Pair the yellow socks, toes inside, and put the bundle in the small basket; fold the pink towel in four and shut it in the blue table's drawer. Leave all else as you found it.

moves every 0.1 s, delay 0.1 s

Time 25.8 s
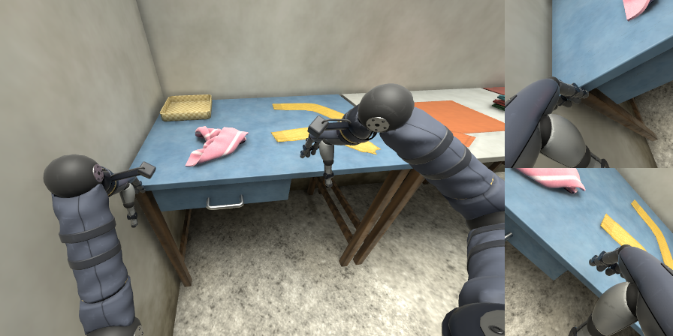C539 R541578350500600500472500596096t515488623i521606624m504606625r487607622l472604602e613572304 L424601339500600500528500404096t515512623i521394624m504394625r487393622l472396602e437616271 E483539

hold
R500498500 L500498500
R500495500e500495500 L500495500e500495500
R500490500e500489500 L500490500e500489499
R500485499e500484499 L500484499e500484499
R500480499e500480500 L500480499e500481500
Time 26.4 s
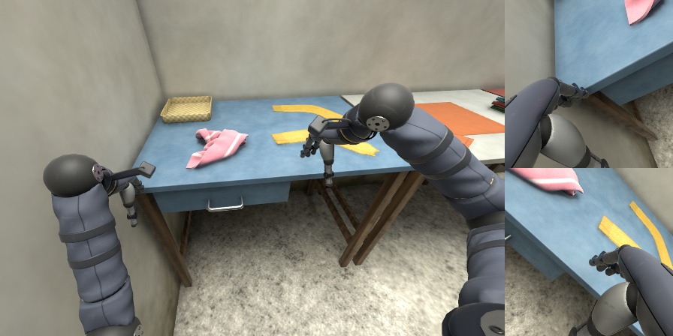C539 R542577350500600500472500596096t515488623i521606624m504606625r487607622l472604602e613573304 L424601339500600500528500404096t515512623i521394624m504394625r487393622l472396602e437617271 E483539

R500476500e499478502 L500476500e500478502
R500474500e498478503 L500474500e499476504
R500477500e499479502 L500477500e500478502
R500480500e500480500 L500480500e500480500
R500480500e500480500 L500481500e500480499
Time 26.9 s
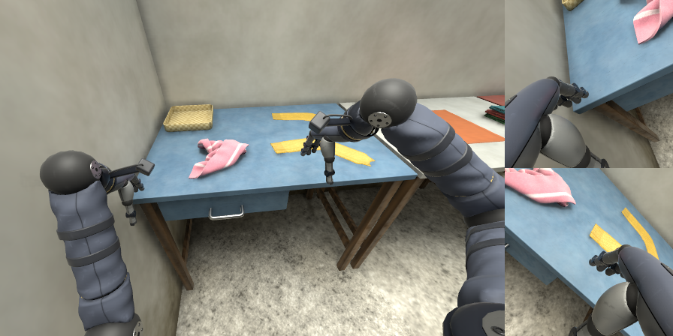C539 R542576350500600500472500596096t515488623i521606624m504606625r487607622l472604602e612573304 L424599339500600500528500404096t515512623i521394624m504394625r487393622l472396602e437616272 E483539

R500479500e500479500 L500480500e500480499
R499479500e500479500 L500479500e500479500
R500479500e500479500 L500479500e500479500
R500480500e501480499 L500480500e500480499
R500480500e501479499 L500480500e500480499
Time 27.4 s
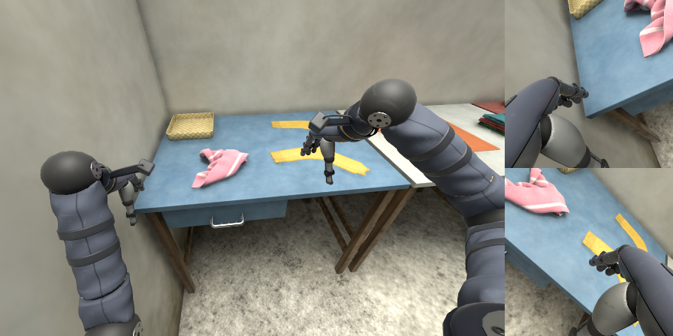C539 R541576350500600500472500596096t515488623i521606624m504606625r487607622l472604602e612573304 L424599339500600500528500404096t515512623i521394624m504394625r487393622l472396602e437617272 E483539

R500480500e500479500 L500479500e500480500
R500479499e500480500 L500479500e500480500
R500479499e500480500 L500480500e500480500
R500480500e500480500 L500481499e500481499
R500480500e500480500 L500480499e500480500
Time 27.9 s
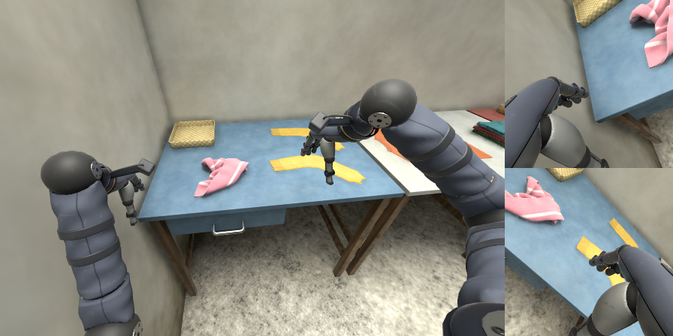C539 R541576350500600500472500596096t515488623i521606624m504606625r487607622l472604602e612573304 L424599339500600500528500404096t515512623i521394624m504394625r487393622l472396602e437616272 E483539

R500480500e500480500 L500480500e500480500
R500480500e500480500 L500480500e500480500
R500481500e500480500 L500480500e500480500
R500482500e500481499 L499481500e501481499
R500484500e501481498 L499485500e501482497
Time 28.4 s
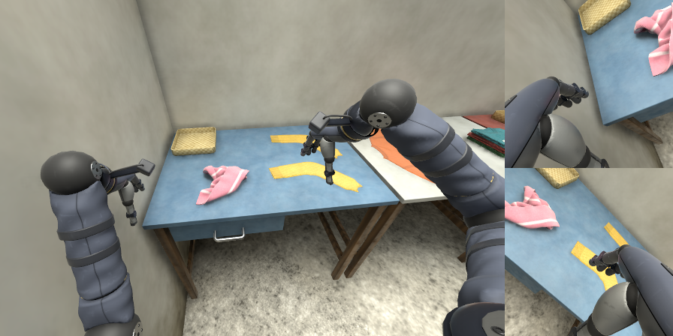C539 R542576350500600500472500596096t515488623i521606624m504606625r487607622l472604602e612573304 L424599339500600500528500404096t515512623i521394624m504394625r487393622l472396602e437617272 E483539

R499489500e502485498 L500490500e501487496
R500495499 L500495500e500494498
L500498500
hold
hold
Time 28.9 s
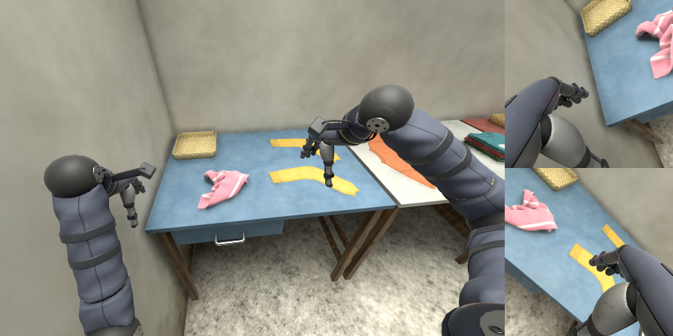C539 R542578350500600500472500596096t515488623i521606624m504606625r487607622l472604602e613572303 L424601339500600500528500404096t515512623i521394624m504394625r487393622l472396602e437616270 E483539

R499499500
hold
hold
R499500499499501501500
R496500498498501504500
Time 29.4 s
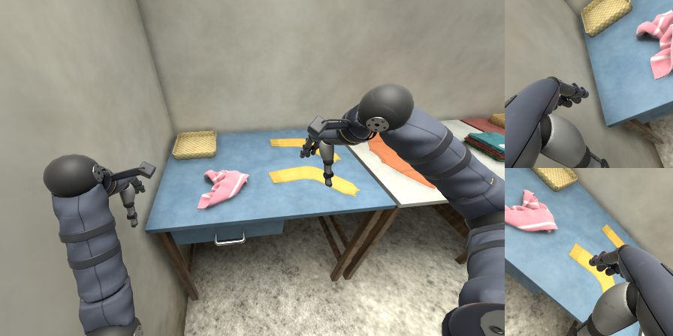C539 R541578350500600500472500596096t515488623i521606624m504606625r487607622l472604602e613572304 L424601339500600500528500404096t515512623i521394624m504394625r487393622l472396602e437616271 E483539

R494501497497502506500e502499498
R492501495496503508500e503497497
R489501494494504510500e502498498
R487501492492505512500e503498497
R486500491490506514500e506497495
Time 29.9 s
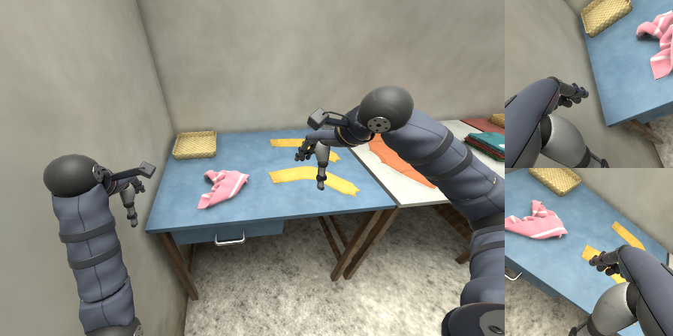C539 R536578347485599492477505597096t515488623i521606624m504606625r487607622l472604602e614572303 L424601339500600500528500404096t515512623i521394624m504394625r487393622l472396602e437616271 E483539

R484499490489508517500e504497495
R482498488486509518500e505498495
R481496487483510520500e506497494
R481493487481512521500e505497494
R480490486478514522500e505497494
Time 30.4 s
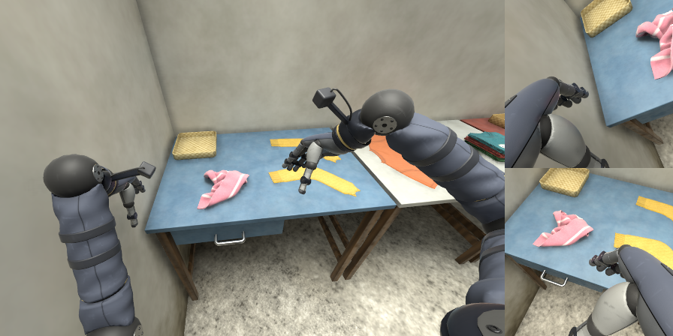C539 R525576340450582473489525596096t515488623i521606624m504606625r487607622l472604602e616570300 L424601339500600500528500404096t515512623i521394624m504394625r487393622l472396602e437616271 E483539

R481487486475515523500e507495492
R482485487472516523500e507495492
R483482489468517523500e507495492
R484478491464518524500e507494492
R486475493461519524500e506494492
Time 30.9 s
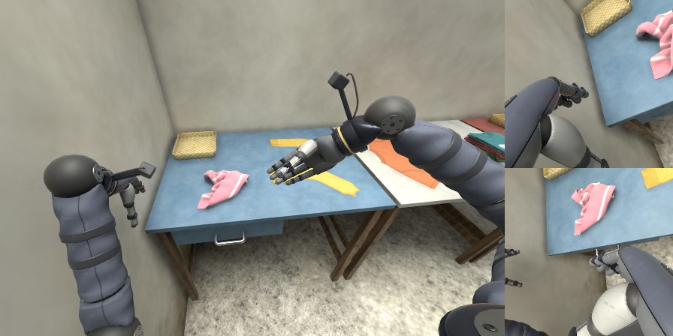C539 R513566333413532463495569572096t515488623i521606624m504606625r487607622l472604602e620568296 L424601339500600500528500404096t515512623i521394624m504394625r487393622l472396602e437616271 E483539

R488472496458519524500e506494492
R491470501454519525500e507493491
R495470506450519525500e508493490
R499472511447518524500e508493490
R503475517445518524500
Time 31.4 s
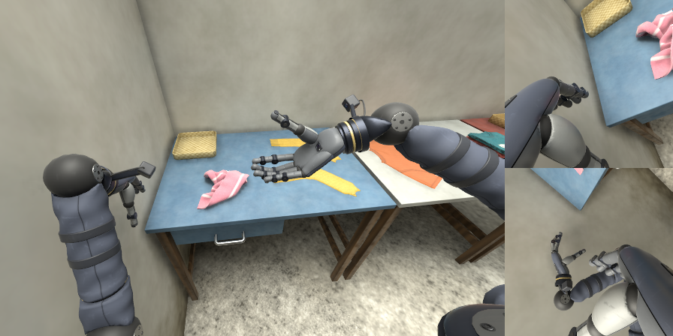C539 R508548334405468501468595499096t515488623i521606624m504606625r487607622l472604602e624564291 L424601339500600500528500404096t515512623i521394624m504394625r487393622l472396602e437616271 E483539

R507478522442517525500
R510483526440516527500
R513489529441516527500
R514496529445515526500e504492493
R514503527451514525500e505493493
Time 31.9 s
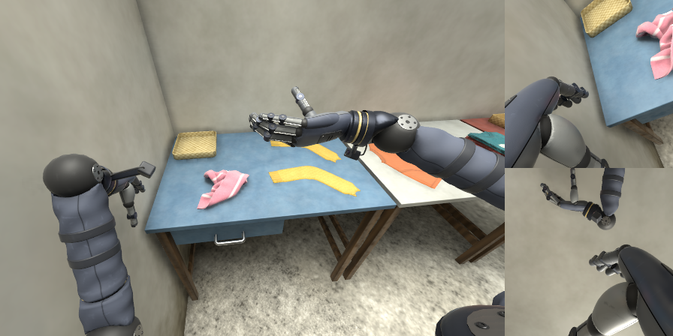C539 R514538351436470571423525441096t515488623i521606624m504606625r487607622l472604602e627561287 L424601339500600500528500404096t515512623i521394624m504394625r487393622l472396602e437616271 E483539

R513511525457515522500
R512519522460515518500
R511527519462515515500
R512533515463515513500e501500498
R512539509463514510500e501501498
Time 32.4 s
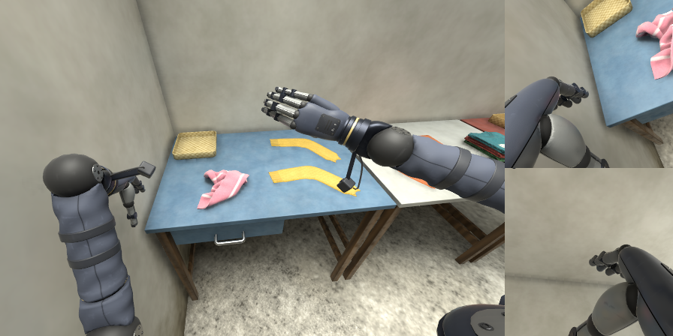C539 R522550364464520591414455475096t515488623i521606624m504606625r487607622l472604602e628558284 L424600339500600500528500404096t515512623i521394624m504394625r487393622l472396602e437616271 E483539

R511543502464513507500
R511544496466513505500
R510544491467512504500
R509542487469511502500
R508539483471509500500
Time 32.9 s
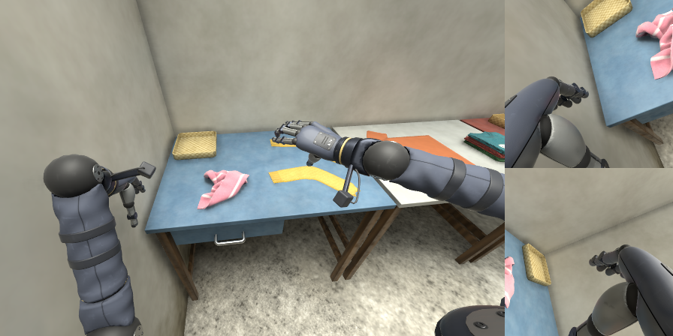C539 R529577362478572566421447531096t515488623i521606624m504606625r487607622l472604602e628558283 L424601339500600500528500404096t515512623i521394624m504394625r487393622l472396602e437616271 E483539

R507536480474508500500
R507532478476507499500
R506527478478506499500
R505522480481505498500
R504518481485504498500
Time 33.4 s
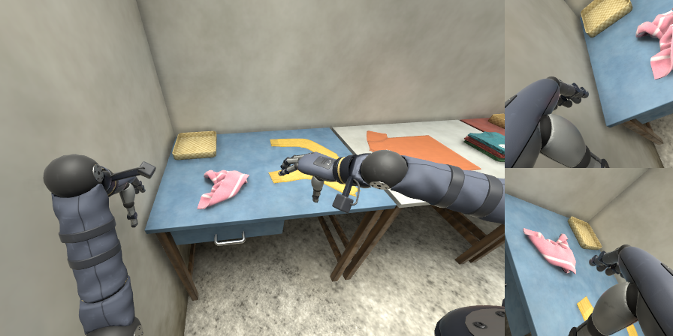C539 R533596350486595529428470562096t515488623i521606624m504606625r487607622l472604602e629558283 L424601339500600500528500404096t515512623i521394624m504394625r487393622l472396602e437616271 E483539

R503514484488503499500
R503510488490502499500
R502506491493501499500
R501503495496501499500
hold
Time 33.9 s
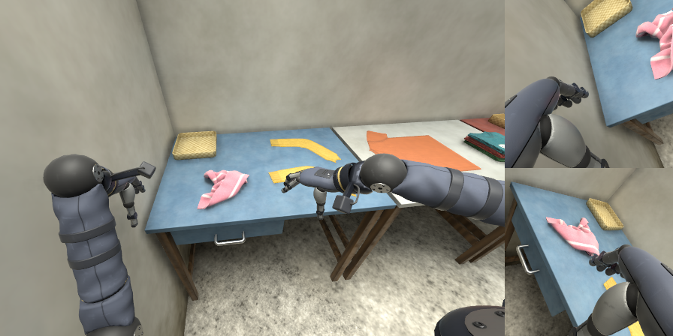C539 R535602342489599511430484570096t515488623i521606624m504606625r487607622l472604602e629558282 L424601339500600500528500404096t515512623i521394624m504394625r487393622l472396602e437616271 E483539

R500500500
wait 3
B500500495
B501500487
B502500477
R501500500 L502500500 B503500469
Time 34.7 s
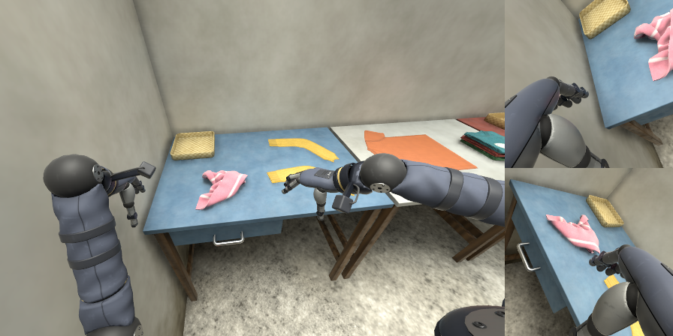C539 R535602342490599510430485570096t515488623i521606624m504606625r487607622l472604602e629558283 L424601339500600500528500404096t515512623i521394624m504394625r487393622l472396602e438616271 E483539

B503500462
R501500500 B504500454
L500499500 B504500447
B505500441
R501500499 L501500500 B505500436
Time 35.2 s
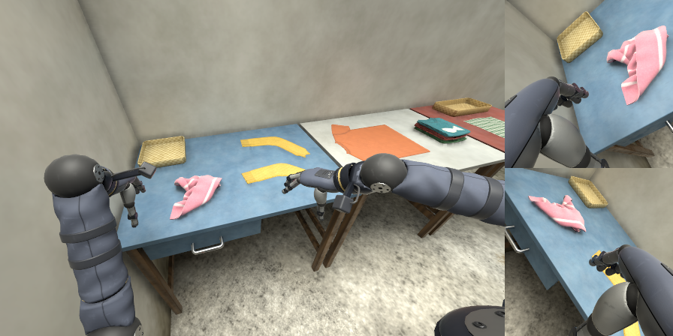C539 R535602342489599510430485570096t515488623i521606624m504606625r487607622l472604602e629558282 L424601339500600500528500404096t515512623i521394624m504394625r487393622l472396602e438616271 E483539

B506500431
L501500500 B506500427
B506500423
R501500500 B507500421
B507500420
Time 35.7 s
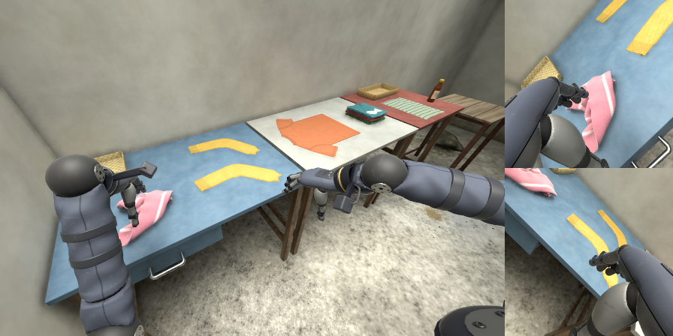C539 R535602341489599510430485570096t515488623i521606624m504606625r487607622l472604602e629557282 L425601339500600500528500404096t515512623i521394624m504394625r487393622l472396602e438616271 E483539

B507500419
B507499420
B507499421
B506499424
B506499428
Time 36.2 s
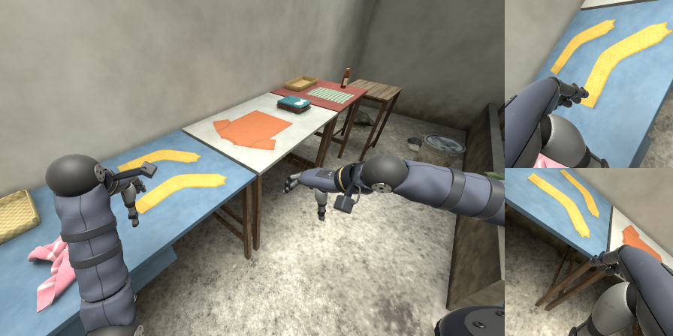C539 R536602342489599510430485570096t515488623i521606624m504606625r487607622l472604602e629557282 L425601339500600500528500404096t515512623i521394624m504394625r487393622l472396602e438616271 E483539

B506500432
B505500437
R499500500 B505500442
B504500449
B504500456
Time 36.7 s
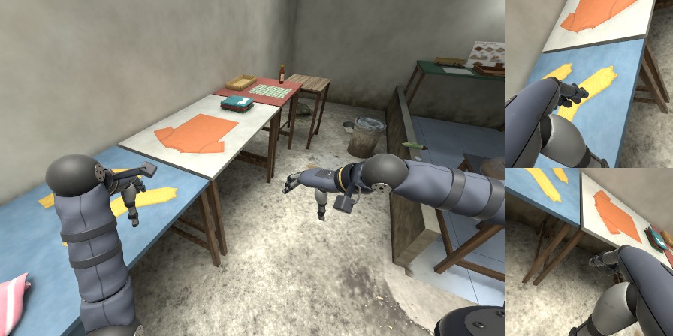C539 R536602342489599510430485570096t515488623i521606624m504606625r487607622l472604602e629557282 L425601339500600500528500404096t515512623i521394624m504394625r487393622l472396602e438616271 E483539

L499500499 B503500464
R498499500 B502500472
L498500499 B502500481
B501500490
R499500500 B501500497
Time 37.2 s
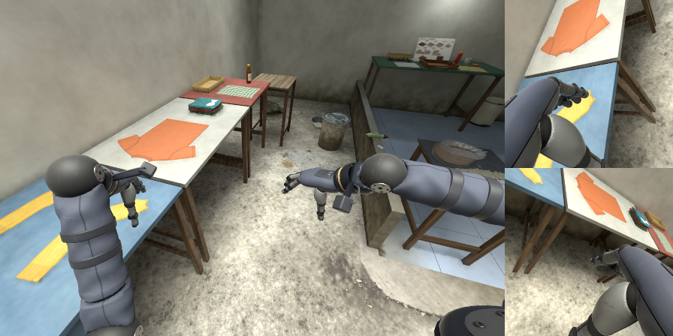C539 R535602342489599510430485570096t515488623i521606624m504606625r487607622l472604602e629558282 L424601339500600500528500404096t515512623i521394624m504394625r487393622l472396602e437616271 E483539

B506500504
B515500510
B524500515
B533500519
B540501523
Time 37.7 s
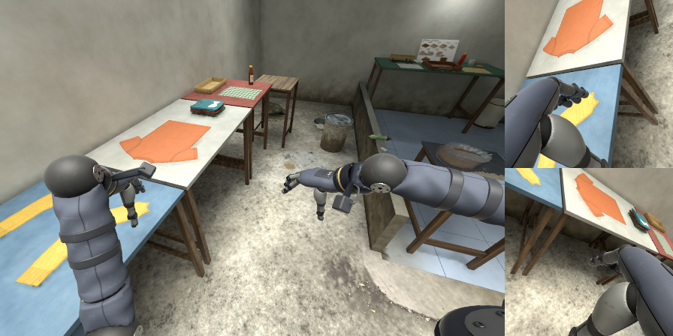C538 R535602342489599511430485570096t515488623i521606624m504606625r487607622l472604602e628558283 L424600340500600500528500404096t515512623i521394624m504394625r487393622l472396602e437616272 E483539

R498501502 L498501501 B547501528
B553501530
B558502533
L499501501 B562502537
B565502538
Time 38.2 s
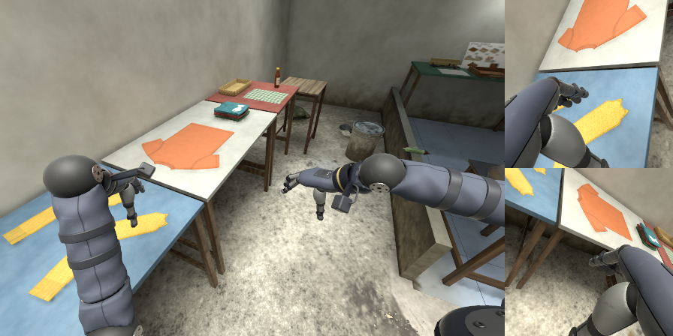C539 R535602342489599511430485570096t515488623i521606624m504606625r487607622l472604602e628558283 L424601339500600500528500404096t515512623i521394624m504394625r487393622l472396602e437616271 E483539

B567502539
B568503540
B568503540
B566502538
B564502535
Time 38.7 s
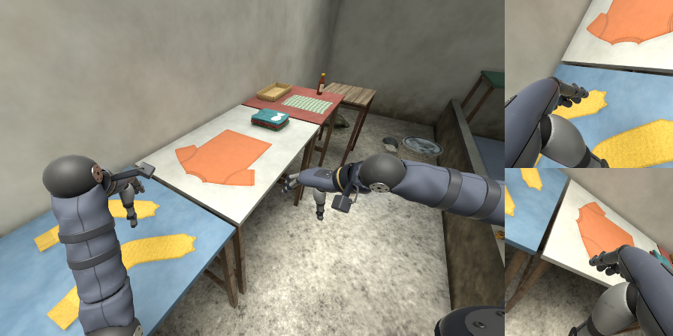C539 R535602342489599510430485570096t515488623i521606624m504606625r487607622l472604602e628558283 L424601339500600500528500404096t515512623i521394624m504394625r487393622l472396602e437616270 E483539

B560502535
B555502532
B549502528
B542501524
B535501519
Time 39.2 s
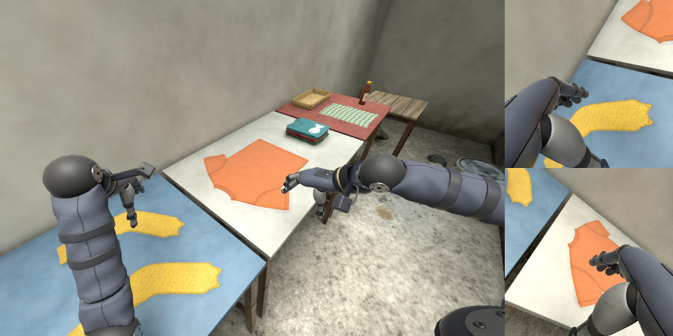C539 R535603342489599510430485570096t515488623i521606624m504606625r487607622l472604602e629558282 L424601339500600500528500404096t515512623i521394624m504394625r487393622l472396602e437616270 E483539

L502498498 B527501515
R502499497 B518501511
B509500505
hold
R501499498
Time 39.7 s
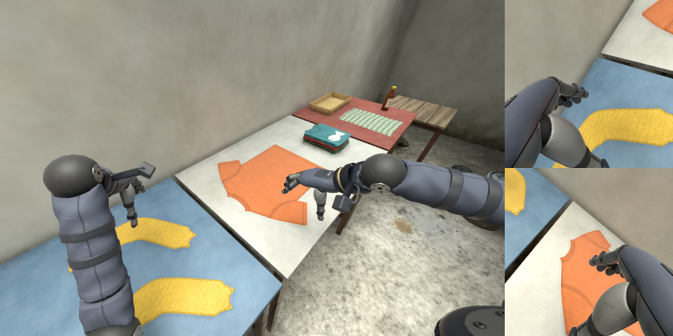C539 R535603341490599510430486570096t515488623i521606624m504606625r487607622l472604602e629558282 L424601339500600500528500404096t515512623i521394624m504394625r487393622l472396602e438616270 E483539

hold
hold
hold
hold
hold
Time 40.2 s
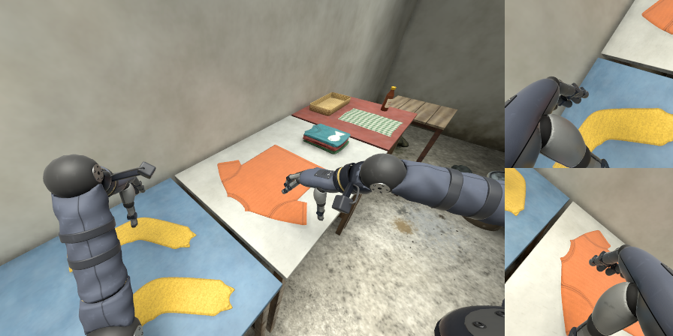C539 R535602342489599510430485570096t515488623i521606624m504606625r487607622l472604602e629558282 L424601339500600500528500404096t515512623i521394624m504394625r487393622l472396602e438616270 E483539

hold
hold
hold
E508503
E532512
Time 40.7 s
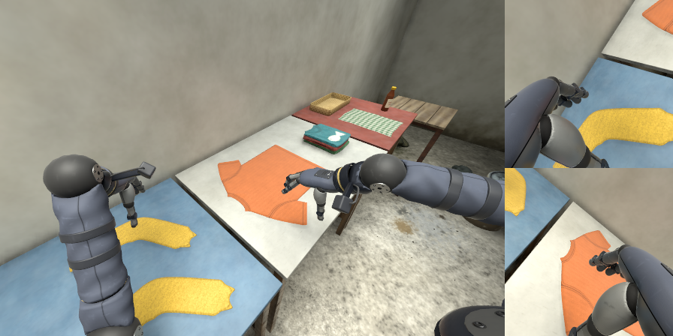C539 R535602342489599510430485570096t515488623i521606624m504606625r487607622l472604602e629558282 L424601339500600500528500404096t515512623i521394624m504394625r487393622l472396602e437616270 E483539

E565523
E594534
E609539
E605538
E582529
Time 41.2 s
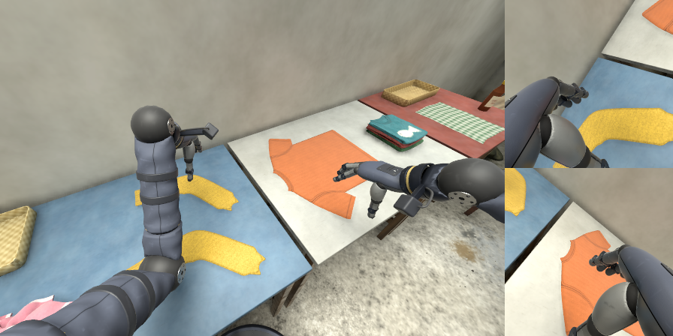C546 R572600325494599513459485590096t515488623i521606624m504606625r487607622l472604602e639556237 L467598360500600500493500400096t515512623i521394624m504394625r487393622l472396602e455614292 E504547

hold
hold
hold
hold
hold
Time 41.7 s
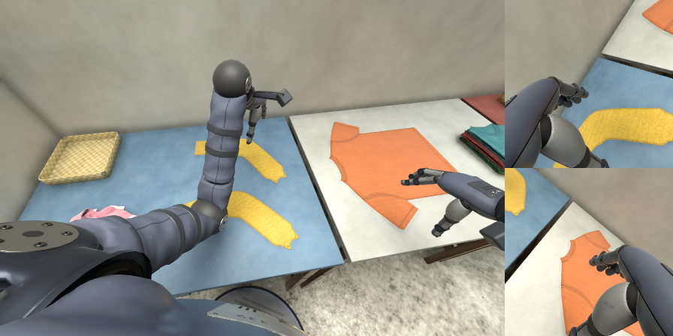C552 R595598302498599515486485598096t515488623i521606624m504606625r487607622l472604602e635554199 L504596366500600500465500406096t515512623i521394624m504394625r487393622l472396602e474612303 E520553

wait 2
R495502504500499500500t500505501i500495501m500494500r500494500l500496502 L496503502500502500500t500495501i500505501m500506500r500506500l500504502
R488506510500498500500t500512501i500488501m500488500r500488500l500491505 L491506505500505500500t500489501i500512501m500512500r500512500l500509505e483503503
R478511518499496500500t500512501i500486501m500488500r500488500 L484511509500510499500t500488501i500514501m500512500r500512500l500507504e467505507
R470514525499494499500t500512500i500489500m500488500r500488500l501494503 L478516513501514499500t500488500i500511500m500512500r500512500l501506503e455506508
R462518532499492499500t500512500i500489500m500488500r500488500l501491503 L471520516501517499500t500488500i500511500m500512500r500512500l501510503e444504507
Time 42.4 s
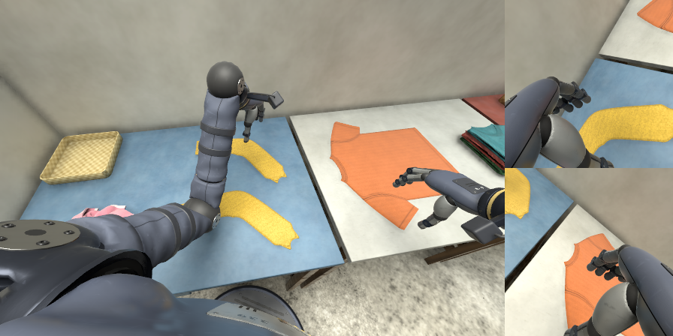C552 R590601307497599514482486597081t515499624i521593626m504595625r488595622l472597606e635561207 L501599369500600500457500410081t515502624i521407626m504405625r488404622l472403606e466613305 E520553

R457520536499492499500t500512500i500489500m500488500r500488500l500490502 L468522518500519499500t500488500i500511500m500512500r500512500l500511502e439499506
R455521537499492499500t500503500i500499500m500499500r500495500l500492501 L466523518500520499500t500497500i500501500m500501500r500506500e449497502
R455522537499491499500t501513499i500495499m500497499r500495500l500493500 L466523518500521498500t500487499i500505499m500503499r500505500l500506500
R456522537499491499500t500503500i500496500m500495500l500495500 L467523518501521498500t500497500i500504500m500505500l500504500
R456521536499491500500t500503500m500495500r500497500 L467523518501520498500t500497500m500505500r500503500
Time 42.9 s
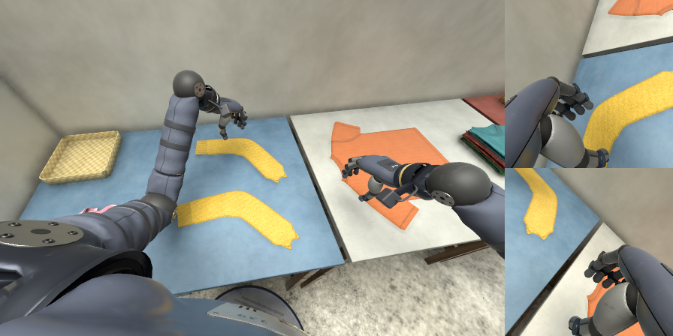C552 R567612326497599511467489594055t515513624i521582625m504584625r488581622l473583609e627583237 L484611378502600500428501431055t515487624i521418625m504416625r488419622l472417609e440613307 E520553

R455521536499491500500t500503500i500498500m500499500 L467523518501520499500t500497500i500502500m500501500
R455522537499491499500t500514498i500493499m500498500 L467522518501521499500t501485498i500507499m500502500
R456522538499492499500t500499500i500499500m500499500 L467522518501521499500t500501500i500500499m500501500
R457522537499492500500i500502500e463504539 L467523518501520499500i500498500
R459522534500492500500 L469523517501519499500
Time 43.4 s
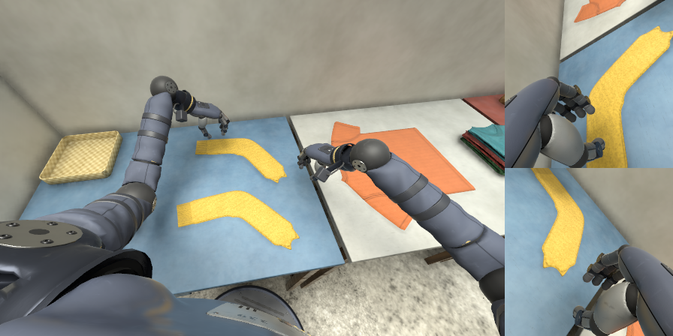C552 R542624347497600506451493587037t515524624i521574625m504578625r488579622l472580609e608593263 L466624388504600500407504465037t516476624i521426625m504422625r488422622l472419609e428607311 E520553

R463523531500493500500 L473523515501517499500
R472525524500494500500 L479525511501513500500
R481526517501496500500 L485526508501509500500
R491525509 L492525504501505501500
R498522503500500501500 L497521501500502501500
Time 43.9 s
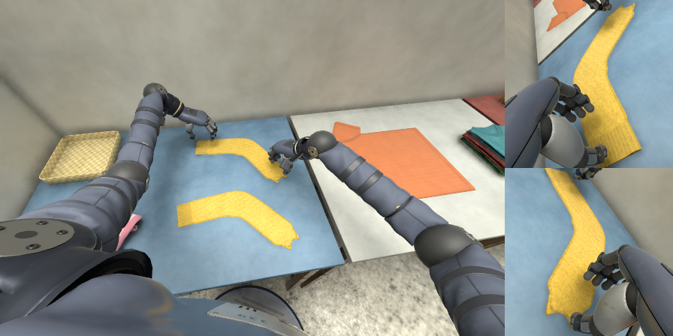C552 R523638362497600505440495580047t515516624i521578625m504578625r488579622l472580609e589594278 L453638396507600500400506493047t515484624i521422625m504422625r488422622l472419609e426597320 E520553

R501516500 L500515500500501500500
R501510500 L500510500
R501505500
hold
hold
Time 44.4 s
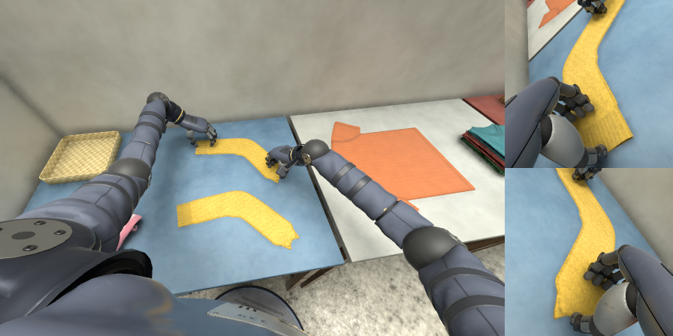C552 R523645363496600504440494580047t515516624i521578625m504578625r488579622l472580609e586597277 L452645396506600500400506495047t515484624i521422625m504422625r488422622l472419609e427596321 E520553

hold
L500501500
R500501500 L500502500t500501500
R500502500
R500503500 L501503500
Rt499499500
L500503500
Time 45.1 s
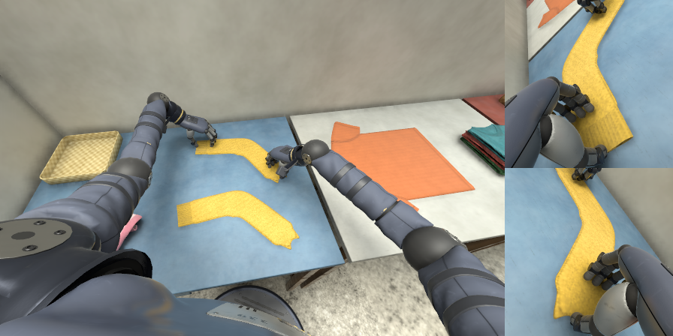C552 R523646363496600505440494580047t515516624i521578625m504578625r488579622l472580609e586597278 L452645397506600500400506495047t515484624i521422625m504422625r488422622l472419609e428596321 E520553

L500504500
R500503500
hold
Lt500501501
hold
Rt500503500i500496500m500496500r500496500l500495500 Lt500497500i500504500m500504500r500504500l500505500
R499504502t500511500i500489500m500488500r500488500l500488500 L502504500t500488500i500511500m500512500r500512500l500513500
R498504503i500488500m500488500r500488500l500488500 L503504500i500511500m500512500r500512500l500512500
R497504504t500512500i500488500m500488500r500488500l500489500 L505504501t500488500i500511500m500512500r500512500l500511500
R497503505t501511500i500495500m500495500r500494500l500495500 L505504501i500504500m500505500r500505500l500505500
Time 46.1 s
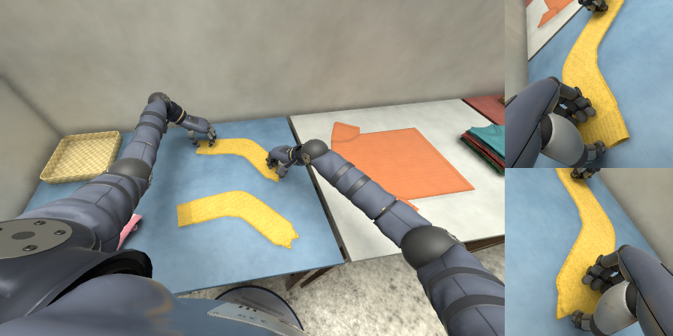C552 R522646364496600504440494580032t514521625i521568625m504568625r488568622l472570609e586597278 L452645397505600501400506495029t515476625i521432625m504432625r488432622l472431609e428596322 E520553

R497503505t501507500i500496500m500496500r500496500l500496500 L505504501i500505500m500504500r500504500l500504500
R498504504t501506498i500496499m500498499r500494500l500494500 L505504501t501495500
R498503504t501512496i500492498m500495499r500493500l500493500 L505504500t501493498i500503499m500502499r500506500l500505500
R497503505t501517494i500490497m500494498 L505504500t502487496i500506498m500504499r500506500l501506500
R497502505t501513496 L505503501t501486496i500507498m500505499r500505500
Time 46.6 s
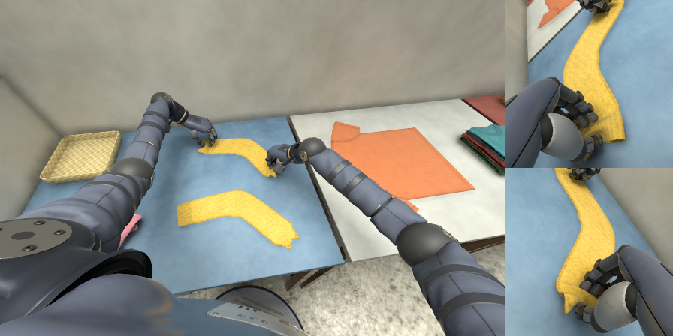C552 R521646365496600504440494580011t516533623i521558624m504560624r488558622l472559609e584596279 L455646397506600500400506495013t515468624i521440625m504439625r488440622l472438609e429597322 E520553

R498502503m500498500r500498500l501498500 L505502501t501491497
R498502503 L505502500t500496499l500501500
R498503503i499496499m500498500r500498500l500498500 L504502500t500496499m500502500r500502500l500502500
R498503502t501507498i499495499 L502503500t500492497i499505498m500503499
R499504501t501508498m500498500l500499500 Li499506498
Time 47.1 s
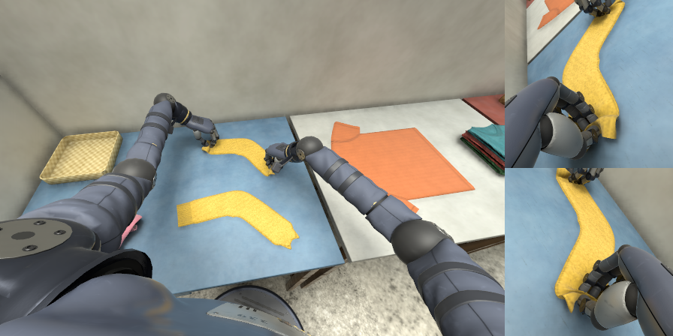C552 R519646367496600505440494580000t516539621i521555624m504555623r488554622l473556609e581596281 L457646397506600500400506495000t516459622i521444624m504444624r488445622l473443609e430597322 E520553

R500504501i500494499m500498500r500499500l500499500 L501504501t501491497l500501500
Rt501510497i500494498m500497500r500498500l500498500
Ri500493498 Li500507498r500501500
Rt501511497m500497499r500498500l500498500 L500505500m500503499
hold
Rt501512496i499493497m500497499r500498500 Ll500501500
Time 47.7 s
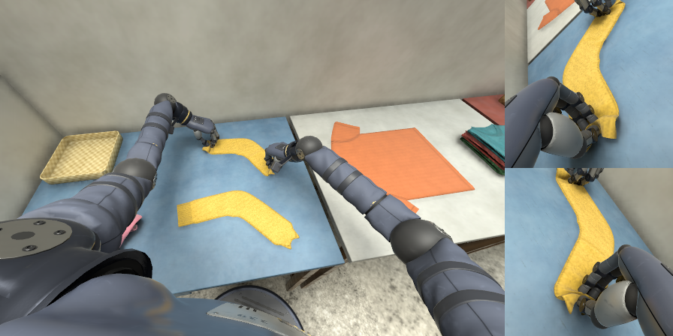C552 R519646368496600505440493580000t516539623i521553625m504554624r488551622l472552609e581596281 L457646397506600501400506495000t516458622i521444624m504445624r488447622l473445609e430597322 E520553

Ri499492497m500496499l501499500 Lt501490497r500501500
hold
R500504500t501512496
R500501499l500499500 L500501499i500508498m500504499
R500496497 L500496496l500501500
R499487493t501513495i500491497r500499500 L499488493t501490496i499509497r500501500
R498478490m501496498 L498479490t501489496i499509497m501504499l500502500
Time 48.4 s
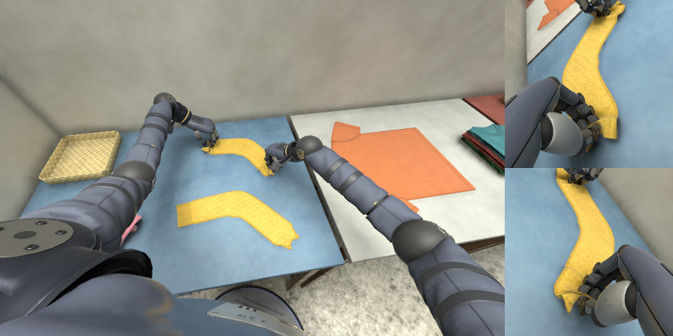C552 R519645366496600504440494580000t516539623i521554625m503553625r488549622l473551609e582596280 L457645395506600500400506495000t516458623i521444625m504446624r488448622l472447609e429598320 E520553

R498474487 L497473485r500501500
R499473483500499500500 L498472481500499500500r500501500
R501476479500497500500 L499476475500497500500t501488495i499509497m500504498r500501500
R503481475500496500500 L501482467499496500500
R506488471500495500500l500499500 L503488460499495500500
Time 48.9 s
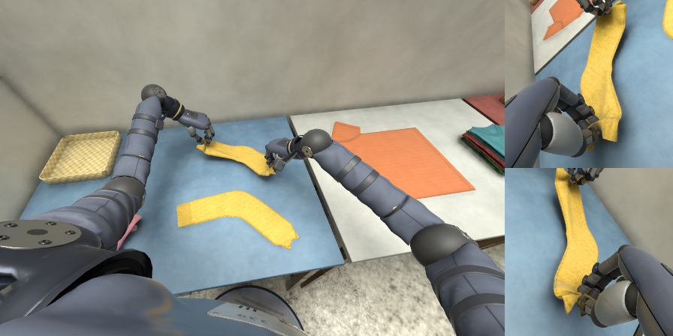C552 R519631357496600505438494578000t516539623i522553625m504553625r487549622l473550609e589594278 L456631384506600501401506492000t516458623i521444625m504447625r488450622l472448609e423604312 E520553

R508493468499494500500 L504492455499494500500
R509495466499494500500 L505494452499494500500
R509496466500494500500 L505496451500493500500e486517458
R508498466499493500500 L504498452500493500500e482512457
R507500466499494499500 L504500453499494500500e486510459
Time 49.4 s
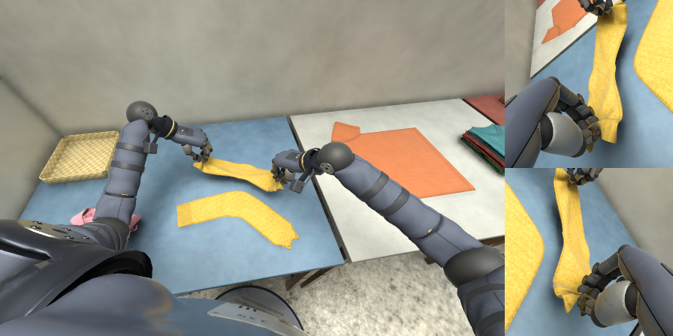C552 R523628339496600505430494571000t516539623i522553625m504553625r487549622l472550609e601595269 L458628359505600502402505479000t516458623i520444625m504447625r488450622l472448609e415615291 E520553

R505504469499495499500 L502504458499496499500
R502508471499496500500 L500509463499497499500
R498513473 L498514469499498500500
R496517474 L496517473
R495519476 L495518475
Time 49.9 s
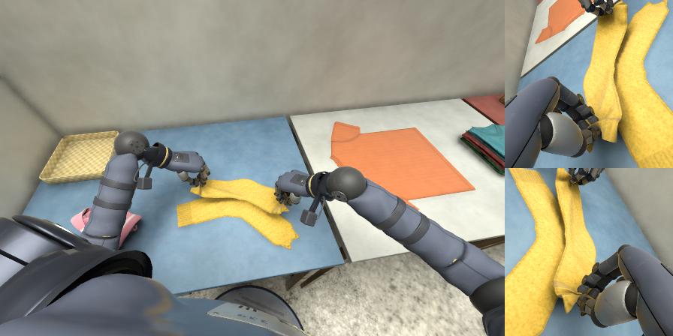C552 R524632322496600504425495566000t516539623i522553625m504553624r487549622l472550609e608597259 L458632338505600501404506473000t516458623i520444625m504447625r488450622l472448609e410620269 E520553

R495518478e503507486 L495518477
R495516480 L495516480
R496514481 L496514482
R497511485 L496511485e504500479
R497508488 L497508488e504500484
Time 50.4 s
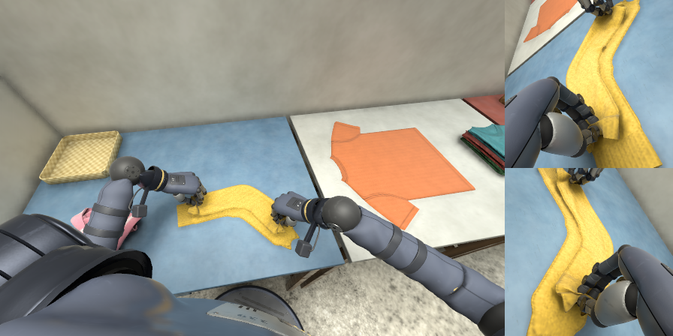C552 R522641310496600504425495566000t516539623i522553625m504553624r488548622l472550609e609602250 L455641326505600501404506473000t516458623i520444625m504447625r488450622l472448609e410620252 E520553

R498506492 L499506492
R499504495 L499504495
L499502497
hold
R500500500 L500500500
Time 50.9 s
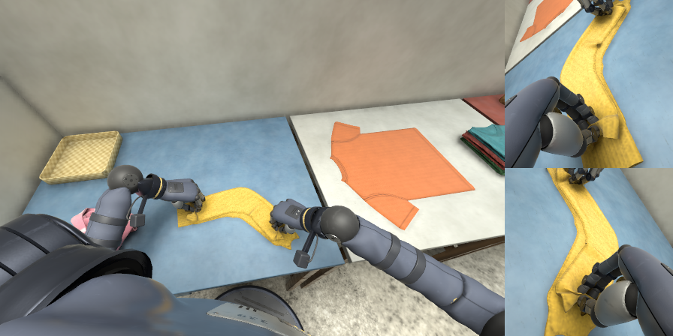C552 R521643307496600504425495566000t516539623i522553625m504553624r488548622l472550609e609604247 L455643323505600501404506473000t516458623i520444625m504447625r488450622l472448609e411620247 E520553

hold
Rt501512496m500496499l500501500 Li500509497
Rt500503499i499500500m500504501r499508501l498508502 Lt500498499i500501499m500496501r499492501l498492502
R500500499t500485501i499516501m500516501r499524502l497520502 Lt499517502i501485501m500484502r499479502l498478502
Rt500473502i499527501m500527501r500533501l500532500 Lt499529502i500478501m500473501r499469500l500470500
Rt500473501i500522500m500521500r501522499 Lt499528501i500482500m500480499r501479499l502477498
Ri500515499m500514499r501509498 Li500486499m500487499l502488498
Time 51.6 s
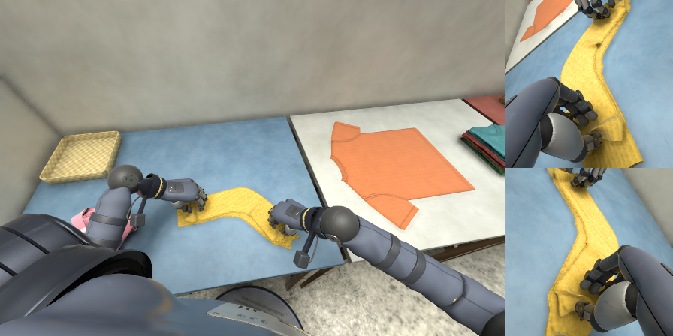C552 R521643307496600503425495566028t515526624i521568626m504569626r487571624l470571612e609604247 L455643323505600501404505473028t515473625i521431626m504431626r486429624l470427611e411620247 E520553

Rr500505498l501505499 Lm500494499r501495499l501495499
Rr500504499l501503499 Lm500496500
hold
Rm500501500
hold
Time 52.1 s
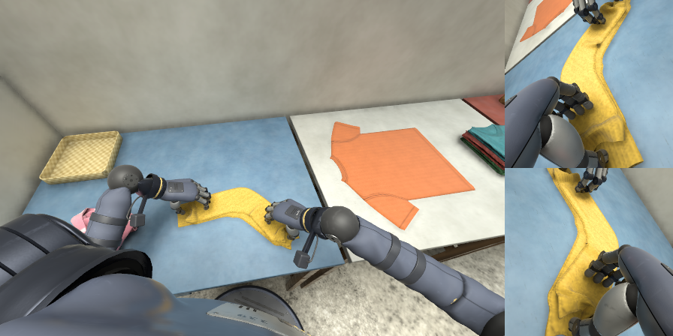C552 R521643307496600503425495566058t515510624i521583625m504583625r487584622l472586609e609604247 L455643323505600501404505473058t514490624i521417625m504417625r488416622l472414609e410620247 E520553

R501499500 L499499500
hold
R501499499 L499499500
R502499498 L498499500
L498499499
R502499499 L499499499
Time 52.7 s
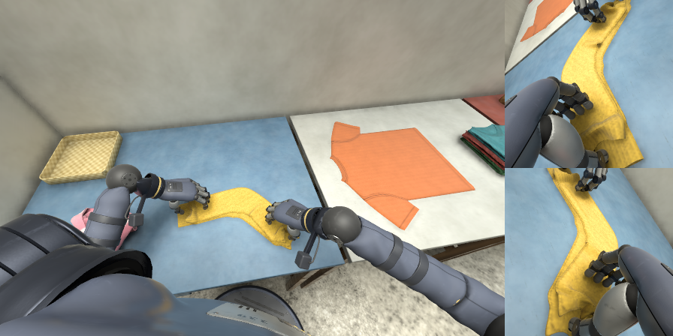C552 R521643306496600504425495566059t515510624i521583625m504583625r487584622l472586609e609603247 L454643323505600501404505473058t514490624i521417625m504417625r488416622l472414609e410620247 E520553

R502499499 L499498500
R502499499 L498498500501499500500
R502499499
R501499499 L499499500500500500500
R501498499 L499499500
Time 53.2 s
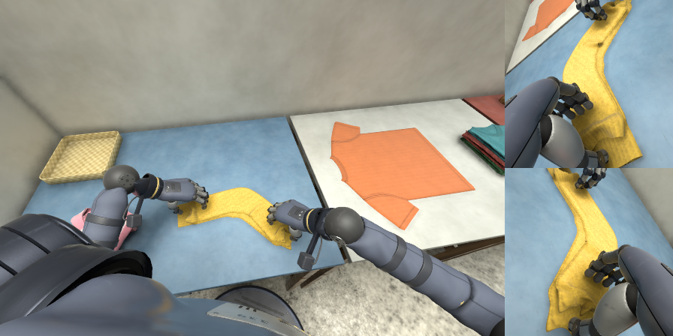C552 R523642306496600503425495566059t515510624i521583625m504583625r487584622l472586609e610603246 L453642323505600502404506472058t514490624i521417625m504417625r488416622l472414609e410620246 E520553

R502499499 L498499500
R502501499501499500500 L498501500
R501503499 L499503500
R501505499500500500500 L499504500
R501505499 L499505500
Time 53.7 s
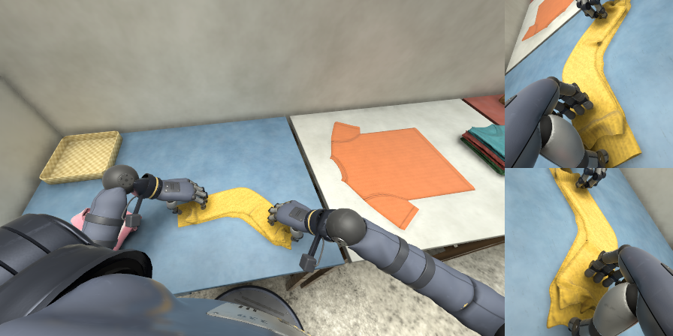C552 R523643306496600504424494565059t515510624i521583625m504583625r487584622l472586609e611603245 L452643323505600502404506472058t514490624i521417625m504417625r488416622l472414609e409620246 E520553

R500505499 L500505500
R500504500 L500504500
hold
R500501500
hold
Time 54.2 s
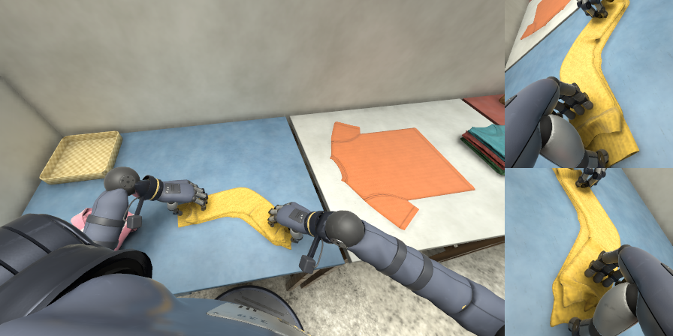C552 R523645305496600504425494565059t515510624i521583625m504583625r487584622l472586609e611603244 L452645323505600502404506472058t514490624i521417625m504417625r488416622l472414609e410620245 E520553

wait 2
R500501500 L501501500
R500502500 L501502500
R500503500 L500503500
R500503500 L500503500
R500503500 L500503499
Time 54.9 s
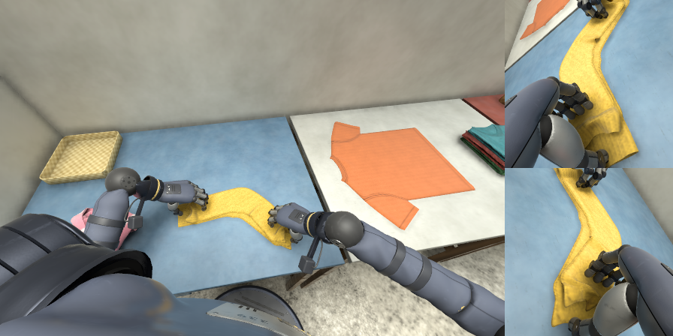C552 R523646305496600504425494565058t515510624i521583625m504583625r487584622l472586609e611604244 L452645323505600502404506472058t515490624i521417625m504417625r488416622l472414609e410620245 E520553

R500504500 L500503500t501500500
hold
Rt500501501
Rm500500501 Lt501500501
hold
R500504501t500505500i500496500m500496500r500496500l500496500 Lt501495500i500504500m500504500r500504500l500504500
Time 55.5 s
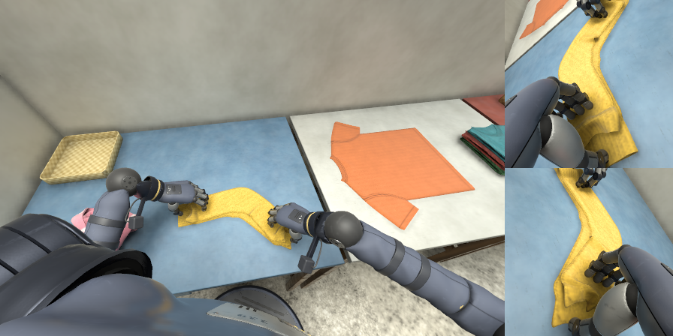C552 R523646306496600504425494565058t515510625i521583625m504583625r487584622l472586609e610604245 L452646323505600502404505472058t514490624i521417625m504417625r488416622l472414609e410620246 E520553

R499504502t500511500i500488500m500488500r500488500l500488500 L501503500t501488500i500512500m500512500r500512500l500512500
R498503502i500488500m500488500r500488500l500488500 L503503501i500512500m500512500r500512500l500511500
R497503503t500511500i500488500m500488500r500488500l500489500 L504503502t501489500i500512500m500512500r500512500l500511500
R497503503t500511500i500487500m500487500r500488500l500488500 L504503502t500489500i500512500m500512500r500512500l500511500
R498503503t500511500i500492500m500492500r500495500l500495500 L504503502t500489500i500506500m500508500r500506500l500510500
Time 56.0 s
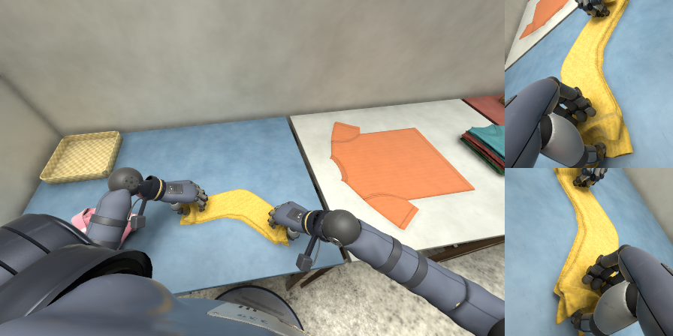C552 R522645307496600504425494565035t515519625i521569626m504570626r487569622l472571609e610604245 L453646323505600502404505472034t515480625i521431626m504431626r488432622l472429610e410620246 E520553

R498504502t500512499i500493499m500494499r500495500l500495500 L504503501t500489500i500506500m500506500r500505500
R498504502t500505499i500495499r500492500l500493500 L504503501t501497499i500504499m500502499r500507500l500507500
R498503502t501509497i500492498m500495499r500491500l500492500 L504502502t501492497i500508498m500505498r500508500l500507500
R498503503t501513495i500490497m500494498l500494500 L504502502t502486495i499511497m500506498r500507499l500506500
R498504503t501513496i500491498m500495499 L504502501t502485496i499510498m500506499
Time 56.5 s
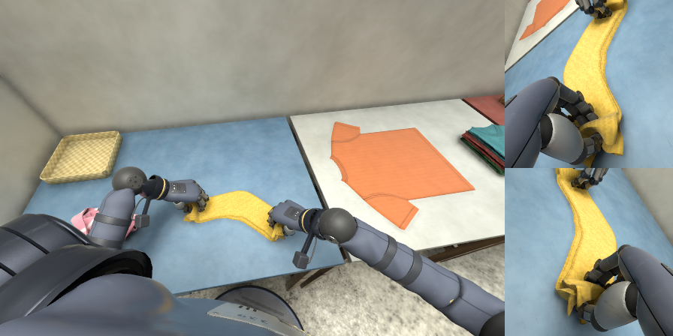C552 R520646308496600505425494565009t516534623i521558624m504560624r487557622l472559609e608605247 L456646324505600502404506472011t515467623i521442624m504440624r488443622l472442610e411621247 E520553

R500500500500500500500t499495502i500504501m500502501r500505500l500505500 L500500500r500502500
Rt500497502i500503501m500502502r501500500l501500500 Li500506498r500502500l501501500
Rt500505499i499498499m500499500r500498500l501497500 Lt501491497i500508497m500503499r500503500l500502500
Rt501514496i499492498m500496499r500496500 Lt501491497m501504499l500503500
Rt501513496m500496499r500497500
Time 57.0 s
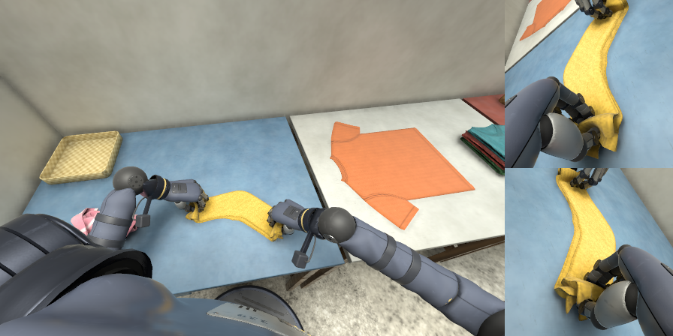C552 R520646308495600505425493565004t516538623i521556624m504558625r488555622l473557610e608605247 L456646324505600502404506472002t516461622i521445625m504444624r487448622l472445610e411621247 E520553

Rt501509497m500496499l500498500 Lr500501500
Rt500503499i500496499m500498500r500498500 Lt500499500i500504499m500501500r500501500l500501500
Rt500495502i501501501m500500501l500498500 Lt499507502i500500501m499499501
Rr500498500 Lt499506502r500501500
Li500501500r500501500
R500499501t500503499i500498500m500498500r500498500l500499500 Lt500501501m500501501r500502500l501501500
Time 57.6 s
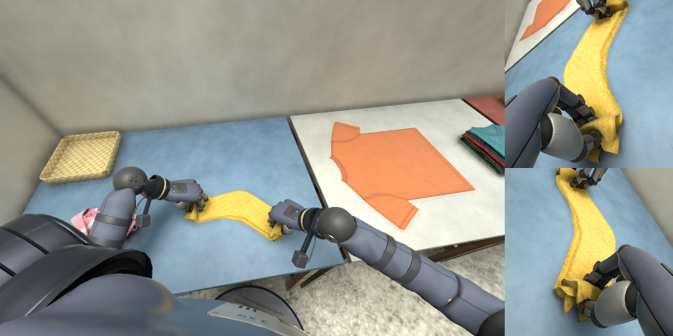C552 R520645308495600505425493565007t515535624i521556625m504557625r488552622l473554610e608605247 L456646324506600502404506472007t515467624i521445626m504444625r487449622l472448610e411621247 E520553

R498495502500499500500t500510497i499494499m500496499 Li500501500m500501500
R494488504500497501500t501516495i499491497m500495498l500499500 Lt500499500i500501500
R490480507500495501500t501516495i499491497m500495498r500499499l500499500 Li500502500m500501500r500501500l500501500
R485474510500492500500r500498500l500498500 Lr500501500
R479472513499490498500t501515494i500490496m501495498r500498500 Ll500501500
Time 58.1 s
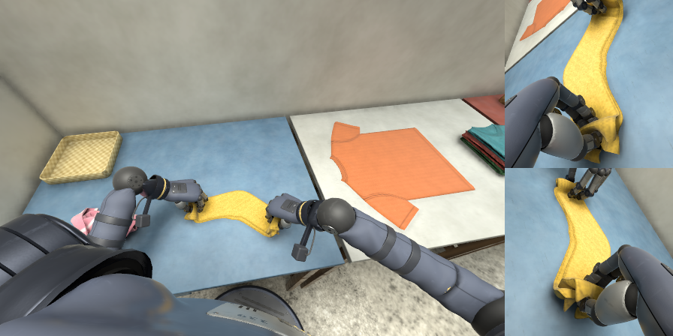C552 R517639310494600504421493561001t515539624i520555626m504554625r488550622l472552610e607603251 L456646324505600502404506472006t515467624i521446626m504445625r487451622l473449610e411621247 E520553

R474475517498488496500 Lt500499500m500501500r500501500
R471483519496486494500t501515494l500499500 Ll500501500
R470494520496485493500 Li500501500
R470504519496486492500 Lt500498500m500501500r500501500
R473511517497487492500 Li500502500
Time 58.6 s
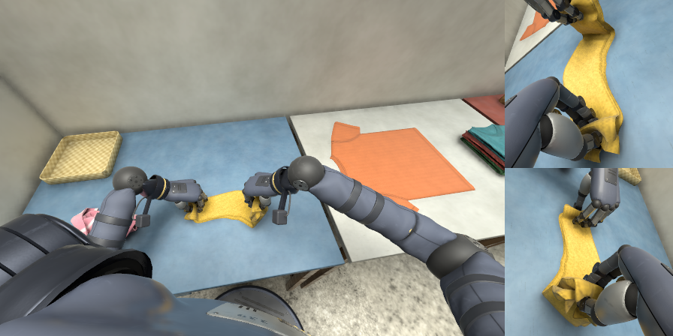C552 R502630320504600499408505539000t516539624i521554625m505553625r488548622l472550610e594595274 L456646324505600502404506472005t516466625i521447626m504446625r487452622l472450610e411621247 E520553

R476516515498489493500
R481518512498491494500 Lm500502500
R486517509498494495500 Lt500497499i500502499
R491514506499496496500
R494510503500497497500
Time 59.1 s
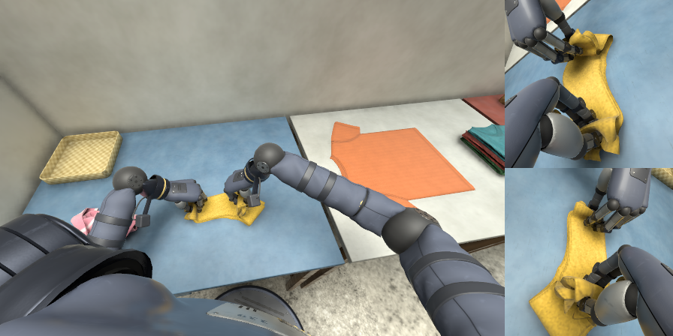C552 R492639327517598495404518522000t516539624i522554625m505553625r488548622l472550610e576592285 L456645324505600502404506472003t516466625i521448626m504447626r487453622l472450610e411621247 E520553

R496506502
hold
hold
hold
hold
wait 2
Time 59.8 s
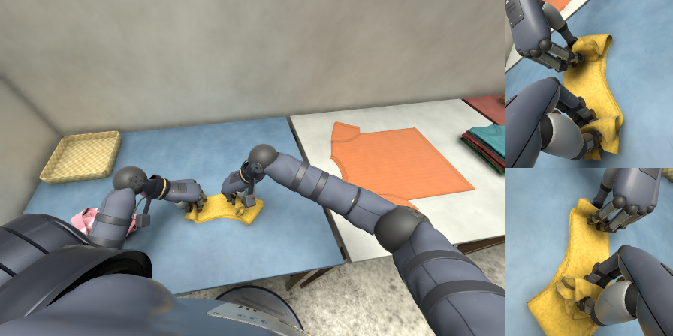C552 R491641327519598496404520520000t516539624i522554625m505553625r488548622l472550610e573592286 L456646324505600502404506472002t516465625i521448626m504448625r487453622l472450610e411621247 E520553

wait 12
Lt500495499i500504499m500502499
L500502500t500489497i499506498m500503499
L500503500t501484495i499509497m501505498
Lt501481494i499511496
hold
Lm500505498
L500503500t501481493
hold
hold
Rt501515495i499491497m500496499l500501500
Rt500507497i499497498m499502499r499506500l499505500
Rt499495500i499507500m499510500r500513500l499511500
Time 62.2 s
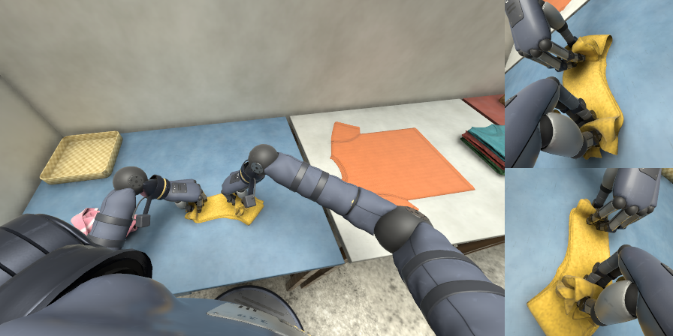C552 R491641327519598496404520520000t516539624i521555626m504553625r488549622l472551610e573592286 L456646324505600502404506472000t516464625i522449626m504449625r487453622l472450610e411621247 E520553

Rt499488501i500512500m500512500r500516501l500514500
Rt499486501i500512500m500511501r501509500l501514500
Rt500492501i500507500r500507500l501508500
Ri500502500m500502500l501504500
hold
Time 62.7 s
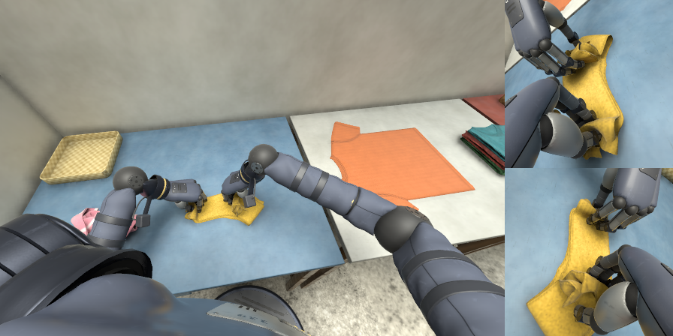C552 R491641327519598496404520520027t515526625i521568625m504567625r488566622l472568610e573592286 L456646324505600502404506472000t516464625i522449626m504449625r487453622l472450610e411621247 E520553

hold
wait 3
R500498501
R500492501500499501500
R502485500501499503500
R507478501501500505500 L501501500
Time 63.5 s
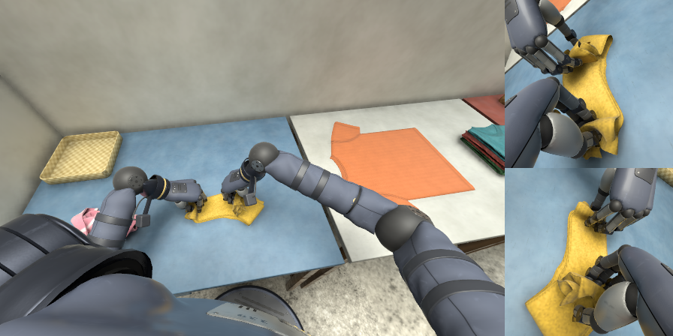C552 R491639328518598496404518519026t515526625i521568625m504567625r487567622l473569610e573592286 L456646324506600502404506472000t516464625i522449626m504449625r487453622l472450610e411621247 E520553

R513473501501500507500 L503497500500501500500i498511495
R521471502501500508500 L505492500500502499500m500505497
R529474502501500508500 L507486500500503498500
R536479502501500507500 L508481501501503498500
R541485503501500506500 L510479501501503499500m501505498
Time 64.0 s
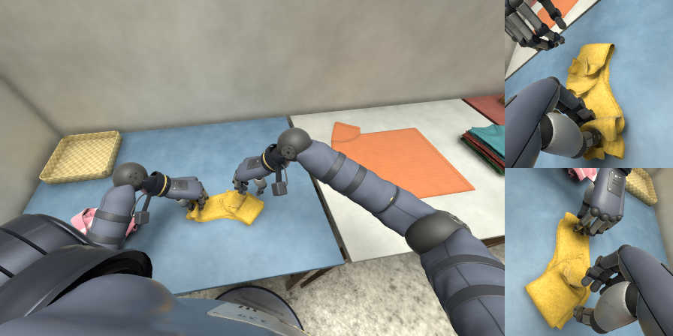C552 R502624328504600499402505520026t515526625i521568625m504567625r487567622l473569610e586590283 L458641324507600502403508475000t515463624i520448626m504449625r487453622l472450610e411621249 E520553

R542488504501500506500e534495482 L513479500500504500500
R542489504501500505500 L517479501499506501500
R543491503 L521479502499508502500
R543493503500500501500 L525481502499509504500e506501536
R542495504 L528485502500509505500e504497540
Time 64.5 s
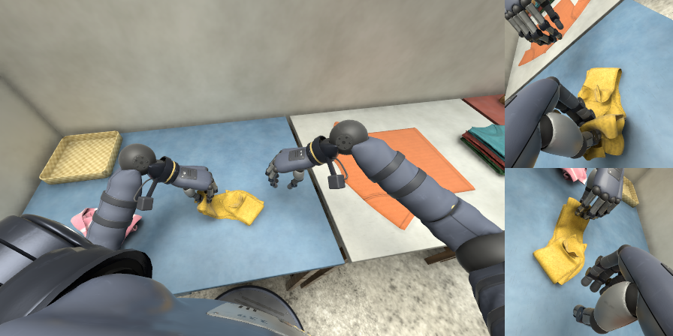C552 R525618330496600501402496520026t515526625i521568625m504567625r487567622l473569610e603587273 L468629325505600501401505486000t515463624i520448626m504449625r487453622l472450610e410621261 E520553

R542497504 L531490502500510506500e498492542
R541498503 L530497502499510506500e504492539
R539498503 L529504502500510506500e506492535
R536500503 L528510501500509506500e507493530
R531500503 L526514501500508506500
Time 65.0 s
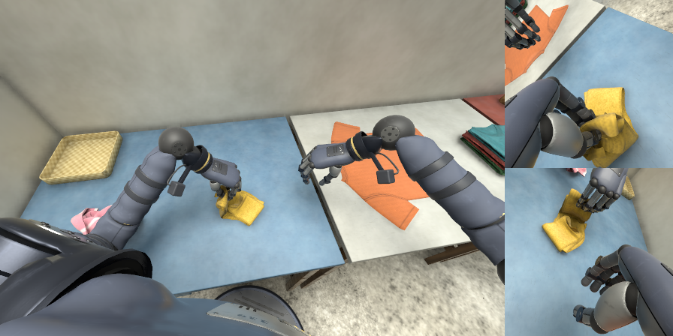C552 R547616332496600501402496520026t515526625i521568625m504567625r487567622l473569610e613584264 L484627326493600501400493505000t515463624i520448626m504450625r487453622l472450610e412617283 E520553

R523500502 L523517501501508506500
R515500501 L520518501501507505500
R507500500 L516516501501505504500
R502500500 L512514500501504503500
L508510500501503502500
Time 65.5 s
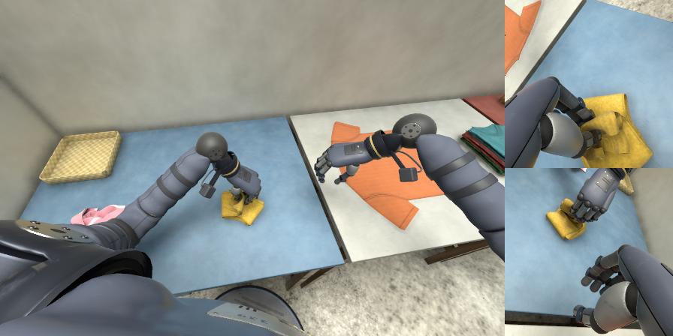C552 R557617333496600501402496520026t515526625i521568625m504567625r487567622l473569610e617583261 L494636326482598503403482518000t516463624i520448626m504450625r487453622l472450610e421618292 E520553

L505506500500502502500
hold
hold
L499500500500500499500
L498500500500500498500t501488496i500507498m500499499r499495501l498496501
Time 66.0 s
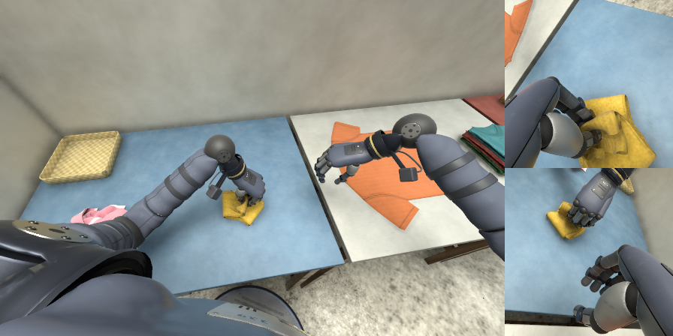C552 R557617333496600501402496520026t515526625i521568625m504567625r487567622l473569610e617583261 L496639326480598504404480520000t516463624i520448626m504450625r487453622l472450610e423618293 E520553

L498500500500500497500t500506499i501489501m500489500r499479502l497483502
L498500500499500496500t499523500i501473500m499470501r499472501l499470501
L497499501499500496500t499527500i500472499m500476500r500476499l502471498
L496499501499499495500i500483498r502488498
L496499500499499494500t500508500i500492499m500492499r501490498l502492498
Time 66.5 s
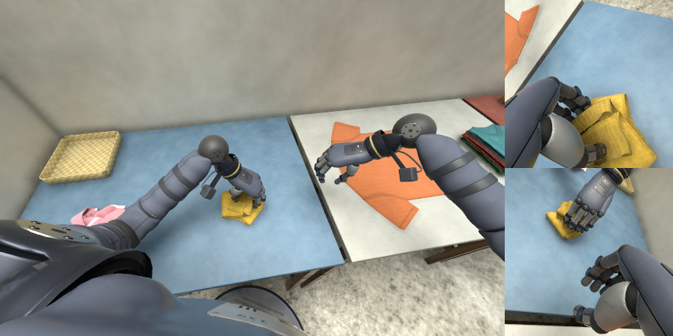C552 R557617333496600501402496520026t515526625i521568625m504567625r487567622l473569610e617583261 L495638326487599503403486520048t515485624i521421626m504423625r486424623l471419610e421618291 E520553

L496499500499500494500m500494500
L496499501499500495500
L496500501499500495500
L496500501499500495500
L496500501499500494500
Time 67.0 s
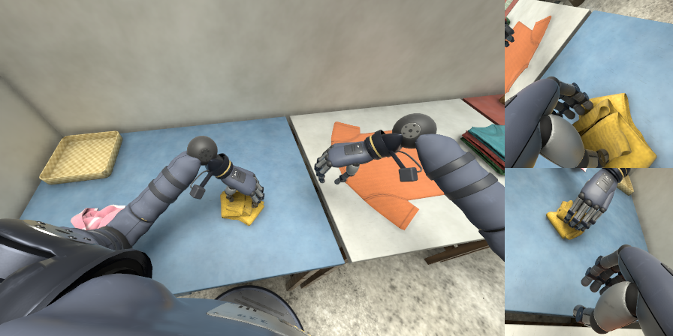C552 R557617333496600501402496520026t515526625i521568625m504567625r487567622l473569610e617583261 L493638327498600501402497520058t515490624i521417625m504417625r487416621l473414609e417618287 E520553

L496500501499500494500
L496499500499500495500
L496499500499500495500
L497499501499500495500
L499500500499500495500
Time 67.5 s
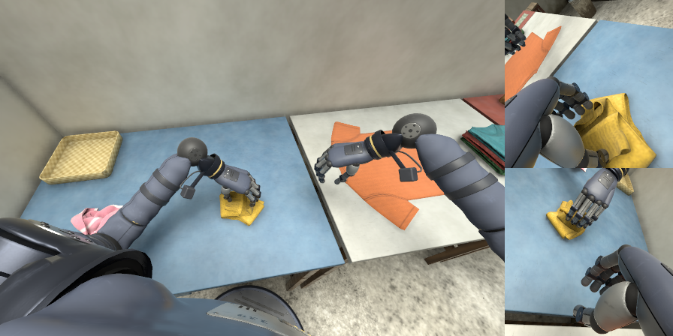C552 R557617333496600501402496520026t515526625i521568625m504567625r487567622l473569610e617583261 L492638327508600499402508520058t515490624i521417625m504417625r487416621l473414609e414618283 E520553

L503500499499500495500
L510500498
L517500497500500498500e513506499
L524500495e518508501
L529500494e520508504
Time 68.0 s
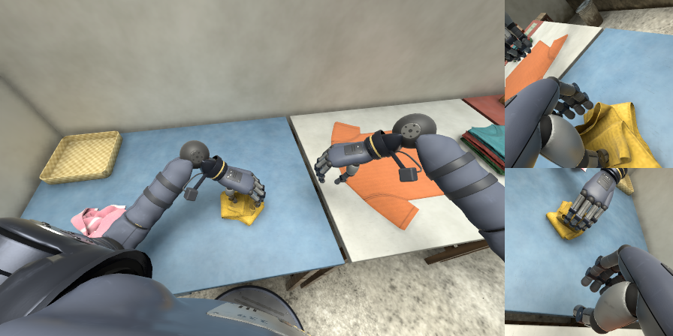C552 R557617333496600501402496520026t515526625i521568625m504567625r487567622l473569610e617583261 L497638326515599497403515520058t515490624i521417625m504417625r487416621l473414609e416620281 E520553

L530500494500499500500
L529498494500497501500t500504500i500497500m500496500r500497500l500497500
L525494494500493502500t500512500i500488500m500488500r500488500l500490497
L520490496500489504500t500517500i500482500m500483500r500482500l500486495
L513487497500483506500t500514500m500487500
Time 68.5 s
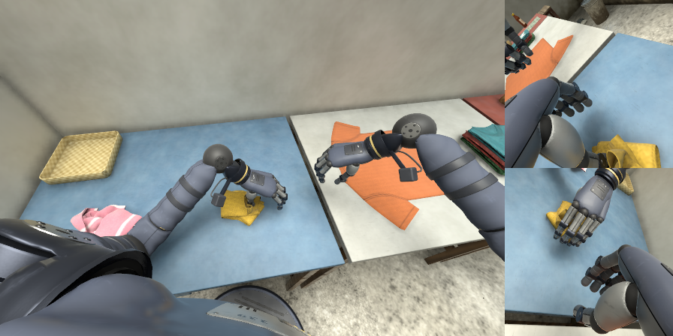C552 R557617333496600501402496520026t515526625i521568625m504567625r487567622l473569610e617583261 L512636323512599498401512512075t515498625i521408626m504408625r487407622l473407607e427623284 E520553

L507485498500478507500
L501487500500476506500e514506492
L495491501500474505500
L490495502500473503500
L487499503500473502500
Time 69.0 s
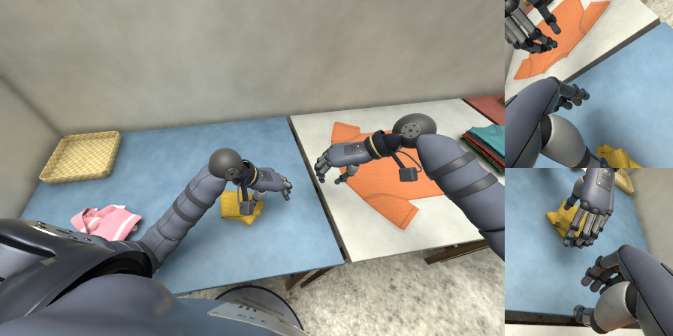C552 R557617333496600501402496520026t515526625i521568625m504567625r487567622l473569610e617583261 L513630323501600500405501468095t515508624i521398625m504399625r487397621l472399604e435626281 E520553

L486502504500473501500
L485503504500473500500
L484503504500472500500
L484503504500472501500e498502487
L485503504500473501500e498501491
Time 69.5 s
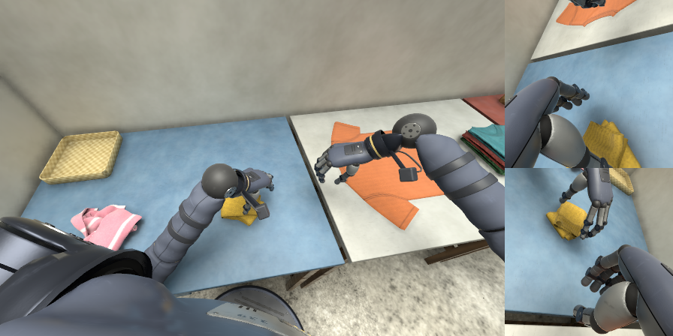C552 R557617333496600501402496520026t515526625i521568625m504567625r487567622l473569610e617583261 L505631325501600500435500424095t515508624i521398625m504399625r487397621l472399604e436629269 E520553

L485503505500474500500e499501494
L486503504500476500500e498500498
L489502503500480501500e502500498
L492502502500486501500e506501496
L495502501500491501500
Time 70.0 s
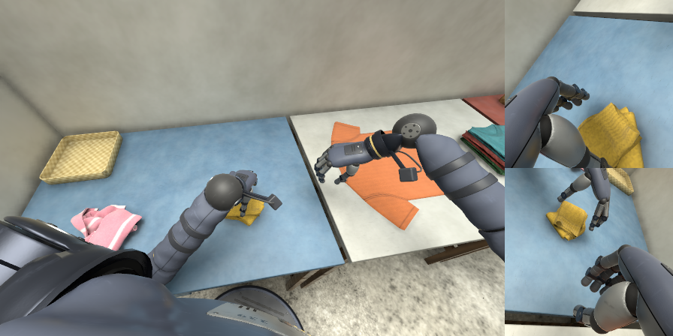C552 R557617333496600501402496520026t515526625i521568625m504567625r487567622l473569610e617583261 L497632327500600500475500403095t515508624i521398625m504399625r487397621l472399604e436629266 E520553

hold
L499500500500499500500
hold
hold
L500505499500502500500
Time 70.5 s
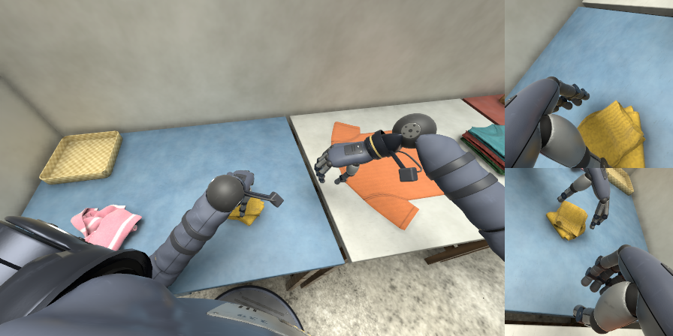C552 R557617333496600501402496520026t515526625i521568625m504567625r487567622l473569610e617583261 L496633328500600500480500402095t515508624i521398625m504399625r487397621l472399604e437630265 E520553

L499510498500503500500
L497515498500504500500
L497518498500504500500
L498520497500504500500
L498518498500503500500
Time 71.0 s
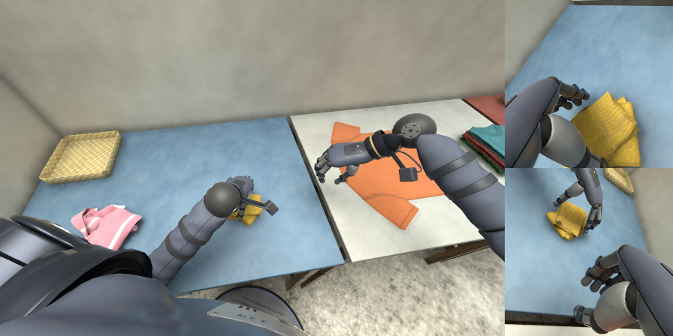C552 R557616333496600501402496520026t515526625i521568625m504567625r487567622l473569610e617583261 L495640327500600500474500403095t515508624i521398625m504399625r487397621l472399604e432629262 E520553

L499513499
L500508499
hold
L500501500
hold
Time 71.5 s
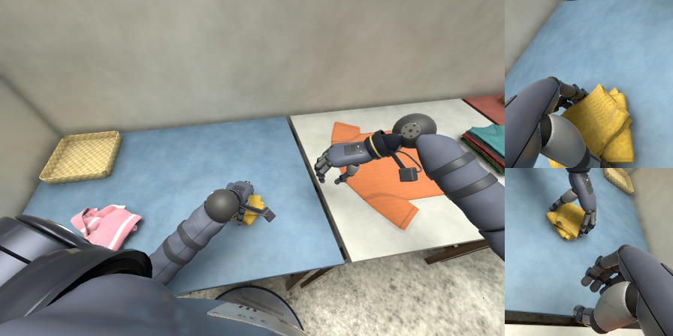C552 R557617333496600501402496520026t515526625i521568625m504567625r487567622l473569610e617583261 L495645326500600500472500404095t515508624i521398625m504399625r487397621l472399604e428628258 E520553

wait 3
L500500500t500495500i500503500m500504500r500505500l500503502
Lt500494500i500504500m500505500r500506500
Lt500495500i500504500m500505500r500506500
L500501500t500495500i500504500m500505500r500506500l500502501
Lt500495500i500504500m500505500r500506500
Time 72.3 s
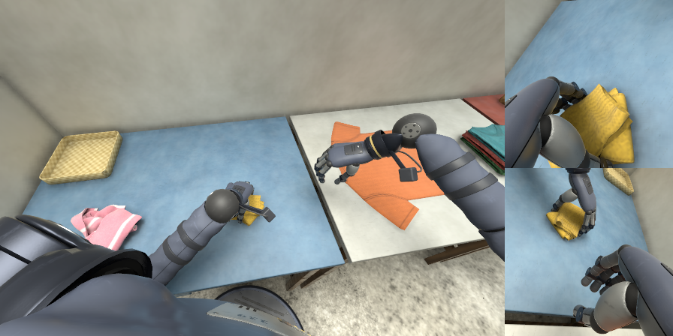C552 R557617333496600501402496520026t515526625i521568625m504567625r487567622l473569610e617583261 L495646326500600500472500404084t515502624i521403626m504404625r487404621l472402606e428628258 E520553

Lt500495500i500504500m500505500r500506500l500502501
L499501500t500495500i500504500m500505500r500506500l500503501
Lt500495500i500504500m500505500r500506500l500504502
L500501499t500495500i500504500m500505500r500506500l500502501
Lt500495500i500504500m500505500r500505500l500508502
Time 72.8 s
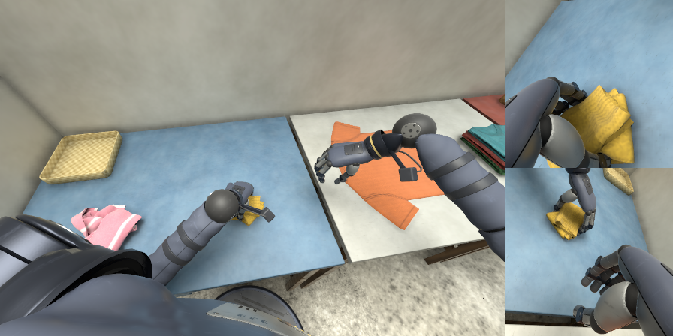C552 R557617333496600501402496520026t515526625i521568625m504567625r487567622l473569610e617583261 L495646326500600500472500404069t515494624i521410626m504411625r487414621l472406608e428628258 E520553

L500501500t500495500i500504500m500505500r500505500l500506502
Lt500495500i500504500m500505500r500505500l500505501
L500501500t500495500i500504500m500505500r500505500l500505500
Lt500496500i500504500m500505500r500505500l500504500
Lt500496500i500504500m500505500r500505500l500503500
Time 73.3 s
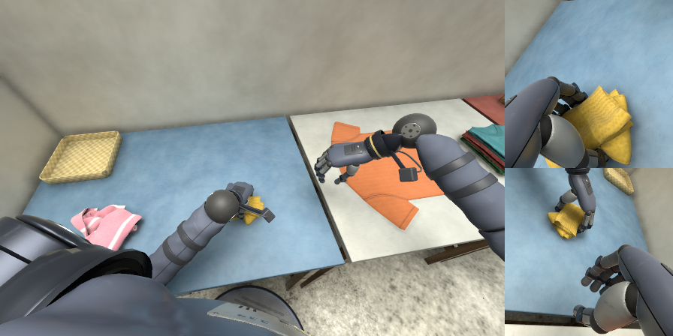C552 R557617333496600501402496520026t515526625i521568625m504567625r487567622l473569610e617583261 L495646326500600500472500404056t515488624i521416626m504417625r487422621l472416610e428628258 E520553

Lt500496500i500504500m500505500r500505500l500503500
Lt500496500i500505500m500505500r500505500l500503500
Lt500496500i500505500m500504500r500505500l500503500
Lt500496500i500505500m500504501r500505500l500503500
Lt500496500i500505500m500504501r500505500l500503500
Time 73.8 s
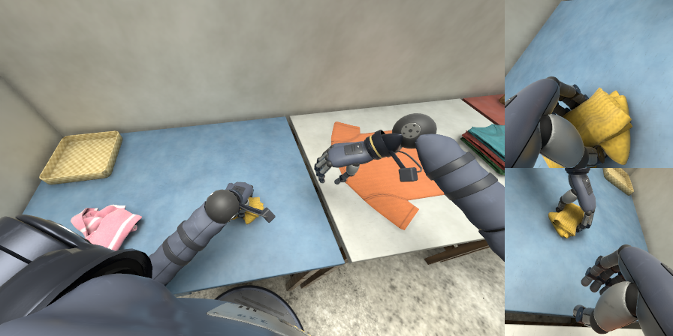C552 R557617333496600501402496520026t515526625i521568625m504567625r487567622l473569610e617583261 L495646326500600500472500404045t515484624i521423626m504424625r487429621l472421610e428628258 E520553

Lt500496500i500506500m500504500r500505500l500503500
Lt500495500i500506500m500505500r500505500l500503500
Lt500495500i501506500m500505500r500505500l500504500
Lt500495500i501506500m500505500r500505500
Lt500495500i500506500m500505500r500505500l500504500
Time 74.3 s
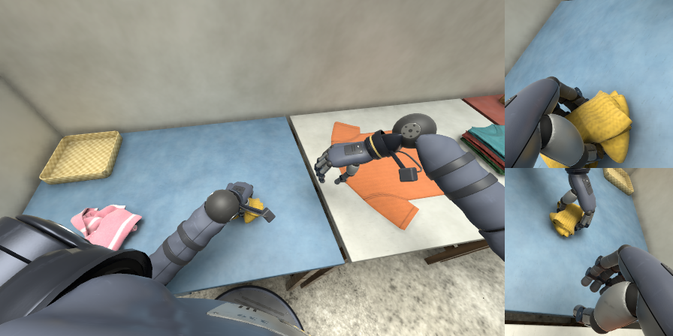C552 R557617333496600501402496520026t515526625i521568625m504567625r487567622l473569610e617583261 L495646326500600500472500404033t515479625i521431626m504431625r487436622l472426610e428628258 E520553

Lt500494500i500506500m500505500r500505500l500504500
Lt500494499i500507499m500505500r500506500l500505500
L500500500t500493499i500507499m500505500r500506500l500505500
Lt500494500i500506500m500505500r501506500l500506500
Lt499495500i500505500m500505500r501507499l500506500
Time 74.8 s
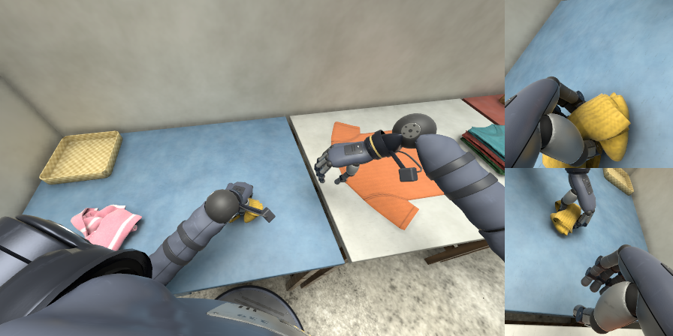C552 R557617333496600501402496520026t515526625i521568625m504567625r487567622l473569610e617583261 L495646326500600500472500404019t516473624i521440625m504439625r487444622l472434610e428628258 E520553

L500501500t499494500i500506500m500505500r500507499l501506500
Lt499497499i500507499m500505500r500506499l501506500
Li500508499m500505500r500505500l500506500
L500501500i499508499m500505500l500506499
Li499505499m500506500l500506499
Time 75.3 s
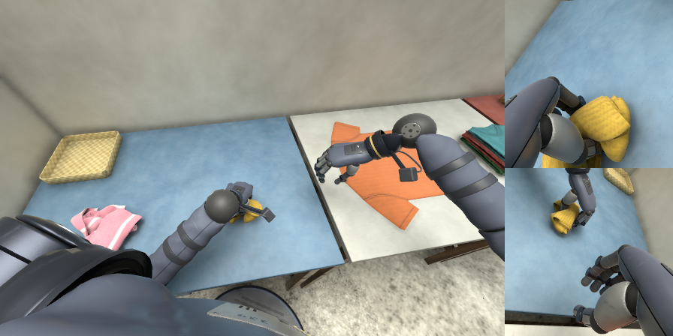C552 R557617333496600501402496520026t515526625i521568625m504567625r487567622l473569610e617583261 L495646326500600500472500404014t515475625i522446626m504445626r487450623l472443610e428628258 E520553

Li499502499m500506499l500506500
Lm500506499l500505500
Lt500488498i500506498m500502499
Lt501483497i500508497m500502498
Lt501480496i499509497m500503498
hold
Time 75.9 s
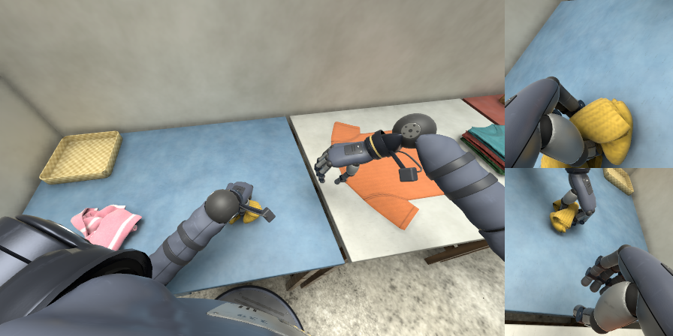C552 R557617333496600501402496520026t515526625i521568625m504567625r487567622l473569610e617583261 L495646326500600500472500404012t515477625i521451625m504450626r487452623l472451609e428628258 E520553

Lt501480496i499508497
Lm501504498
hold
Lt501481495i499510496m501505498
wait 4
L501494504
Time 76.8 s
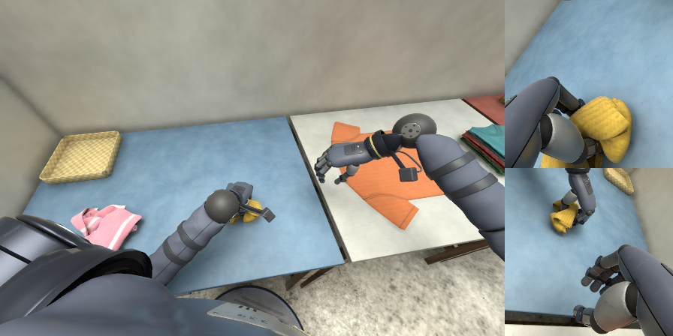C552 R557617333496600501402496520026t515526625i521568625m504567625r487567622l473569610e617583261 L495646326500600500472500404010t515474625i521449626m504449626r487451623l472451609e428628258 E520553

L501487509
L500479516
L497472523501498499500
L491468531502496499500
L483467538502495500500
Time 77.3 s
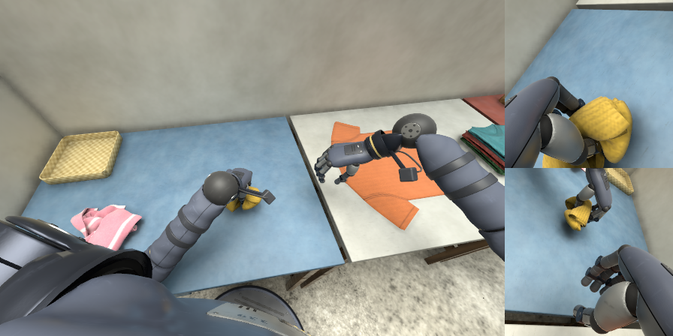C552 R557617333496600501402496520026t515526625i521568625m504567625r487567622l473569610e617583261 L494635335501600501475501403010t515474625i521449626m504449626r487451623l472451609e432629266 E520553

L474471541503493500500
L467477542504491499500
L460483539504490500500
L456487536503490500500
L452491533503490500500
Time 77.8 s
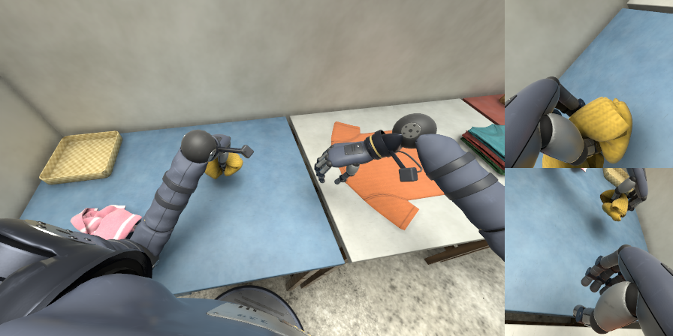C552 R557617333496600501402496520026t515526625i521568625m504567625r487567622l473569610e617583261 L477622357500600507490507401010t514474625i521449626m504449626r487451623l472451609e432625282 E520553

L449494531504490500500
L447495529504489500500
L446495529503489501500
L447495529503490501500
L447495529504490501500e482490506
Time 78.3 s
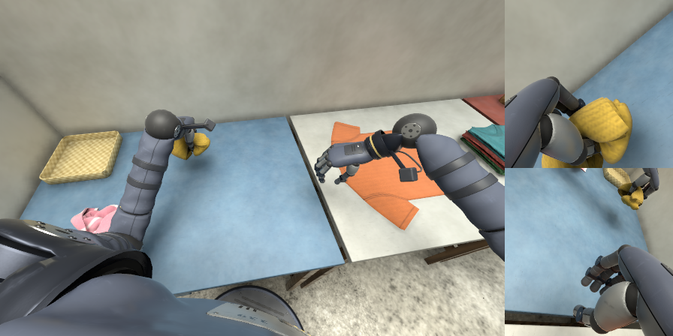C552 R557616333496600501402496520026t515526625i521568625m504567625r487567622l473569610e617583261 L448619375499599512509512401010t513474625i521449626m504449626r487451623l472451609e423621286 E520553

L447496527504489501500e483490505
L446496523504489501500
L445497517504489501500
L443499512503489501500
L441501505503488502500
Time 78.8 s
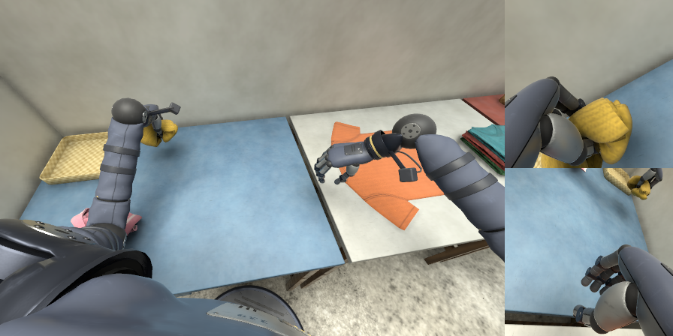C552 R557617333496600501402496520026t515526625i521568625m504567625r487567622l473569610e617583261 L418617388495598518529519406010t513474625i521449626m504449626r487451623l472451609e414616289 E520553

L440501499503488502500
L440502497503488502500
L440502496503488502500
L440503496503488502500
L440502497503488502500
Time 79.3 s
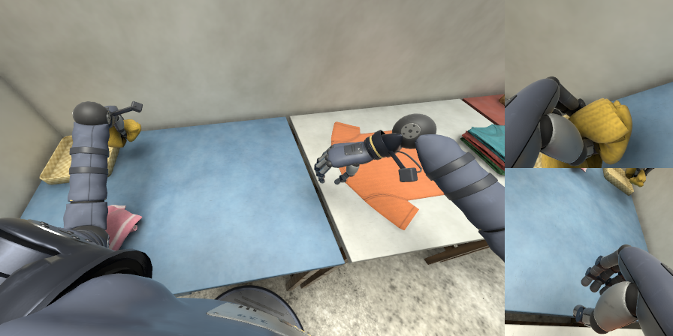C552 R557617333496600501402496520026t515526625i521568625m504567625r487567622l473569610e617583261 L384618388488597521548524416010t512474625i521449626m504449626r487451623l472451609e407613285 E520553

L442505496503489502500
L443509494503490502500
L446516492502491502500
L451523491501494502500
L460529491501497501500
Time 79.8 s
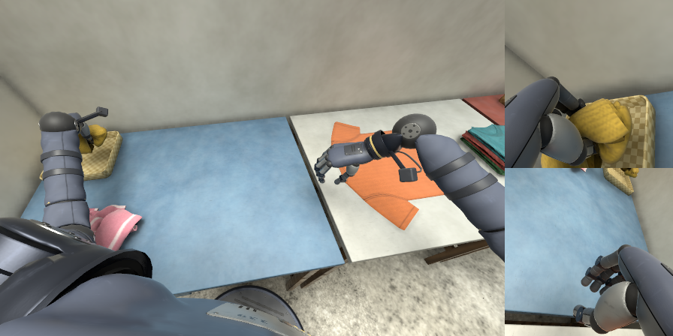C552 R557617333496600501402496520026t515526625i521568625m504567625r487567622l473569610e617583261 L352624385481596522562529427010t512474625i521449626m504449626r487451623l472451609e401610284 E520553

L469532491
L479530493
L488524496500499501500
L495516498
L499509499
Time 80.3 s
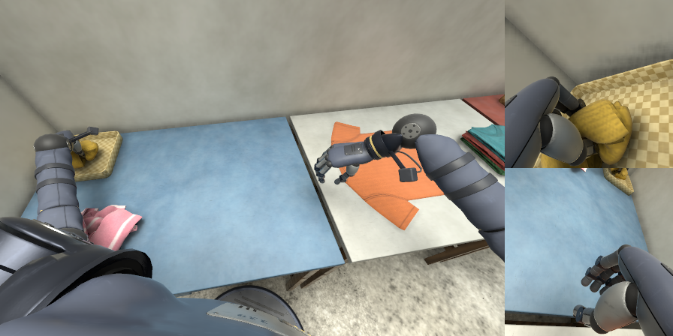C552 R557617333496600501402496520026t515526625i521568625m504567625r487567622l473569610e617583261 L338639382480595523563530429010t512474625i521449626m504449626r487451623l472451609e399609282 E520553

L501504500
hold
hold
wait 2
R501499499t500494499i500506500m500506500r500506500l500507500 Lt504485497i500507498m500502499r500499499l499497501
Lt503498499i501491501m499489500r500490501l497485503
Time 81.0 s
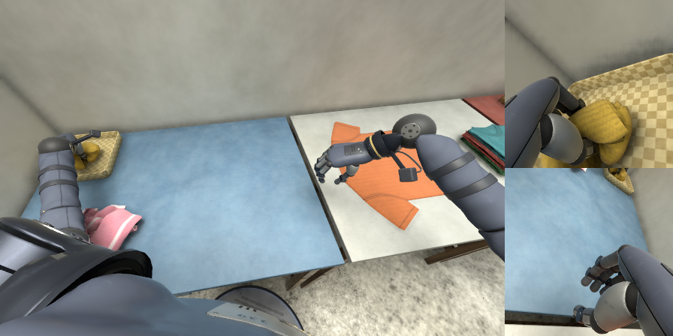C552 R557617333496600501402496520027t515526625i521568625m504568625r487568622l473570610e617583261 L338641382480595523563530429010t512474625i521449626m504448626r487450623l472451609e400609282 E520553

R502499498 Lt503512500i500476501m500477500r499473501l498471502
R503499497 Lt503517499i500470499m500475499r500467500l501469499
R504499496 Lt501517499i498479498r501478498
R505499496 Lt500508500i499488499m500488499r502490497l502490498
R505499496 Lm500494499r501498498l502496499
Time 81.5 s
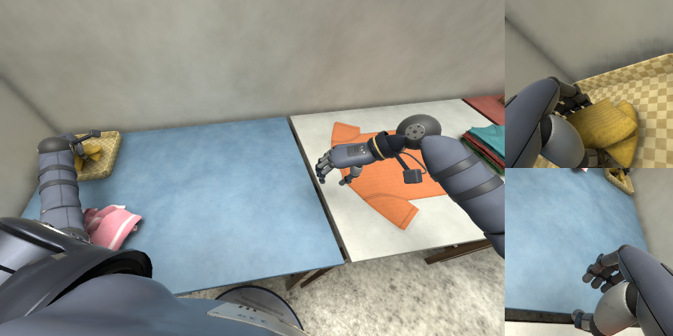C552 R558616331496600501402496520038t515520624i521573625m504573625r487573622l473576610e618583259 L338641382480595522563530429055t515490624i521419625m504421626r487416623l471416610e400609282 E520553

R504499496 Li500498500
R504499495
R505499495
R505498496
R505498496
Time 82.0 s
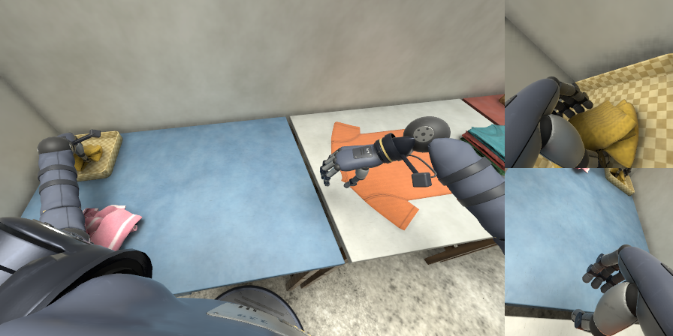C552 R561615329496600501402496520038t515520624i521573625m504573625r487573622l473576610e620582257 L338641382480595522563530429061t515491625i521416625m504416625r488415621l473413609e400610282 E520553

R505499496
R504499496
R504498496
R505498496
R505498496 L500498499
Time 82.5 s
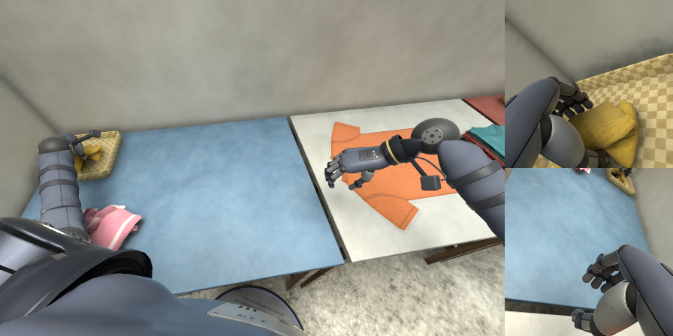C552 R563615327496600501402496520038t515520624i521573625m504573625r487573622l473576610e621582254 L338641382480595522563530429061t515491625i521416625m504416625r488415621l473413609e400610282 E520553

R506499495500502501500 L501495498
R508499493500506501500 L504487496
R510499491500510501500 L507478492e495500490
R513499488501514502500 L510466488
R514499486501517503500 L512458486
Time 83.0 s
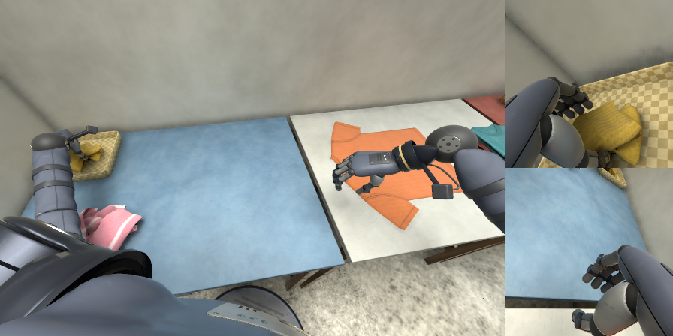C552 R568614323494600502405494531038t515520624i521573625m504573625r487573622l473576610e625581248 L341633379480595522563530429061t515491625i521416625m504416625r488415621l473413609e399610279 E520553

R514500487501518502500 L513458486
R512500490501516502500 L512463488
R508501493500512502500 L508474491
R505500495500508501500 L505483495
L502492498
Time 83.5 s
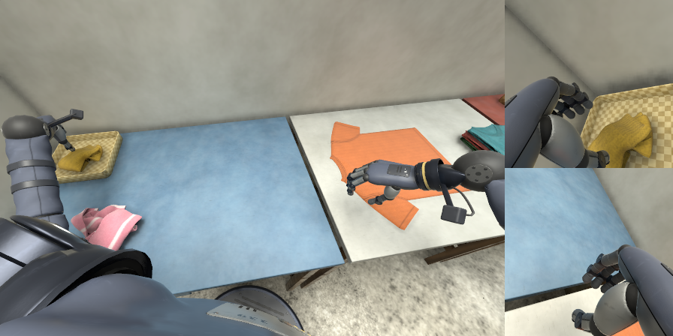C552 R574614317491599505418490556038t515520624i521573625m504573625r487573622l473576610e630580232 L346614372480595523563530429060t515491625i521416625m504416625r488415621l473413609e396609275 E520553

hold
R500501500
hold
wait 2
L502499501500501500500
L512496507500505500500
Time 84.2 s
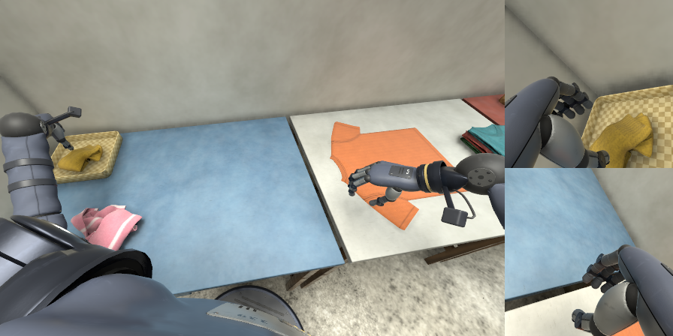C552 R574614317492599506419490558038t515520624i521573625m504573625r487573622l473576610e631579231 L347613372480595523563530429060t515491625i521416625m504416625r488415621l473413609e396609275 E520553

L530490517500512501500
L551483526500521503500e493493504
L573480529500529504500e491490505
L594481526499536504500e492489508
L611484518498543505500e492488510
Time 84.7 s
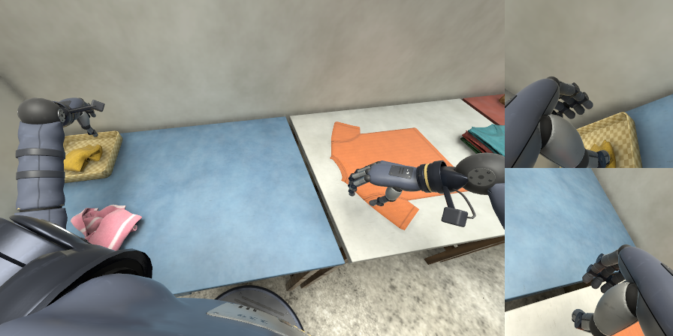C552 R574614317492599506419490558038t515520624i521573625m504573625r487573622l473576610e631579231 L374606384485595528531532410060t515491625i521416625m504416625r488415621l473413609e394606277 E520553

L623490502497548506500e491486510
L628498482495551505500e490485510
L624506460493552504500e491485510
L612512442492550504500e492486508
L595514430491547502500e492486507
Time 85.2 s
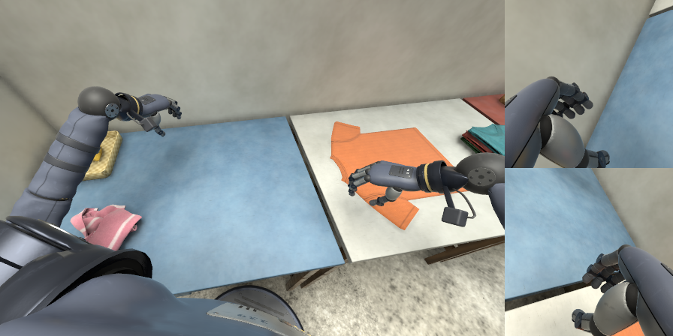C552 R574614317492599506419490558038t515520624i521573625m504573625r487573622l473576610e630579231 L441604375500597526443521420060t515491625i521416625m504416625r488415621l473413609e388598283 E520553

L575515424490543501500e493487506
L555513427490537500500e494489504
L537510438490529499500e496491503
L523506454492520499500e497494502
R500500500 L512503473496512499500e498497501
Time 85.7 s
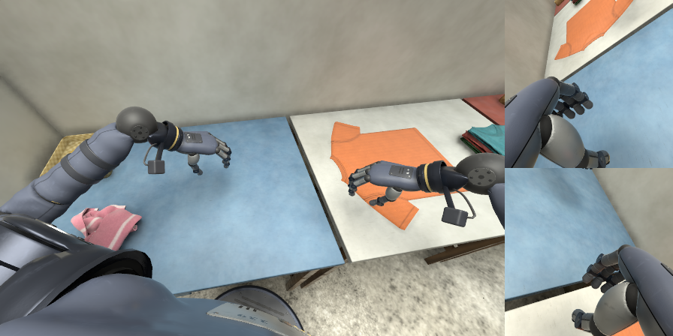C552 R574614317492599506419490558038t515520624i521573625m504573625r487573622l473576610e630579231 L474611337509599506405510472060t515491625i521416625m504416625r488415621l473413609e385591286 E520553

L504501489498505499500
hold
hold
hold
hold
B500500504
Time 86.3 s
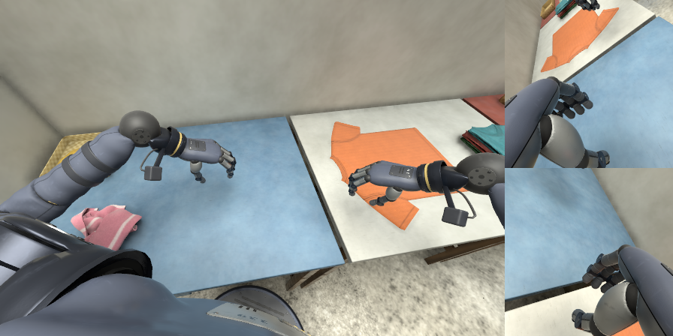C552 R574614317492599506419490558038t515520624i521573625m504573625r487573622l473576610e631579231 L476611332510599502403510478060t515491625i521416625m504416625r488415621l473413609e384590287 E520553

B500500512
B500500522
B500500530
B500500538
R499500500 B500500545
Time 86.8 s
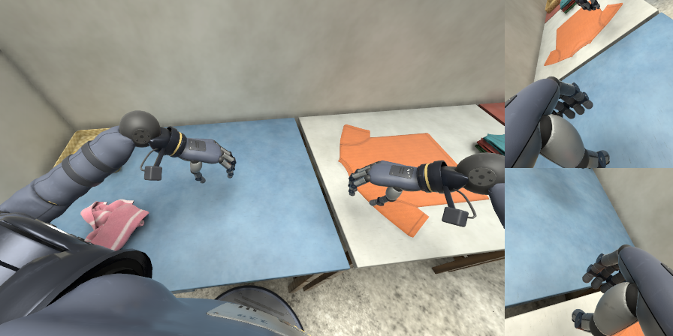C552 R574614317491599506419490558038t515520624i521573625m504573625r487573622l473576610e630579231 L476611332510600502403510478060t515491625i521416625m504416625r488415621l473413609e384590287 E520553

L499500499 B500500552
B500500558
L499500500 B500500564
R499500501 B500500569
B500500573
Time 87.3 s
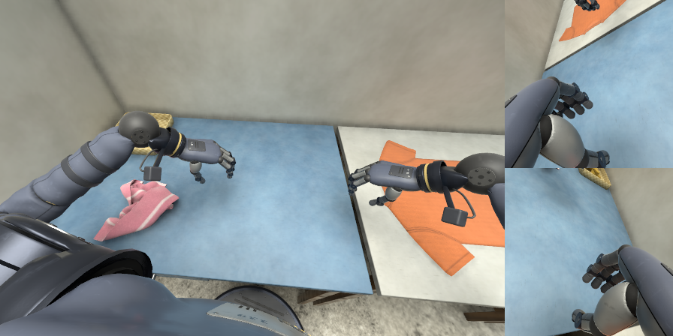C552 R574614317491599506419490558038t515520624i521573625m504573625r487573622l473576610e630579231 L475611332510599502403510478060t515491625i521416625m504416625r488415621l473413609e384590286 E520553

B500500576
B500500579
B500500580
B500500580
B500500580
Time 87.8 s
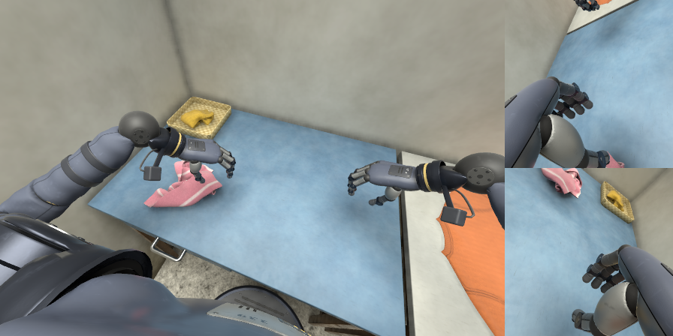C552 R574614317492599506419490558038t515520624i521573625m504573625r487573622l473576610e630579231 L475611332510599502403510478060t515491625i521416625m504416625r488415621l473413609e384590286 E520553

B500500579
B500500576
B500500573
B500500569
B500500563
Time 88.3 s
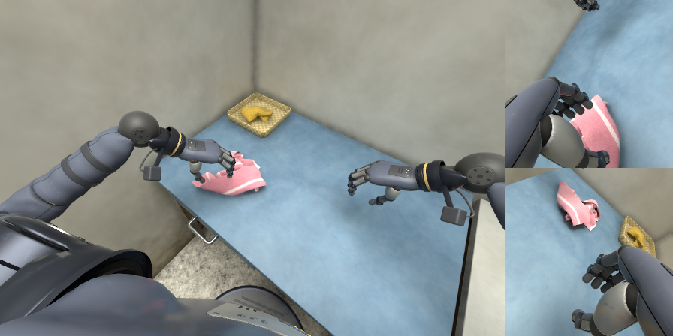C552 R574614317492599506419490558038t515520624i521573625m504573625r487573622l473576610e630579231 L475611332510599502403510478060t515491625i521416625m504416625r488415621l473413609e384590286 E520553

B500500557
B500500551
B500500545
B500500537
R501499499 L501500500 B500500529
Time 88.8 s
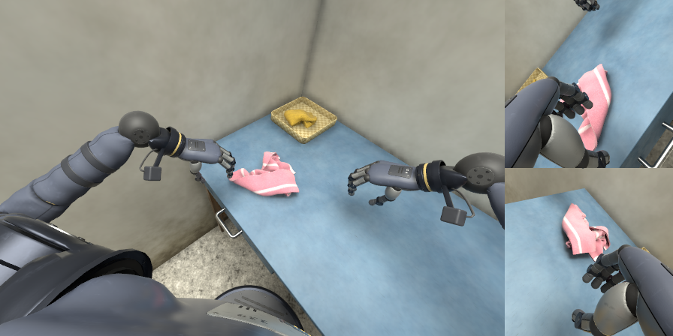C552 R574614317492599506419490558038t515520624i521573625m504573625r487573622l473576610e630579231 L475611332510599502403510478060t515491625i521416625m504416625r488415621l473413609e384590286 E520553

B500500520
R501500499 B500500512
L501500500
hold
hold
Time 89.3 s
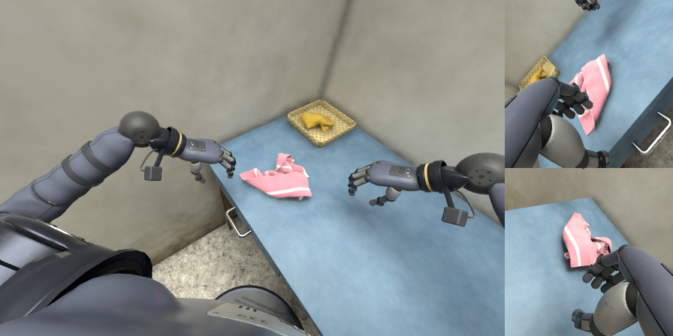C552 R574614317492599506419490558038t515520624i521573625m504573625r487573622l473576610e631579231 L476611332510599502403510478060t515491625i521416625m504416625r488415621l473413609e385590286 E520553

hold
R498501504500501500500t500501500i500499500m500499500r500499500 L502502502500503500500t500499500i500501500m500501500r500502500l500501500
R495504509500503500500t500503500l500498500 L504504505500508500500t500491500i500510500m500505500r500505500l500510500
R491507516499505499500t501508499i500496499m500498499 L506507509500513501500t500490500r500505500
R487509522499507499500t500502500i500499500m500499500 L509510512501518501500t500496500i500505500m500505500r500505500l499503500
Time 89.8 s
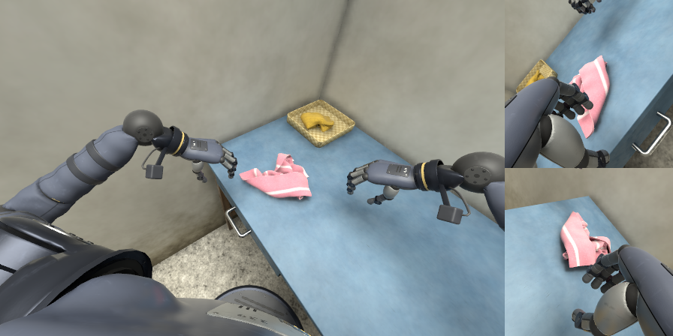C552 R573615319492599506420490559036t515521624i521573625m504572625r487573622l473576610e630580233 L477612333510600502402510484056t515489625i521419626m504418625r488418621l473417610e386591289 E520553

R484511527499509499500t500506500i500496500m500498500 L512513515501523501500t500496500i500502500m500505500r500505500l500501500
R482513531499510499500t499496501i500501501m500500501 L513514517500526501500m500505500r500504500l500501500
R481513533500511499500 L514514518500528501500t500496499i500503499m500499500
R481513532500511499500i500502500 L514515518501528501500t500499500i500501500m500501500
R481513532499511499500 L514515517501528501500
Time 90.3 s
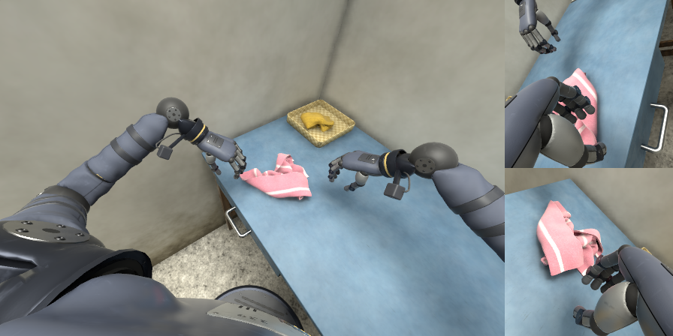C552 R564621334494600505431493572033t515523624i521571626m504571625r487572622l473574610e623586247 L483619341508600498404508528040t515480625i521426625m504424625r488424621l473423609e400596303 E520553

R480513532500511499500 L514515517501528502500t500501500
R480514532500510498500 L514514517502528502500
R482514532499510498500 L514514517501527501500
R483514530499510499500 L514516516501526501500e535489524
R484516527500510499500 L512518514501524501500e528483523
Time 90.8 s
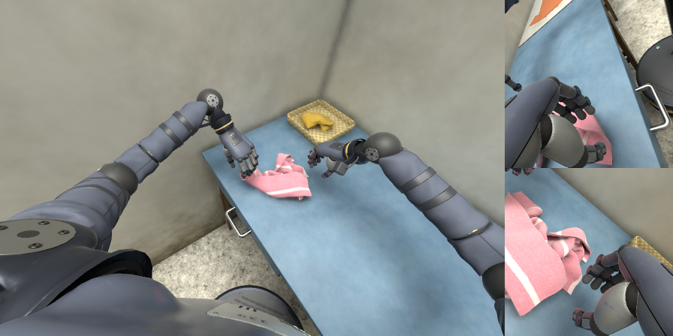C552 R554629352497600503447496585035t515522624i521572625m504571625r487572622l473574610e609591263 L491628351504600497433505574040t515481624i521426626m504425625r488425621l473423609e422596319 E520553

R487519521501508499500 L509520511501518501500e522486517
R491522514500505499500 L506522508501512501500e518494509
R496523508 L503522504501507500500
R499521503501501500500 L501521502
R500516500 L501516500
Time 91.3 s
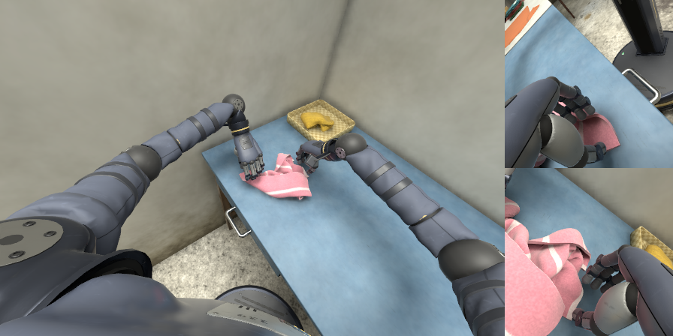C552 R548639362499600502458498591035t515522624i521572625m504571625r487572622l473574610e599595270 L495639356501600497458503591040t515481624i521426626m504425625r488425621l473423609e434591326 E520553

R500510499 L500510499
hold
R500501500 L500501500
hold
R500500500 Li500499500
hold
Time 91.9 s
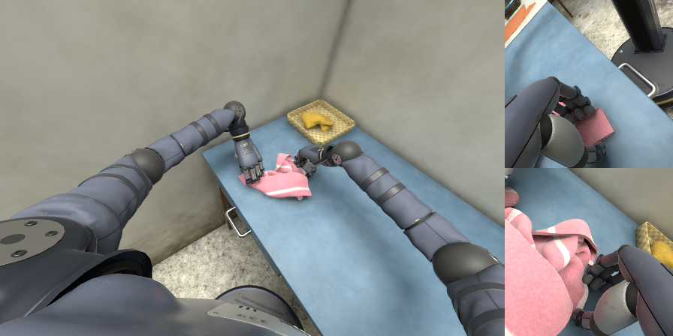C552 R548644363499600503458497591035t515522624i521572625m504571625r487572622l473574610e598597270 L495644356501600497458503591040t515481624i521426625m504425625r488425621l473423609e435593325 E520553

R500501500 L500501500i501499500
R500502500 L500502500
L500503500
R500501500 Lm500501501
R500502500 L500502499
Rt501500500 Li500499500
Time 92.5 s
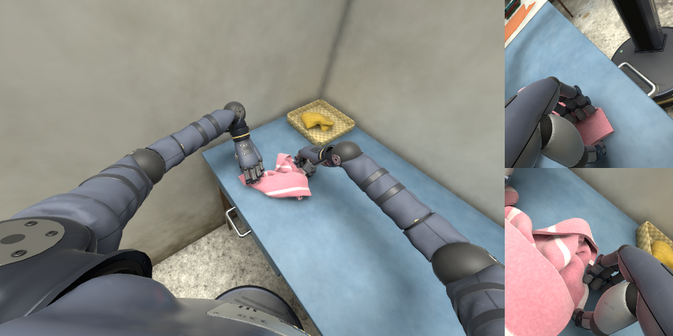C552 R548645363499600503458497591035t515522624i521572625m504571625r487572622l473574610e597597270 L495645357502600497458503591040t515481624i521426625m504426625r488425621l473423609e435593325 E520553

L500502500
Lm500499500
hold
Li499499500
L500502500
R500502500 L500503500
Lm500499500
Li500498500
R500502500 L500503500
hold
Lm500498501
Li500498501
hold
Rt501504500i500496500m500495500r500495500l500498500 Lt500496500i500502501m500503501r500504500l500503500
R500503500t500511500i500489500m500489500r500489500l500490500 Lt500488500i500511500m500511500r500512500l500511500
R500503501t501506499i500497499m500498499r500494499l500494500 L500503499t500488500i500513500m500512500r500512500l500511500
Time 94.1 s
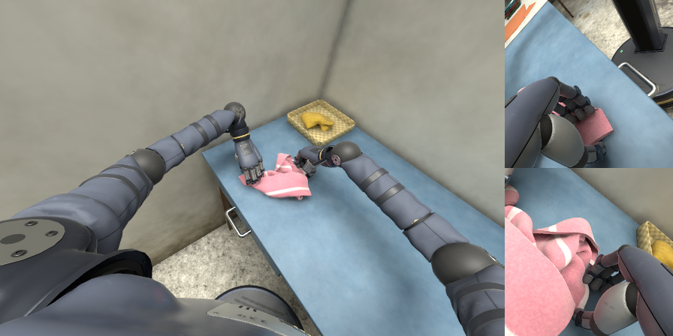C552 R548645363499600503458497591033t515522624i521571625m504570626r487571622l473574610e597597270 L495645357502600497458504591038t515480624i521426626m504426625r488426621l473424609e436593325 E520553

R499503502t501514497i500494498m500497498r500495499l500493499 Lt500498499i500504499m500501499r500506500l500507500
Rt502518495i500492498m500496498r500496500l500495499 L499504501t501492498i500506498m500503499r500505500l500506500
R499503502 L500504501t501485496i500509498m500504499r500505500l500505500
R499502502t500508498l500498500 L500503499t502483495i500510497m500506499
R500502502t500506498i499495499m500497500r500498500l500498500 Li500507498
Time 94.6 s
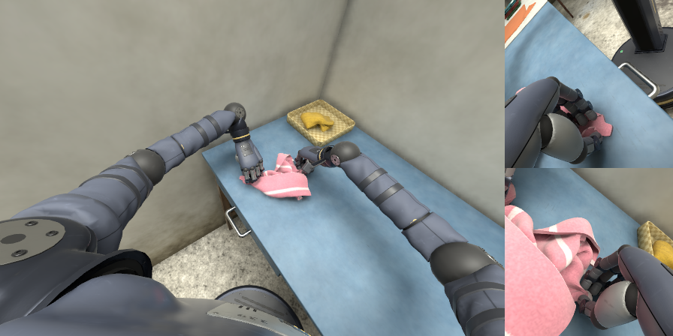C552 R547646363499600503458497591006t516540621i521560624m504562624r487561622l472563609e597597270 L496645356502600497458504591012t516464623i521438624m504436624r488439622l472438610e436593325 E520553

R500503502t501507498m500496500r500498500 L499503500i500505499m500503500r500502500l500502500
R499504502i500495499r500498500l500498500 L500503500t501494498r500501500
Rt501508498i500495499m500496499r500498500l500498500 Lt501494498i499506499r500501500
Rt501509497i500494498r500498500l500498500 L500504500t501493498i499506498m500502500r500501500l500501500
Rm501496499r500498500l500498500 Li500506498r500502500l500502500
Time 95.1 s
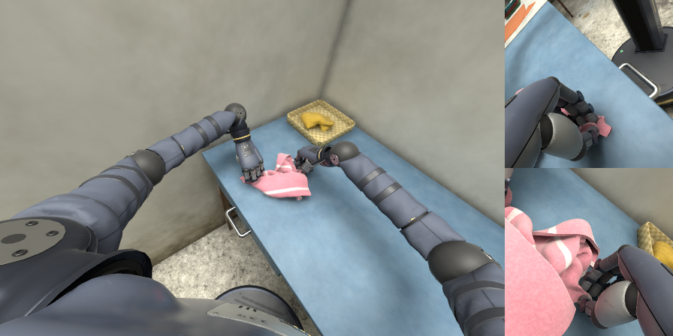C552 R547646364499600503458497591004t515540622i521559624m504560625r487558622l472559609e596597271 L496645356502600497458503591003t515459621i521442624m504441624r488442622l472440610e435594325 E520553

Rt501509497m501496499 Lt502491497i500506498m500502499
Li500506498r500502500
Rr500499500 Lm500502500
Rt501509497i499493499l500499500
Ll500501500
R500503500t501510497i500493498m500496499 L499503500t502491497i499507498
R502499496r500499500l500499500 L499499499
R504493489t502511496i500493497r500498500 L499493498r500501500
R506482480i499492497m500496498l500499500 L500482495t502491497i500507498m501502499l500501500
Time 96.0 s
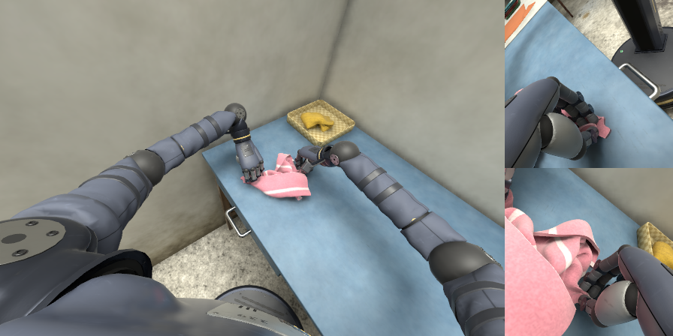C552 R547645363499600503458497591002t515541622i521558625m504557625r487555622l472557609e597597270 L496645355502600497458503591001t514459622i521442624m504443624r488445622l472443610e435594325 E520553

R509471472 L501472492t502491497i500507498
R511464464m500497499 L500465490r500501500e487485506
R511461459t502511496 L500461490i500508498e485480508
R512462457499497500500 L500462490l500501500e486478508
R512465456499495500500i500491497l500499500 L500466489500499500500m500503500r500501500e488483505
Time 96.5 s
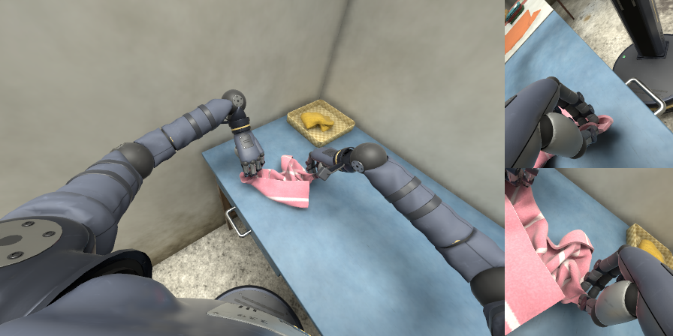C552 R552630346499600504458496591001t515541622i521559625m504556624r487553622l472556609e610594259 L496629351501600498458503591000t515458622i521443625m505443624r488446622l472444610e429588327 E520553

R512468456499492500500 L499470488500497500500t502490496e489488502
R512472455499490500500m500498499 L499473488500497500500i499508497
R512474455499489500500r500499500 L500475489500496501500t502489496r500501500l500501500
R513476455498488500500 L500476489500496501500
R513476455498488500500 L500477489500496500500m500503499
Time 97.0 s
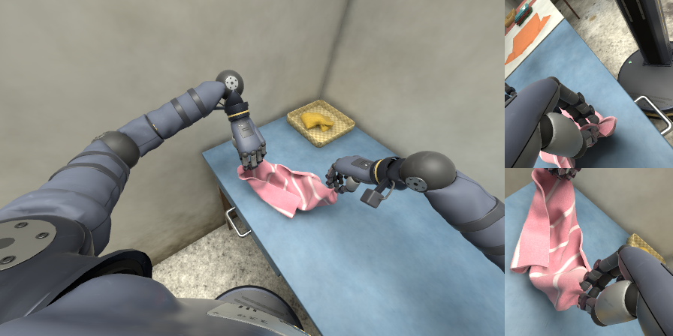C552 R559614322499600503445497583000t516542622i521559625m504554623r487553622l472555609e625585242 L496613345501600498454502589000t515458622i521443625m504444625r487447622l472445610e423581328 E520553

R513475454499488500500 L500477488500496500500i499509497
R512475454499487500500 L500477488500496500500r500501500
R512476454498487500500 L500477489500496500500
R513476455498488500500 L500476489500497500500t502488496l500501500
R513475455499488500500 L500476489500497501500
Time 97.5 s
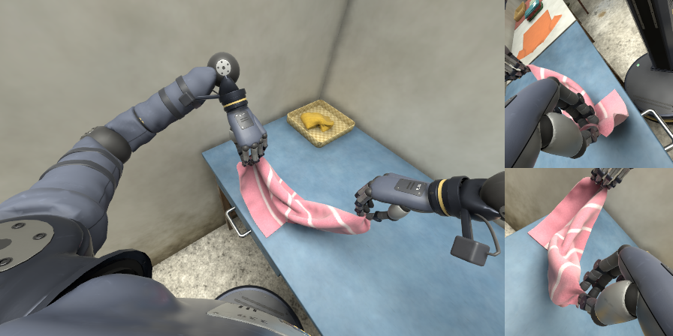C552 R566600296500600501427499569000t516542622i521559625m504554623r487552622l472555609e634571221 L496600338501600499447501585000t514458622i521444625m504445625r487448622l472446610e420578329 E520553

R512475455499488500500 L500477488500496501500
R512476455499488500500 L500477488501496500500i500510497r500501499
R511478460499489500500 L499479490500497500500m500504498
R509482467499491500500 L499483492500497500500l500501500
R507487477499493501500 L500488495500498500500t502487495r500502500
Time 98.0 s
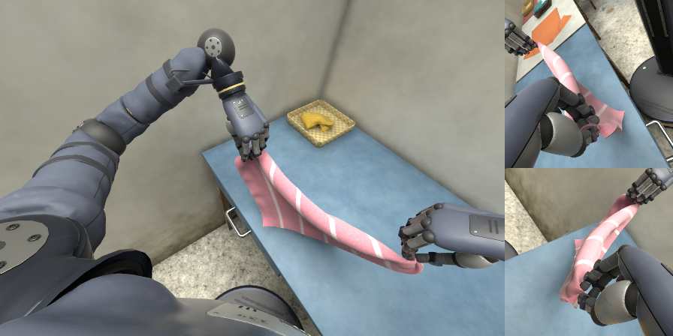C552 R572588272501600500414500551000t517542622i521559625m504553623r487552622l472555609e634547194 L496587332500600500442500581000t515458623i522444626m504444625r487448622l472447610e419574330 E520553

R505491486499496501500 L500493497500499500500
R503496494 L501497499
R501499498500499500500
hold
hold
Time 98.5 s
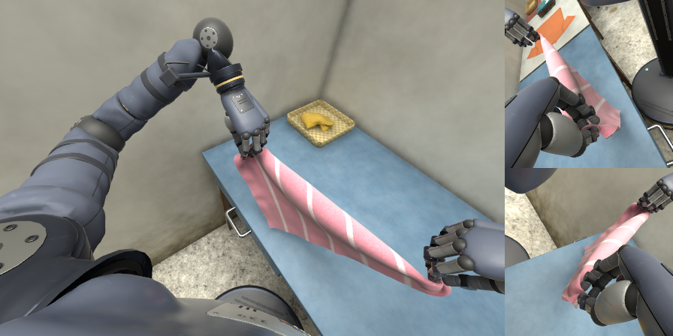C552 R575584265500600500411500545000t517542622i521559625m504553623r487552622l472555609e630538185 L496584330500600500440500580000t515458623i522444626m504445625r487449622l472448610e419572330 E520553

hold
hold
hold
hold
hold
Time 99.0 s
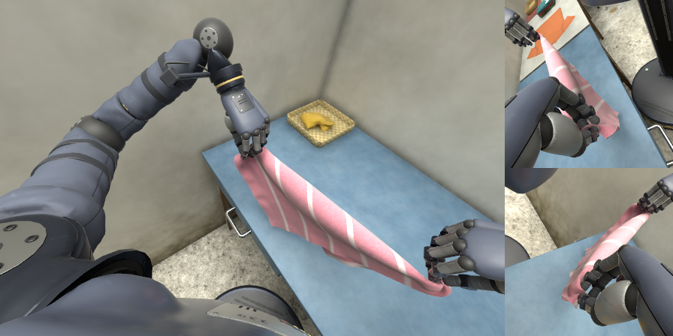C552 R575584265500600500411500545000t517542622i521559625m504553623r487552622l472555609e630538185 L496584330500600500440500580000t515458623i522444626m504445625r487449622l472448610e419572330 E520553

hold
hold
hold
hold
hold
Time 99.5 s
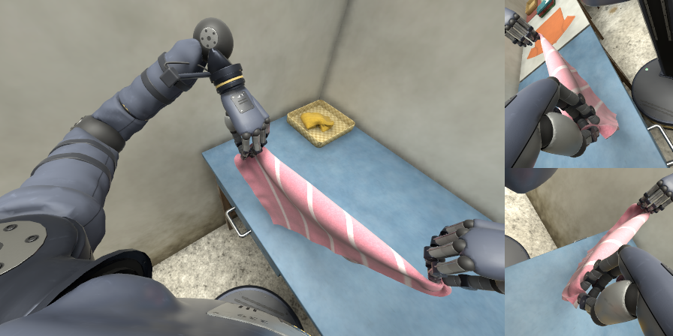C552 R575584265500600500411500545000t517542622i521559625m504553623r487552622l472555609e630538185 L496584330500600500440500580000t515458623i522444626m504445625r487449622l472448610e419572330 E520553

hold
R500501500
R502503502 L501503502
R504507505 L504507505500499500500
R508512510500501500500 L509512510500498500500
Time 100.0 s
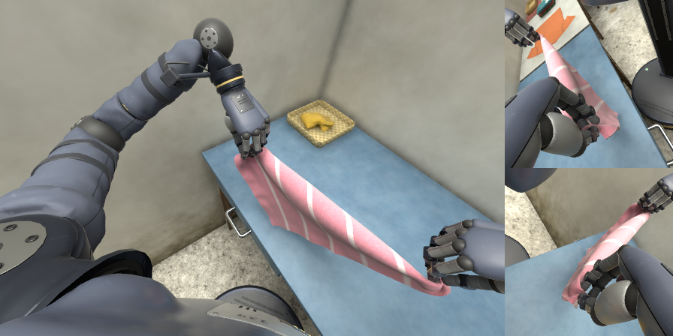C552 R575584265500600500411500545000t517542622i521559625m504553623r487552622l472555609e630538185 L496584331500600500440500580000t515458623i522444626m504445625r487449622l472448610e419573330 E520553

R513516514500503501500 L513516515500496500500
R517519519501508502500 L516520520499492499500e507505501
R520521523502512502500 L519521524498489497500
R521521525503515503500 L520520526498485496500
R523520526503518503500 L522520527497482496500
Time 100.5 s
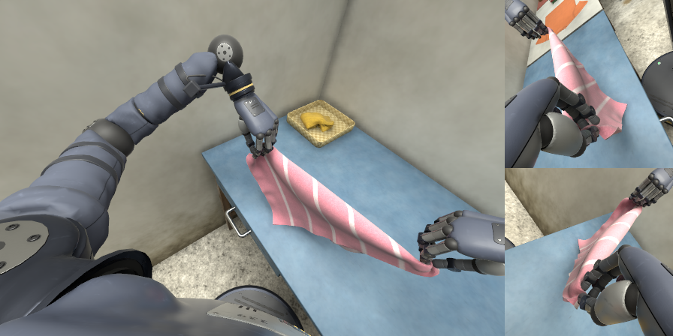C552 R582594274498600501416497555000t517542622i521559625m504553623r487552622l472555609e632541188 L504593340502600498431503573000t515458623i522444626m504445625r487449622l472448610e423576331 E520553

R523521526504518503500 L522522528497482496500
R522524526504515503500 L521525527498484496500
R522528525503512502500 L520528526499487497500
R521531524503510502500 L520531525499490497500
R520534524503507502500 L520534524499493497500
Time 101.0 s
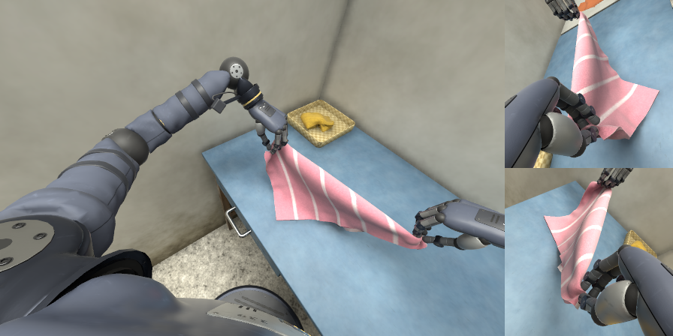C552 R595607289493599508436489576000t516542622i521559625m504553623r487552622l472555609e633547192 L516607354509599494413511549000t514458623i522444626m504445625r487449622l472448610e430582330 E520553

R519536523503505501500 L519536523499495497500
R518537523503503501500 L519537522500497497500
R517536522503502502500 L518537520500498497500
R514533519503501502500 L516533517500498497500
R511527516 L514527514500499497500
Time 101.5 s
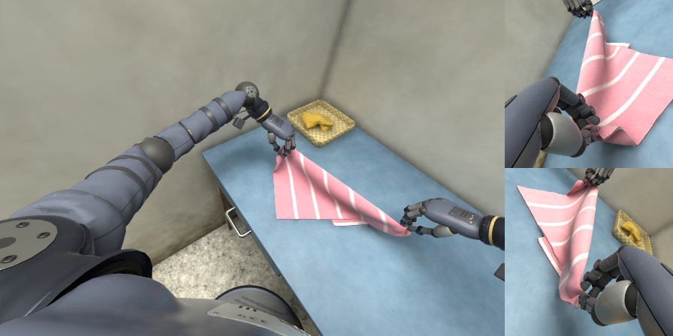C552 R605627301490599513444483581000t516543622i521559625m504553623r487552622l472555609e635562201 L527627367515599492410517541000t514458623i522444626m504445625r487449622l472448610e443588329 E520553

R508519511e499513511 L510519510500500498500
R505511507501501500500 L506511506
R502505503 L502505503
R500502500501500500500
hold
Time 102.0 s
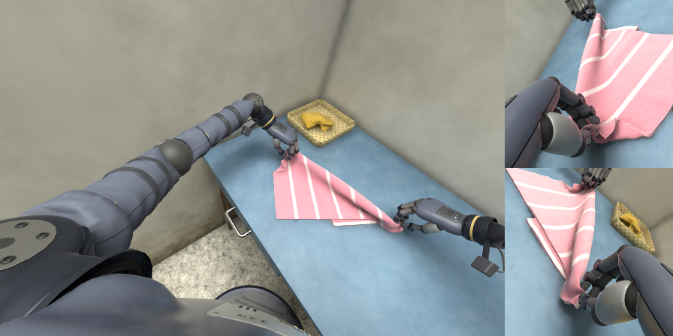C552 R609637307489598516445481581000t516543622i521559625m504553623r487552622l472555609e634569207 L532637372517598492411519540000t514458623i522444626m504445625r487449622l472448610e453589329 E520553

R499499500
hold
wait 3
Rt500502499i499496498m500504501r500505500l500505501
Rt500488502i500506500m500513502r500510500l499511501
Rt500479502i500513500m500516501r500521500l500518500
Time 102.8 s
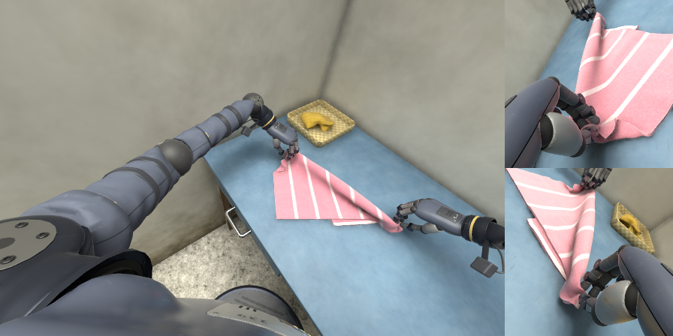C552 R609637307488598516445480581001t515542622i521560625m504556624r487555622l472558609e634569207 L532636372517598492411519540000t514458623i522444626m504445625r487449622l472448610e453589329 E520553

Rt500479502i500514501m500514501r500516500
Rt499488501i500508501l501509499
Ri500502500r500503500l501504500
Rt500499500
Rm500501500
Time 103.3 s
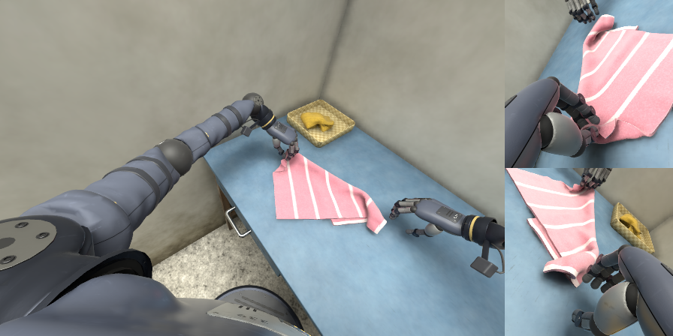C552 R609636307488598516445480581038t515520625i521573626m504573625r487574622l472576609e634569207 L532636372517598492411519540000t514458623i522444626m504445625r487449622l472448610e453589329 E520553

hold
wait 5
R500499500
R500497500
R498491501
R494485501499501500500t500499500i500501500m500501500r500501500l500501500
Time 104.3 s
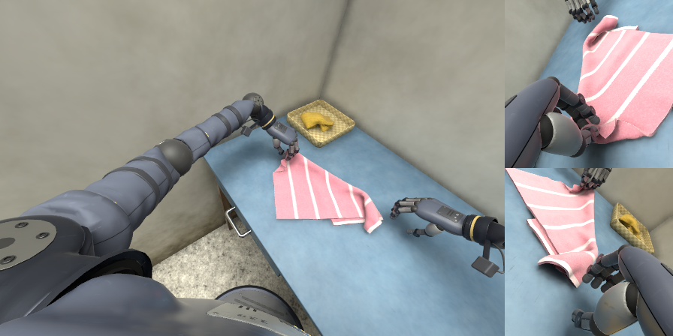C552 R609636307488598516445480581038t515520624i521573625m504573625r487574622l473576609e634569206 L532636372517598492411519540000t514458623i522444626m504445625r487449622l472448610e453589329 E520553

R485483503499503499500
R474484505499505499500i500501500
R462490507498507499500
R452495509497509499500
R445500510497510499500
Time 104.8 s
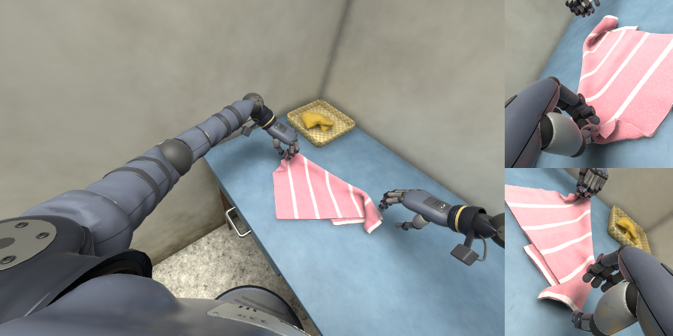C552 R595628310491599514452484586040t515520624i521574625m504574625r487575622l473577609e635567208 L532636372517598492411519540000t514458623i522444626m504445625r487449622l472448610e453589329 E520553

R443503511497511499500
R443504512497512499500
R443503512497512499500
R443503512497512499500
R442504512497512499500 L500500500
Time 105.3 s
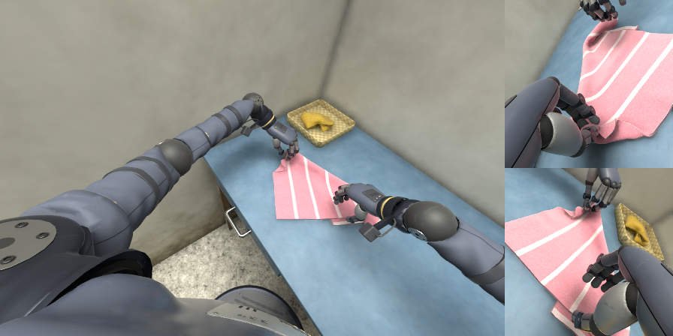C552 R563630316495599509471490595040t515520624i521574625m504574625r487575622l473577609e628586225 L532636372517598492411519540000t514458623i522444626m504445625r487449622l472448610e453589329 E520553

R441504512497511498500
R442505511497510498500
R448506510498510499500
R455509509498509499500e457518532
R465514506498506499500
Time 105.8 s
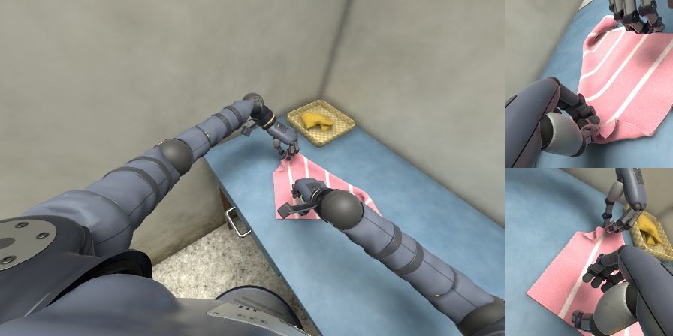C552 R533633322499600504491496599040t515520624i521574625m504574625r487575622l473577609e603607250 L532636372517598492411519540000t514458623i522444626m504445625r487449622l472448610e453589329 E520553

R476518504499504499500
R488520502
R496519500
R500515499
R501509500
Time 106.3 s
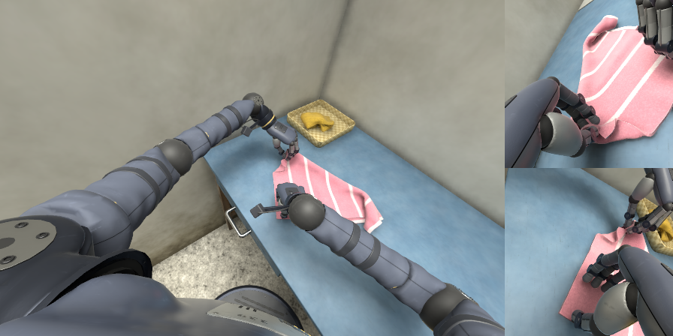C552 R524643324500600503496497600040t515520624i521574625m504574625r487575622l473577609e592612255 L532636372517598492411519540000t514458623i522444626m504445625r487449622l472448610e453589329 E520553

R500505500
hold
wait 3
R500501500
R500502500
hold
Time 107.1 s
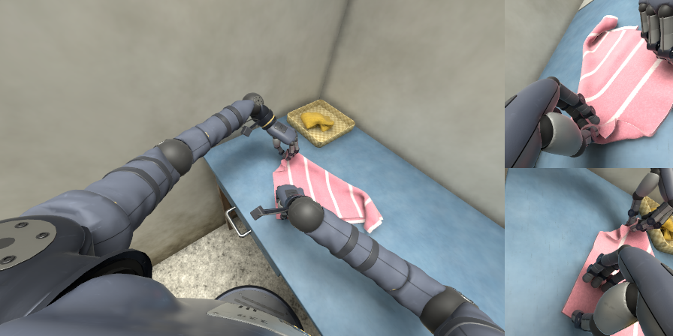C552 R524644324500600503496497600040t515520624i521574625m504574625r487575622l473577609e592613254 L532636372517598492411519540000t514458623i522444626m504445625r487449622l472448610e453589329 E520553

R500501500
R500502500
hold
hold
Rt500504500i500496500m500496500r500495500l500497500
R500502500t500512500i500488500m500488500r500487500l500489500
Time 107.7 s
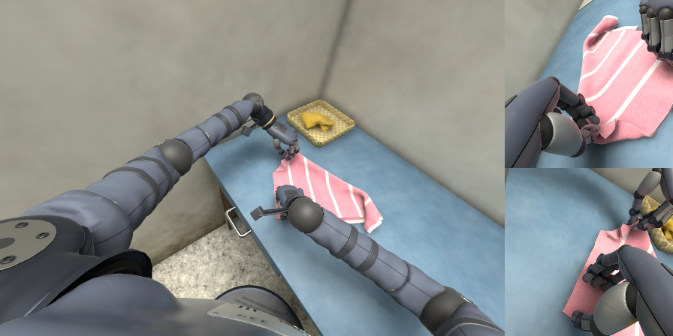C552 R524645324500600503496497600040t515519624i521574625m504574625r487575622l473577609e592613254 L532636372518598492411519540000t514458623i522444626m504445625r487449622l472448610e453589329 E520553

R500502501i500488500m500488500r500488500l500489500
Rt500503500i500499500m500499500r500495500
Rt501508498i500496499m500498499r500495500l500494500
R500503501t502514496i500493498m500496499l500495500
R500503502t502517495i499490497m500494498
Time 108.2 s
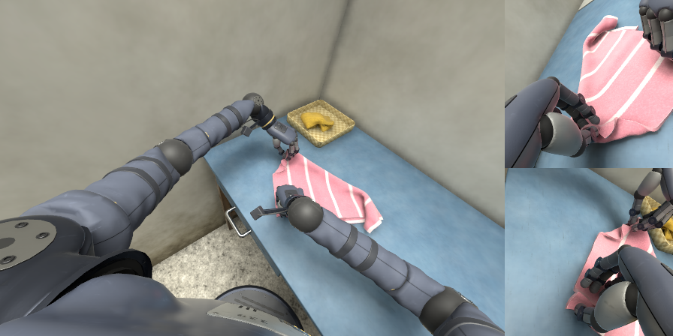C552 R524645324500600503496497600020t515529624i521564625m504565625r487562622l472564609e592613254 L532636372518598492411519540000t514458623i522444626m504445625r487449622l472448610e453589329 E520553

Rm500496499r500498499
R500502501i500495499l500498500
Rr500499500
R500502501t501507498i500494499m500497500r500499500
R500503501t500508497r500498500l500499500
Ri500494498m500497499l500498500
Rt501510497i500493498m500497499r500498500
hold
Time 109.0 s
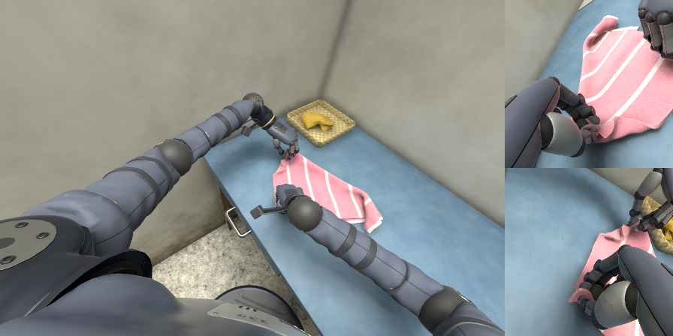C552 R524646325500600503496497600004t516539622i521558624m504559624r487556621l472557609e591613254 L532636372518598492411519540000t514458623i522444626m504445625r487449622l472448610e453589329 E520553

hold
Rm500496500r500499500l500499500
R500502500m500496499 L500499500
R500496500t500511497i499492498r500499500 L500495500
R500488500r500499500l500499500 L499490501
R500474500t501511496i499491497m500497499r500498500 L500482501e494492504
R500462500t501511496i500490497m500496499l500498500 L500475499e493490505
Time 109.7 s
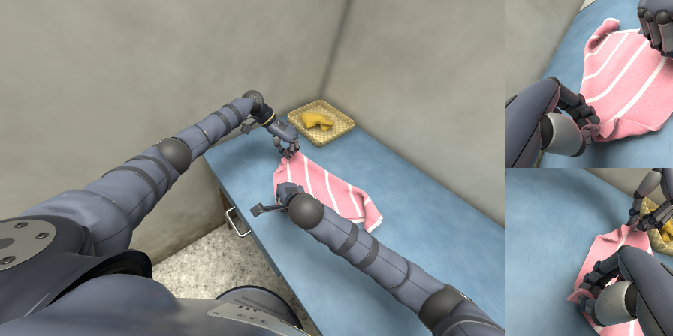C552 R524642325500600503496497600002t516541623i521558625m504557624r487554621l472556609e591613255 L532633372517598492411519540000t514458623i522444626m504445625r487449622l472448610e452588329 E520553

R502453498500499500500 L499469495e490491505
R504450494499496500500r500499500 L498464491500501500500
R507451488499493500500t501512495i499490496r500498500l501499500 L497462483500502501500
R511454483500490499500m500496498 L496462476500503502500
R514458479500487499500 L495462470501503502500
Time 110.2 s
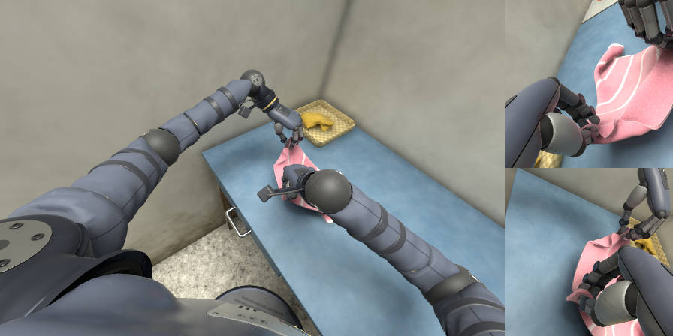C552 R526616321499600503488497599001t516540623i522557626m504556625r487552622l472554609e594606263 L531614366516598492411518542000t514458623i522444626m504445625r487450622l472448610e446584332 E520553

R515461476499485500500m501496499e523480501 L494462465501503502500
R516463475499484500500 L492463463501503502500
R517463475499483500500 L492463463501504502500
R517463474499483500500e530468499 L493463463501504502500e490485503
R516463474499484499500e530464499 L493463463501504503500
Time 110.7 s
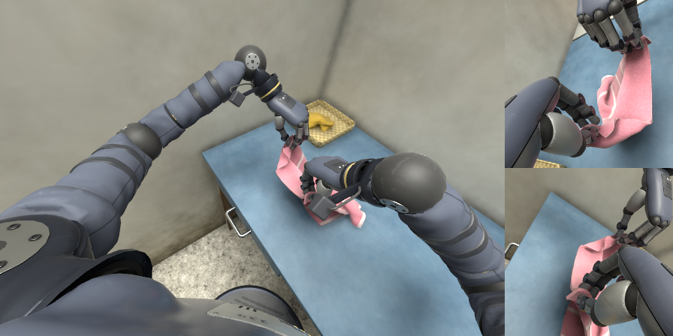C552 R535595308499600503460497591001t517540623i521557625m505555625r487551621l473554609e605596263 L527594347512599495413513548000t514458623i522444626m504445625r487450622l472448610e437580333 E520553

R517462475499484500500e528464494 L493463463500504503500
R517462475498483500500e528464490 L493462463500504502500
R517462474498483500500e523469490 L493462463501504502500
R516462474499484500500l500499500 L493463463501504503500
R516462475499484500500 L494463463501504503500
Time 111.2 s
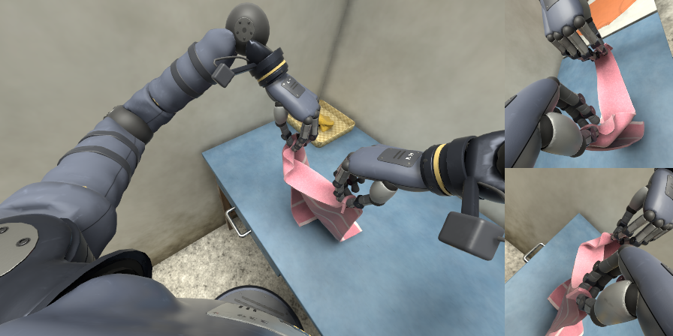C552 R544574293500600502433499574001t518540623i521557625m505555625r487551621l473553609e621577260 L522573326507600497417508555000t514458623i522444626m504445625r487450622l472448610e434570336 E520553

R517462475498484500500e517469487 L493463463501504502500
R517463475498484500500e516470486 L493463463501504502500
R516463475499484501500e510476490 L493464463501503503500
R514467478499486501500e510476488 L494468468500503503500
R512472483499488500500e508477490 L495474474500503502500
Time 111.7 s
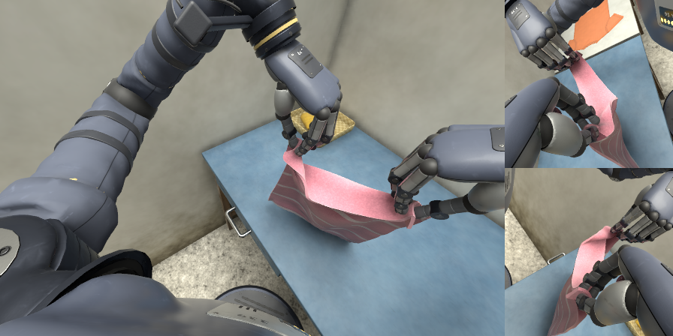C552 R553554279501600501414500551000t518540623i521557625m505555625r487551621l473553609e628562254 L518553306502600499420502560000t514458623i522444626m504445625r487450622l472448610e440557339 E520553

R509480488499492500500 L497481482500502501500
R505488493499495500500 L497488488
R502494497499497500500 L498494495500501500500
hold
hold
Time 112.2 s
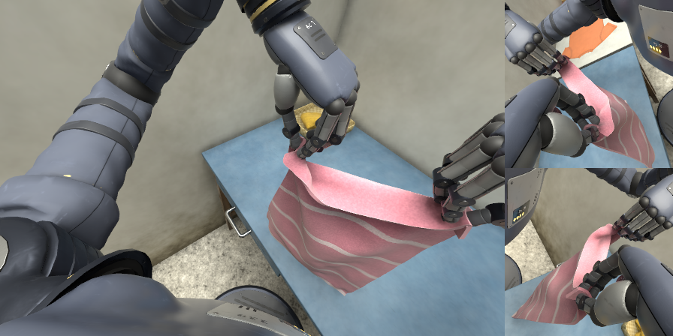C552 R556546274501600500409501541000t518541623i521557625m505555625r487551621l473553609e630556251 L517545298501600500422501563000t514458623i522444626m504445625r487450622l472448610e445549340 E520553

hold
hold
hold
hold
hold
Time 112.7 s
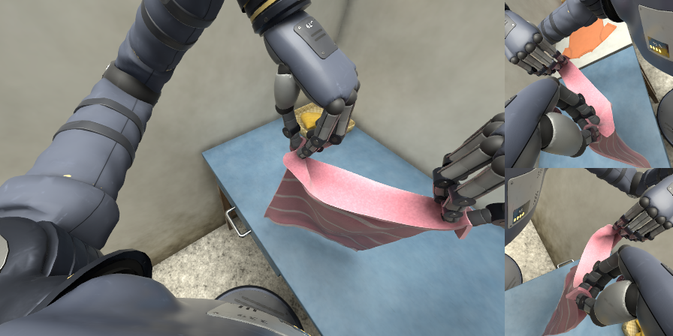C552 R556546274501600500409501541000t518541623i521557625m505555625r487551621l473553609e630556251 L517545299501600500422501563000t514458623i522444626m504445625r487450622l472448610e445549340 E520553

hold
hold
hold
hold
hold
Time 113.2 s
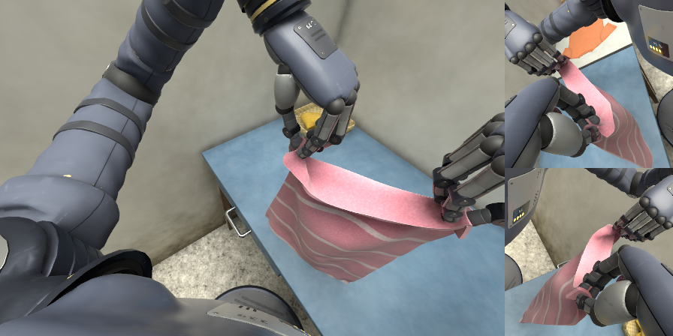C552 R556546274501600500409501541000t518541623i521557625m505555625r487551621l473553609e630556251 L517545299500600500422501563000t514458623i522444626m504445625r487450622l472448610e445549340 E520553

hold
hold
hold
hold
hold
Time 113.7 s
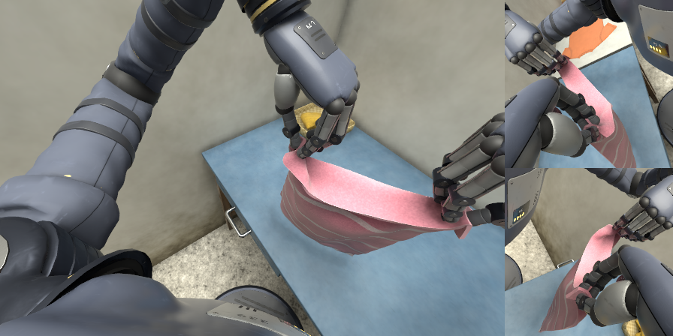C552 R556546274501600500409501541000t518541623i521557625m505555625r487551621l473553609e630556251 L517545299500600500422501563000t514458623i522444626m504445625r487450622l472448610e445549340 E520553

hold
hold
hold
hold
hold
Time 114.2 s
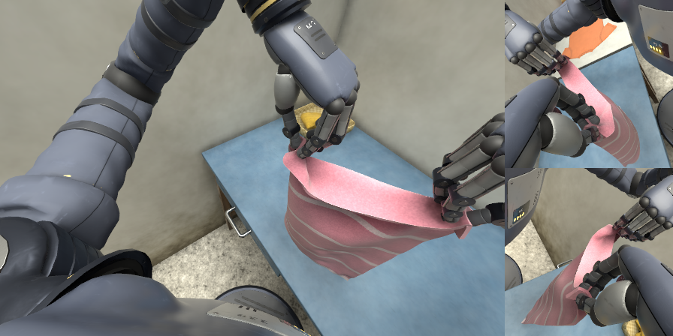C552 R556546274501600500409501541000t518541623i521557625m505555625r487551621l473553609e630556251 L517545299500600500422501563000t514458623i522444626m504445625r487450622l472448610e445549340 E520553

hold
hold
hold
hold
hold
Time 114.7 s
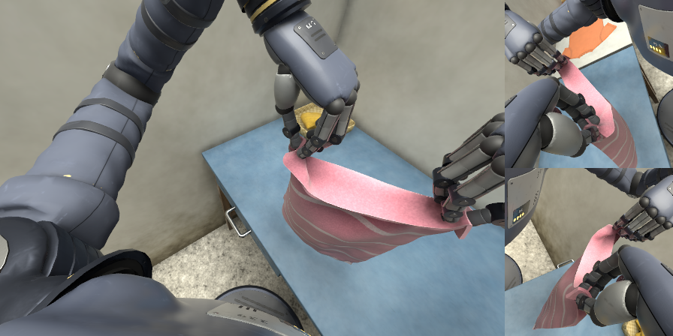C552 R556546274501600500409501541000t518541623i521557625m505555625r487551621l473553609e630556251 L517545299501600500422501563000t514458623i522444626m504445625r487450622l472448610e445549340 E520553

hold
hold
hold
hold
hold
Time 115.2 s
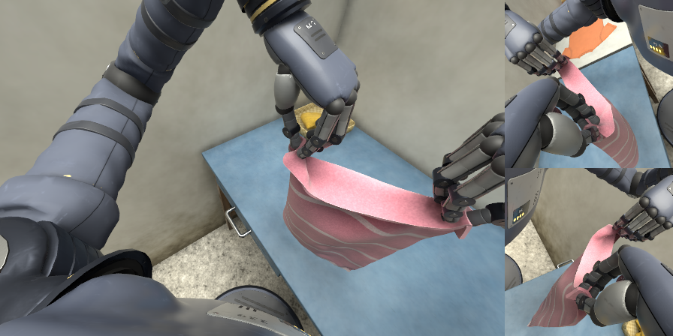C552 R556546274501600500409501541000t518541623i521557625m505555625r487551621l473553609e630556251 L517545299500600500422501563000t514458623i522444626m504445625r487450622l472448610e445549340 E520553

hold
hold
hold
hold
hold
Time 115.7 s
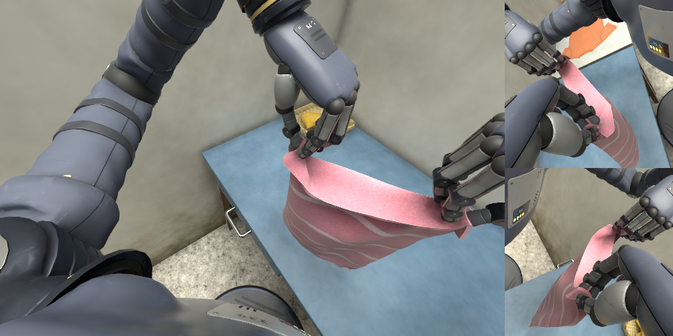C552 R556546274501600500409501541000t518541623i521557625m505555625r487551621l473553609e630556251 L517545299501600500422501563000t514458623i522444626m504445625r487450622l472448610e445549340 E520553

hold
hold
hold
hold
hold
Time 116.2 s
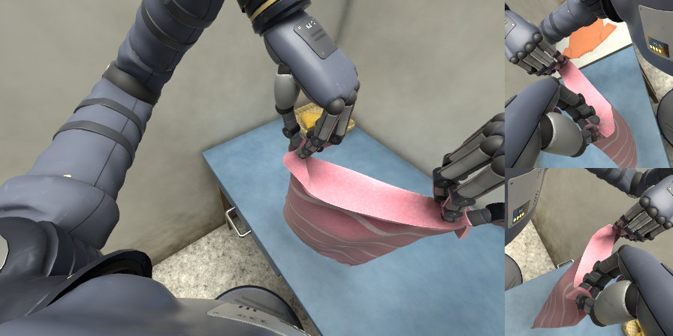C552 R556546274501600500409501541000t518541623i521557625m505555625r487551621l473553609e630556251 L517545299500600500422501563000t514458623i522444626m504445625r487450622l472448610e445549340 E520553

hold
hold
hold
hold
R501501502501503502500 L501501501499497499500
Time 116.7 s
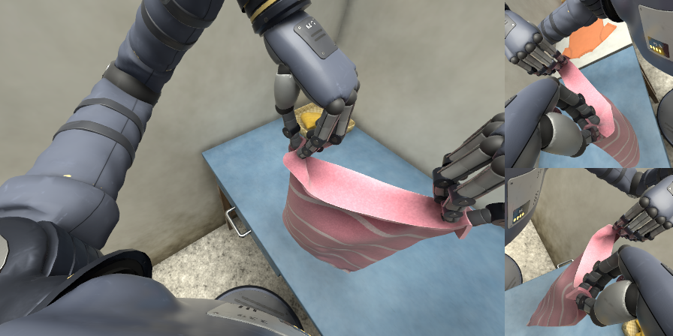C552 R556546274501600500409501541000t518541623i521557625m505555625r487551621l473553609e630556251 L517545299500600500422501563000t514458623i522444626m504445625r487450622l472448610e445549340 E520553

R503503504502506504500 L502503504498494497500
R506505507503509505500 L504506508497490494500
R508507510505513507500 L505509512496487493500
R510510515505514508500 L508512516496486492500
R513512520505513508500 L511513521496487492500
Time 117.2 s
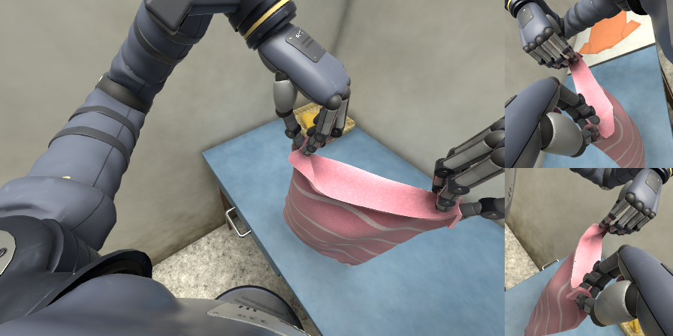C552 R559549279491599507417489555000t518541623i521557626m505555625r487551621l473553609e633560243 L519549303510599495413511548000t514458623i522444626m504445625r487450622l472448610e439554339 E520553

R516512525504510506500 L514514525497490495500
R518513528502506504500 L517514529498494497500
R519514531 L519514531
R519515532t499512496 L519515532
R519517532 L519517533
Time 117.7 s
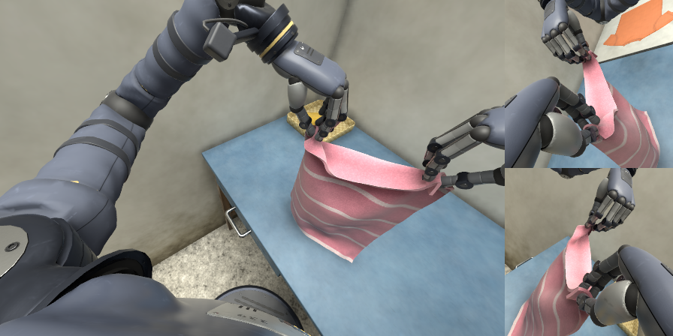C552 R568556294484598512426480565000t518541622i521557626m505555625r487551621l473553609e633569233 L528556318518598492409519536000t514458623i522444626m504445625r487450622l472448610e437562338 E520553

R520520532 L519520532
R520524533500499499500i499489496 L520524532501501500500
R519528533500498498500t499512495 L520528533501502501500
R519530533500497499500m500496498 L520530534501502501500
R520531533500498499500 L520532533501502501500
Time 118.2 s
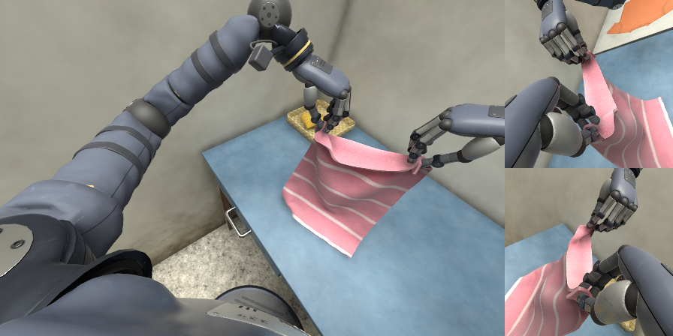C552 R579569312485598511424482563000t518541623i521558626m505555625r487551621l473553609e630576237 L540570336516598492409518538000t514458623i522444626m504445625r487450622l472448610e445568337 E520553

R520532533500498499500 L520533532501502501500
R519532533500498498500 L520532532501502501500
R519532532500498498500 L519532533501502500500
R519531532500497499500 L519531532501502500500
R517528528500498499500 L517528528501502501500
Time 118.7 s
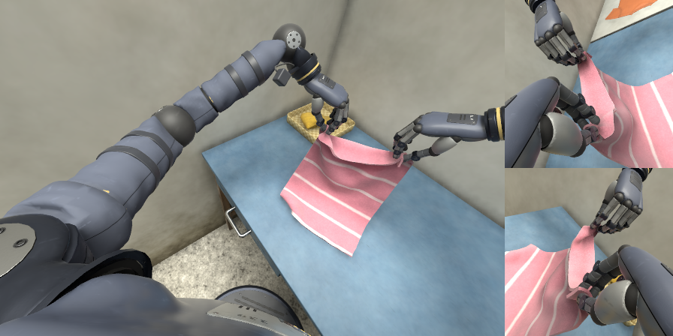C552 R591588330487599509421484560000t518541623i521558626m504555625r487551621l473553609e625582245 L551588355514599492411517542000t514458623i522444626m504445625r487450622l472448610e458571336 E520553

R514523523500499499500 L514522523502502501500
R510516516500499499500 L510515516
R506509510 L506509510
L503504505
R500500501
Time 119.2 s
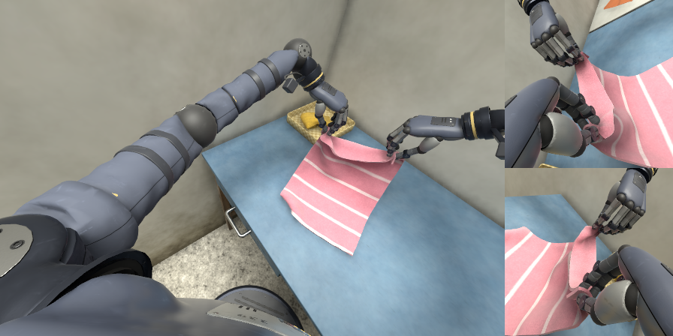C552 R597598340487599508420485558000t518541623i521558626m504555625r487551621l473553609e621583252 L557598364513599493412515545000t514458623i522444626m504445625r487450622l472448610e470569334 E520553

hold
hold
hold
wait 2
R501500502501501500500 L501499502
R503499505501502501500 L502498505499498498500
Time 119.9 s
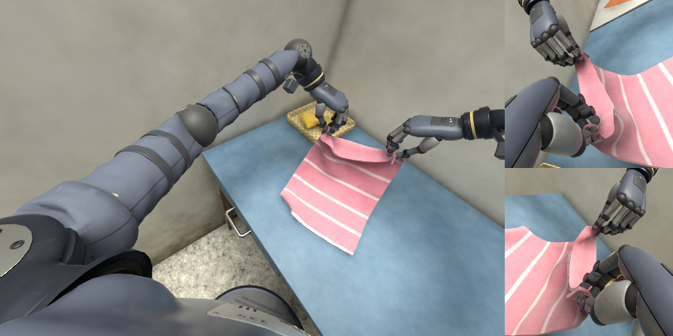C552 R597598341487599509420485558000t518541623i521558626m504555625r487551621l473553609e621583253 L557598365513599493412515545000t514458623i522444626m504445625r487450622l472448610e470569334 E520553

R506498508502504502500 L505497509499496497500
R508497512503505503500 L506498513499495496500
R510497515504507504500 L509497516498493495500
R511497517504508504500 L510497519498492494500
R511498515504507504500 L509496517498492494500
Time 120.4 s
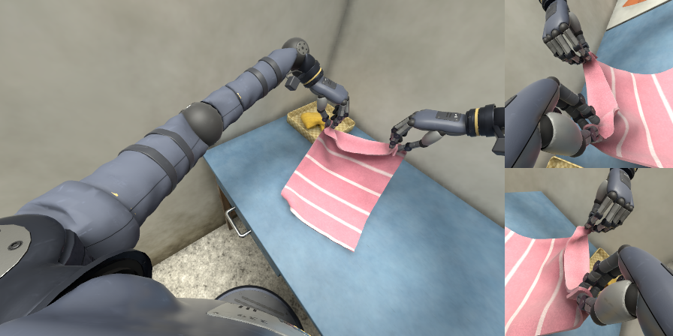C552 R601596347483597515427477565000t517541623i521558626m504555625r487551621l473553609e620584254 L561596371521597492409523535000t514458623i522444626m504445625r487450622l472448610e474568334 E520553

R509497513504506504500 L507497514499493496500
R506498509503505502500 L505497510499496497500
R503498506502503501500 L504498506499497498500
R502499503 L502499503500498499500
L500500501
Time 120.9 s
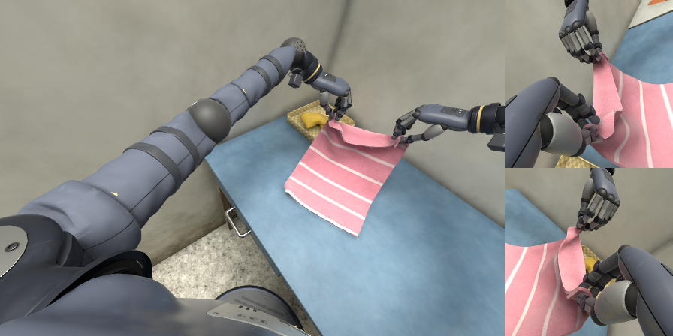C552 R604595353480596522434470569000t517542623i521558626m504555625r487551621l473553609e619584256 L565595377528596491408529526000t514458623i522444626m504444625r487450622l472448610e478565333 E520553

hold
hold
hold
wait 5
R497503496499500499500 L497502497500502500500
R492506491 L494506493501504502500
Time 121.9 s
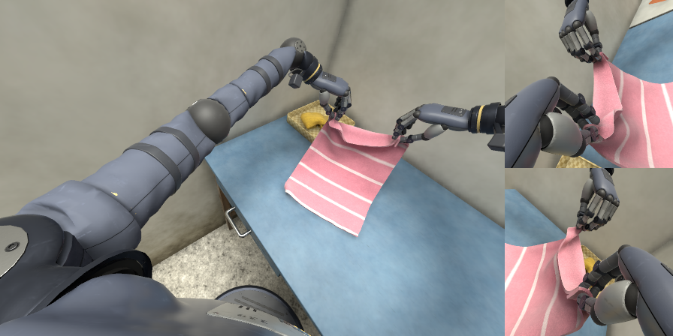C552 R605595353480596522434471569000t517542623i521558626m504555625r487551621l473553609e619584256 L564595378528596492408529526000t514458623i522444626m504444625r487450622l472448610e478565333 E520553

R487511485498499498500 L490511488502506503500e487508503
R483514480496498496500 L486514483502508504500
R477519475495497495500 L482519478502510506500
R474522472495497495500 L480522475503511507500
R474524470494497495500 L480524474503511507500
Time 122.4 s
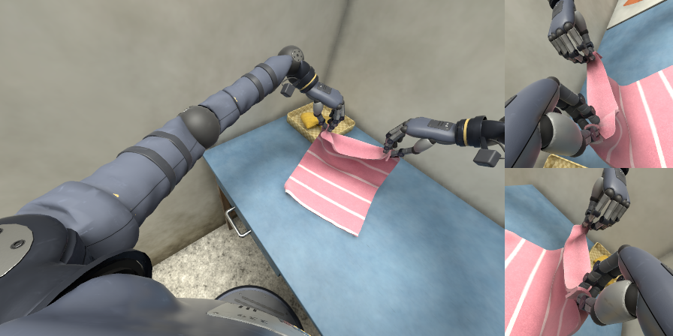C552 R597602344485598516431479569000t517541623i521558626m504555625r487551621l473553609e621588248 L558602370520598492410522539000t514458623i522444626m504445625r487450622l472448610e471571334 E520553

R475524470494497495500 L480525475503510506500
R476526472496497496500 L480526475502508505500
R477528474496498497500 L480527475501506505500
R479529476497499498500 L482529476501504504500
R482530478498499498500 L484530478501502503500e477517493
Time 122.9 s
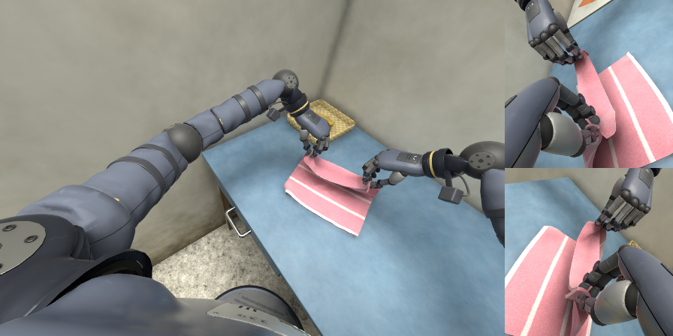C552 R583617328493600506426491567000t517541623i521558626m504555625r487551621l473553609e621594237 L546617356508600495417510554000t514458623i522444626m504445625r487450622l472448610e459581332 E520553

R484530479498500498500 L485530480501500502500e478516493
R486528482498500499500 L486528482501500501500e480515492
R489525485 L488526485
R490523487 L490524487500500501500
R492521490 L493520490
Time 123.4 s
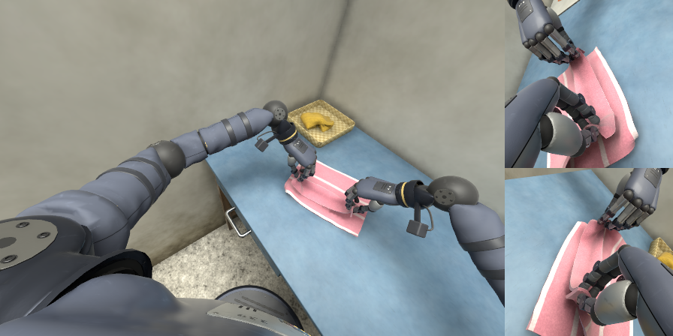C552 R575633317496600503426495567000t517541623i521558626m504555625r487551621l473553609e620599227 L538633346505600497417506556000t514458623i522444626m504445625r487450622l472448610e448591328 E520553

R494516492500500499500 L495516492
R496511495 L496511495
R498507497 L496507497
R499503498 L498503498
R499501499 L500501499
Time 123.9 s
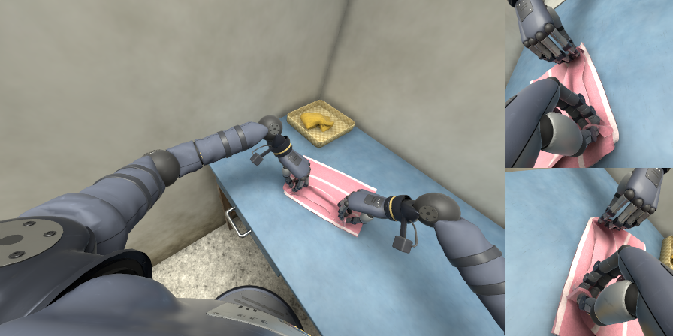C552 R572641313497600503426496567000t517541623i521558626m504555625r487551621l473553609e618601223 L535641342504600497417505556000t514458623i522444626m504445625r487450622l472448610e444595325 E520553

hold
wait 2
Lr500499500
Rt499503499i499497499m500503500r500507501l498507501 Lt502497498i499502498m500497500r500493501l499493501
R501500500t498486501i500511500m500515501r500518501l498518501 L499500500t501514501i499488500m500487501r500483501l498485501
Rt498475502i500515500m500520501r500522501l498524500 Lt501526502i499483500m500483501r500474500l500477500
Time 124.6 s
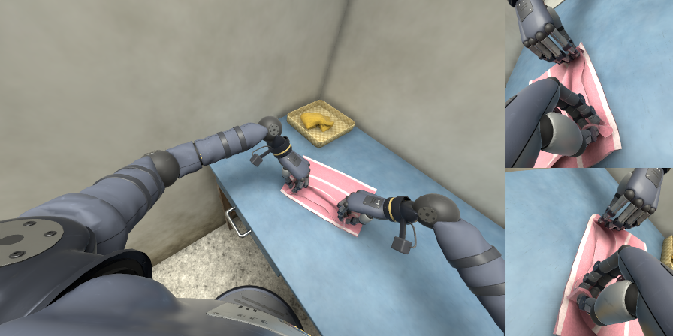C552 R572641313497600503426495567001t517541623i521558626m504556625r487552622l472554610e618601223 L535641341504600497417505556000t514458623i522443626m504444625r487448622l472446610e444595325 E520553

Rt498475501i500520500m500515500r500520499l501517499 Lt500526502i500482500m500481500r500481499l501479499
Rt499485500m500511499l501510499 Li500487500
Rt500495500m500506500r500506499l502506499 Lt500506500r500495500l501494499
Lm500498500
hold
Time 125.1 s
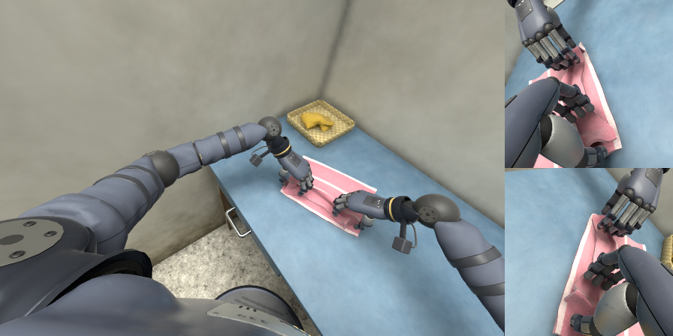C552 R572641313497600503426495567050t515514624i521579626m504578625r487579621l472580610e618601223 L535641341504600497417505556049t515486624i521421626m504421625r487422622l472419609e444595325 E520553

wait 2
R500500499 L500500501
R501500499 L499500502
R502500499 L498499502
R503500498 L497499502
R503499498 L497500502
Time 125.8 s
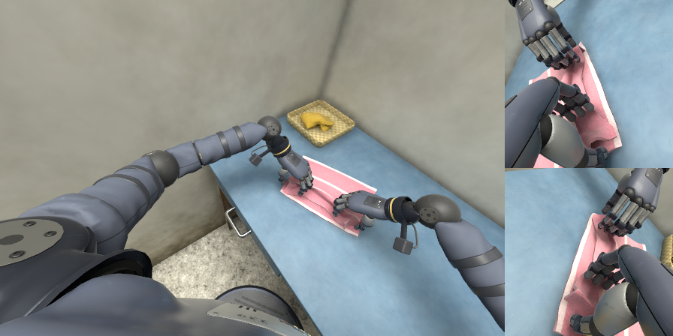C552 R572641312497600503426495567050t515514625i521580626m504579626r487579621l473582609e618601222 L534641342504600497417505556050t515486625i521421626m504421625r487420622l472418609e444595325 E520553

R503499498 L498500502
R503498498 L498498502
R503496498500500501500 L497495502
R502489498 L495489501501499500500
R501482499 L491482500500497499500t500495500i500504500m500504500r500505500l500504500
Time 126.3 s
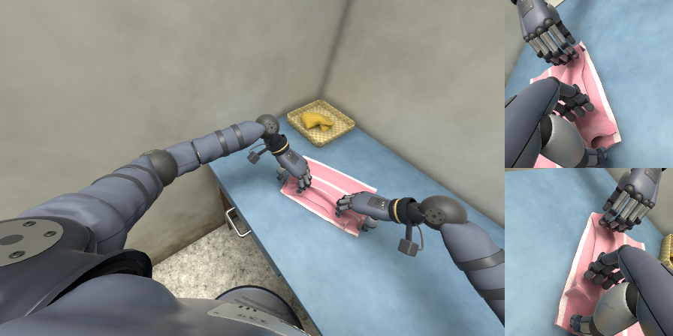C552 R574640311496600503426495567050t515514625i521580626m504579626r487579621l473582609e619600221 L533640343504600497417505556050t515486625i521421626m504421625r487420622l472418609e443594326 E520553

R498478502500499499500 L483479496500493497500t500494500i500505500m500505500l500505500
R494480504500498499500 L475482491500488496500t500494500i500505500m500505500r500506500l500505500
R487486508500498500500 L466491485499482494500t500495500i500506500m500505500r500505500l500505500
R482494512500498500500 L459499479498478492500t500496500i500505500m500504500l500504500
R480500514499497500500 L454505475498476492500t500497499i500502499m500501500e428495462
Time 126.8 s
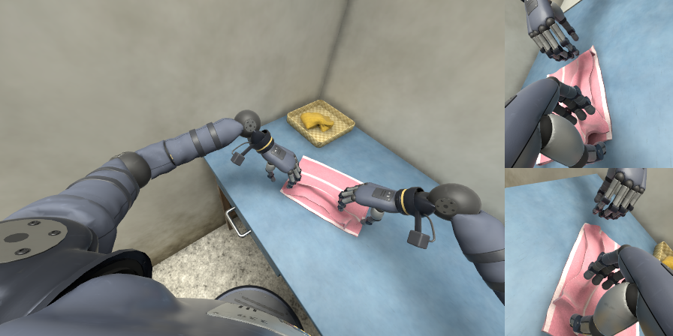C552 R572631313496600503424495565050t515514625i521580626m504579626r487579621l473582609e620598225 L522631340511599499408511539037t515479625i521427626m504427625r487427622l472425609e424594321 E520553

R480502515500497500500 L453507473499475491500t501491498i500505499m500502500
R480503515500498499500 L454508473499474491500t500498500i500502500m500501500
R481503514500498499500 L455509474499475491500t500495499i500504500m500502500
R484502511500498500500 L462510478499479492500t500503501i500498500m500500501
R488502509500498500500 L470512482500483492500
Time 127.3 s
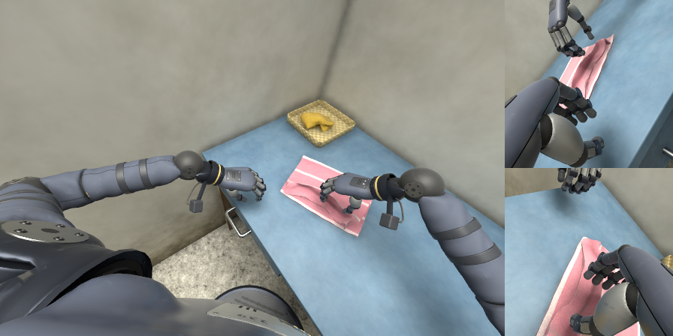C552 R561631321497600502421496562050t515514625i521580626m504579626r487579621l473582609e614602237 L497635326527596506404527492027t515473624i521433625m504430625r487429622l472427609e387584297 E520553

R491502507 L476514485501485492500t500504501e480485471
R494501505500499500500 L482517487501488492500m500500499e487498470
R495500504 L485519489502490492500
R496500503 L485523490503490492500
L485531490504490490500
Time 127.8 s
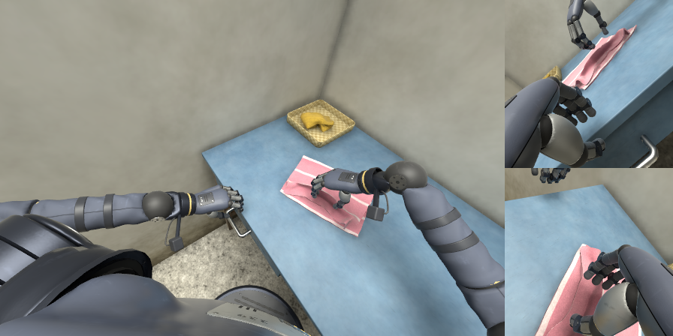C552 R556632325497600502420497560050t515514625i521580626m504579626r487579621l473582609e611604242 L485642318539590516415543468031t515476624i521430625m504430625r487429622l472427609e376579279 E520553

L486536490506490489500
L488535491506491489500
L490529493505492491500
L493521495503494494500
L496513497502497496500
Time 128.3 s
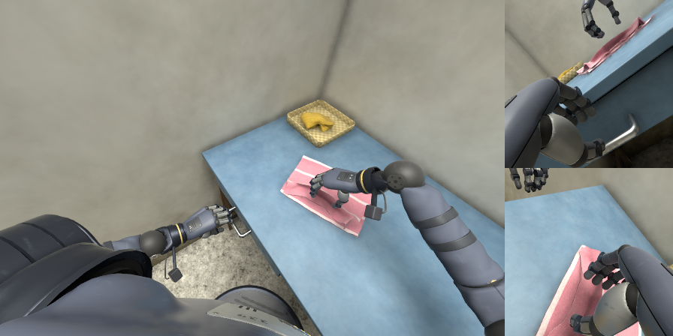C552 R555632325497600502420497560050t515514625i521580626m504579626r487579621l473582609e611604243 L478659314552579532432561460031t515476625i521430625m504430625r487429622l472427609e380593254 E520553

L499506499501499498500e505506493
Le502503495
hold
R500500499
R501500501
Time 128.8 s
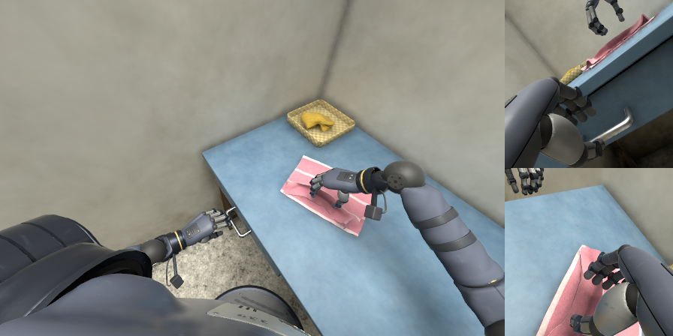C552 R555632325497600502420497560050t515514625i521580626m504579626r487579621l473582609e611604243 L477662314554576535436565459031t515476625i521430625m504430625r487429622l472427609e382596250 E520553

R504501505
R508502510
R513504517
R517506524
R520509528
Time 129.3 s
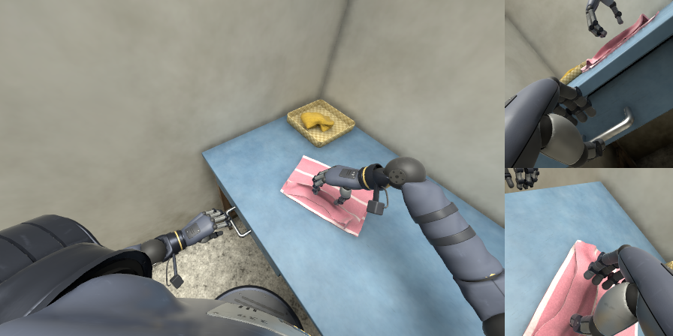C552 R559633330497600502420497560050t515514625i521580626m504579626r487579621l473582609e611603245 L477662314554576535436565459031t515476625i521430625m504430625r487429622l472427609e382596250 E520553

R521512529500500499500
R516514523
R510515514
R503514503
R497511495
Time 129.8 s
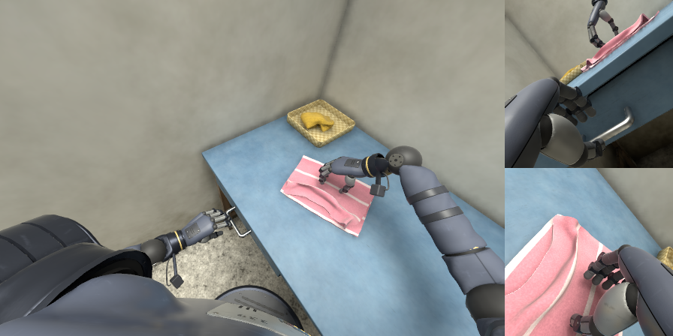C552 R568640342498600501420497559050t515514625i521580626m504579626r487579621l473582609e607602253 L477662314554576535436564459031t515476625i521430625m504430625r487429622l472427609e382596250 E520553

R491507487
R488503483
R486501481
R486501480
R486500481
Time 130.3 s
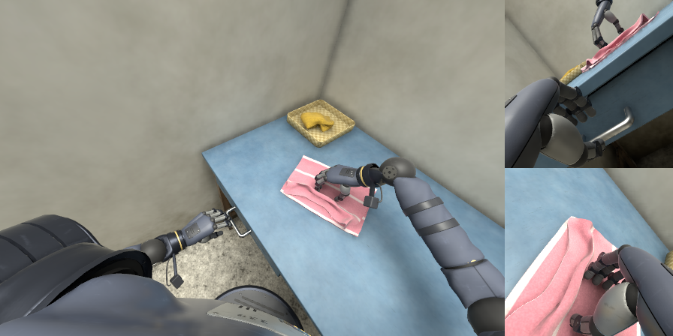C552 R563643336498600502420497560050t515514625i521580626m504579626r487579621l473582609e608605248 L477662314554576535436565459031t515476625i521430625m504430625r487429622l472427609e382596250 E520553

R487500482
R489501484
R490500487
R493500490
R496500494
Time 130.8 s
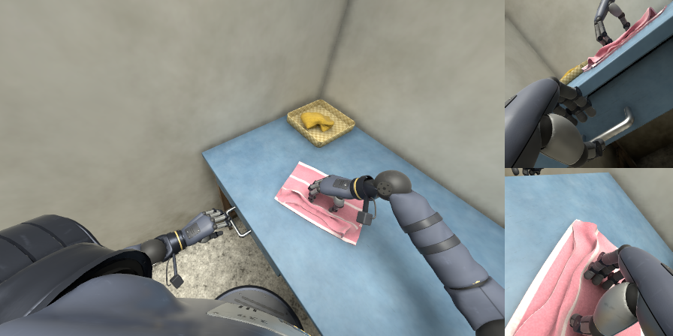C552 R557644327498600502420497560050t515514625i521580626m504579626r487579621l473582609e609607241 L477662314554576535436565459031t515476625i521430625m504430625r487429622l472427609e382596250 E520553

hold
hold
R500499500
R500496500 L501502500
R500493500 L503505501
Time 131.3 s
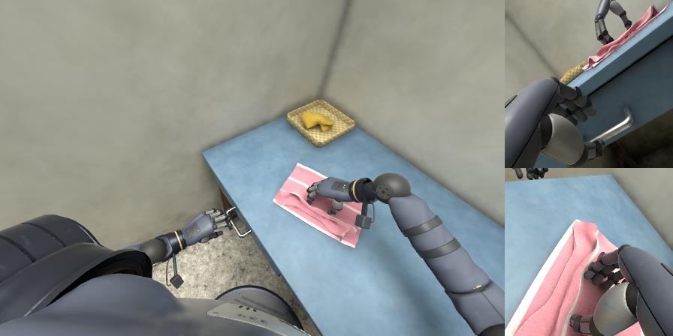C552 R555643325498600502420497560050t515514625i521580626m504579626r487579621l473582609e609607240 L477662314554576535436564459031t515476625i521430625m504430625r487429622l472427609e382596250 E520553

R500490499500499500500 L506508503
R499487497 L508512505
R497486494500499500500 L510515507
R495487491500499500500 L511516507
R495491489500499500500 L510515506
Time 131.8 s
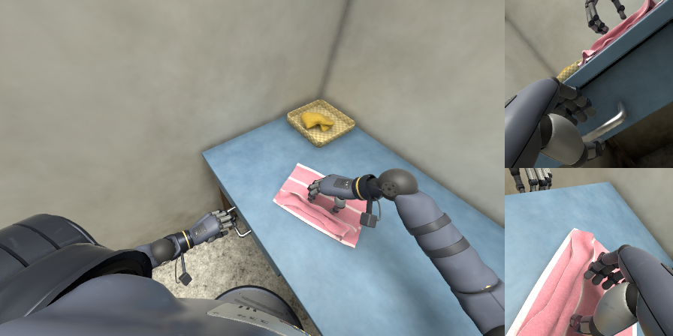C552 R554637323498600502419497558050t515514625i521580626m504579626r487579621l473582609e610605241 L481669316554576535436565459031t515476625i521430625m504430625r487429622l472427609e386601252 E520553

R495494488500499500500 L508512505
R496497490500499500500 L505508504
R497498494 L504506502
R498500497
hold
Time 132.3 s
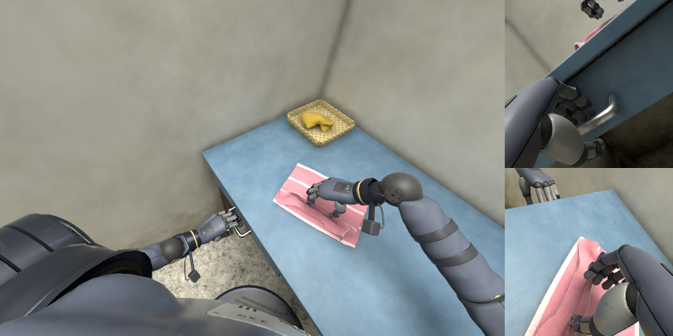C552 R552634318498600502418497557050t515514625i521580626m504579626r487579621l473582609e612605238 L485674319554576535436565459031t515476625i521430625m504430625r487429622l472427609e391607255 E520553

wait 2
Lt500495500i500503501m500504501r500506500l500505500
hold
Lt500495500i500505500m500505500r500506500l500505500
Lt500495500i500507500m500506500r500506500l500505500
Lt500496500i500506500m500506500r500506500l500505500
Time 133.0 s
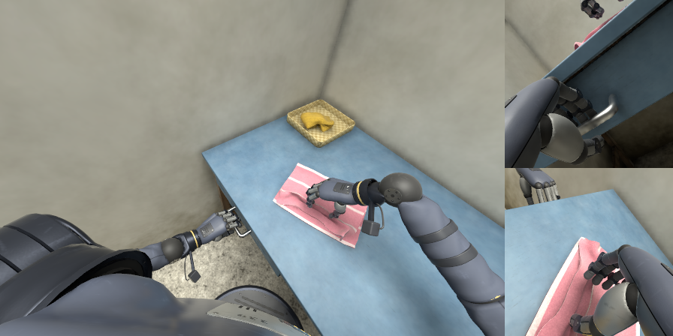C552 R552635318498600502418497557050t515514625i521580626m504579626r487579621l473582609e611605238 L485674318554576535436565459023t515472625i521434626m504434626r487435622l472432609e391607255 E520553

Lt500495500i500506500m500506500r500501499l500505500
Lt500495500i500507500m500506500l500505500
Lt500495500i500502499m500501499l500505500
L499501500t500495500l500505500
Lt499495500i500500499l500505500
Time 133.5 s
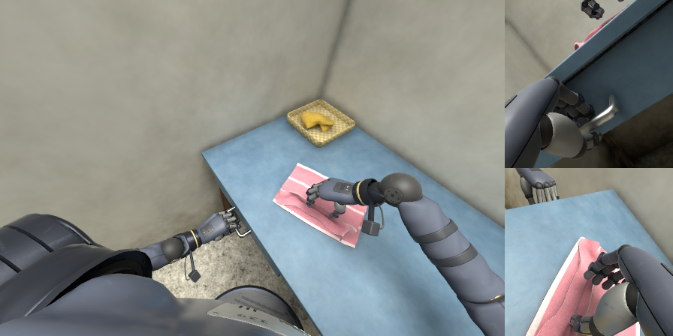C552 R552635318498600502418497557050t515514625i521580626m504579626r487579621l473582609e611605238 L485674319554576535436565459009t516464625i521440626m504441626r487437621l472440609e391607255 E520553

Lt499495500l501500500
Lt500495498i500504499m500503499l501502499
Lt502485494i499510497m500506498r501502500l500503499
Lt503476488i499515494m500509496r501503499l500503499
L497500498t503474487i499516494r500504499
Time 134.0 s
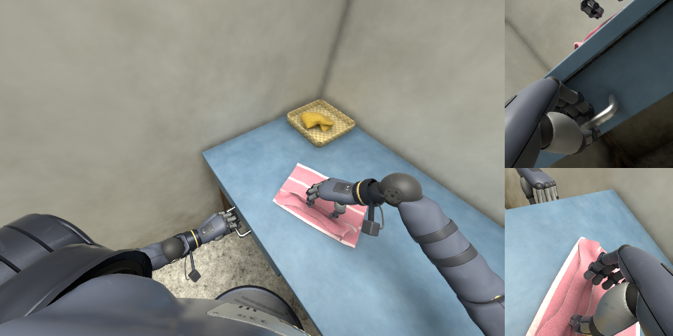C552 R552635318498600502418497557050t515514625i521580626m504579626r487579621l473582609e611605238 L485674319554576535436565459004t515460624i521441625m504441625r488438621l472442609e391607255 E520553

L492499495m501508497l500503499
L484499489t503475488r500503499
R499499499500499500500 L476499484
L468499479r501503499
R500499500500500500500 L462499475
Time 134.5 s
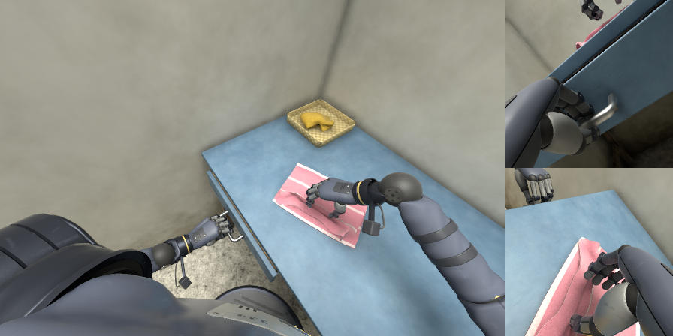C552 R552635318498600502418497557050t515514625i521580626m504579626r487579621l473582609e611605238 L477674314554577535435564459002t515459624i521442625m504442625r487439621l472442609e388603252 E520553

L459499473
L458499473
L458499472499499499500
L458499472
L458499472
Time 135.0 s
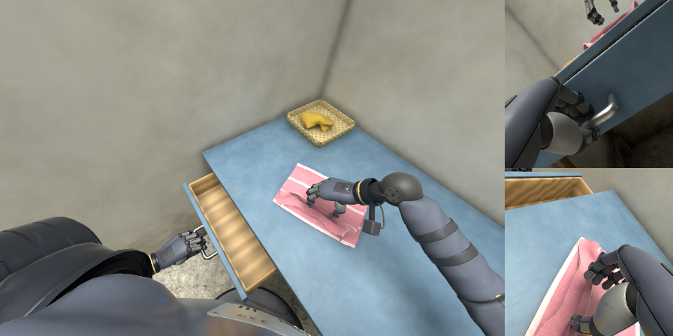C552 R552634318497600502418497557050t515514625i521580626m504579626r487579621l473582609e611605238 L455674299554577536436564459002t515459624i521442625m504442625r488439621l472442609e379590245 E520553

L458499473
L458499473
L458499472
L461499474
L466499478
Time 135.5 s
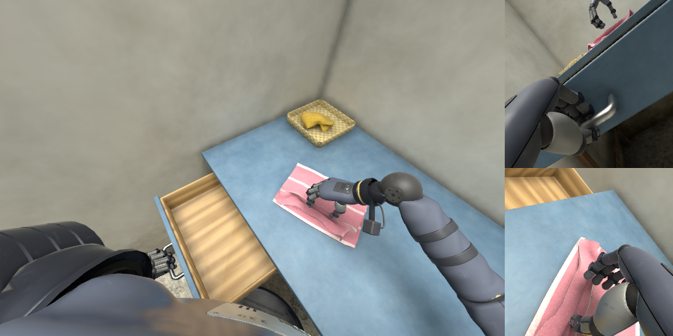C552 R552634318497600502418497557050t515514625i521580626m504579626r487579621l473582609e611605238 L432674285554577536435564459002t515459624i521442625m504442625r488439621l472442609e375580242 E520553

L473499482
L481499487
L489499493
hold
Lr500503499l501503499
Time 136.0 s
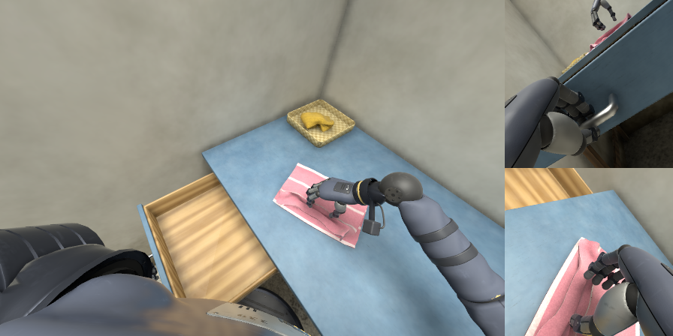C552 R552634318498600502418497557050t515514625i521580626m504579626r487579621l473582609e611605238 L422674278554576536436564459002t516459624i521442625m504442625r488439621l472442609e374577240 E520553

hold
Lt504476488
L500500500500500500500
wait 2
Lt503477489l500502500
Lt502486495i499509497m500504498r500502499l500501500
Lt500498500i500501500m500501500r500501500l500501500
Lt500501500i500499500m500499500r500499500l500499500
Lt500502500i500498500m500497500r500497500l500498500
Lt500503499i500497499m500496499r500496500l500498500
Lt500507500i500494500m500494500r500494500l500497500
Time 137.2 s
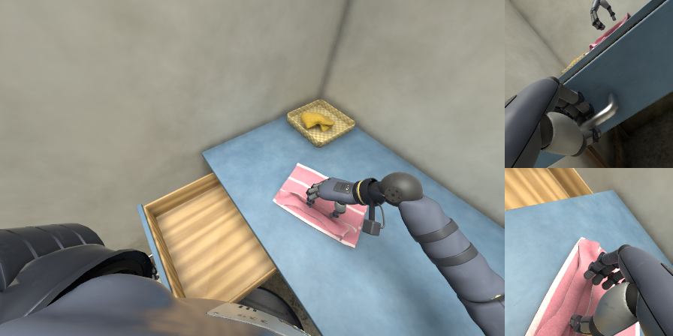C552 R552634318498600502418497557050t515514625i521580626m504579626r487579621l473582609e611605238 L422674278553577536435564459006t516461624i521440626m504441626r488437621l473440609e374577240 E520553

Lt500513500i500488500m500490500r500490500l500491500
Lt499512501i500492500m500493500r500494500l500491500
Li500497500r500499500l499492500
hold
hold
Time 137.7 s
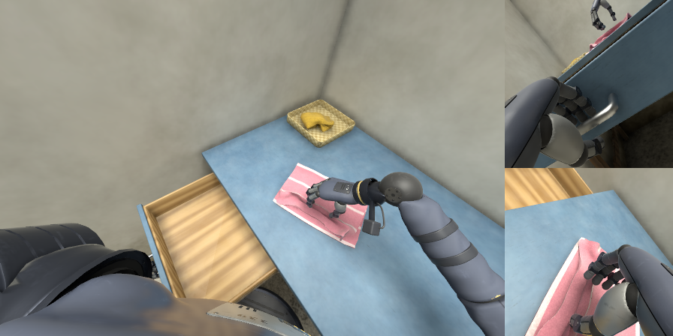C552 R552634318498600502418497557050t515514625i521580626m504579626r487579621l473582609e612605238 L422674278554577536436564459030t515475624i521430625m504431625r488428621l473429609e374577240 E520553

Lt500501500
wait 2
L499498499
L497495497
L493490495499500499500
L491483493e491483515
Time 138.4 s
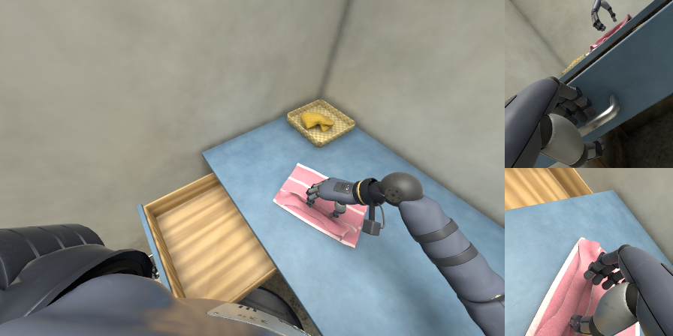C552 R552634318498600502418497557050t515514625i521580626m504579626r487579621l473582609e612605238 L421673277554576535436564459031t515476624i521430625m504431625r488430621l472427609e373576240 E520553

L489477493e485473546
R500501500 L490470496e487471565
L494466503e494471566
L503464510499501500500e501472562
L514465516499502501500e507474559
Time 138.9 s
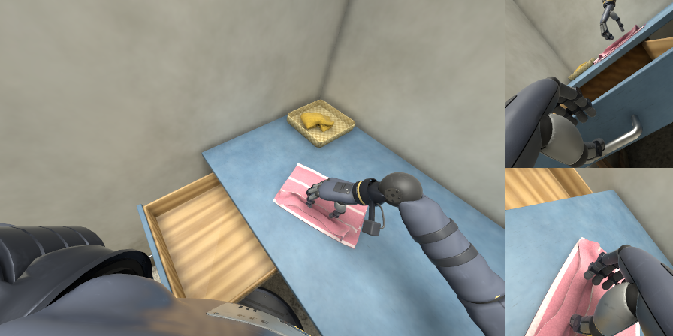C552 R552635318498600502418497557050t515514625i521580626m504579626r487579621l473582609e612605238 L417657276554577534436564458031t515476624i521430625m504431625r488430621l472427609e368562264 E520553

L524470522500503502500e511476552
R500500500 L532478526499504502500e512480542
Re501500500 L539485528498506503500e510480528
L542490529498507503500e507481516
L546490531499507504500e505482509
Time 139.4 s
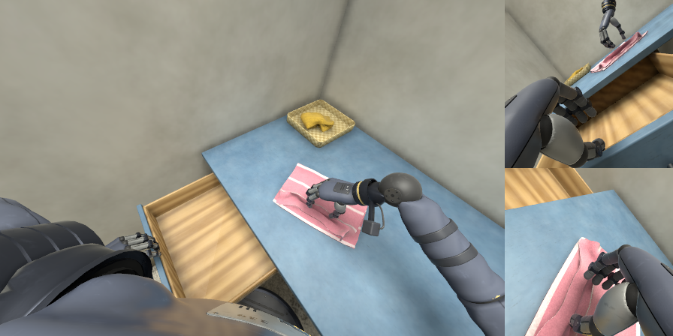C552 R552635318498600502418497557050t515514625i521580626m504579626r487579621l473582609e612605238 L433645289553580528430560461031t515476624i521430625m504430625r488430621l472427609e373549290 E520553

L545492530498507504500e503487507
L544493530498507504500
L544493529498507504500
L545493529498507504500
L541493526498507504500
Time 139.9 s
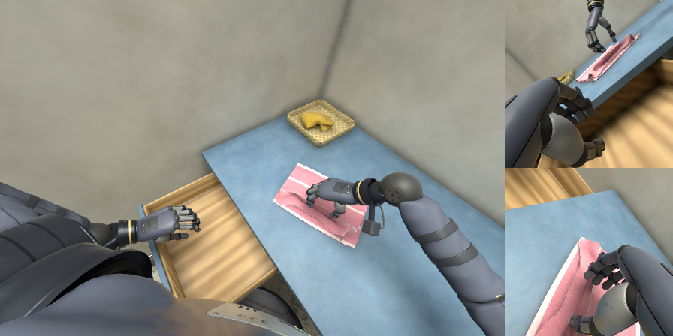C552 R552635318498600502418497557050t515514625i521580626m504579626r487579621l473582609e612605238 L458641305549585518420552470031t515476624i521430625m504430625r488430621l472427609e375544293 E520553

L531494520499506503500
L524496515499504503500
L521497513499503503500
L520496512500503502500
L516497510500502502500
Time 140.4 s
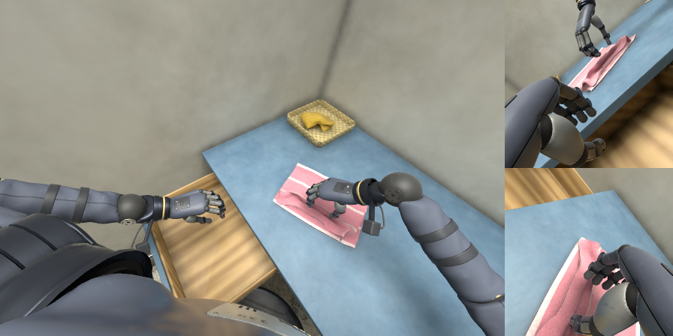C552 R552634318498600502418497557050t515514625i521580626m504579626r487579621l473582609e612605238 L474638314545589511414546477031t515476624i521430625m504430625r488430621l472427609e373556287 E520553

L512498507500502502500
L511498506500502501500
L511497505499502501500
L510497505
L510497505500501501500
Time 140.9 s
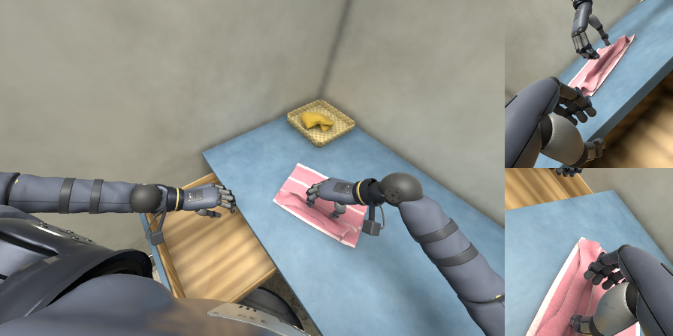C552 R552634318498600502418497557050t515514625i521580626m504579626r487579621l473582609e612605238 L480637318542590509412543480031t515476624i521430625m504430625r488430621l472427609e375561290 E520553

L510498505500502502500
L511497505500502502500
L511498505500502502500
L511498505499502502500
L513497506499502502500
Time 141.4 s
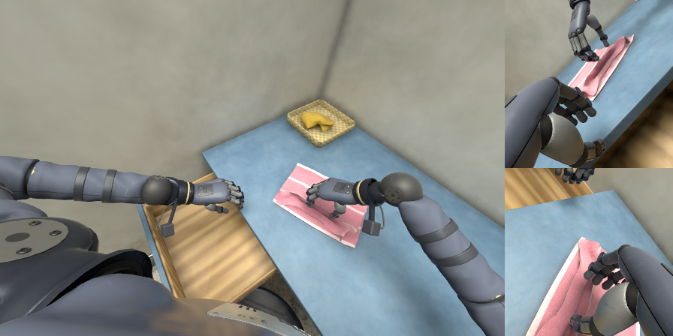C552 R552635318498600502418497557050t515514625i521580626m504579626r487579621l473582609e612605238 L486636320539592507410540483031t515476624i521430625m504430625r488430621l472427609e378561298 E520553

L516496507500503503500
L517496507500503504500
L517496508500503503500
L517496507499503503500
L523495509499505504500
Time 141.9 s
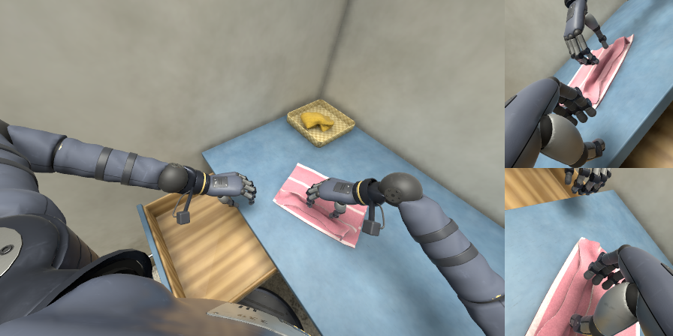C552 R552635318498600502418497557050t515514625i521580626m504579626r487579621l473582609e612605238 L495634324535594504407535487031t515476624i521430625m504430625r488430621l472427609e387556311 E520553

L538494515500508506500
L550494518500511508500t500507500i500493500m500492500r500493500l500493500
L556496518500513509500t500510500i500491500m500490500r500490500l501492500
L558498517501515508500t500508500r500492500l500493500
L560500515502517507500
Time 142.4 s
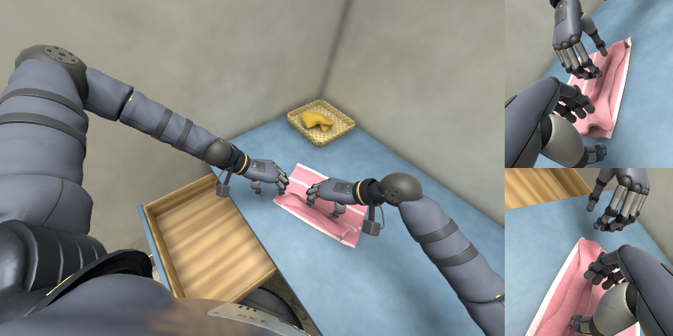C552 R552635318498600502418497557050t515514625i521580626m504579626r487579621l473582609e611605238 L518632332522598498403522506046t515483625i521423625m504422625r488422621l473420609e419541333 E520553

L561501513502518506500i500499500
L561502513502518506500
R500501500 L561503513502518506500e578504490
Rr501506500 L562504509502518505500i500493500e567522488
R496502501 L556507506502516505500i501492500e556534487
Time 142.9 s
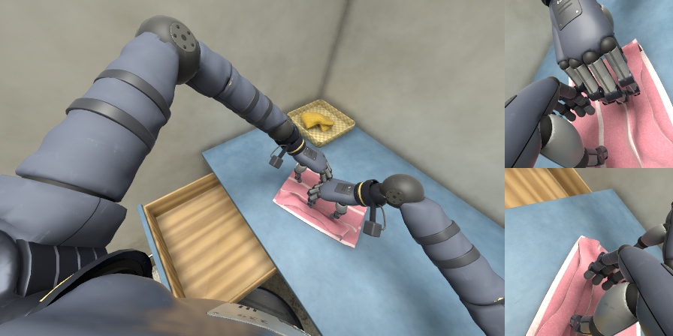C552 R552635318497600502418496557050t515514625i521580626m504580626r487579621l473580609e612605237 L551633340510599496409510539049t515486624i521424625m504421625r488420621l472418609e468532336 E520553

R499508500 L544511509502513505500i500498500e545540485
R499513499500500500500r500499500e499502499 L532515508502510504500e534541486
R500516499r500499500e496504495 L519517505502506501500i500501500e520536489
R501516500 L509515503501502500500e509526493
R499513500 L503512501e503517496
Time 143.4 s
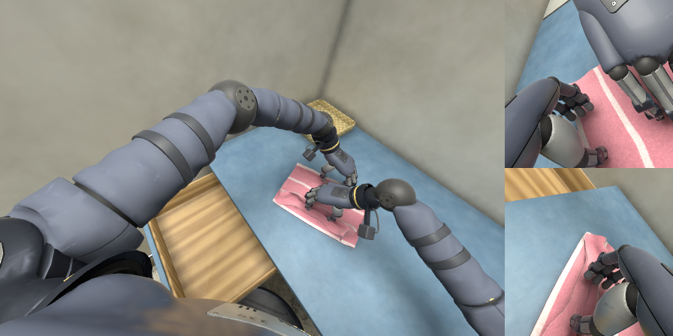C552 R552641318497600502418497557050t515514625i521580626m504580626r488580622l473582609e610606237 L570641344502600497418503557050t515486624i521420625m504421625r488420621l472418609e491553328 E520553

R499508500 L500509501e500511499
hold
R500502500
Rm499501500 L500500501
hold
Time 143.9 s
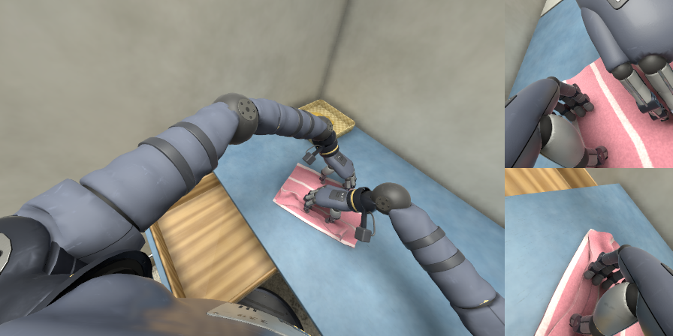C552 R552644318497600502418496557050t515515625i521580626m504578625r488580622l473582609e610608236 L570644344502600498418503557050t515486624i521420625m504421625r488420621l472418609e492558328 E520553

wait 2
Rm500502501
hold
L500502500
R500502500 L500503500
Rt499499500 L500503500
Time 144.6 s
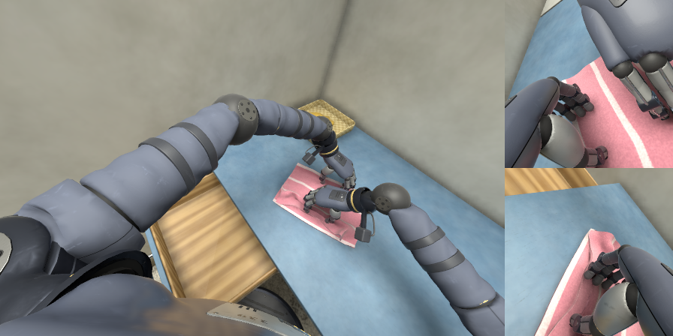C552 R552644318497600502418497557050t515515625i521580626m504579625r488580622l473582609e610608236 L570644344502600498418503556050t515486624i521420625m504421625r488420621l472418609e492559327 E520553

Rt499499500 L500503500
Rt499499499m500502501 L500503500
Rm500503501
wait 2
Rt500505501i500495500m500496500r500495500l500495500 L500502500t500495500i500505500m500505500r500505500l500504500
Rm500495500
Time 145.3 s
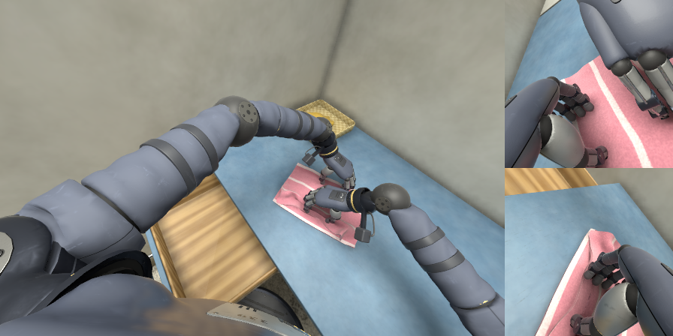C552 R552644318497600502418496557050t515514624i521580626m504579625r488580622l473582609e610608236 L570645344502600498418503556050t515486624i521420625m504421625r488420621l472418609e492560327 E520553

Ri500494500m500495500r500495500l500495500 L500503500i500505500m500505500r500505500l500504500
R501502500t500505500i500494500m500495500r500495500l500495500 Lt500495500i500505500m500505500r500505500l500504500
Rt500505500i500494500m500495500r500495500l500495500 Li500505500m500505500r500505500l500505500
R501503500t500505500i500494500m500495500r500495500l500495500 Lt500495500i500505500m500505500r500505500l500505500
Rt500505500i500494500m500495500r500495500l500495500 Lt500495500i500505500m500505500r500505500l500505500
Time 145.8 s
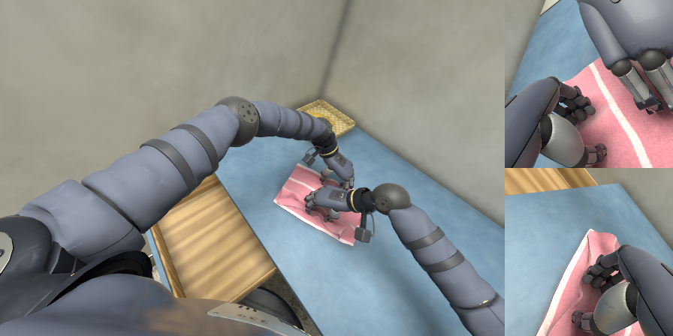C552 R552644318497600502418496557037t515520625i521571626m504573625r488571622l472573609e610608236 L570645344502600498418503556039t515482625i521428625m504428625r488428621l472426609e492560327 E520553

R500502500t500506500i500494500m500495500r500495500l500495500 Lt500494500i500505500m500505500r500504500l500505500
Rt500506499i500494499m500495500r500495500l500495500 Lt500494500i500505500m500505500r500505500l500505500
Rt500506499i500493499m500495500r500495500l500495500 Lt500493500i500506500m500505500r500504500l500505500
Rt500506500m500495500r500495500l500495500 Lt500493500i500506500m500505500r500505500l500506500
R501503500i500496500m500496500r500495500l500495500 Lt500492500i500506500m500505500r500505500l500506500
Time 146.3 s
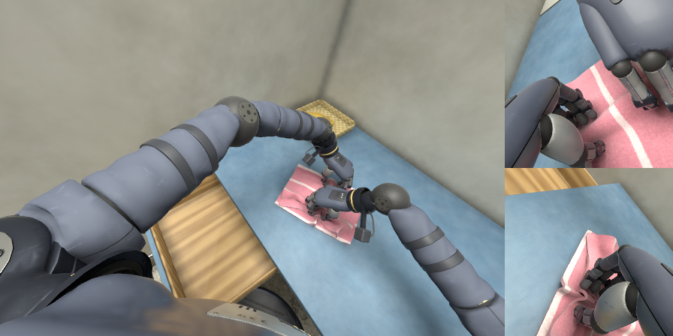C552 R552644318497600502418496557022t515527624i521561625m504566625r488564622l472565609e610608236 L571645344502600498418503556027t515477625i521435626m504435625r488436621l472434609e492560327 E520553

Rt500505500i500496500m500496500r500495500l500495500 Lt500492500i500507500m500505500r500505500l500506500
Rt500506499i500496500m500496500r500495500l500495500 Lt501491499i500507499m500505500r500505500l500506500
Rt500507499i500495500m500496500r500494500l500495500 Lt501490499i500508499m500506500r500505500l500506500
Ri500495500m500496500r500494499l500495500 Lt500496499i500507500m500506500r500505500l500506500
Rt500507500i500494500m500495501r500494499l501495500 Lt500497499i500506500m500506500r500505500l500506500
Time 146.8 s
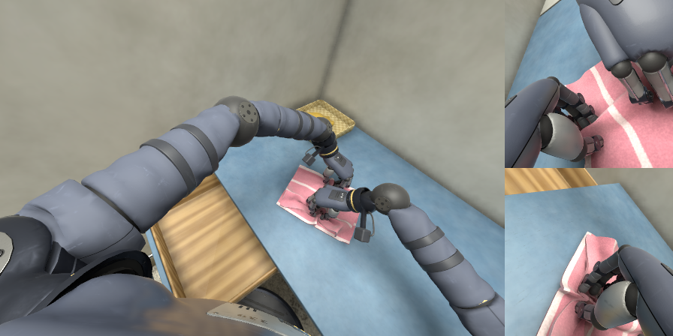C552 R552644319497600503418496557012t515531625i521556626m504561625r488557622l472557609e610608236 L571645345502600498418503556013t515470626i521443626m504442626r488444622l472444609e492560327 E520553

Rt500502499i500493499m500495500r500494499l501495500 Li500509498m500507499r500505500l500506500
Ri500492498m500499500r500494500l500495500 L500503500m500507499r500505500
Rt501512497m500497499l500498500 Lm500507499r500505500
Rt502521495i499492497m500496498 Lt501489497i499505498m500503498
Rt502526492i499490496m500495498 Lt501481495i498508497m500504497
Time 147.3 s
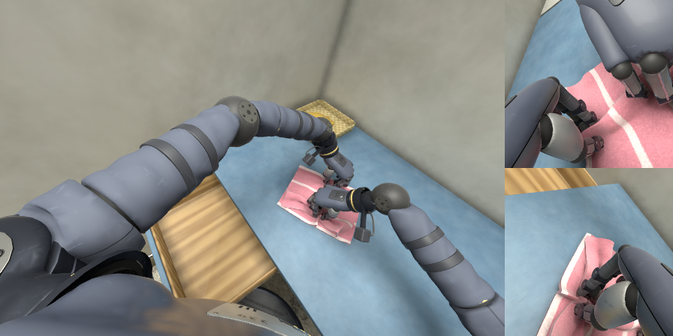C552 R552644319497600503418496557010t515529625i521550626m504558625r487550623l472550609e610608236 L571645344502600498418503557008t515472625i522450626m504449627r487451622l472451610e492560327 E520553

Lt502475493i498511496m500505497
L500503500i499512495
hold
hold
Lt502477493i497512495m501507497
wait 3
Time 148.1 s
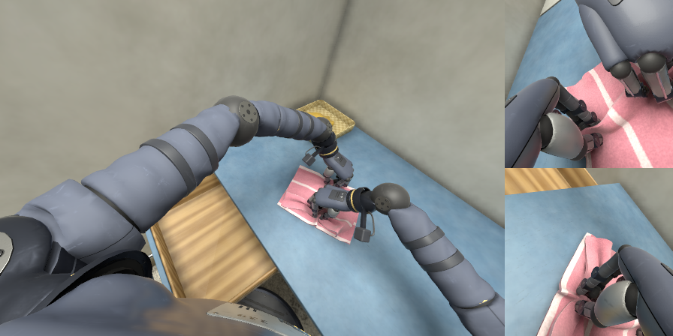C552 R552644319497600503418496557007t515533625i523551626m504557625r487550623l472550609e610608236 L571645344502600498418503557004t515468625i522451625m504449626r488453622l472451610e492560327 E520553

R500498499 L500499500
R500492499 L500492500
R500483500 L500482501e492491507
R500473500 L500472501e487487509
R500464500 L499463500e487481510
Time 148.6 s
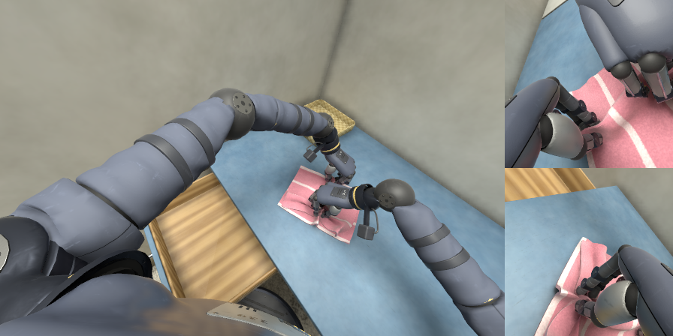C552 R552638318497600502418497557006t515533625i523552626m504557625r487550623l472550609e610607236 L570639344502600498418503557003t515468625i522450625m504449626r488453622l472451610e490557328 E520553

R500458500 L500458500e485479508
R500456500 L500456500e485482508
R500457500 L500457500e489480505
R499463500 L500462500
R500470500 L500469500
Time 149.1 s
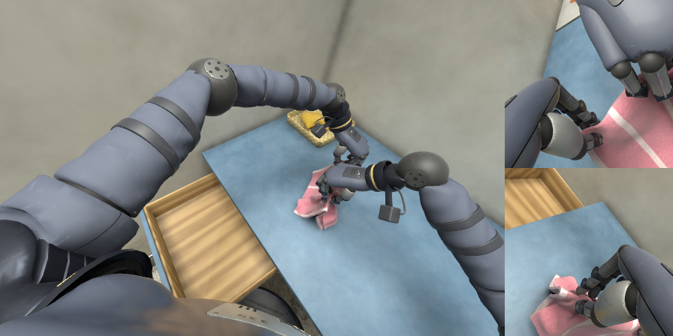C552 R552616318497600502418497557006t515533625i523552626m504557625r487550623l472550609e614600243 L570616344502600498418503557003t515468625i522450625m504449626r488453622l472451610e483546333 E520553

R500478499 L500478500
R500486500 L500486500
R500493500 L500493500
Lt502477492
hold
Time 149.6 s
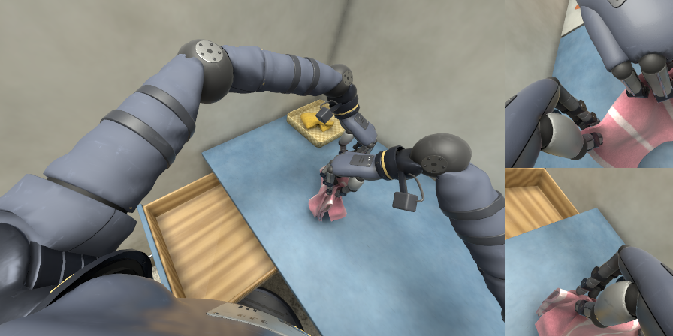C552 R552607318497600502418497557006t515533625i523552626m504557625r487550623l472550609e615596248 L570607344502600498418503557003t515468625i522450625m504449626r488453622l472451610e481539333 E520553

hold
hold
hold
hold
hold
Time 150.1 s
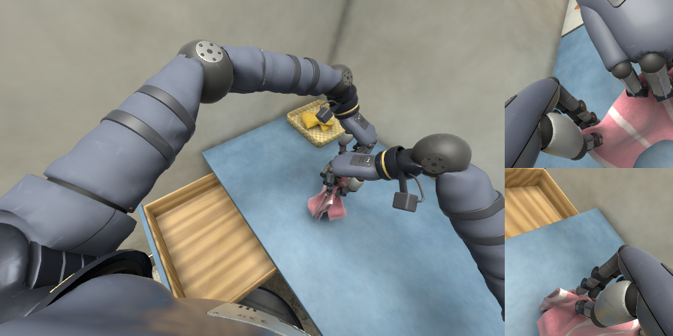C552 R552607318497600502418497557006t515533625i523552626m504557625r487550623l472550609e615596248 L570607344502600498418503557003t515468625i522450625m504449626r488453622l472451610e481539333 E520553

hold
hold
R499500500
hold
hold
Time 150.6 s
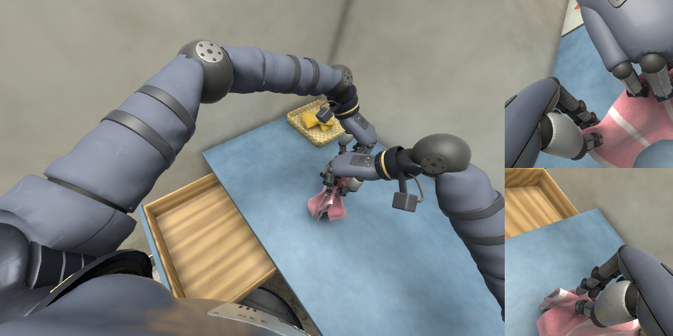C552 R552607318497600502418497557006t515533625i523552626m504557625r487550623l472550609e615596248 L570607344502600498418503557003t515468625i522450625m504449626r488453622l472451610e481539333 E520553

hold
hold
hold
hold
hold
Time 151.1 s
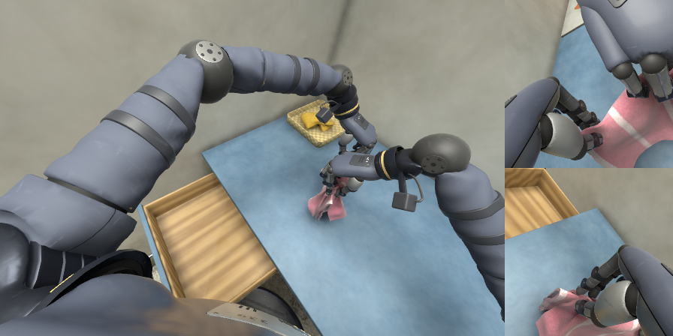C552 R552607318497600502418497557006t515533625i523552626m504557625r487550623l472550609e615596248 L570607344502600498418503557003t515468625i522450625m504449626r488453622l472451610e481539333 E520553

hold
hold
hold
hold
hold
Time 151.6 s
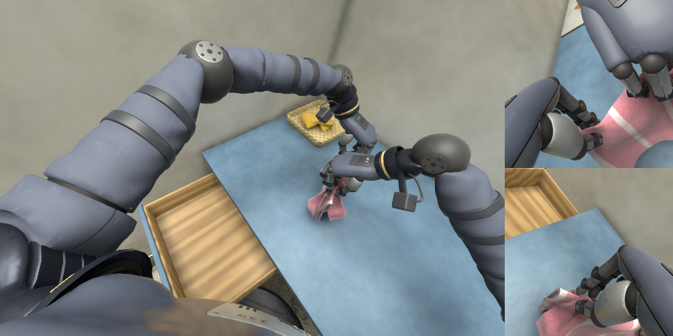C552 R552607318497600502418497557006t515533625i523552626m504557625r487550623l472550609e615596248 L570607344502600498418503557003t515468625i522450625m504449626r488453622l472451610e481539333 E520553

hold
hold
hold
Le498507502
Le494516504
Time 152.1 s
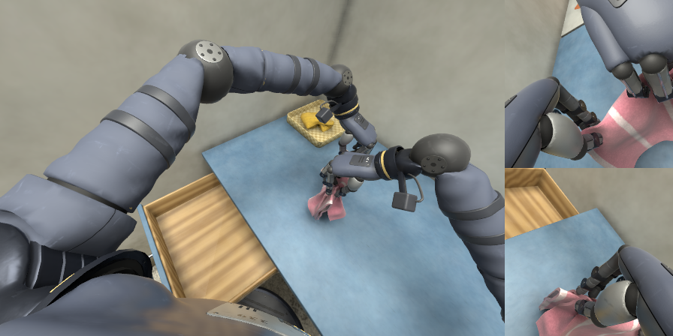C552 R552607318497600502418497557006t515533625i523552626m504557625r487550623l472550609e615596248 L570607344502600498418503557003t515468625i522450625m504449626r488453622l472451610e481539333 E520553

R500500500 Le493520504
Le494521503
Re499502501 Le496522502
Le498523501
Le497524499
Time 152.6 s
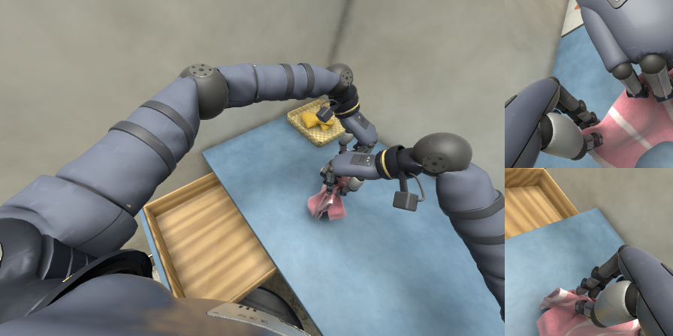C552 R552607318497600502418497557006t515533625i523552626m504557625r487550623l472550609e615596248 L570607344502600498418503557003t515468625i522450625m504449626r488453622l472451610e478549335 E520553

Le499524498
Le502523497
Le502524495
Le504523494
Le506522493
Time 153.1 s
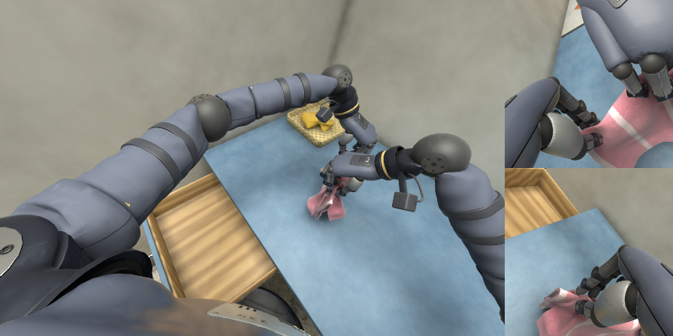C552 R552607318497600502418497557006t515533625i523552626m504557625r487550623l472550609e615597248 L570607344502600498417503556003t515468625i522450625m504449626r488453622l472451610e478563333 E520553

Le508521492
Le509521490
Le509519490
Re507491500
Re514481499
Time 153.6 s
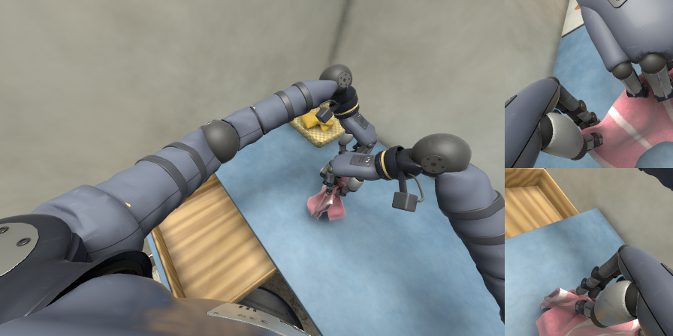C552 R552607318497600502418497557006t515533625i523552626m504557625r487550623l472550609e615596248 L570607344502600497417503556003t515468625i522450625m504449626r488453622l472451610e482574328 E520553

Re516477499
Re515478499
R499500499e511482500 L498500499
R496500498500498500500e504491502 L493500498500498500500
R490501496500495500500e498499504 L484501497500494500500e480515502
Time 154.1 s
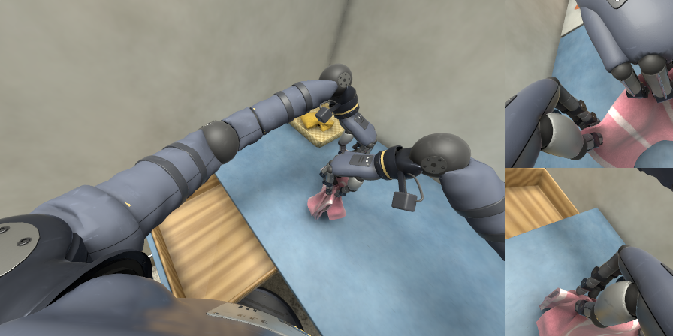C552 R552607318498600502418497557006t515533625i523552626m504557625r487550623l472550609e622586248 L570607344502600498417503556003t515468625i522450625m504449626r488453622l472451610e482575328 E520553

R484502494500491500500 L474503495500491500500
R478503492500487500500 L465504492500488500500
R473504491500484501500 L457504490500485500500e448526499
R471504489500483501500 L453505489500483500500e445527494
R470505488500482500500 L451505489500482500500e444523491
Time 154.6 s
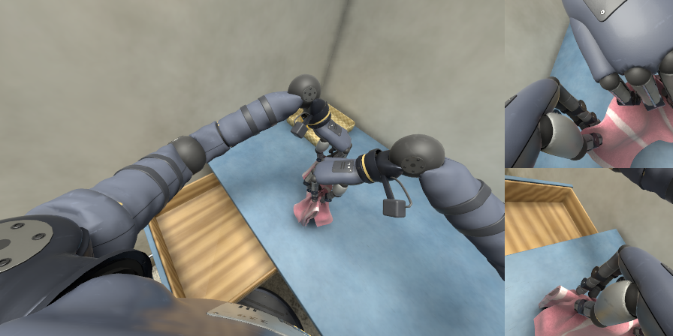C552 R541609314496600501407496536006t517533625i523552626m504557625r487549622l472550609e619587253 L552609340503600499407503536003t514468625i522451625m504449626r488453622l472451610e462587329 E520553

R470505488500482500500 L451504489500482500500
R470505488500482501500i497488495 L452505488499483500500
R471505489500483500500 L452505488499483500500
R472505489500483500500 L454505489500483500500m500508496e451510478
R472504489500483501500 L456504489500484500500e469529464
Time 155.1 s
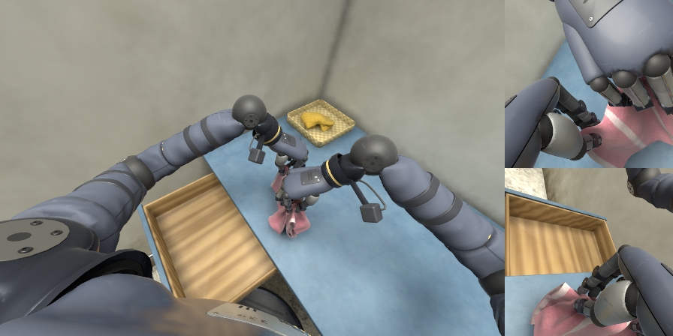C552 R524612307496600500400496503005t517534625i521553626m504556625r487548622l472550609e610591263 L525612334504600500400504502003t513468625i522451625m504448627r488453622l472451610e431596322 E520553

R472504489500483501500 L455504489500484500500e487547448
R471505488500483500500 L453506489500483500500e493546442
R471505488500482500500 L451507489499482501500e491536442
R471506489500483500500 L452507489500483501500e490527444
R473510490500485499500e477499517 L457511490501485500500e492522442
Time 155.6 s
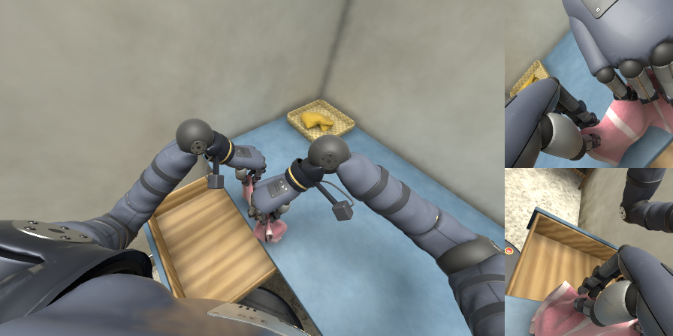C552 R508615301496600499405496470005t518535625i520554626m504556625r488548622l472550609e597593273 L498615329505600502405505469003t512468625i522451625m503448627r487453622l472451610e419615295 E520553

R476517490501487498500e480498514 L464518491501487498500e497520437
R482527492502491496500 L472528492501491496500e499515431
R487536493503494494500 L480537494503494494500
R490543494505497492500 L487544495504497493500
R492547495505499491500 L490548496505499492500
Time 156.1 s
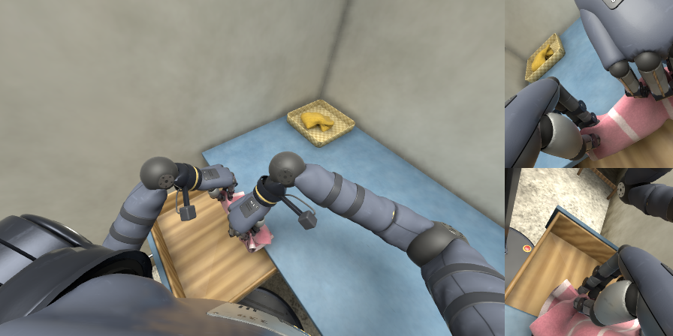C552 R497630297504600502412505452005t519535625i520554626m504556624r487549622l472550609e586594279 L482629325513599507413515453003t511468625i522451625m503448627r487453622l472451610e416624259 E520553

R490546494504500492500 L489547495505500492500
R488541493504501493500 L486542493504500494500
R483535490504501495500 L482535490503499496500e489486469
R478529487e478517493 L478529487502499497500e486484474
R474523485501500499500e476517492 L474523485501500498500e486484477
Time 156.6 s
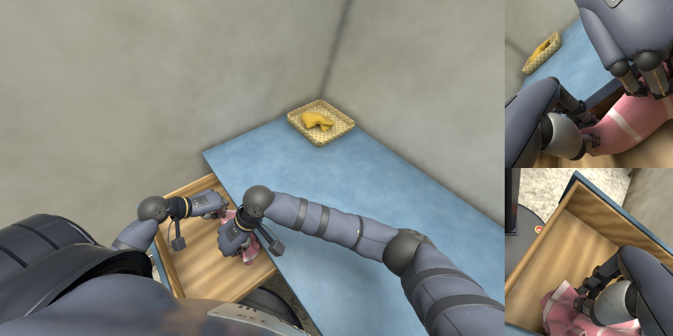C552 R490652293517598509414519453005t519535625i520554626m504556624r487549622l472550609e577601278 L475652320525596513416528453003t511467625i522451625m503448627r487453622l472451610e412618234 E520553

R472519483 L472519484
R472518484 L472518484
R473518484 L473518485
R474519485e475514488 L474519486
R475519485e476514486 L475519486500500501500
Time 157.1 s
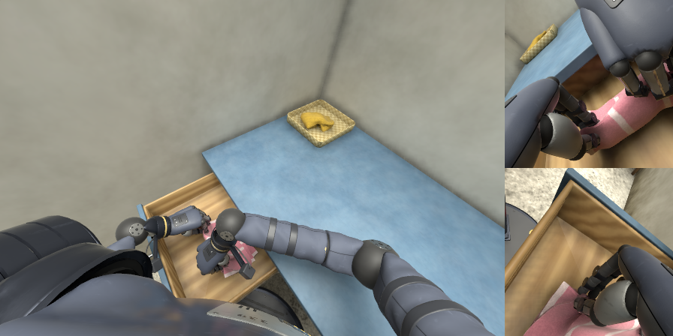C552 R475663284518598510414520453004t519535625i520554626m504556624r487549622l472550609e563608274 L460663312526596514416529454003t511467625i522451625m503448627r487453622l472451610e405609223 E520553

R477518486499500502500 L477518487499500502500
R479517488498500504500 L479517489498500503500
R483514490497501505500 L483514490498500505500
R487511492497501505500 L487511493498500505500
R492508495498500504500e497502497 L491507495498500504500
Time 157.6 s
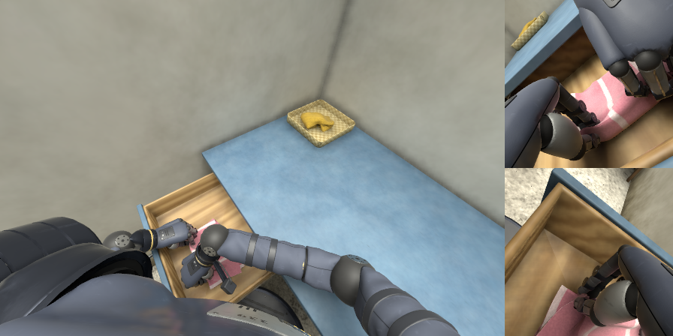C552 R463672278513599506413514452004t518535625i520554626m504556624r487549622l472550609e553614268 L448672306520597512415524453003t511468625i522451625m503448627r487453622l472451610e403605219 E520553

R495504497499500503500e500499502 L494504497498500503500
R498502499e501499502 L497502499
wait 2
Rt499519493 Lt505478493i498511496m501508496l500499500
Rt498511496i500494498m501502500r499506500l499506501 Lt505486496i499502499m501501498r499494500l500495500
Rt497498499i501507500m500509501r499517502l498515501 Lt504499499i500489501m500489500r499483502l498486501
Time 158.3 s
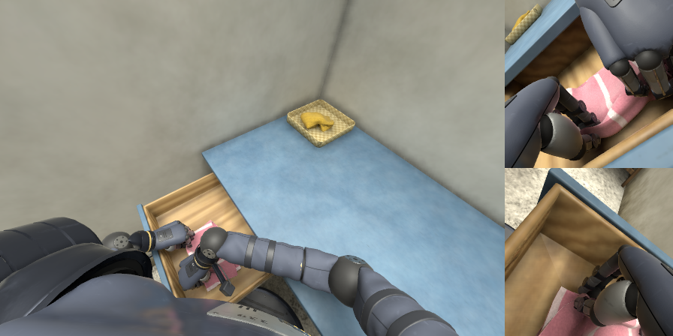C552 R461673277509599505413511452005t518535625i520554627m504556624r487548622l472550609e552614268 L446673305517598510414520453003t511468625i522451625m503448627r487453622l472451610e402604219 E520553

Rt497490500i501514499m500512501r500518500l500521500 Lt504507499i500482501m500488499r500483500l499480501
Rt497488500i500510498m500511500r501511499l501514499 Lt503509499i499482500m500485499l500487500
Rt498489500i500510499m500506500r501507498 Lt501508500i499484498m501488499r501493499
R500500500t498492500i500504500m500502500l501502499 Li500493499m500495500r500495500l501496499
Lt500501500i500499500r500496500l501496499
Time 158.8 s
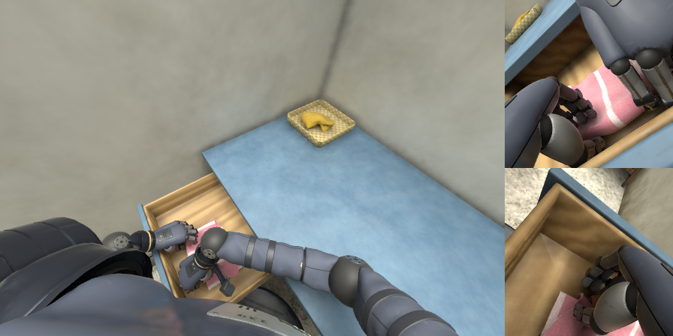C552 R461674277509599505413511452029t515525624i521568625m504570625r487567622l472571609e552614268 L446674305517598510414520453029t515475624i521431626m504431625r487434622l472432610e402604219 E520553

Rt499497500m500499500l500501500 Li500502500
Li500502500m500501500
Rt500499500
Rt500501500 Lt500499500i500499500r500503500l500503500
Lt500494499i500502499m500502499r500505500l500505500
Rt500502500 Lt500491498i500503499
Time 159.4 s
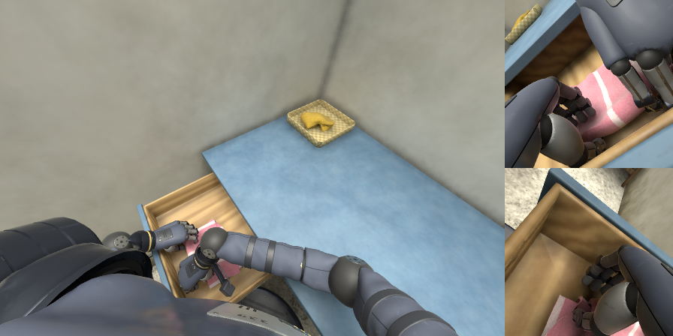C552 R461674277509599505413511452033t514521624i521570626m504569625r488570621l472572609e552614268 L446674305517598510414520453030t515475624i521430625m504431625r487432622l473430609e402604219 E520553

R500499499499500501500 Lt500493499i500503500
R500496499499500502500t500502500 L500496500499500501500m500501500
R501490500499500502500e504503496 L501490500499500502500t500500501m500501500r500501500l500501500
R502481502498500504500 L501480501498500504500m500502500r500502500l500502500
R504472503496501506500t500501500 L500472501497500506500t500502500r500503500l500503500
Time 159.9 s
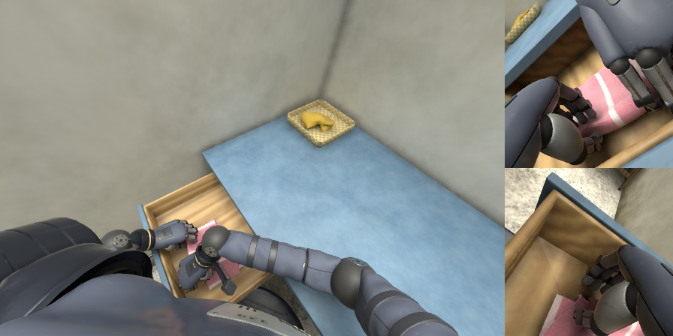C552 R461670277506600503412507452030t515524624i521569626m504569625r488570621l472572609e553615267 L446671305515599508414517452020t515468623i521433625m504433625r487435622l473434609e401603219 E520553

R508465507496502506500 L498467500497500505500t500507501i500498501m500497501r500494500l500494500
R513462513497504506500 L494466500498500503500
R517463520498507504500e524488511 L489469499500499500500
R522466525499509502500e528479520 L484474498501498498500
R525468529499510500500e529476521 L480478497502498495500e508495484
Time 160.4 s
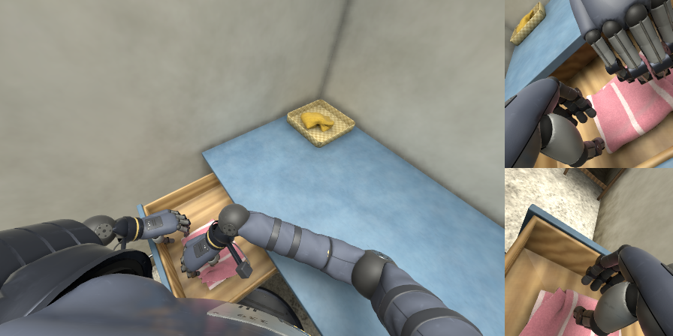C552 R468651284496600498409496460030t515524624i521570626m504569625r488570621l472572609e563612270 L442653304510599506414511451029t515475624i521431626m504431625r487430622l473428609e395597218 E520553

R527470531499511499500e526481514 L478481497504498494500e522507481
R527471531500511499500e524485508 L478482497504498493500e522508484
R528472531500511500500 L478484496504498493500e519508489
R529475530500512500500 L479487493504498493500e519507489
R531480529500514499500 L479491489504499493500e516503489
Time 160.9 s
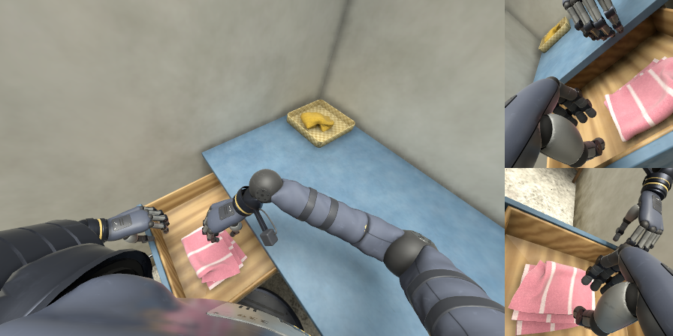C552 R483634301496600499402496480030t515524624i521569626m504569625r488570621l472572609e578601277 L430643303521597514418525449029t515475624i521431626m504431625r487430622l473428609e404598210 E520553

R534484527500515499500 L481496484505499493500e513497487
R537489526500516499500 L482502478505499492500e513495485
R539493524500517500500e524500485 L483507474505500491500e515497486
R540496523500517500500e523502483 L484509472506500491500e515498489
R539498522500517499500 L485512471505500491500e513499491
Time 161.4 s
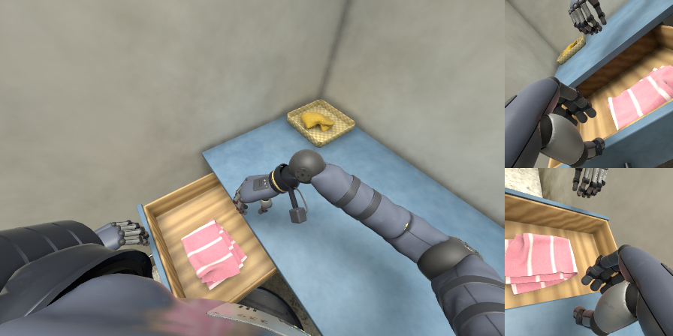C552 R503628315496600500401496511030t515524624i521569626m504569625r488570621l472572609e592598273 L420643292536590524424543451029t515475624i521431626m504431625r487430622l473428609e412597202 E520553

R536497520500516499500 L485515471505500492500e510501495
R529498516501513500500 L487520472505500492500e508504499
R522499512501509500500 L489525474505500492500e504505502
R513499507500506500500 L492527478504501493500e498504505
R506499504 L495526482503501495500
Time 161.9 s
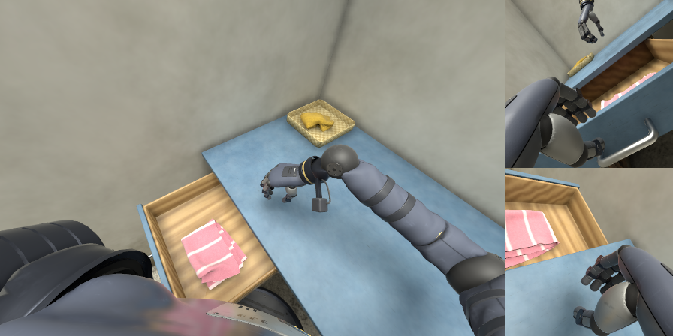C552 R519626324496600501406496535030t515524624i521569626m504569625r488570621l472572609e601597266 L413653277550580533433560456029t515475624i521431626m504431625r487430622l473428609e418598200 E520553

R502500502 L497521487502500497500
L499513492501500498500
L500506497
hold
hold
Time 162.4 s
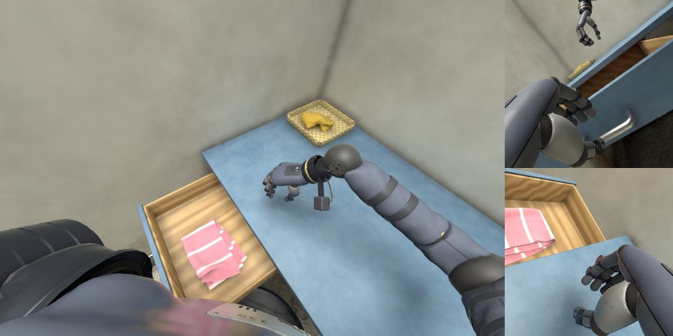C552 R520626325496600501407496536030t515524624i521569626m504569625r488570621l472572609e602596266 L413661272554576535436564459029t515475624i521431626m504431625r487430622l473428609e417601202 E520553

L500500500
L502503501
L504507503
L508512505
L512516508
L517519511
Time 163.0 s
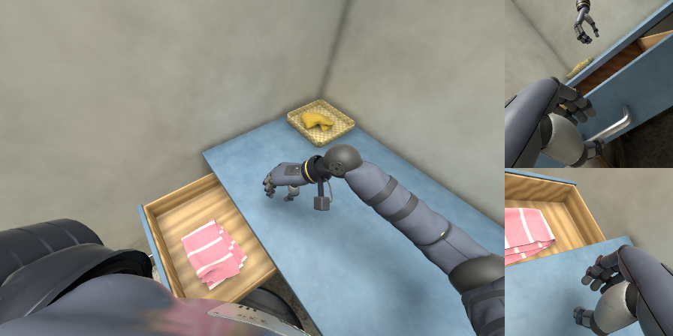C552 R520626325496600501407496536030t515524624i521569626m504569625r488570621l472572609e602596266 L414664273554577535435564459029t515475624i521431626m504431625r487430622l473428609e418602204 E520553

L521520514
L526517517
L529512519
L534506522499500500500e517511505
L540503526e513508503
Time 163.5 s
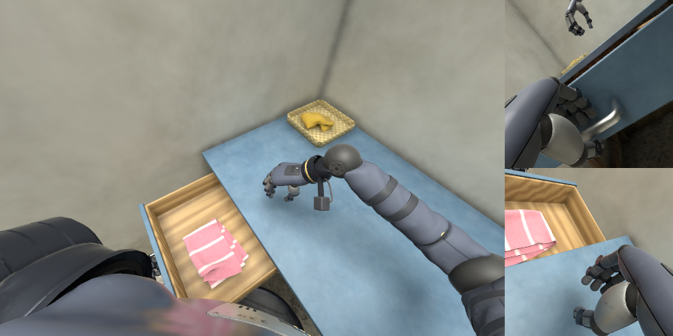C552 R520626325496600501407496536030t515524624i521569626m504569625r488570621l472572609e602596266 L427673281554577535436564458028t515475624i521431626m504434625r487430622l473428609e423609208 E520553

L541501527500500500500m500495501e499501501
L541500527e488497502
L541500527m500494502e483497505
L541500526e481499509
L541499526m500493502e480501514
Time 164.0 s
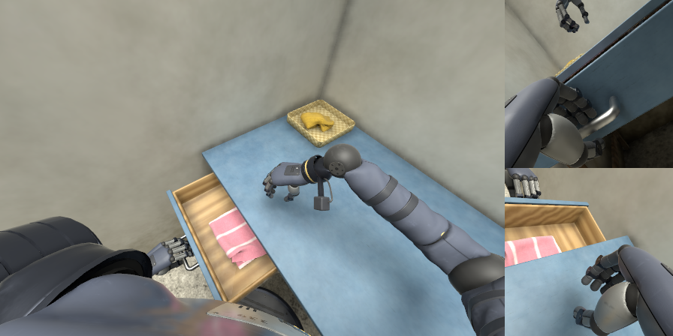C552 R520626325496600501407496536030t515524624i521569626m504569625r488570621l472572609e602596266 L449674296554577535436564458028t515475624i521431626m504433625r487430622l473428609e421610210 E520553

L541499526e480503519
L540499525m500493501e486507522
L538499524m500493501
L534499522m500493501
L530499520m500492502
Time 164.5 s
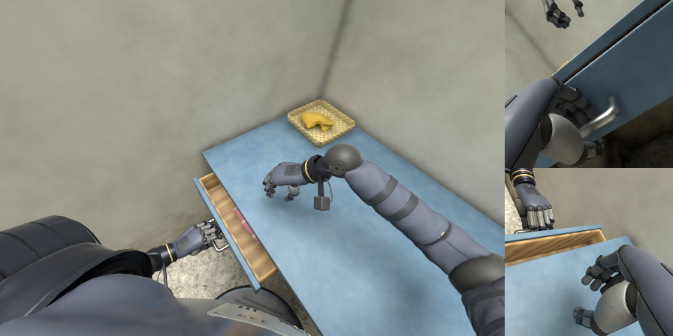C552 R520626325497600501407496536030t515524624i521569626m504569625r488570621l472572609e603596266 L470674309554577535436564458029t515475624i521431626m504432625r487430622l473428609e414612219 E520553

L524499516
L518499512
L513499508
L509499506m500493501
L506499504
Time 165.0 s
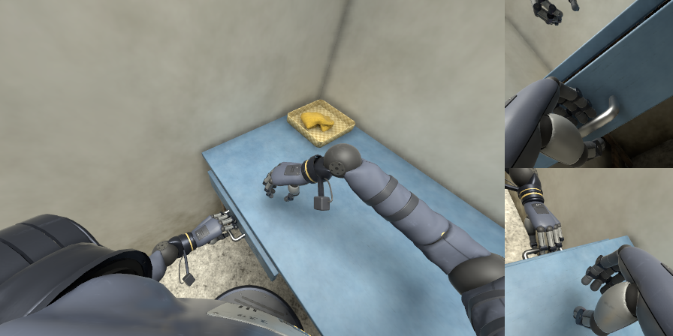C552 R520626325497600501407496536030t515524624i521569626m504569625r488570621l472572609e602596266 L482674317554577535436564458029t515476624i521431626m504431626r487430622l473428609e417617226 E520553

hold
L502500501
L501500501
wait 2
L501499501
L502499502
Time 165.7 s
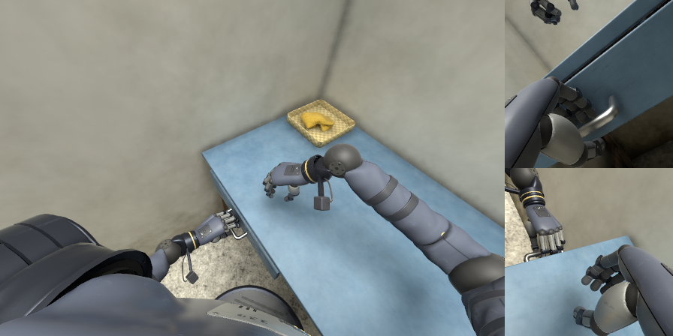C552 R520626325496600501407496536030t515524624i521569626m504569625r488570621l472572609e602596266 L483674318554577535436564458030t515476624i521431626m504431625r487430622l473428609e417618227 E520553

L503499502
L503500502
L503500502
L503500502
L503499502
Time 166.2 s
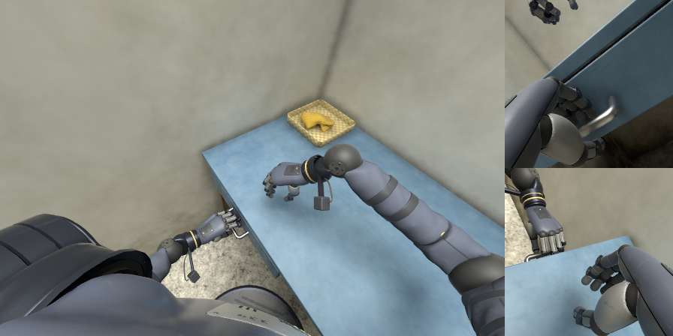C552 R520626325496600501407496536030t515524624i521569626m504569625r488570621l472572609e602596266 L485674318554576535436564458030t515476624i521431626m504430625r487430622l473428609e417618228 E520553

L502499502
L502500502
L503500502
L503500502
L503500502
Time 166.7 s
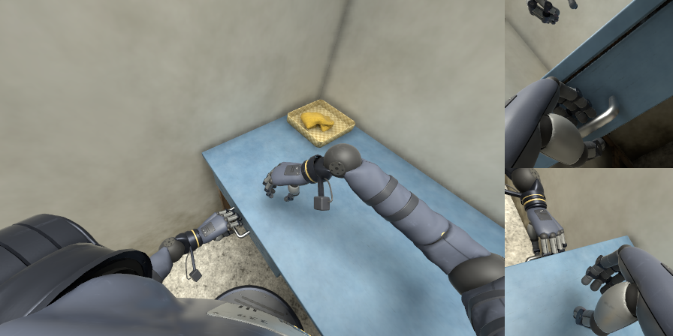C552 R520626325496600501407496536030t515524624i521569626m504569625r488570621l472572609e602596266 L486674319554576535436564458030t515476624i521431626m504430625r487430622l473428609e418619229 E520553

L503500502
L502500502m499494501
L502500502
L503500502
L503500503m500495501
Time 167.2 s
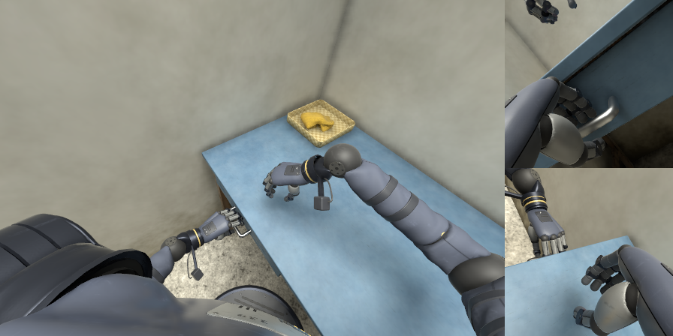C552 R520626325496600501407496536030t515524624i521569626m504569625r488570621l472572609e602596266 L487674320554576535436565458030t515476624i521431626m504431625r487430622l473428609e418619229 E520553

L503500503
L503500503
L504501503m500492502
L505501504
L500500500500500500500
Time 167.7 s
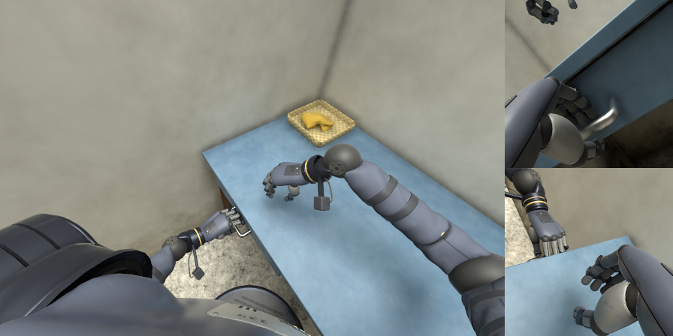C552 R520626325497600501407496536030t515524624i521569626m504569625r488570621l472572609e603596266 L488673320555576535436565459028t515476624i521431626m504434624r487430622l473428609e419620230 E520553

L500501500m500489503
L501501501499501501500m500490502
hold
hold
hold
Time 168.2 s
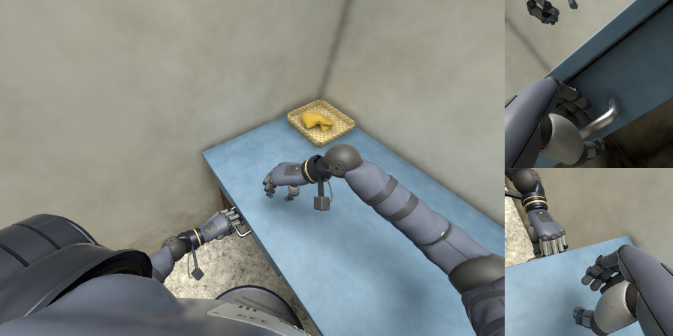C552 R520626325497600501407496536030t515524624i521569626m504569625r488570621l472572609e603596266 L487673320555576535436565458029t515476624i521431626m504431625r487430622l473428609e418619230 E520553

L500499500
L497497498t500504500i500496500m499487502r500497500l500496500
L491490495t500508500i500492500m500483501r500493500l500492500
L485482491500501501500m500484500
L478475486m500495499l500497500
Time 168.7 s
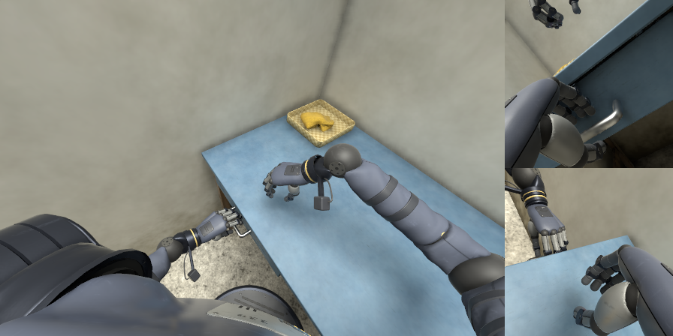C552 R520626325496600501407496536030t515524624i521569626m504569625r488570621l472572609e602596266 L484670318554576535436565459045t515481624i521425626m504417627r487425622l473422609e416618228 E520553

L475469484m500506499
L477470485m500509499
L481474488
L486480491m500503500
L491487494
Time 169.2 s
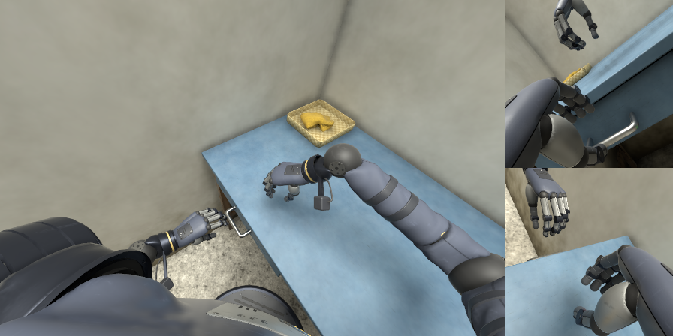C552 R520626325496600501407496536030t515524624i521569626m504569625r488570621l472572609e602596266 L473655311554577535435564459046t515483624i521423626m504422625r487423622l473421609e404606219 E520553

L495494497m500501500
hold
hold
hold
hold
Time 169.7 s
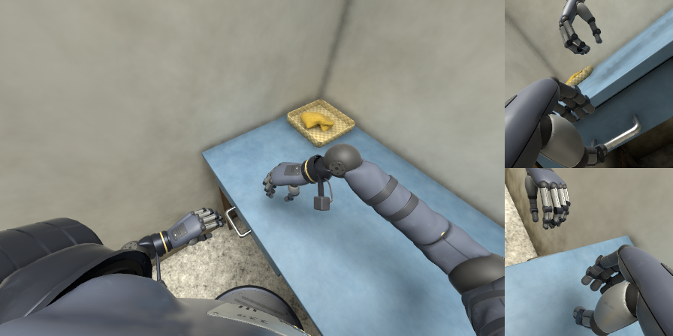C552 R520626325496600501407496536030t515524624i521569626m504569625r488570621l472572609e602596266 L471653309554577534435564459045t515484624i521423626m504423625r487423622l473421609e402602217 E520553

hold
hold
hold
hold
hold
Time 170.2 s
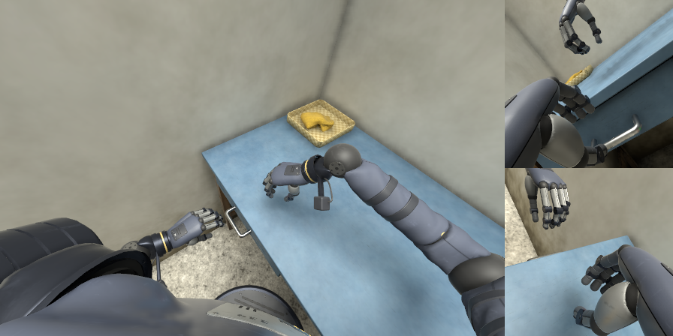C552 R520626325496600501407496536030t515524624i521569626m504569625r488570621l472572609e602596266 L471653309554577534435564459045t515484624i521423626m504423625r487423622l473421609e402603217 E520553

done
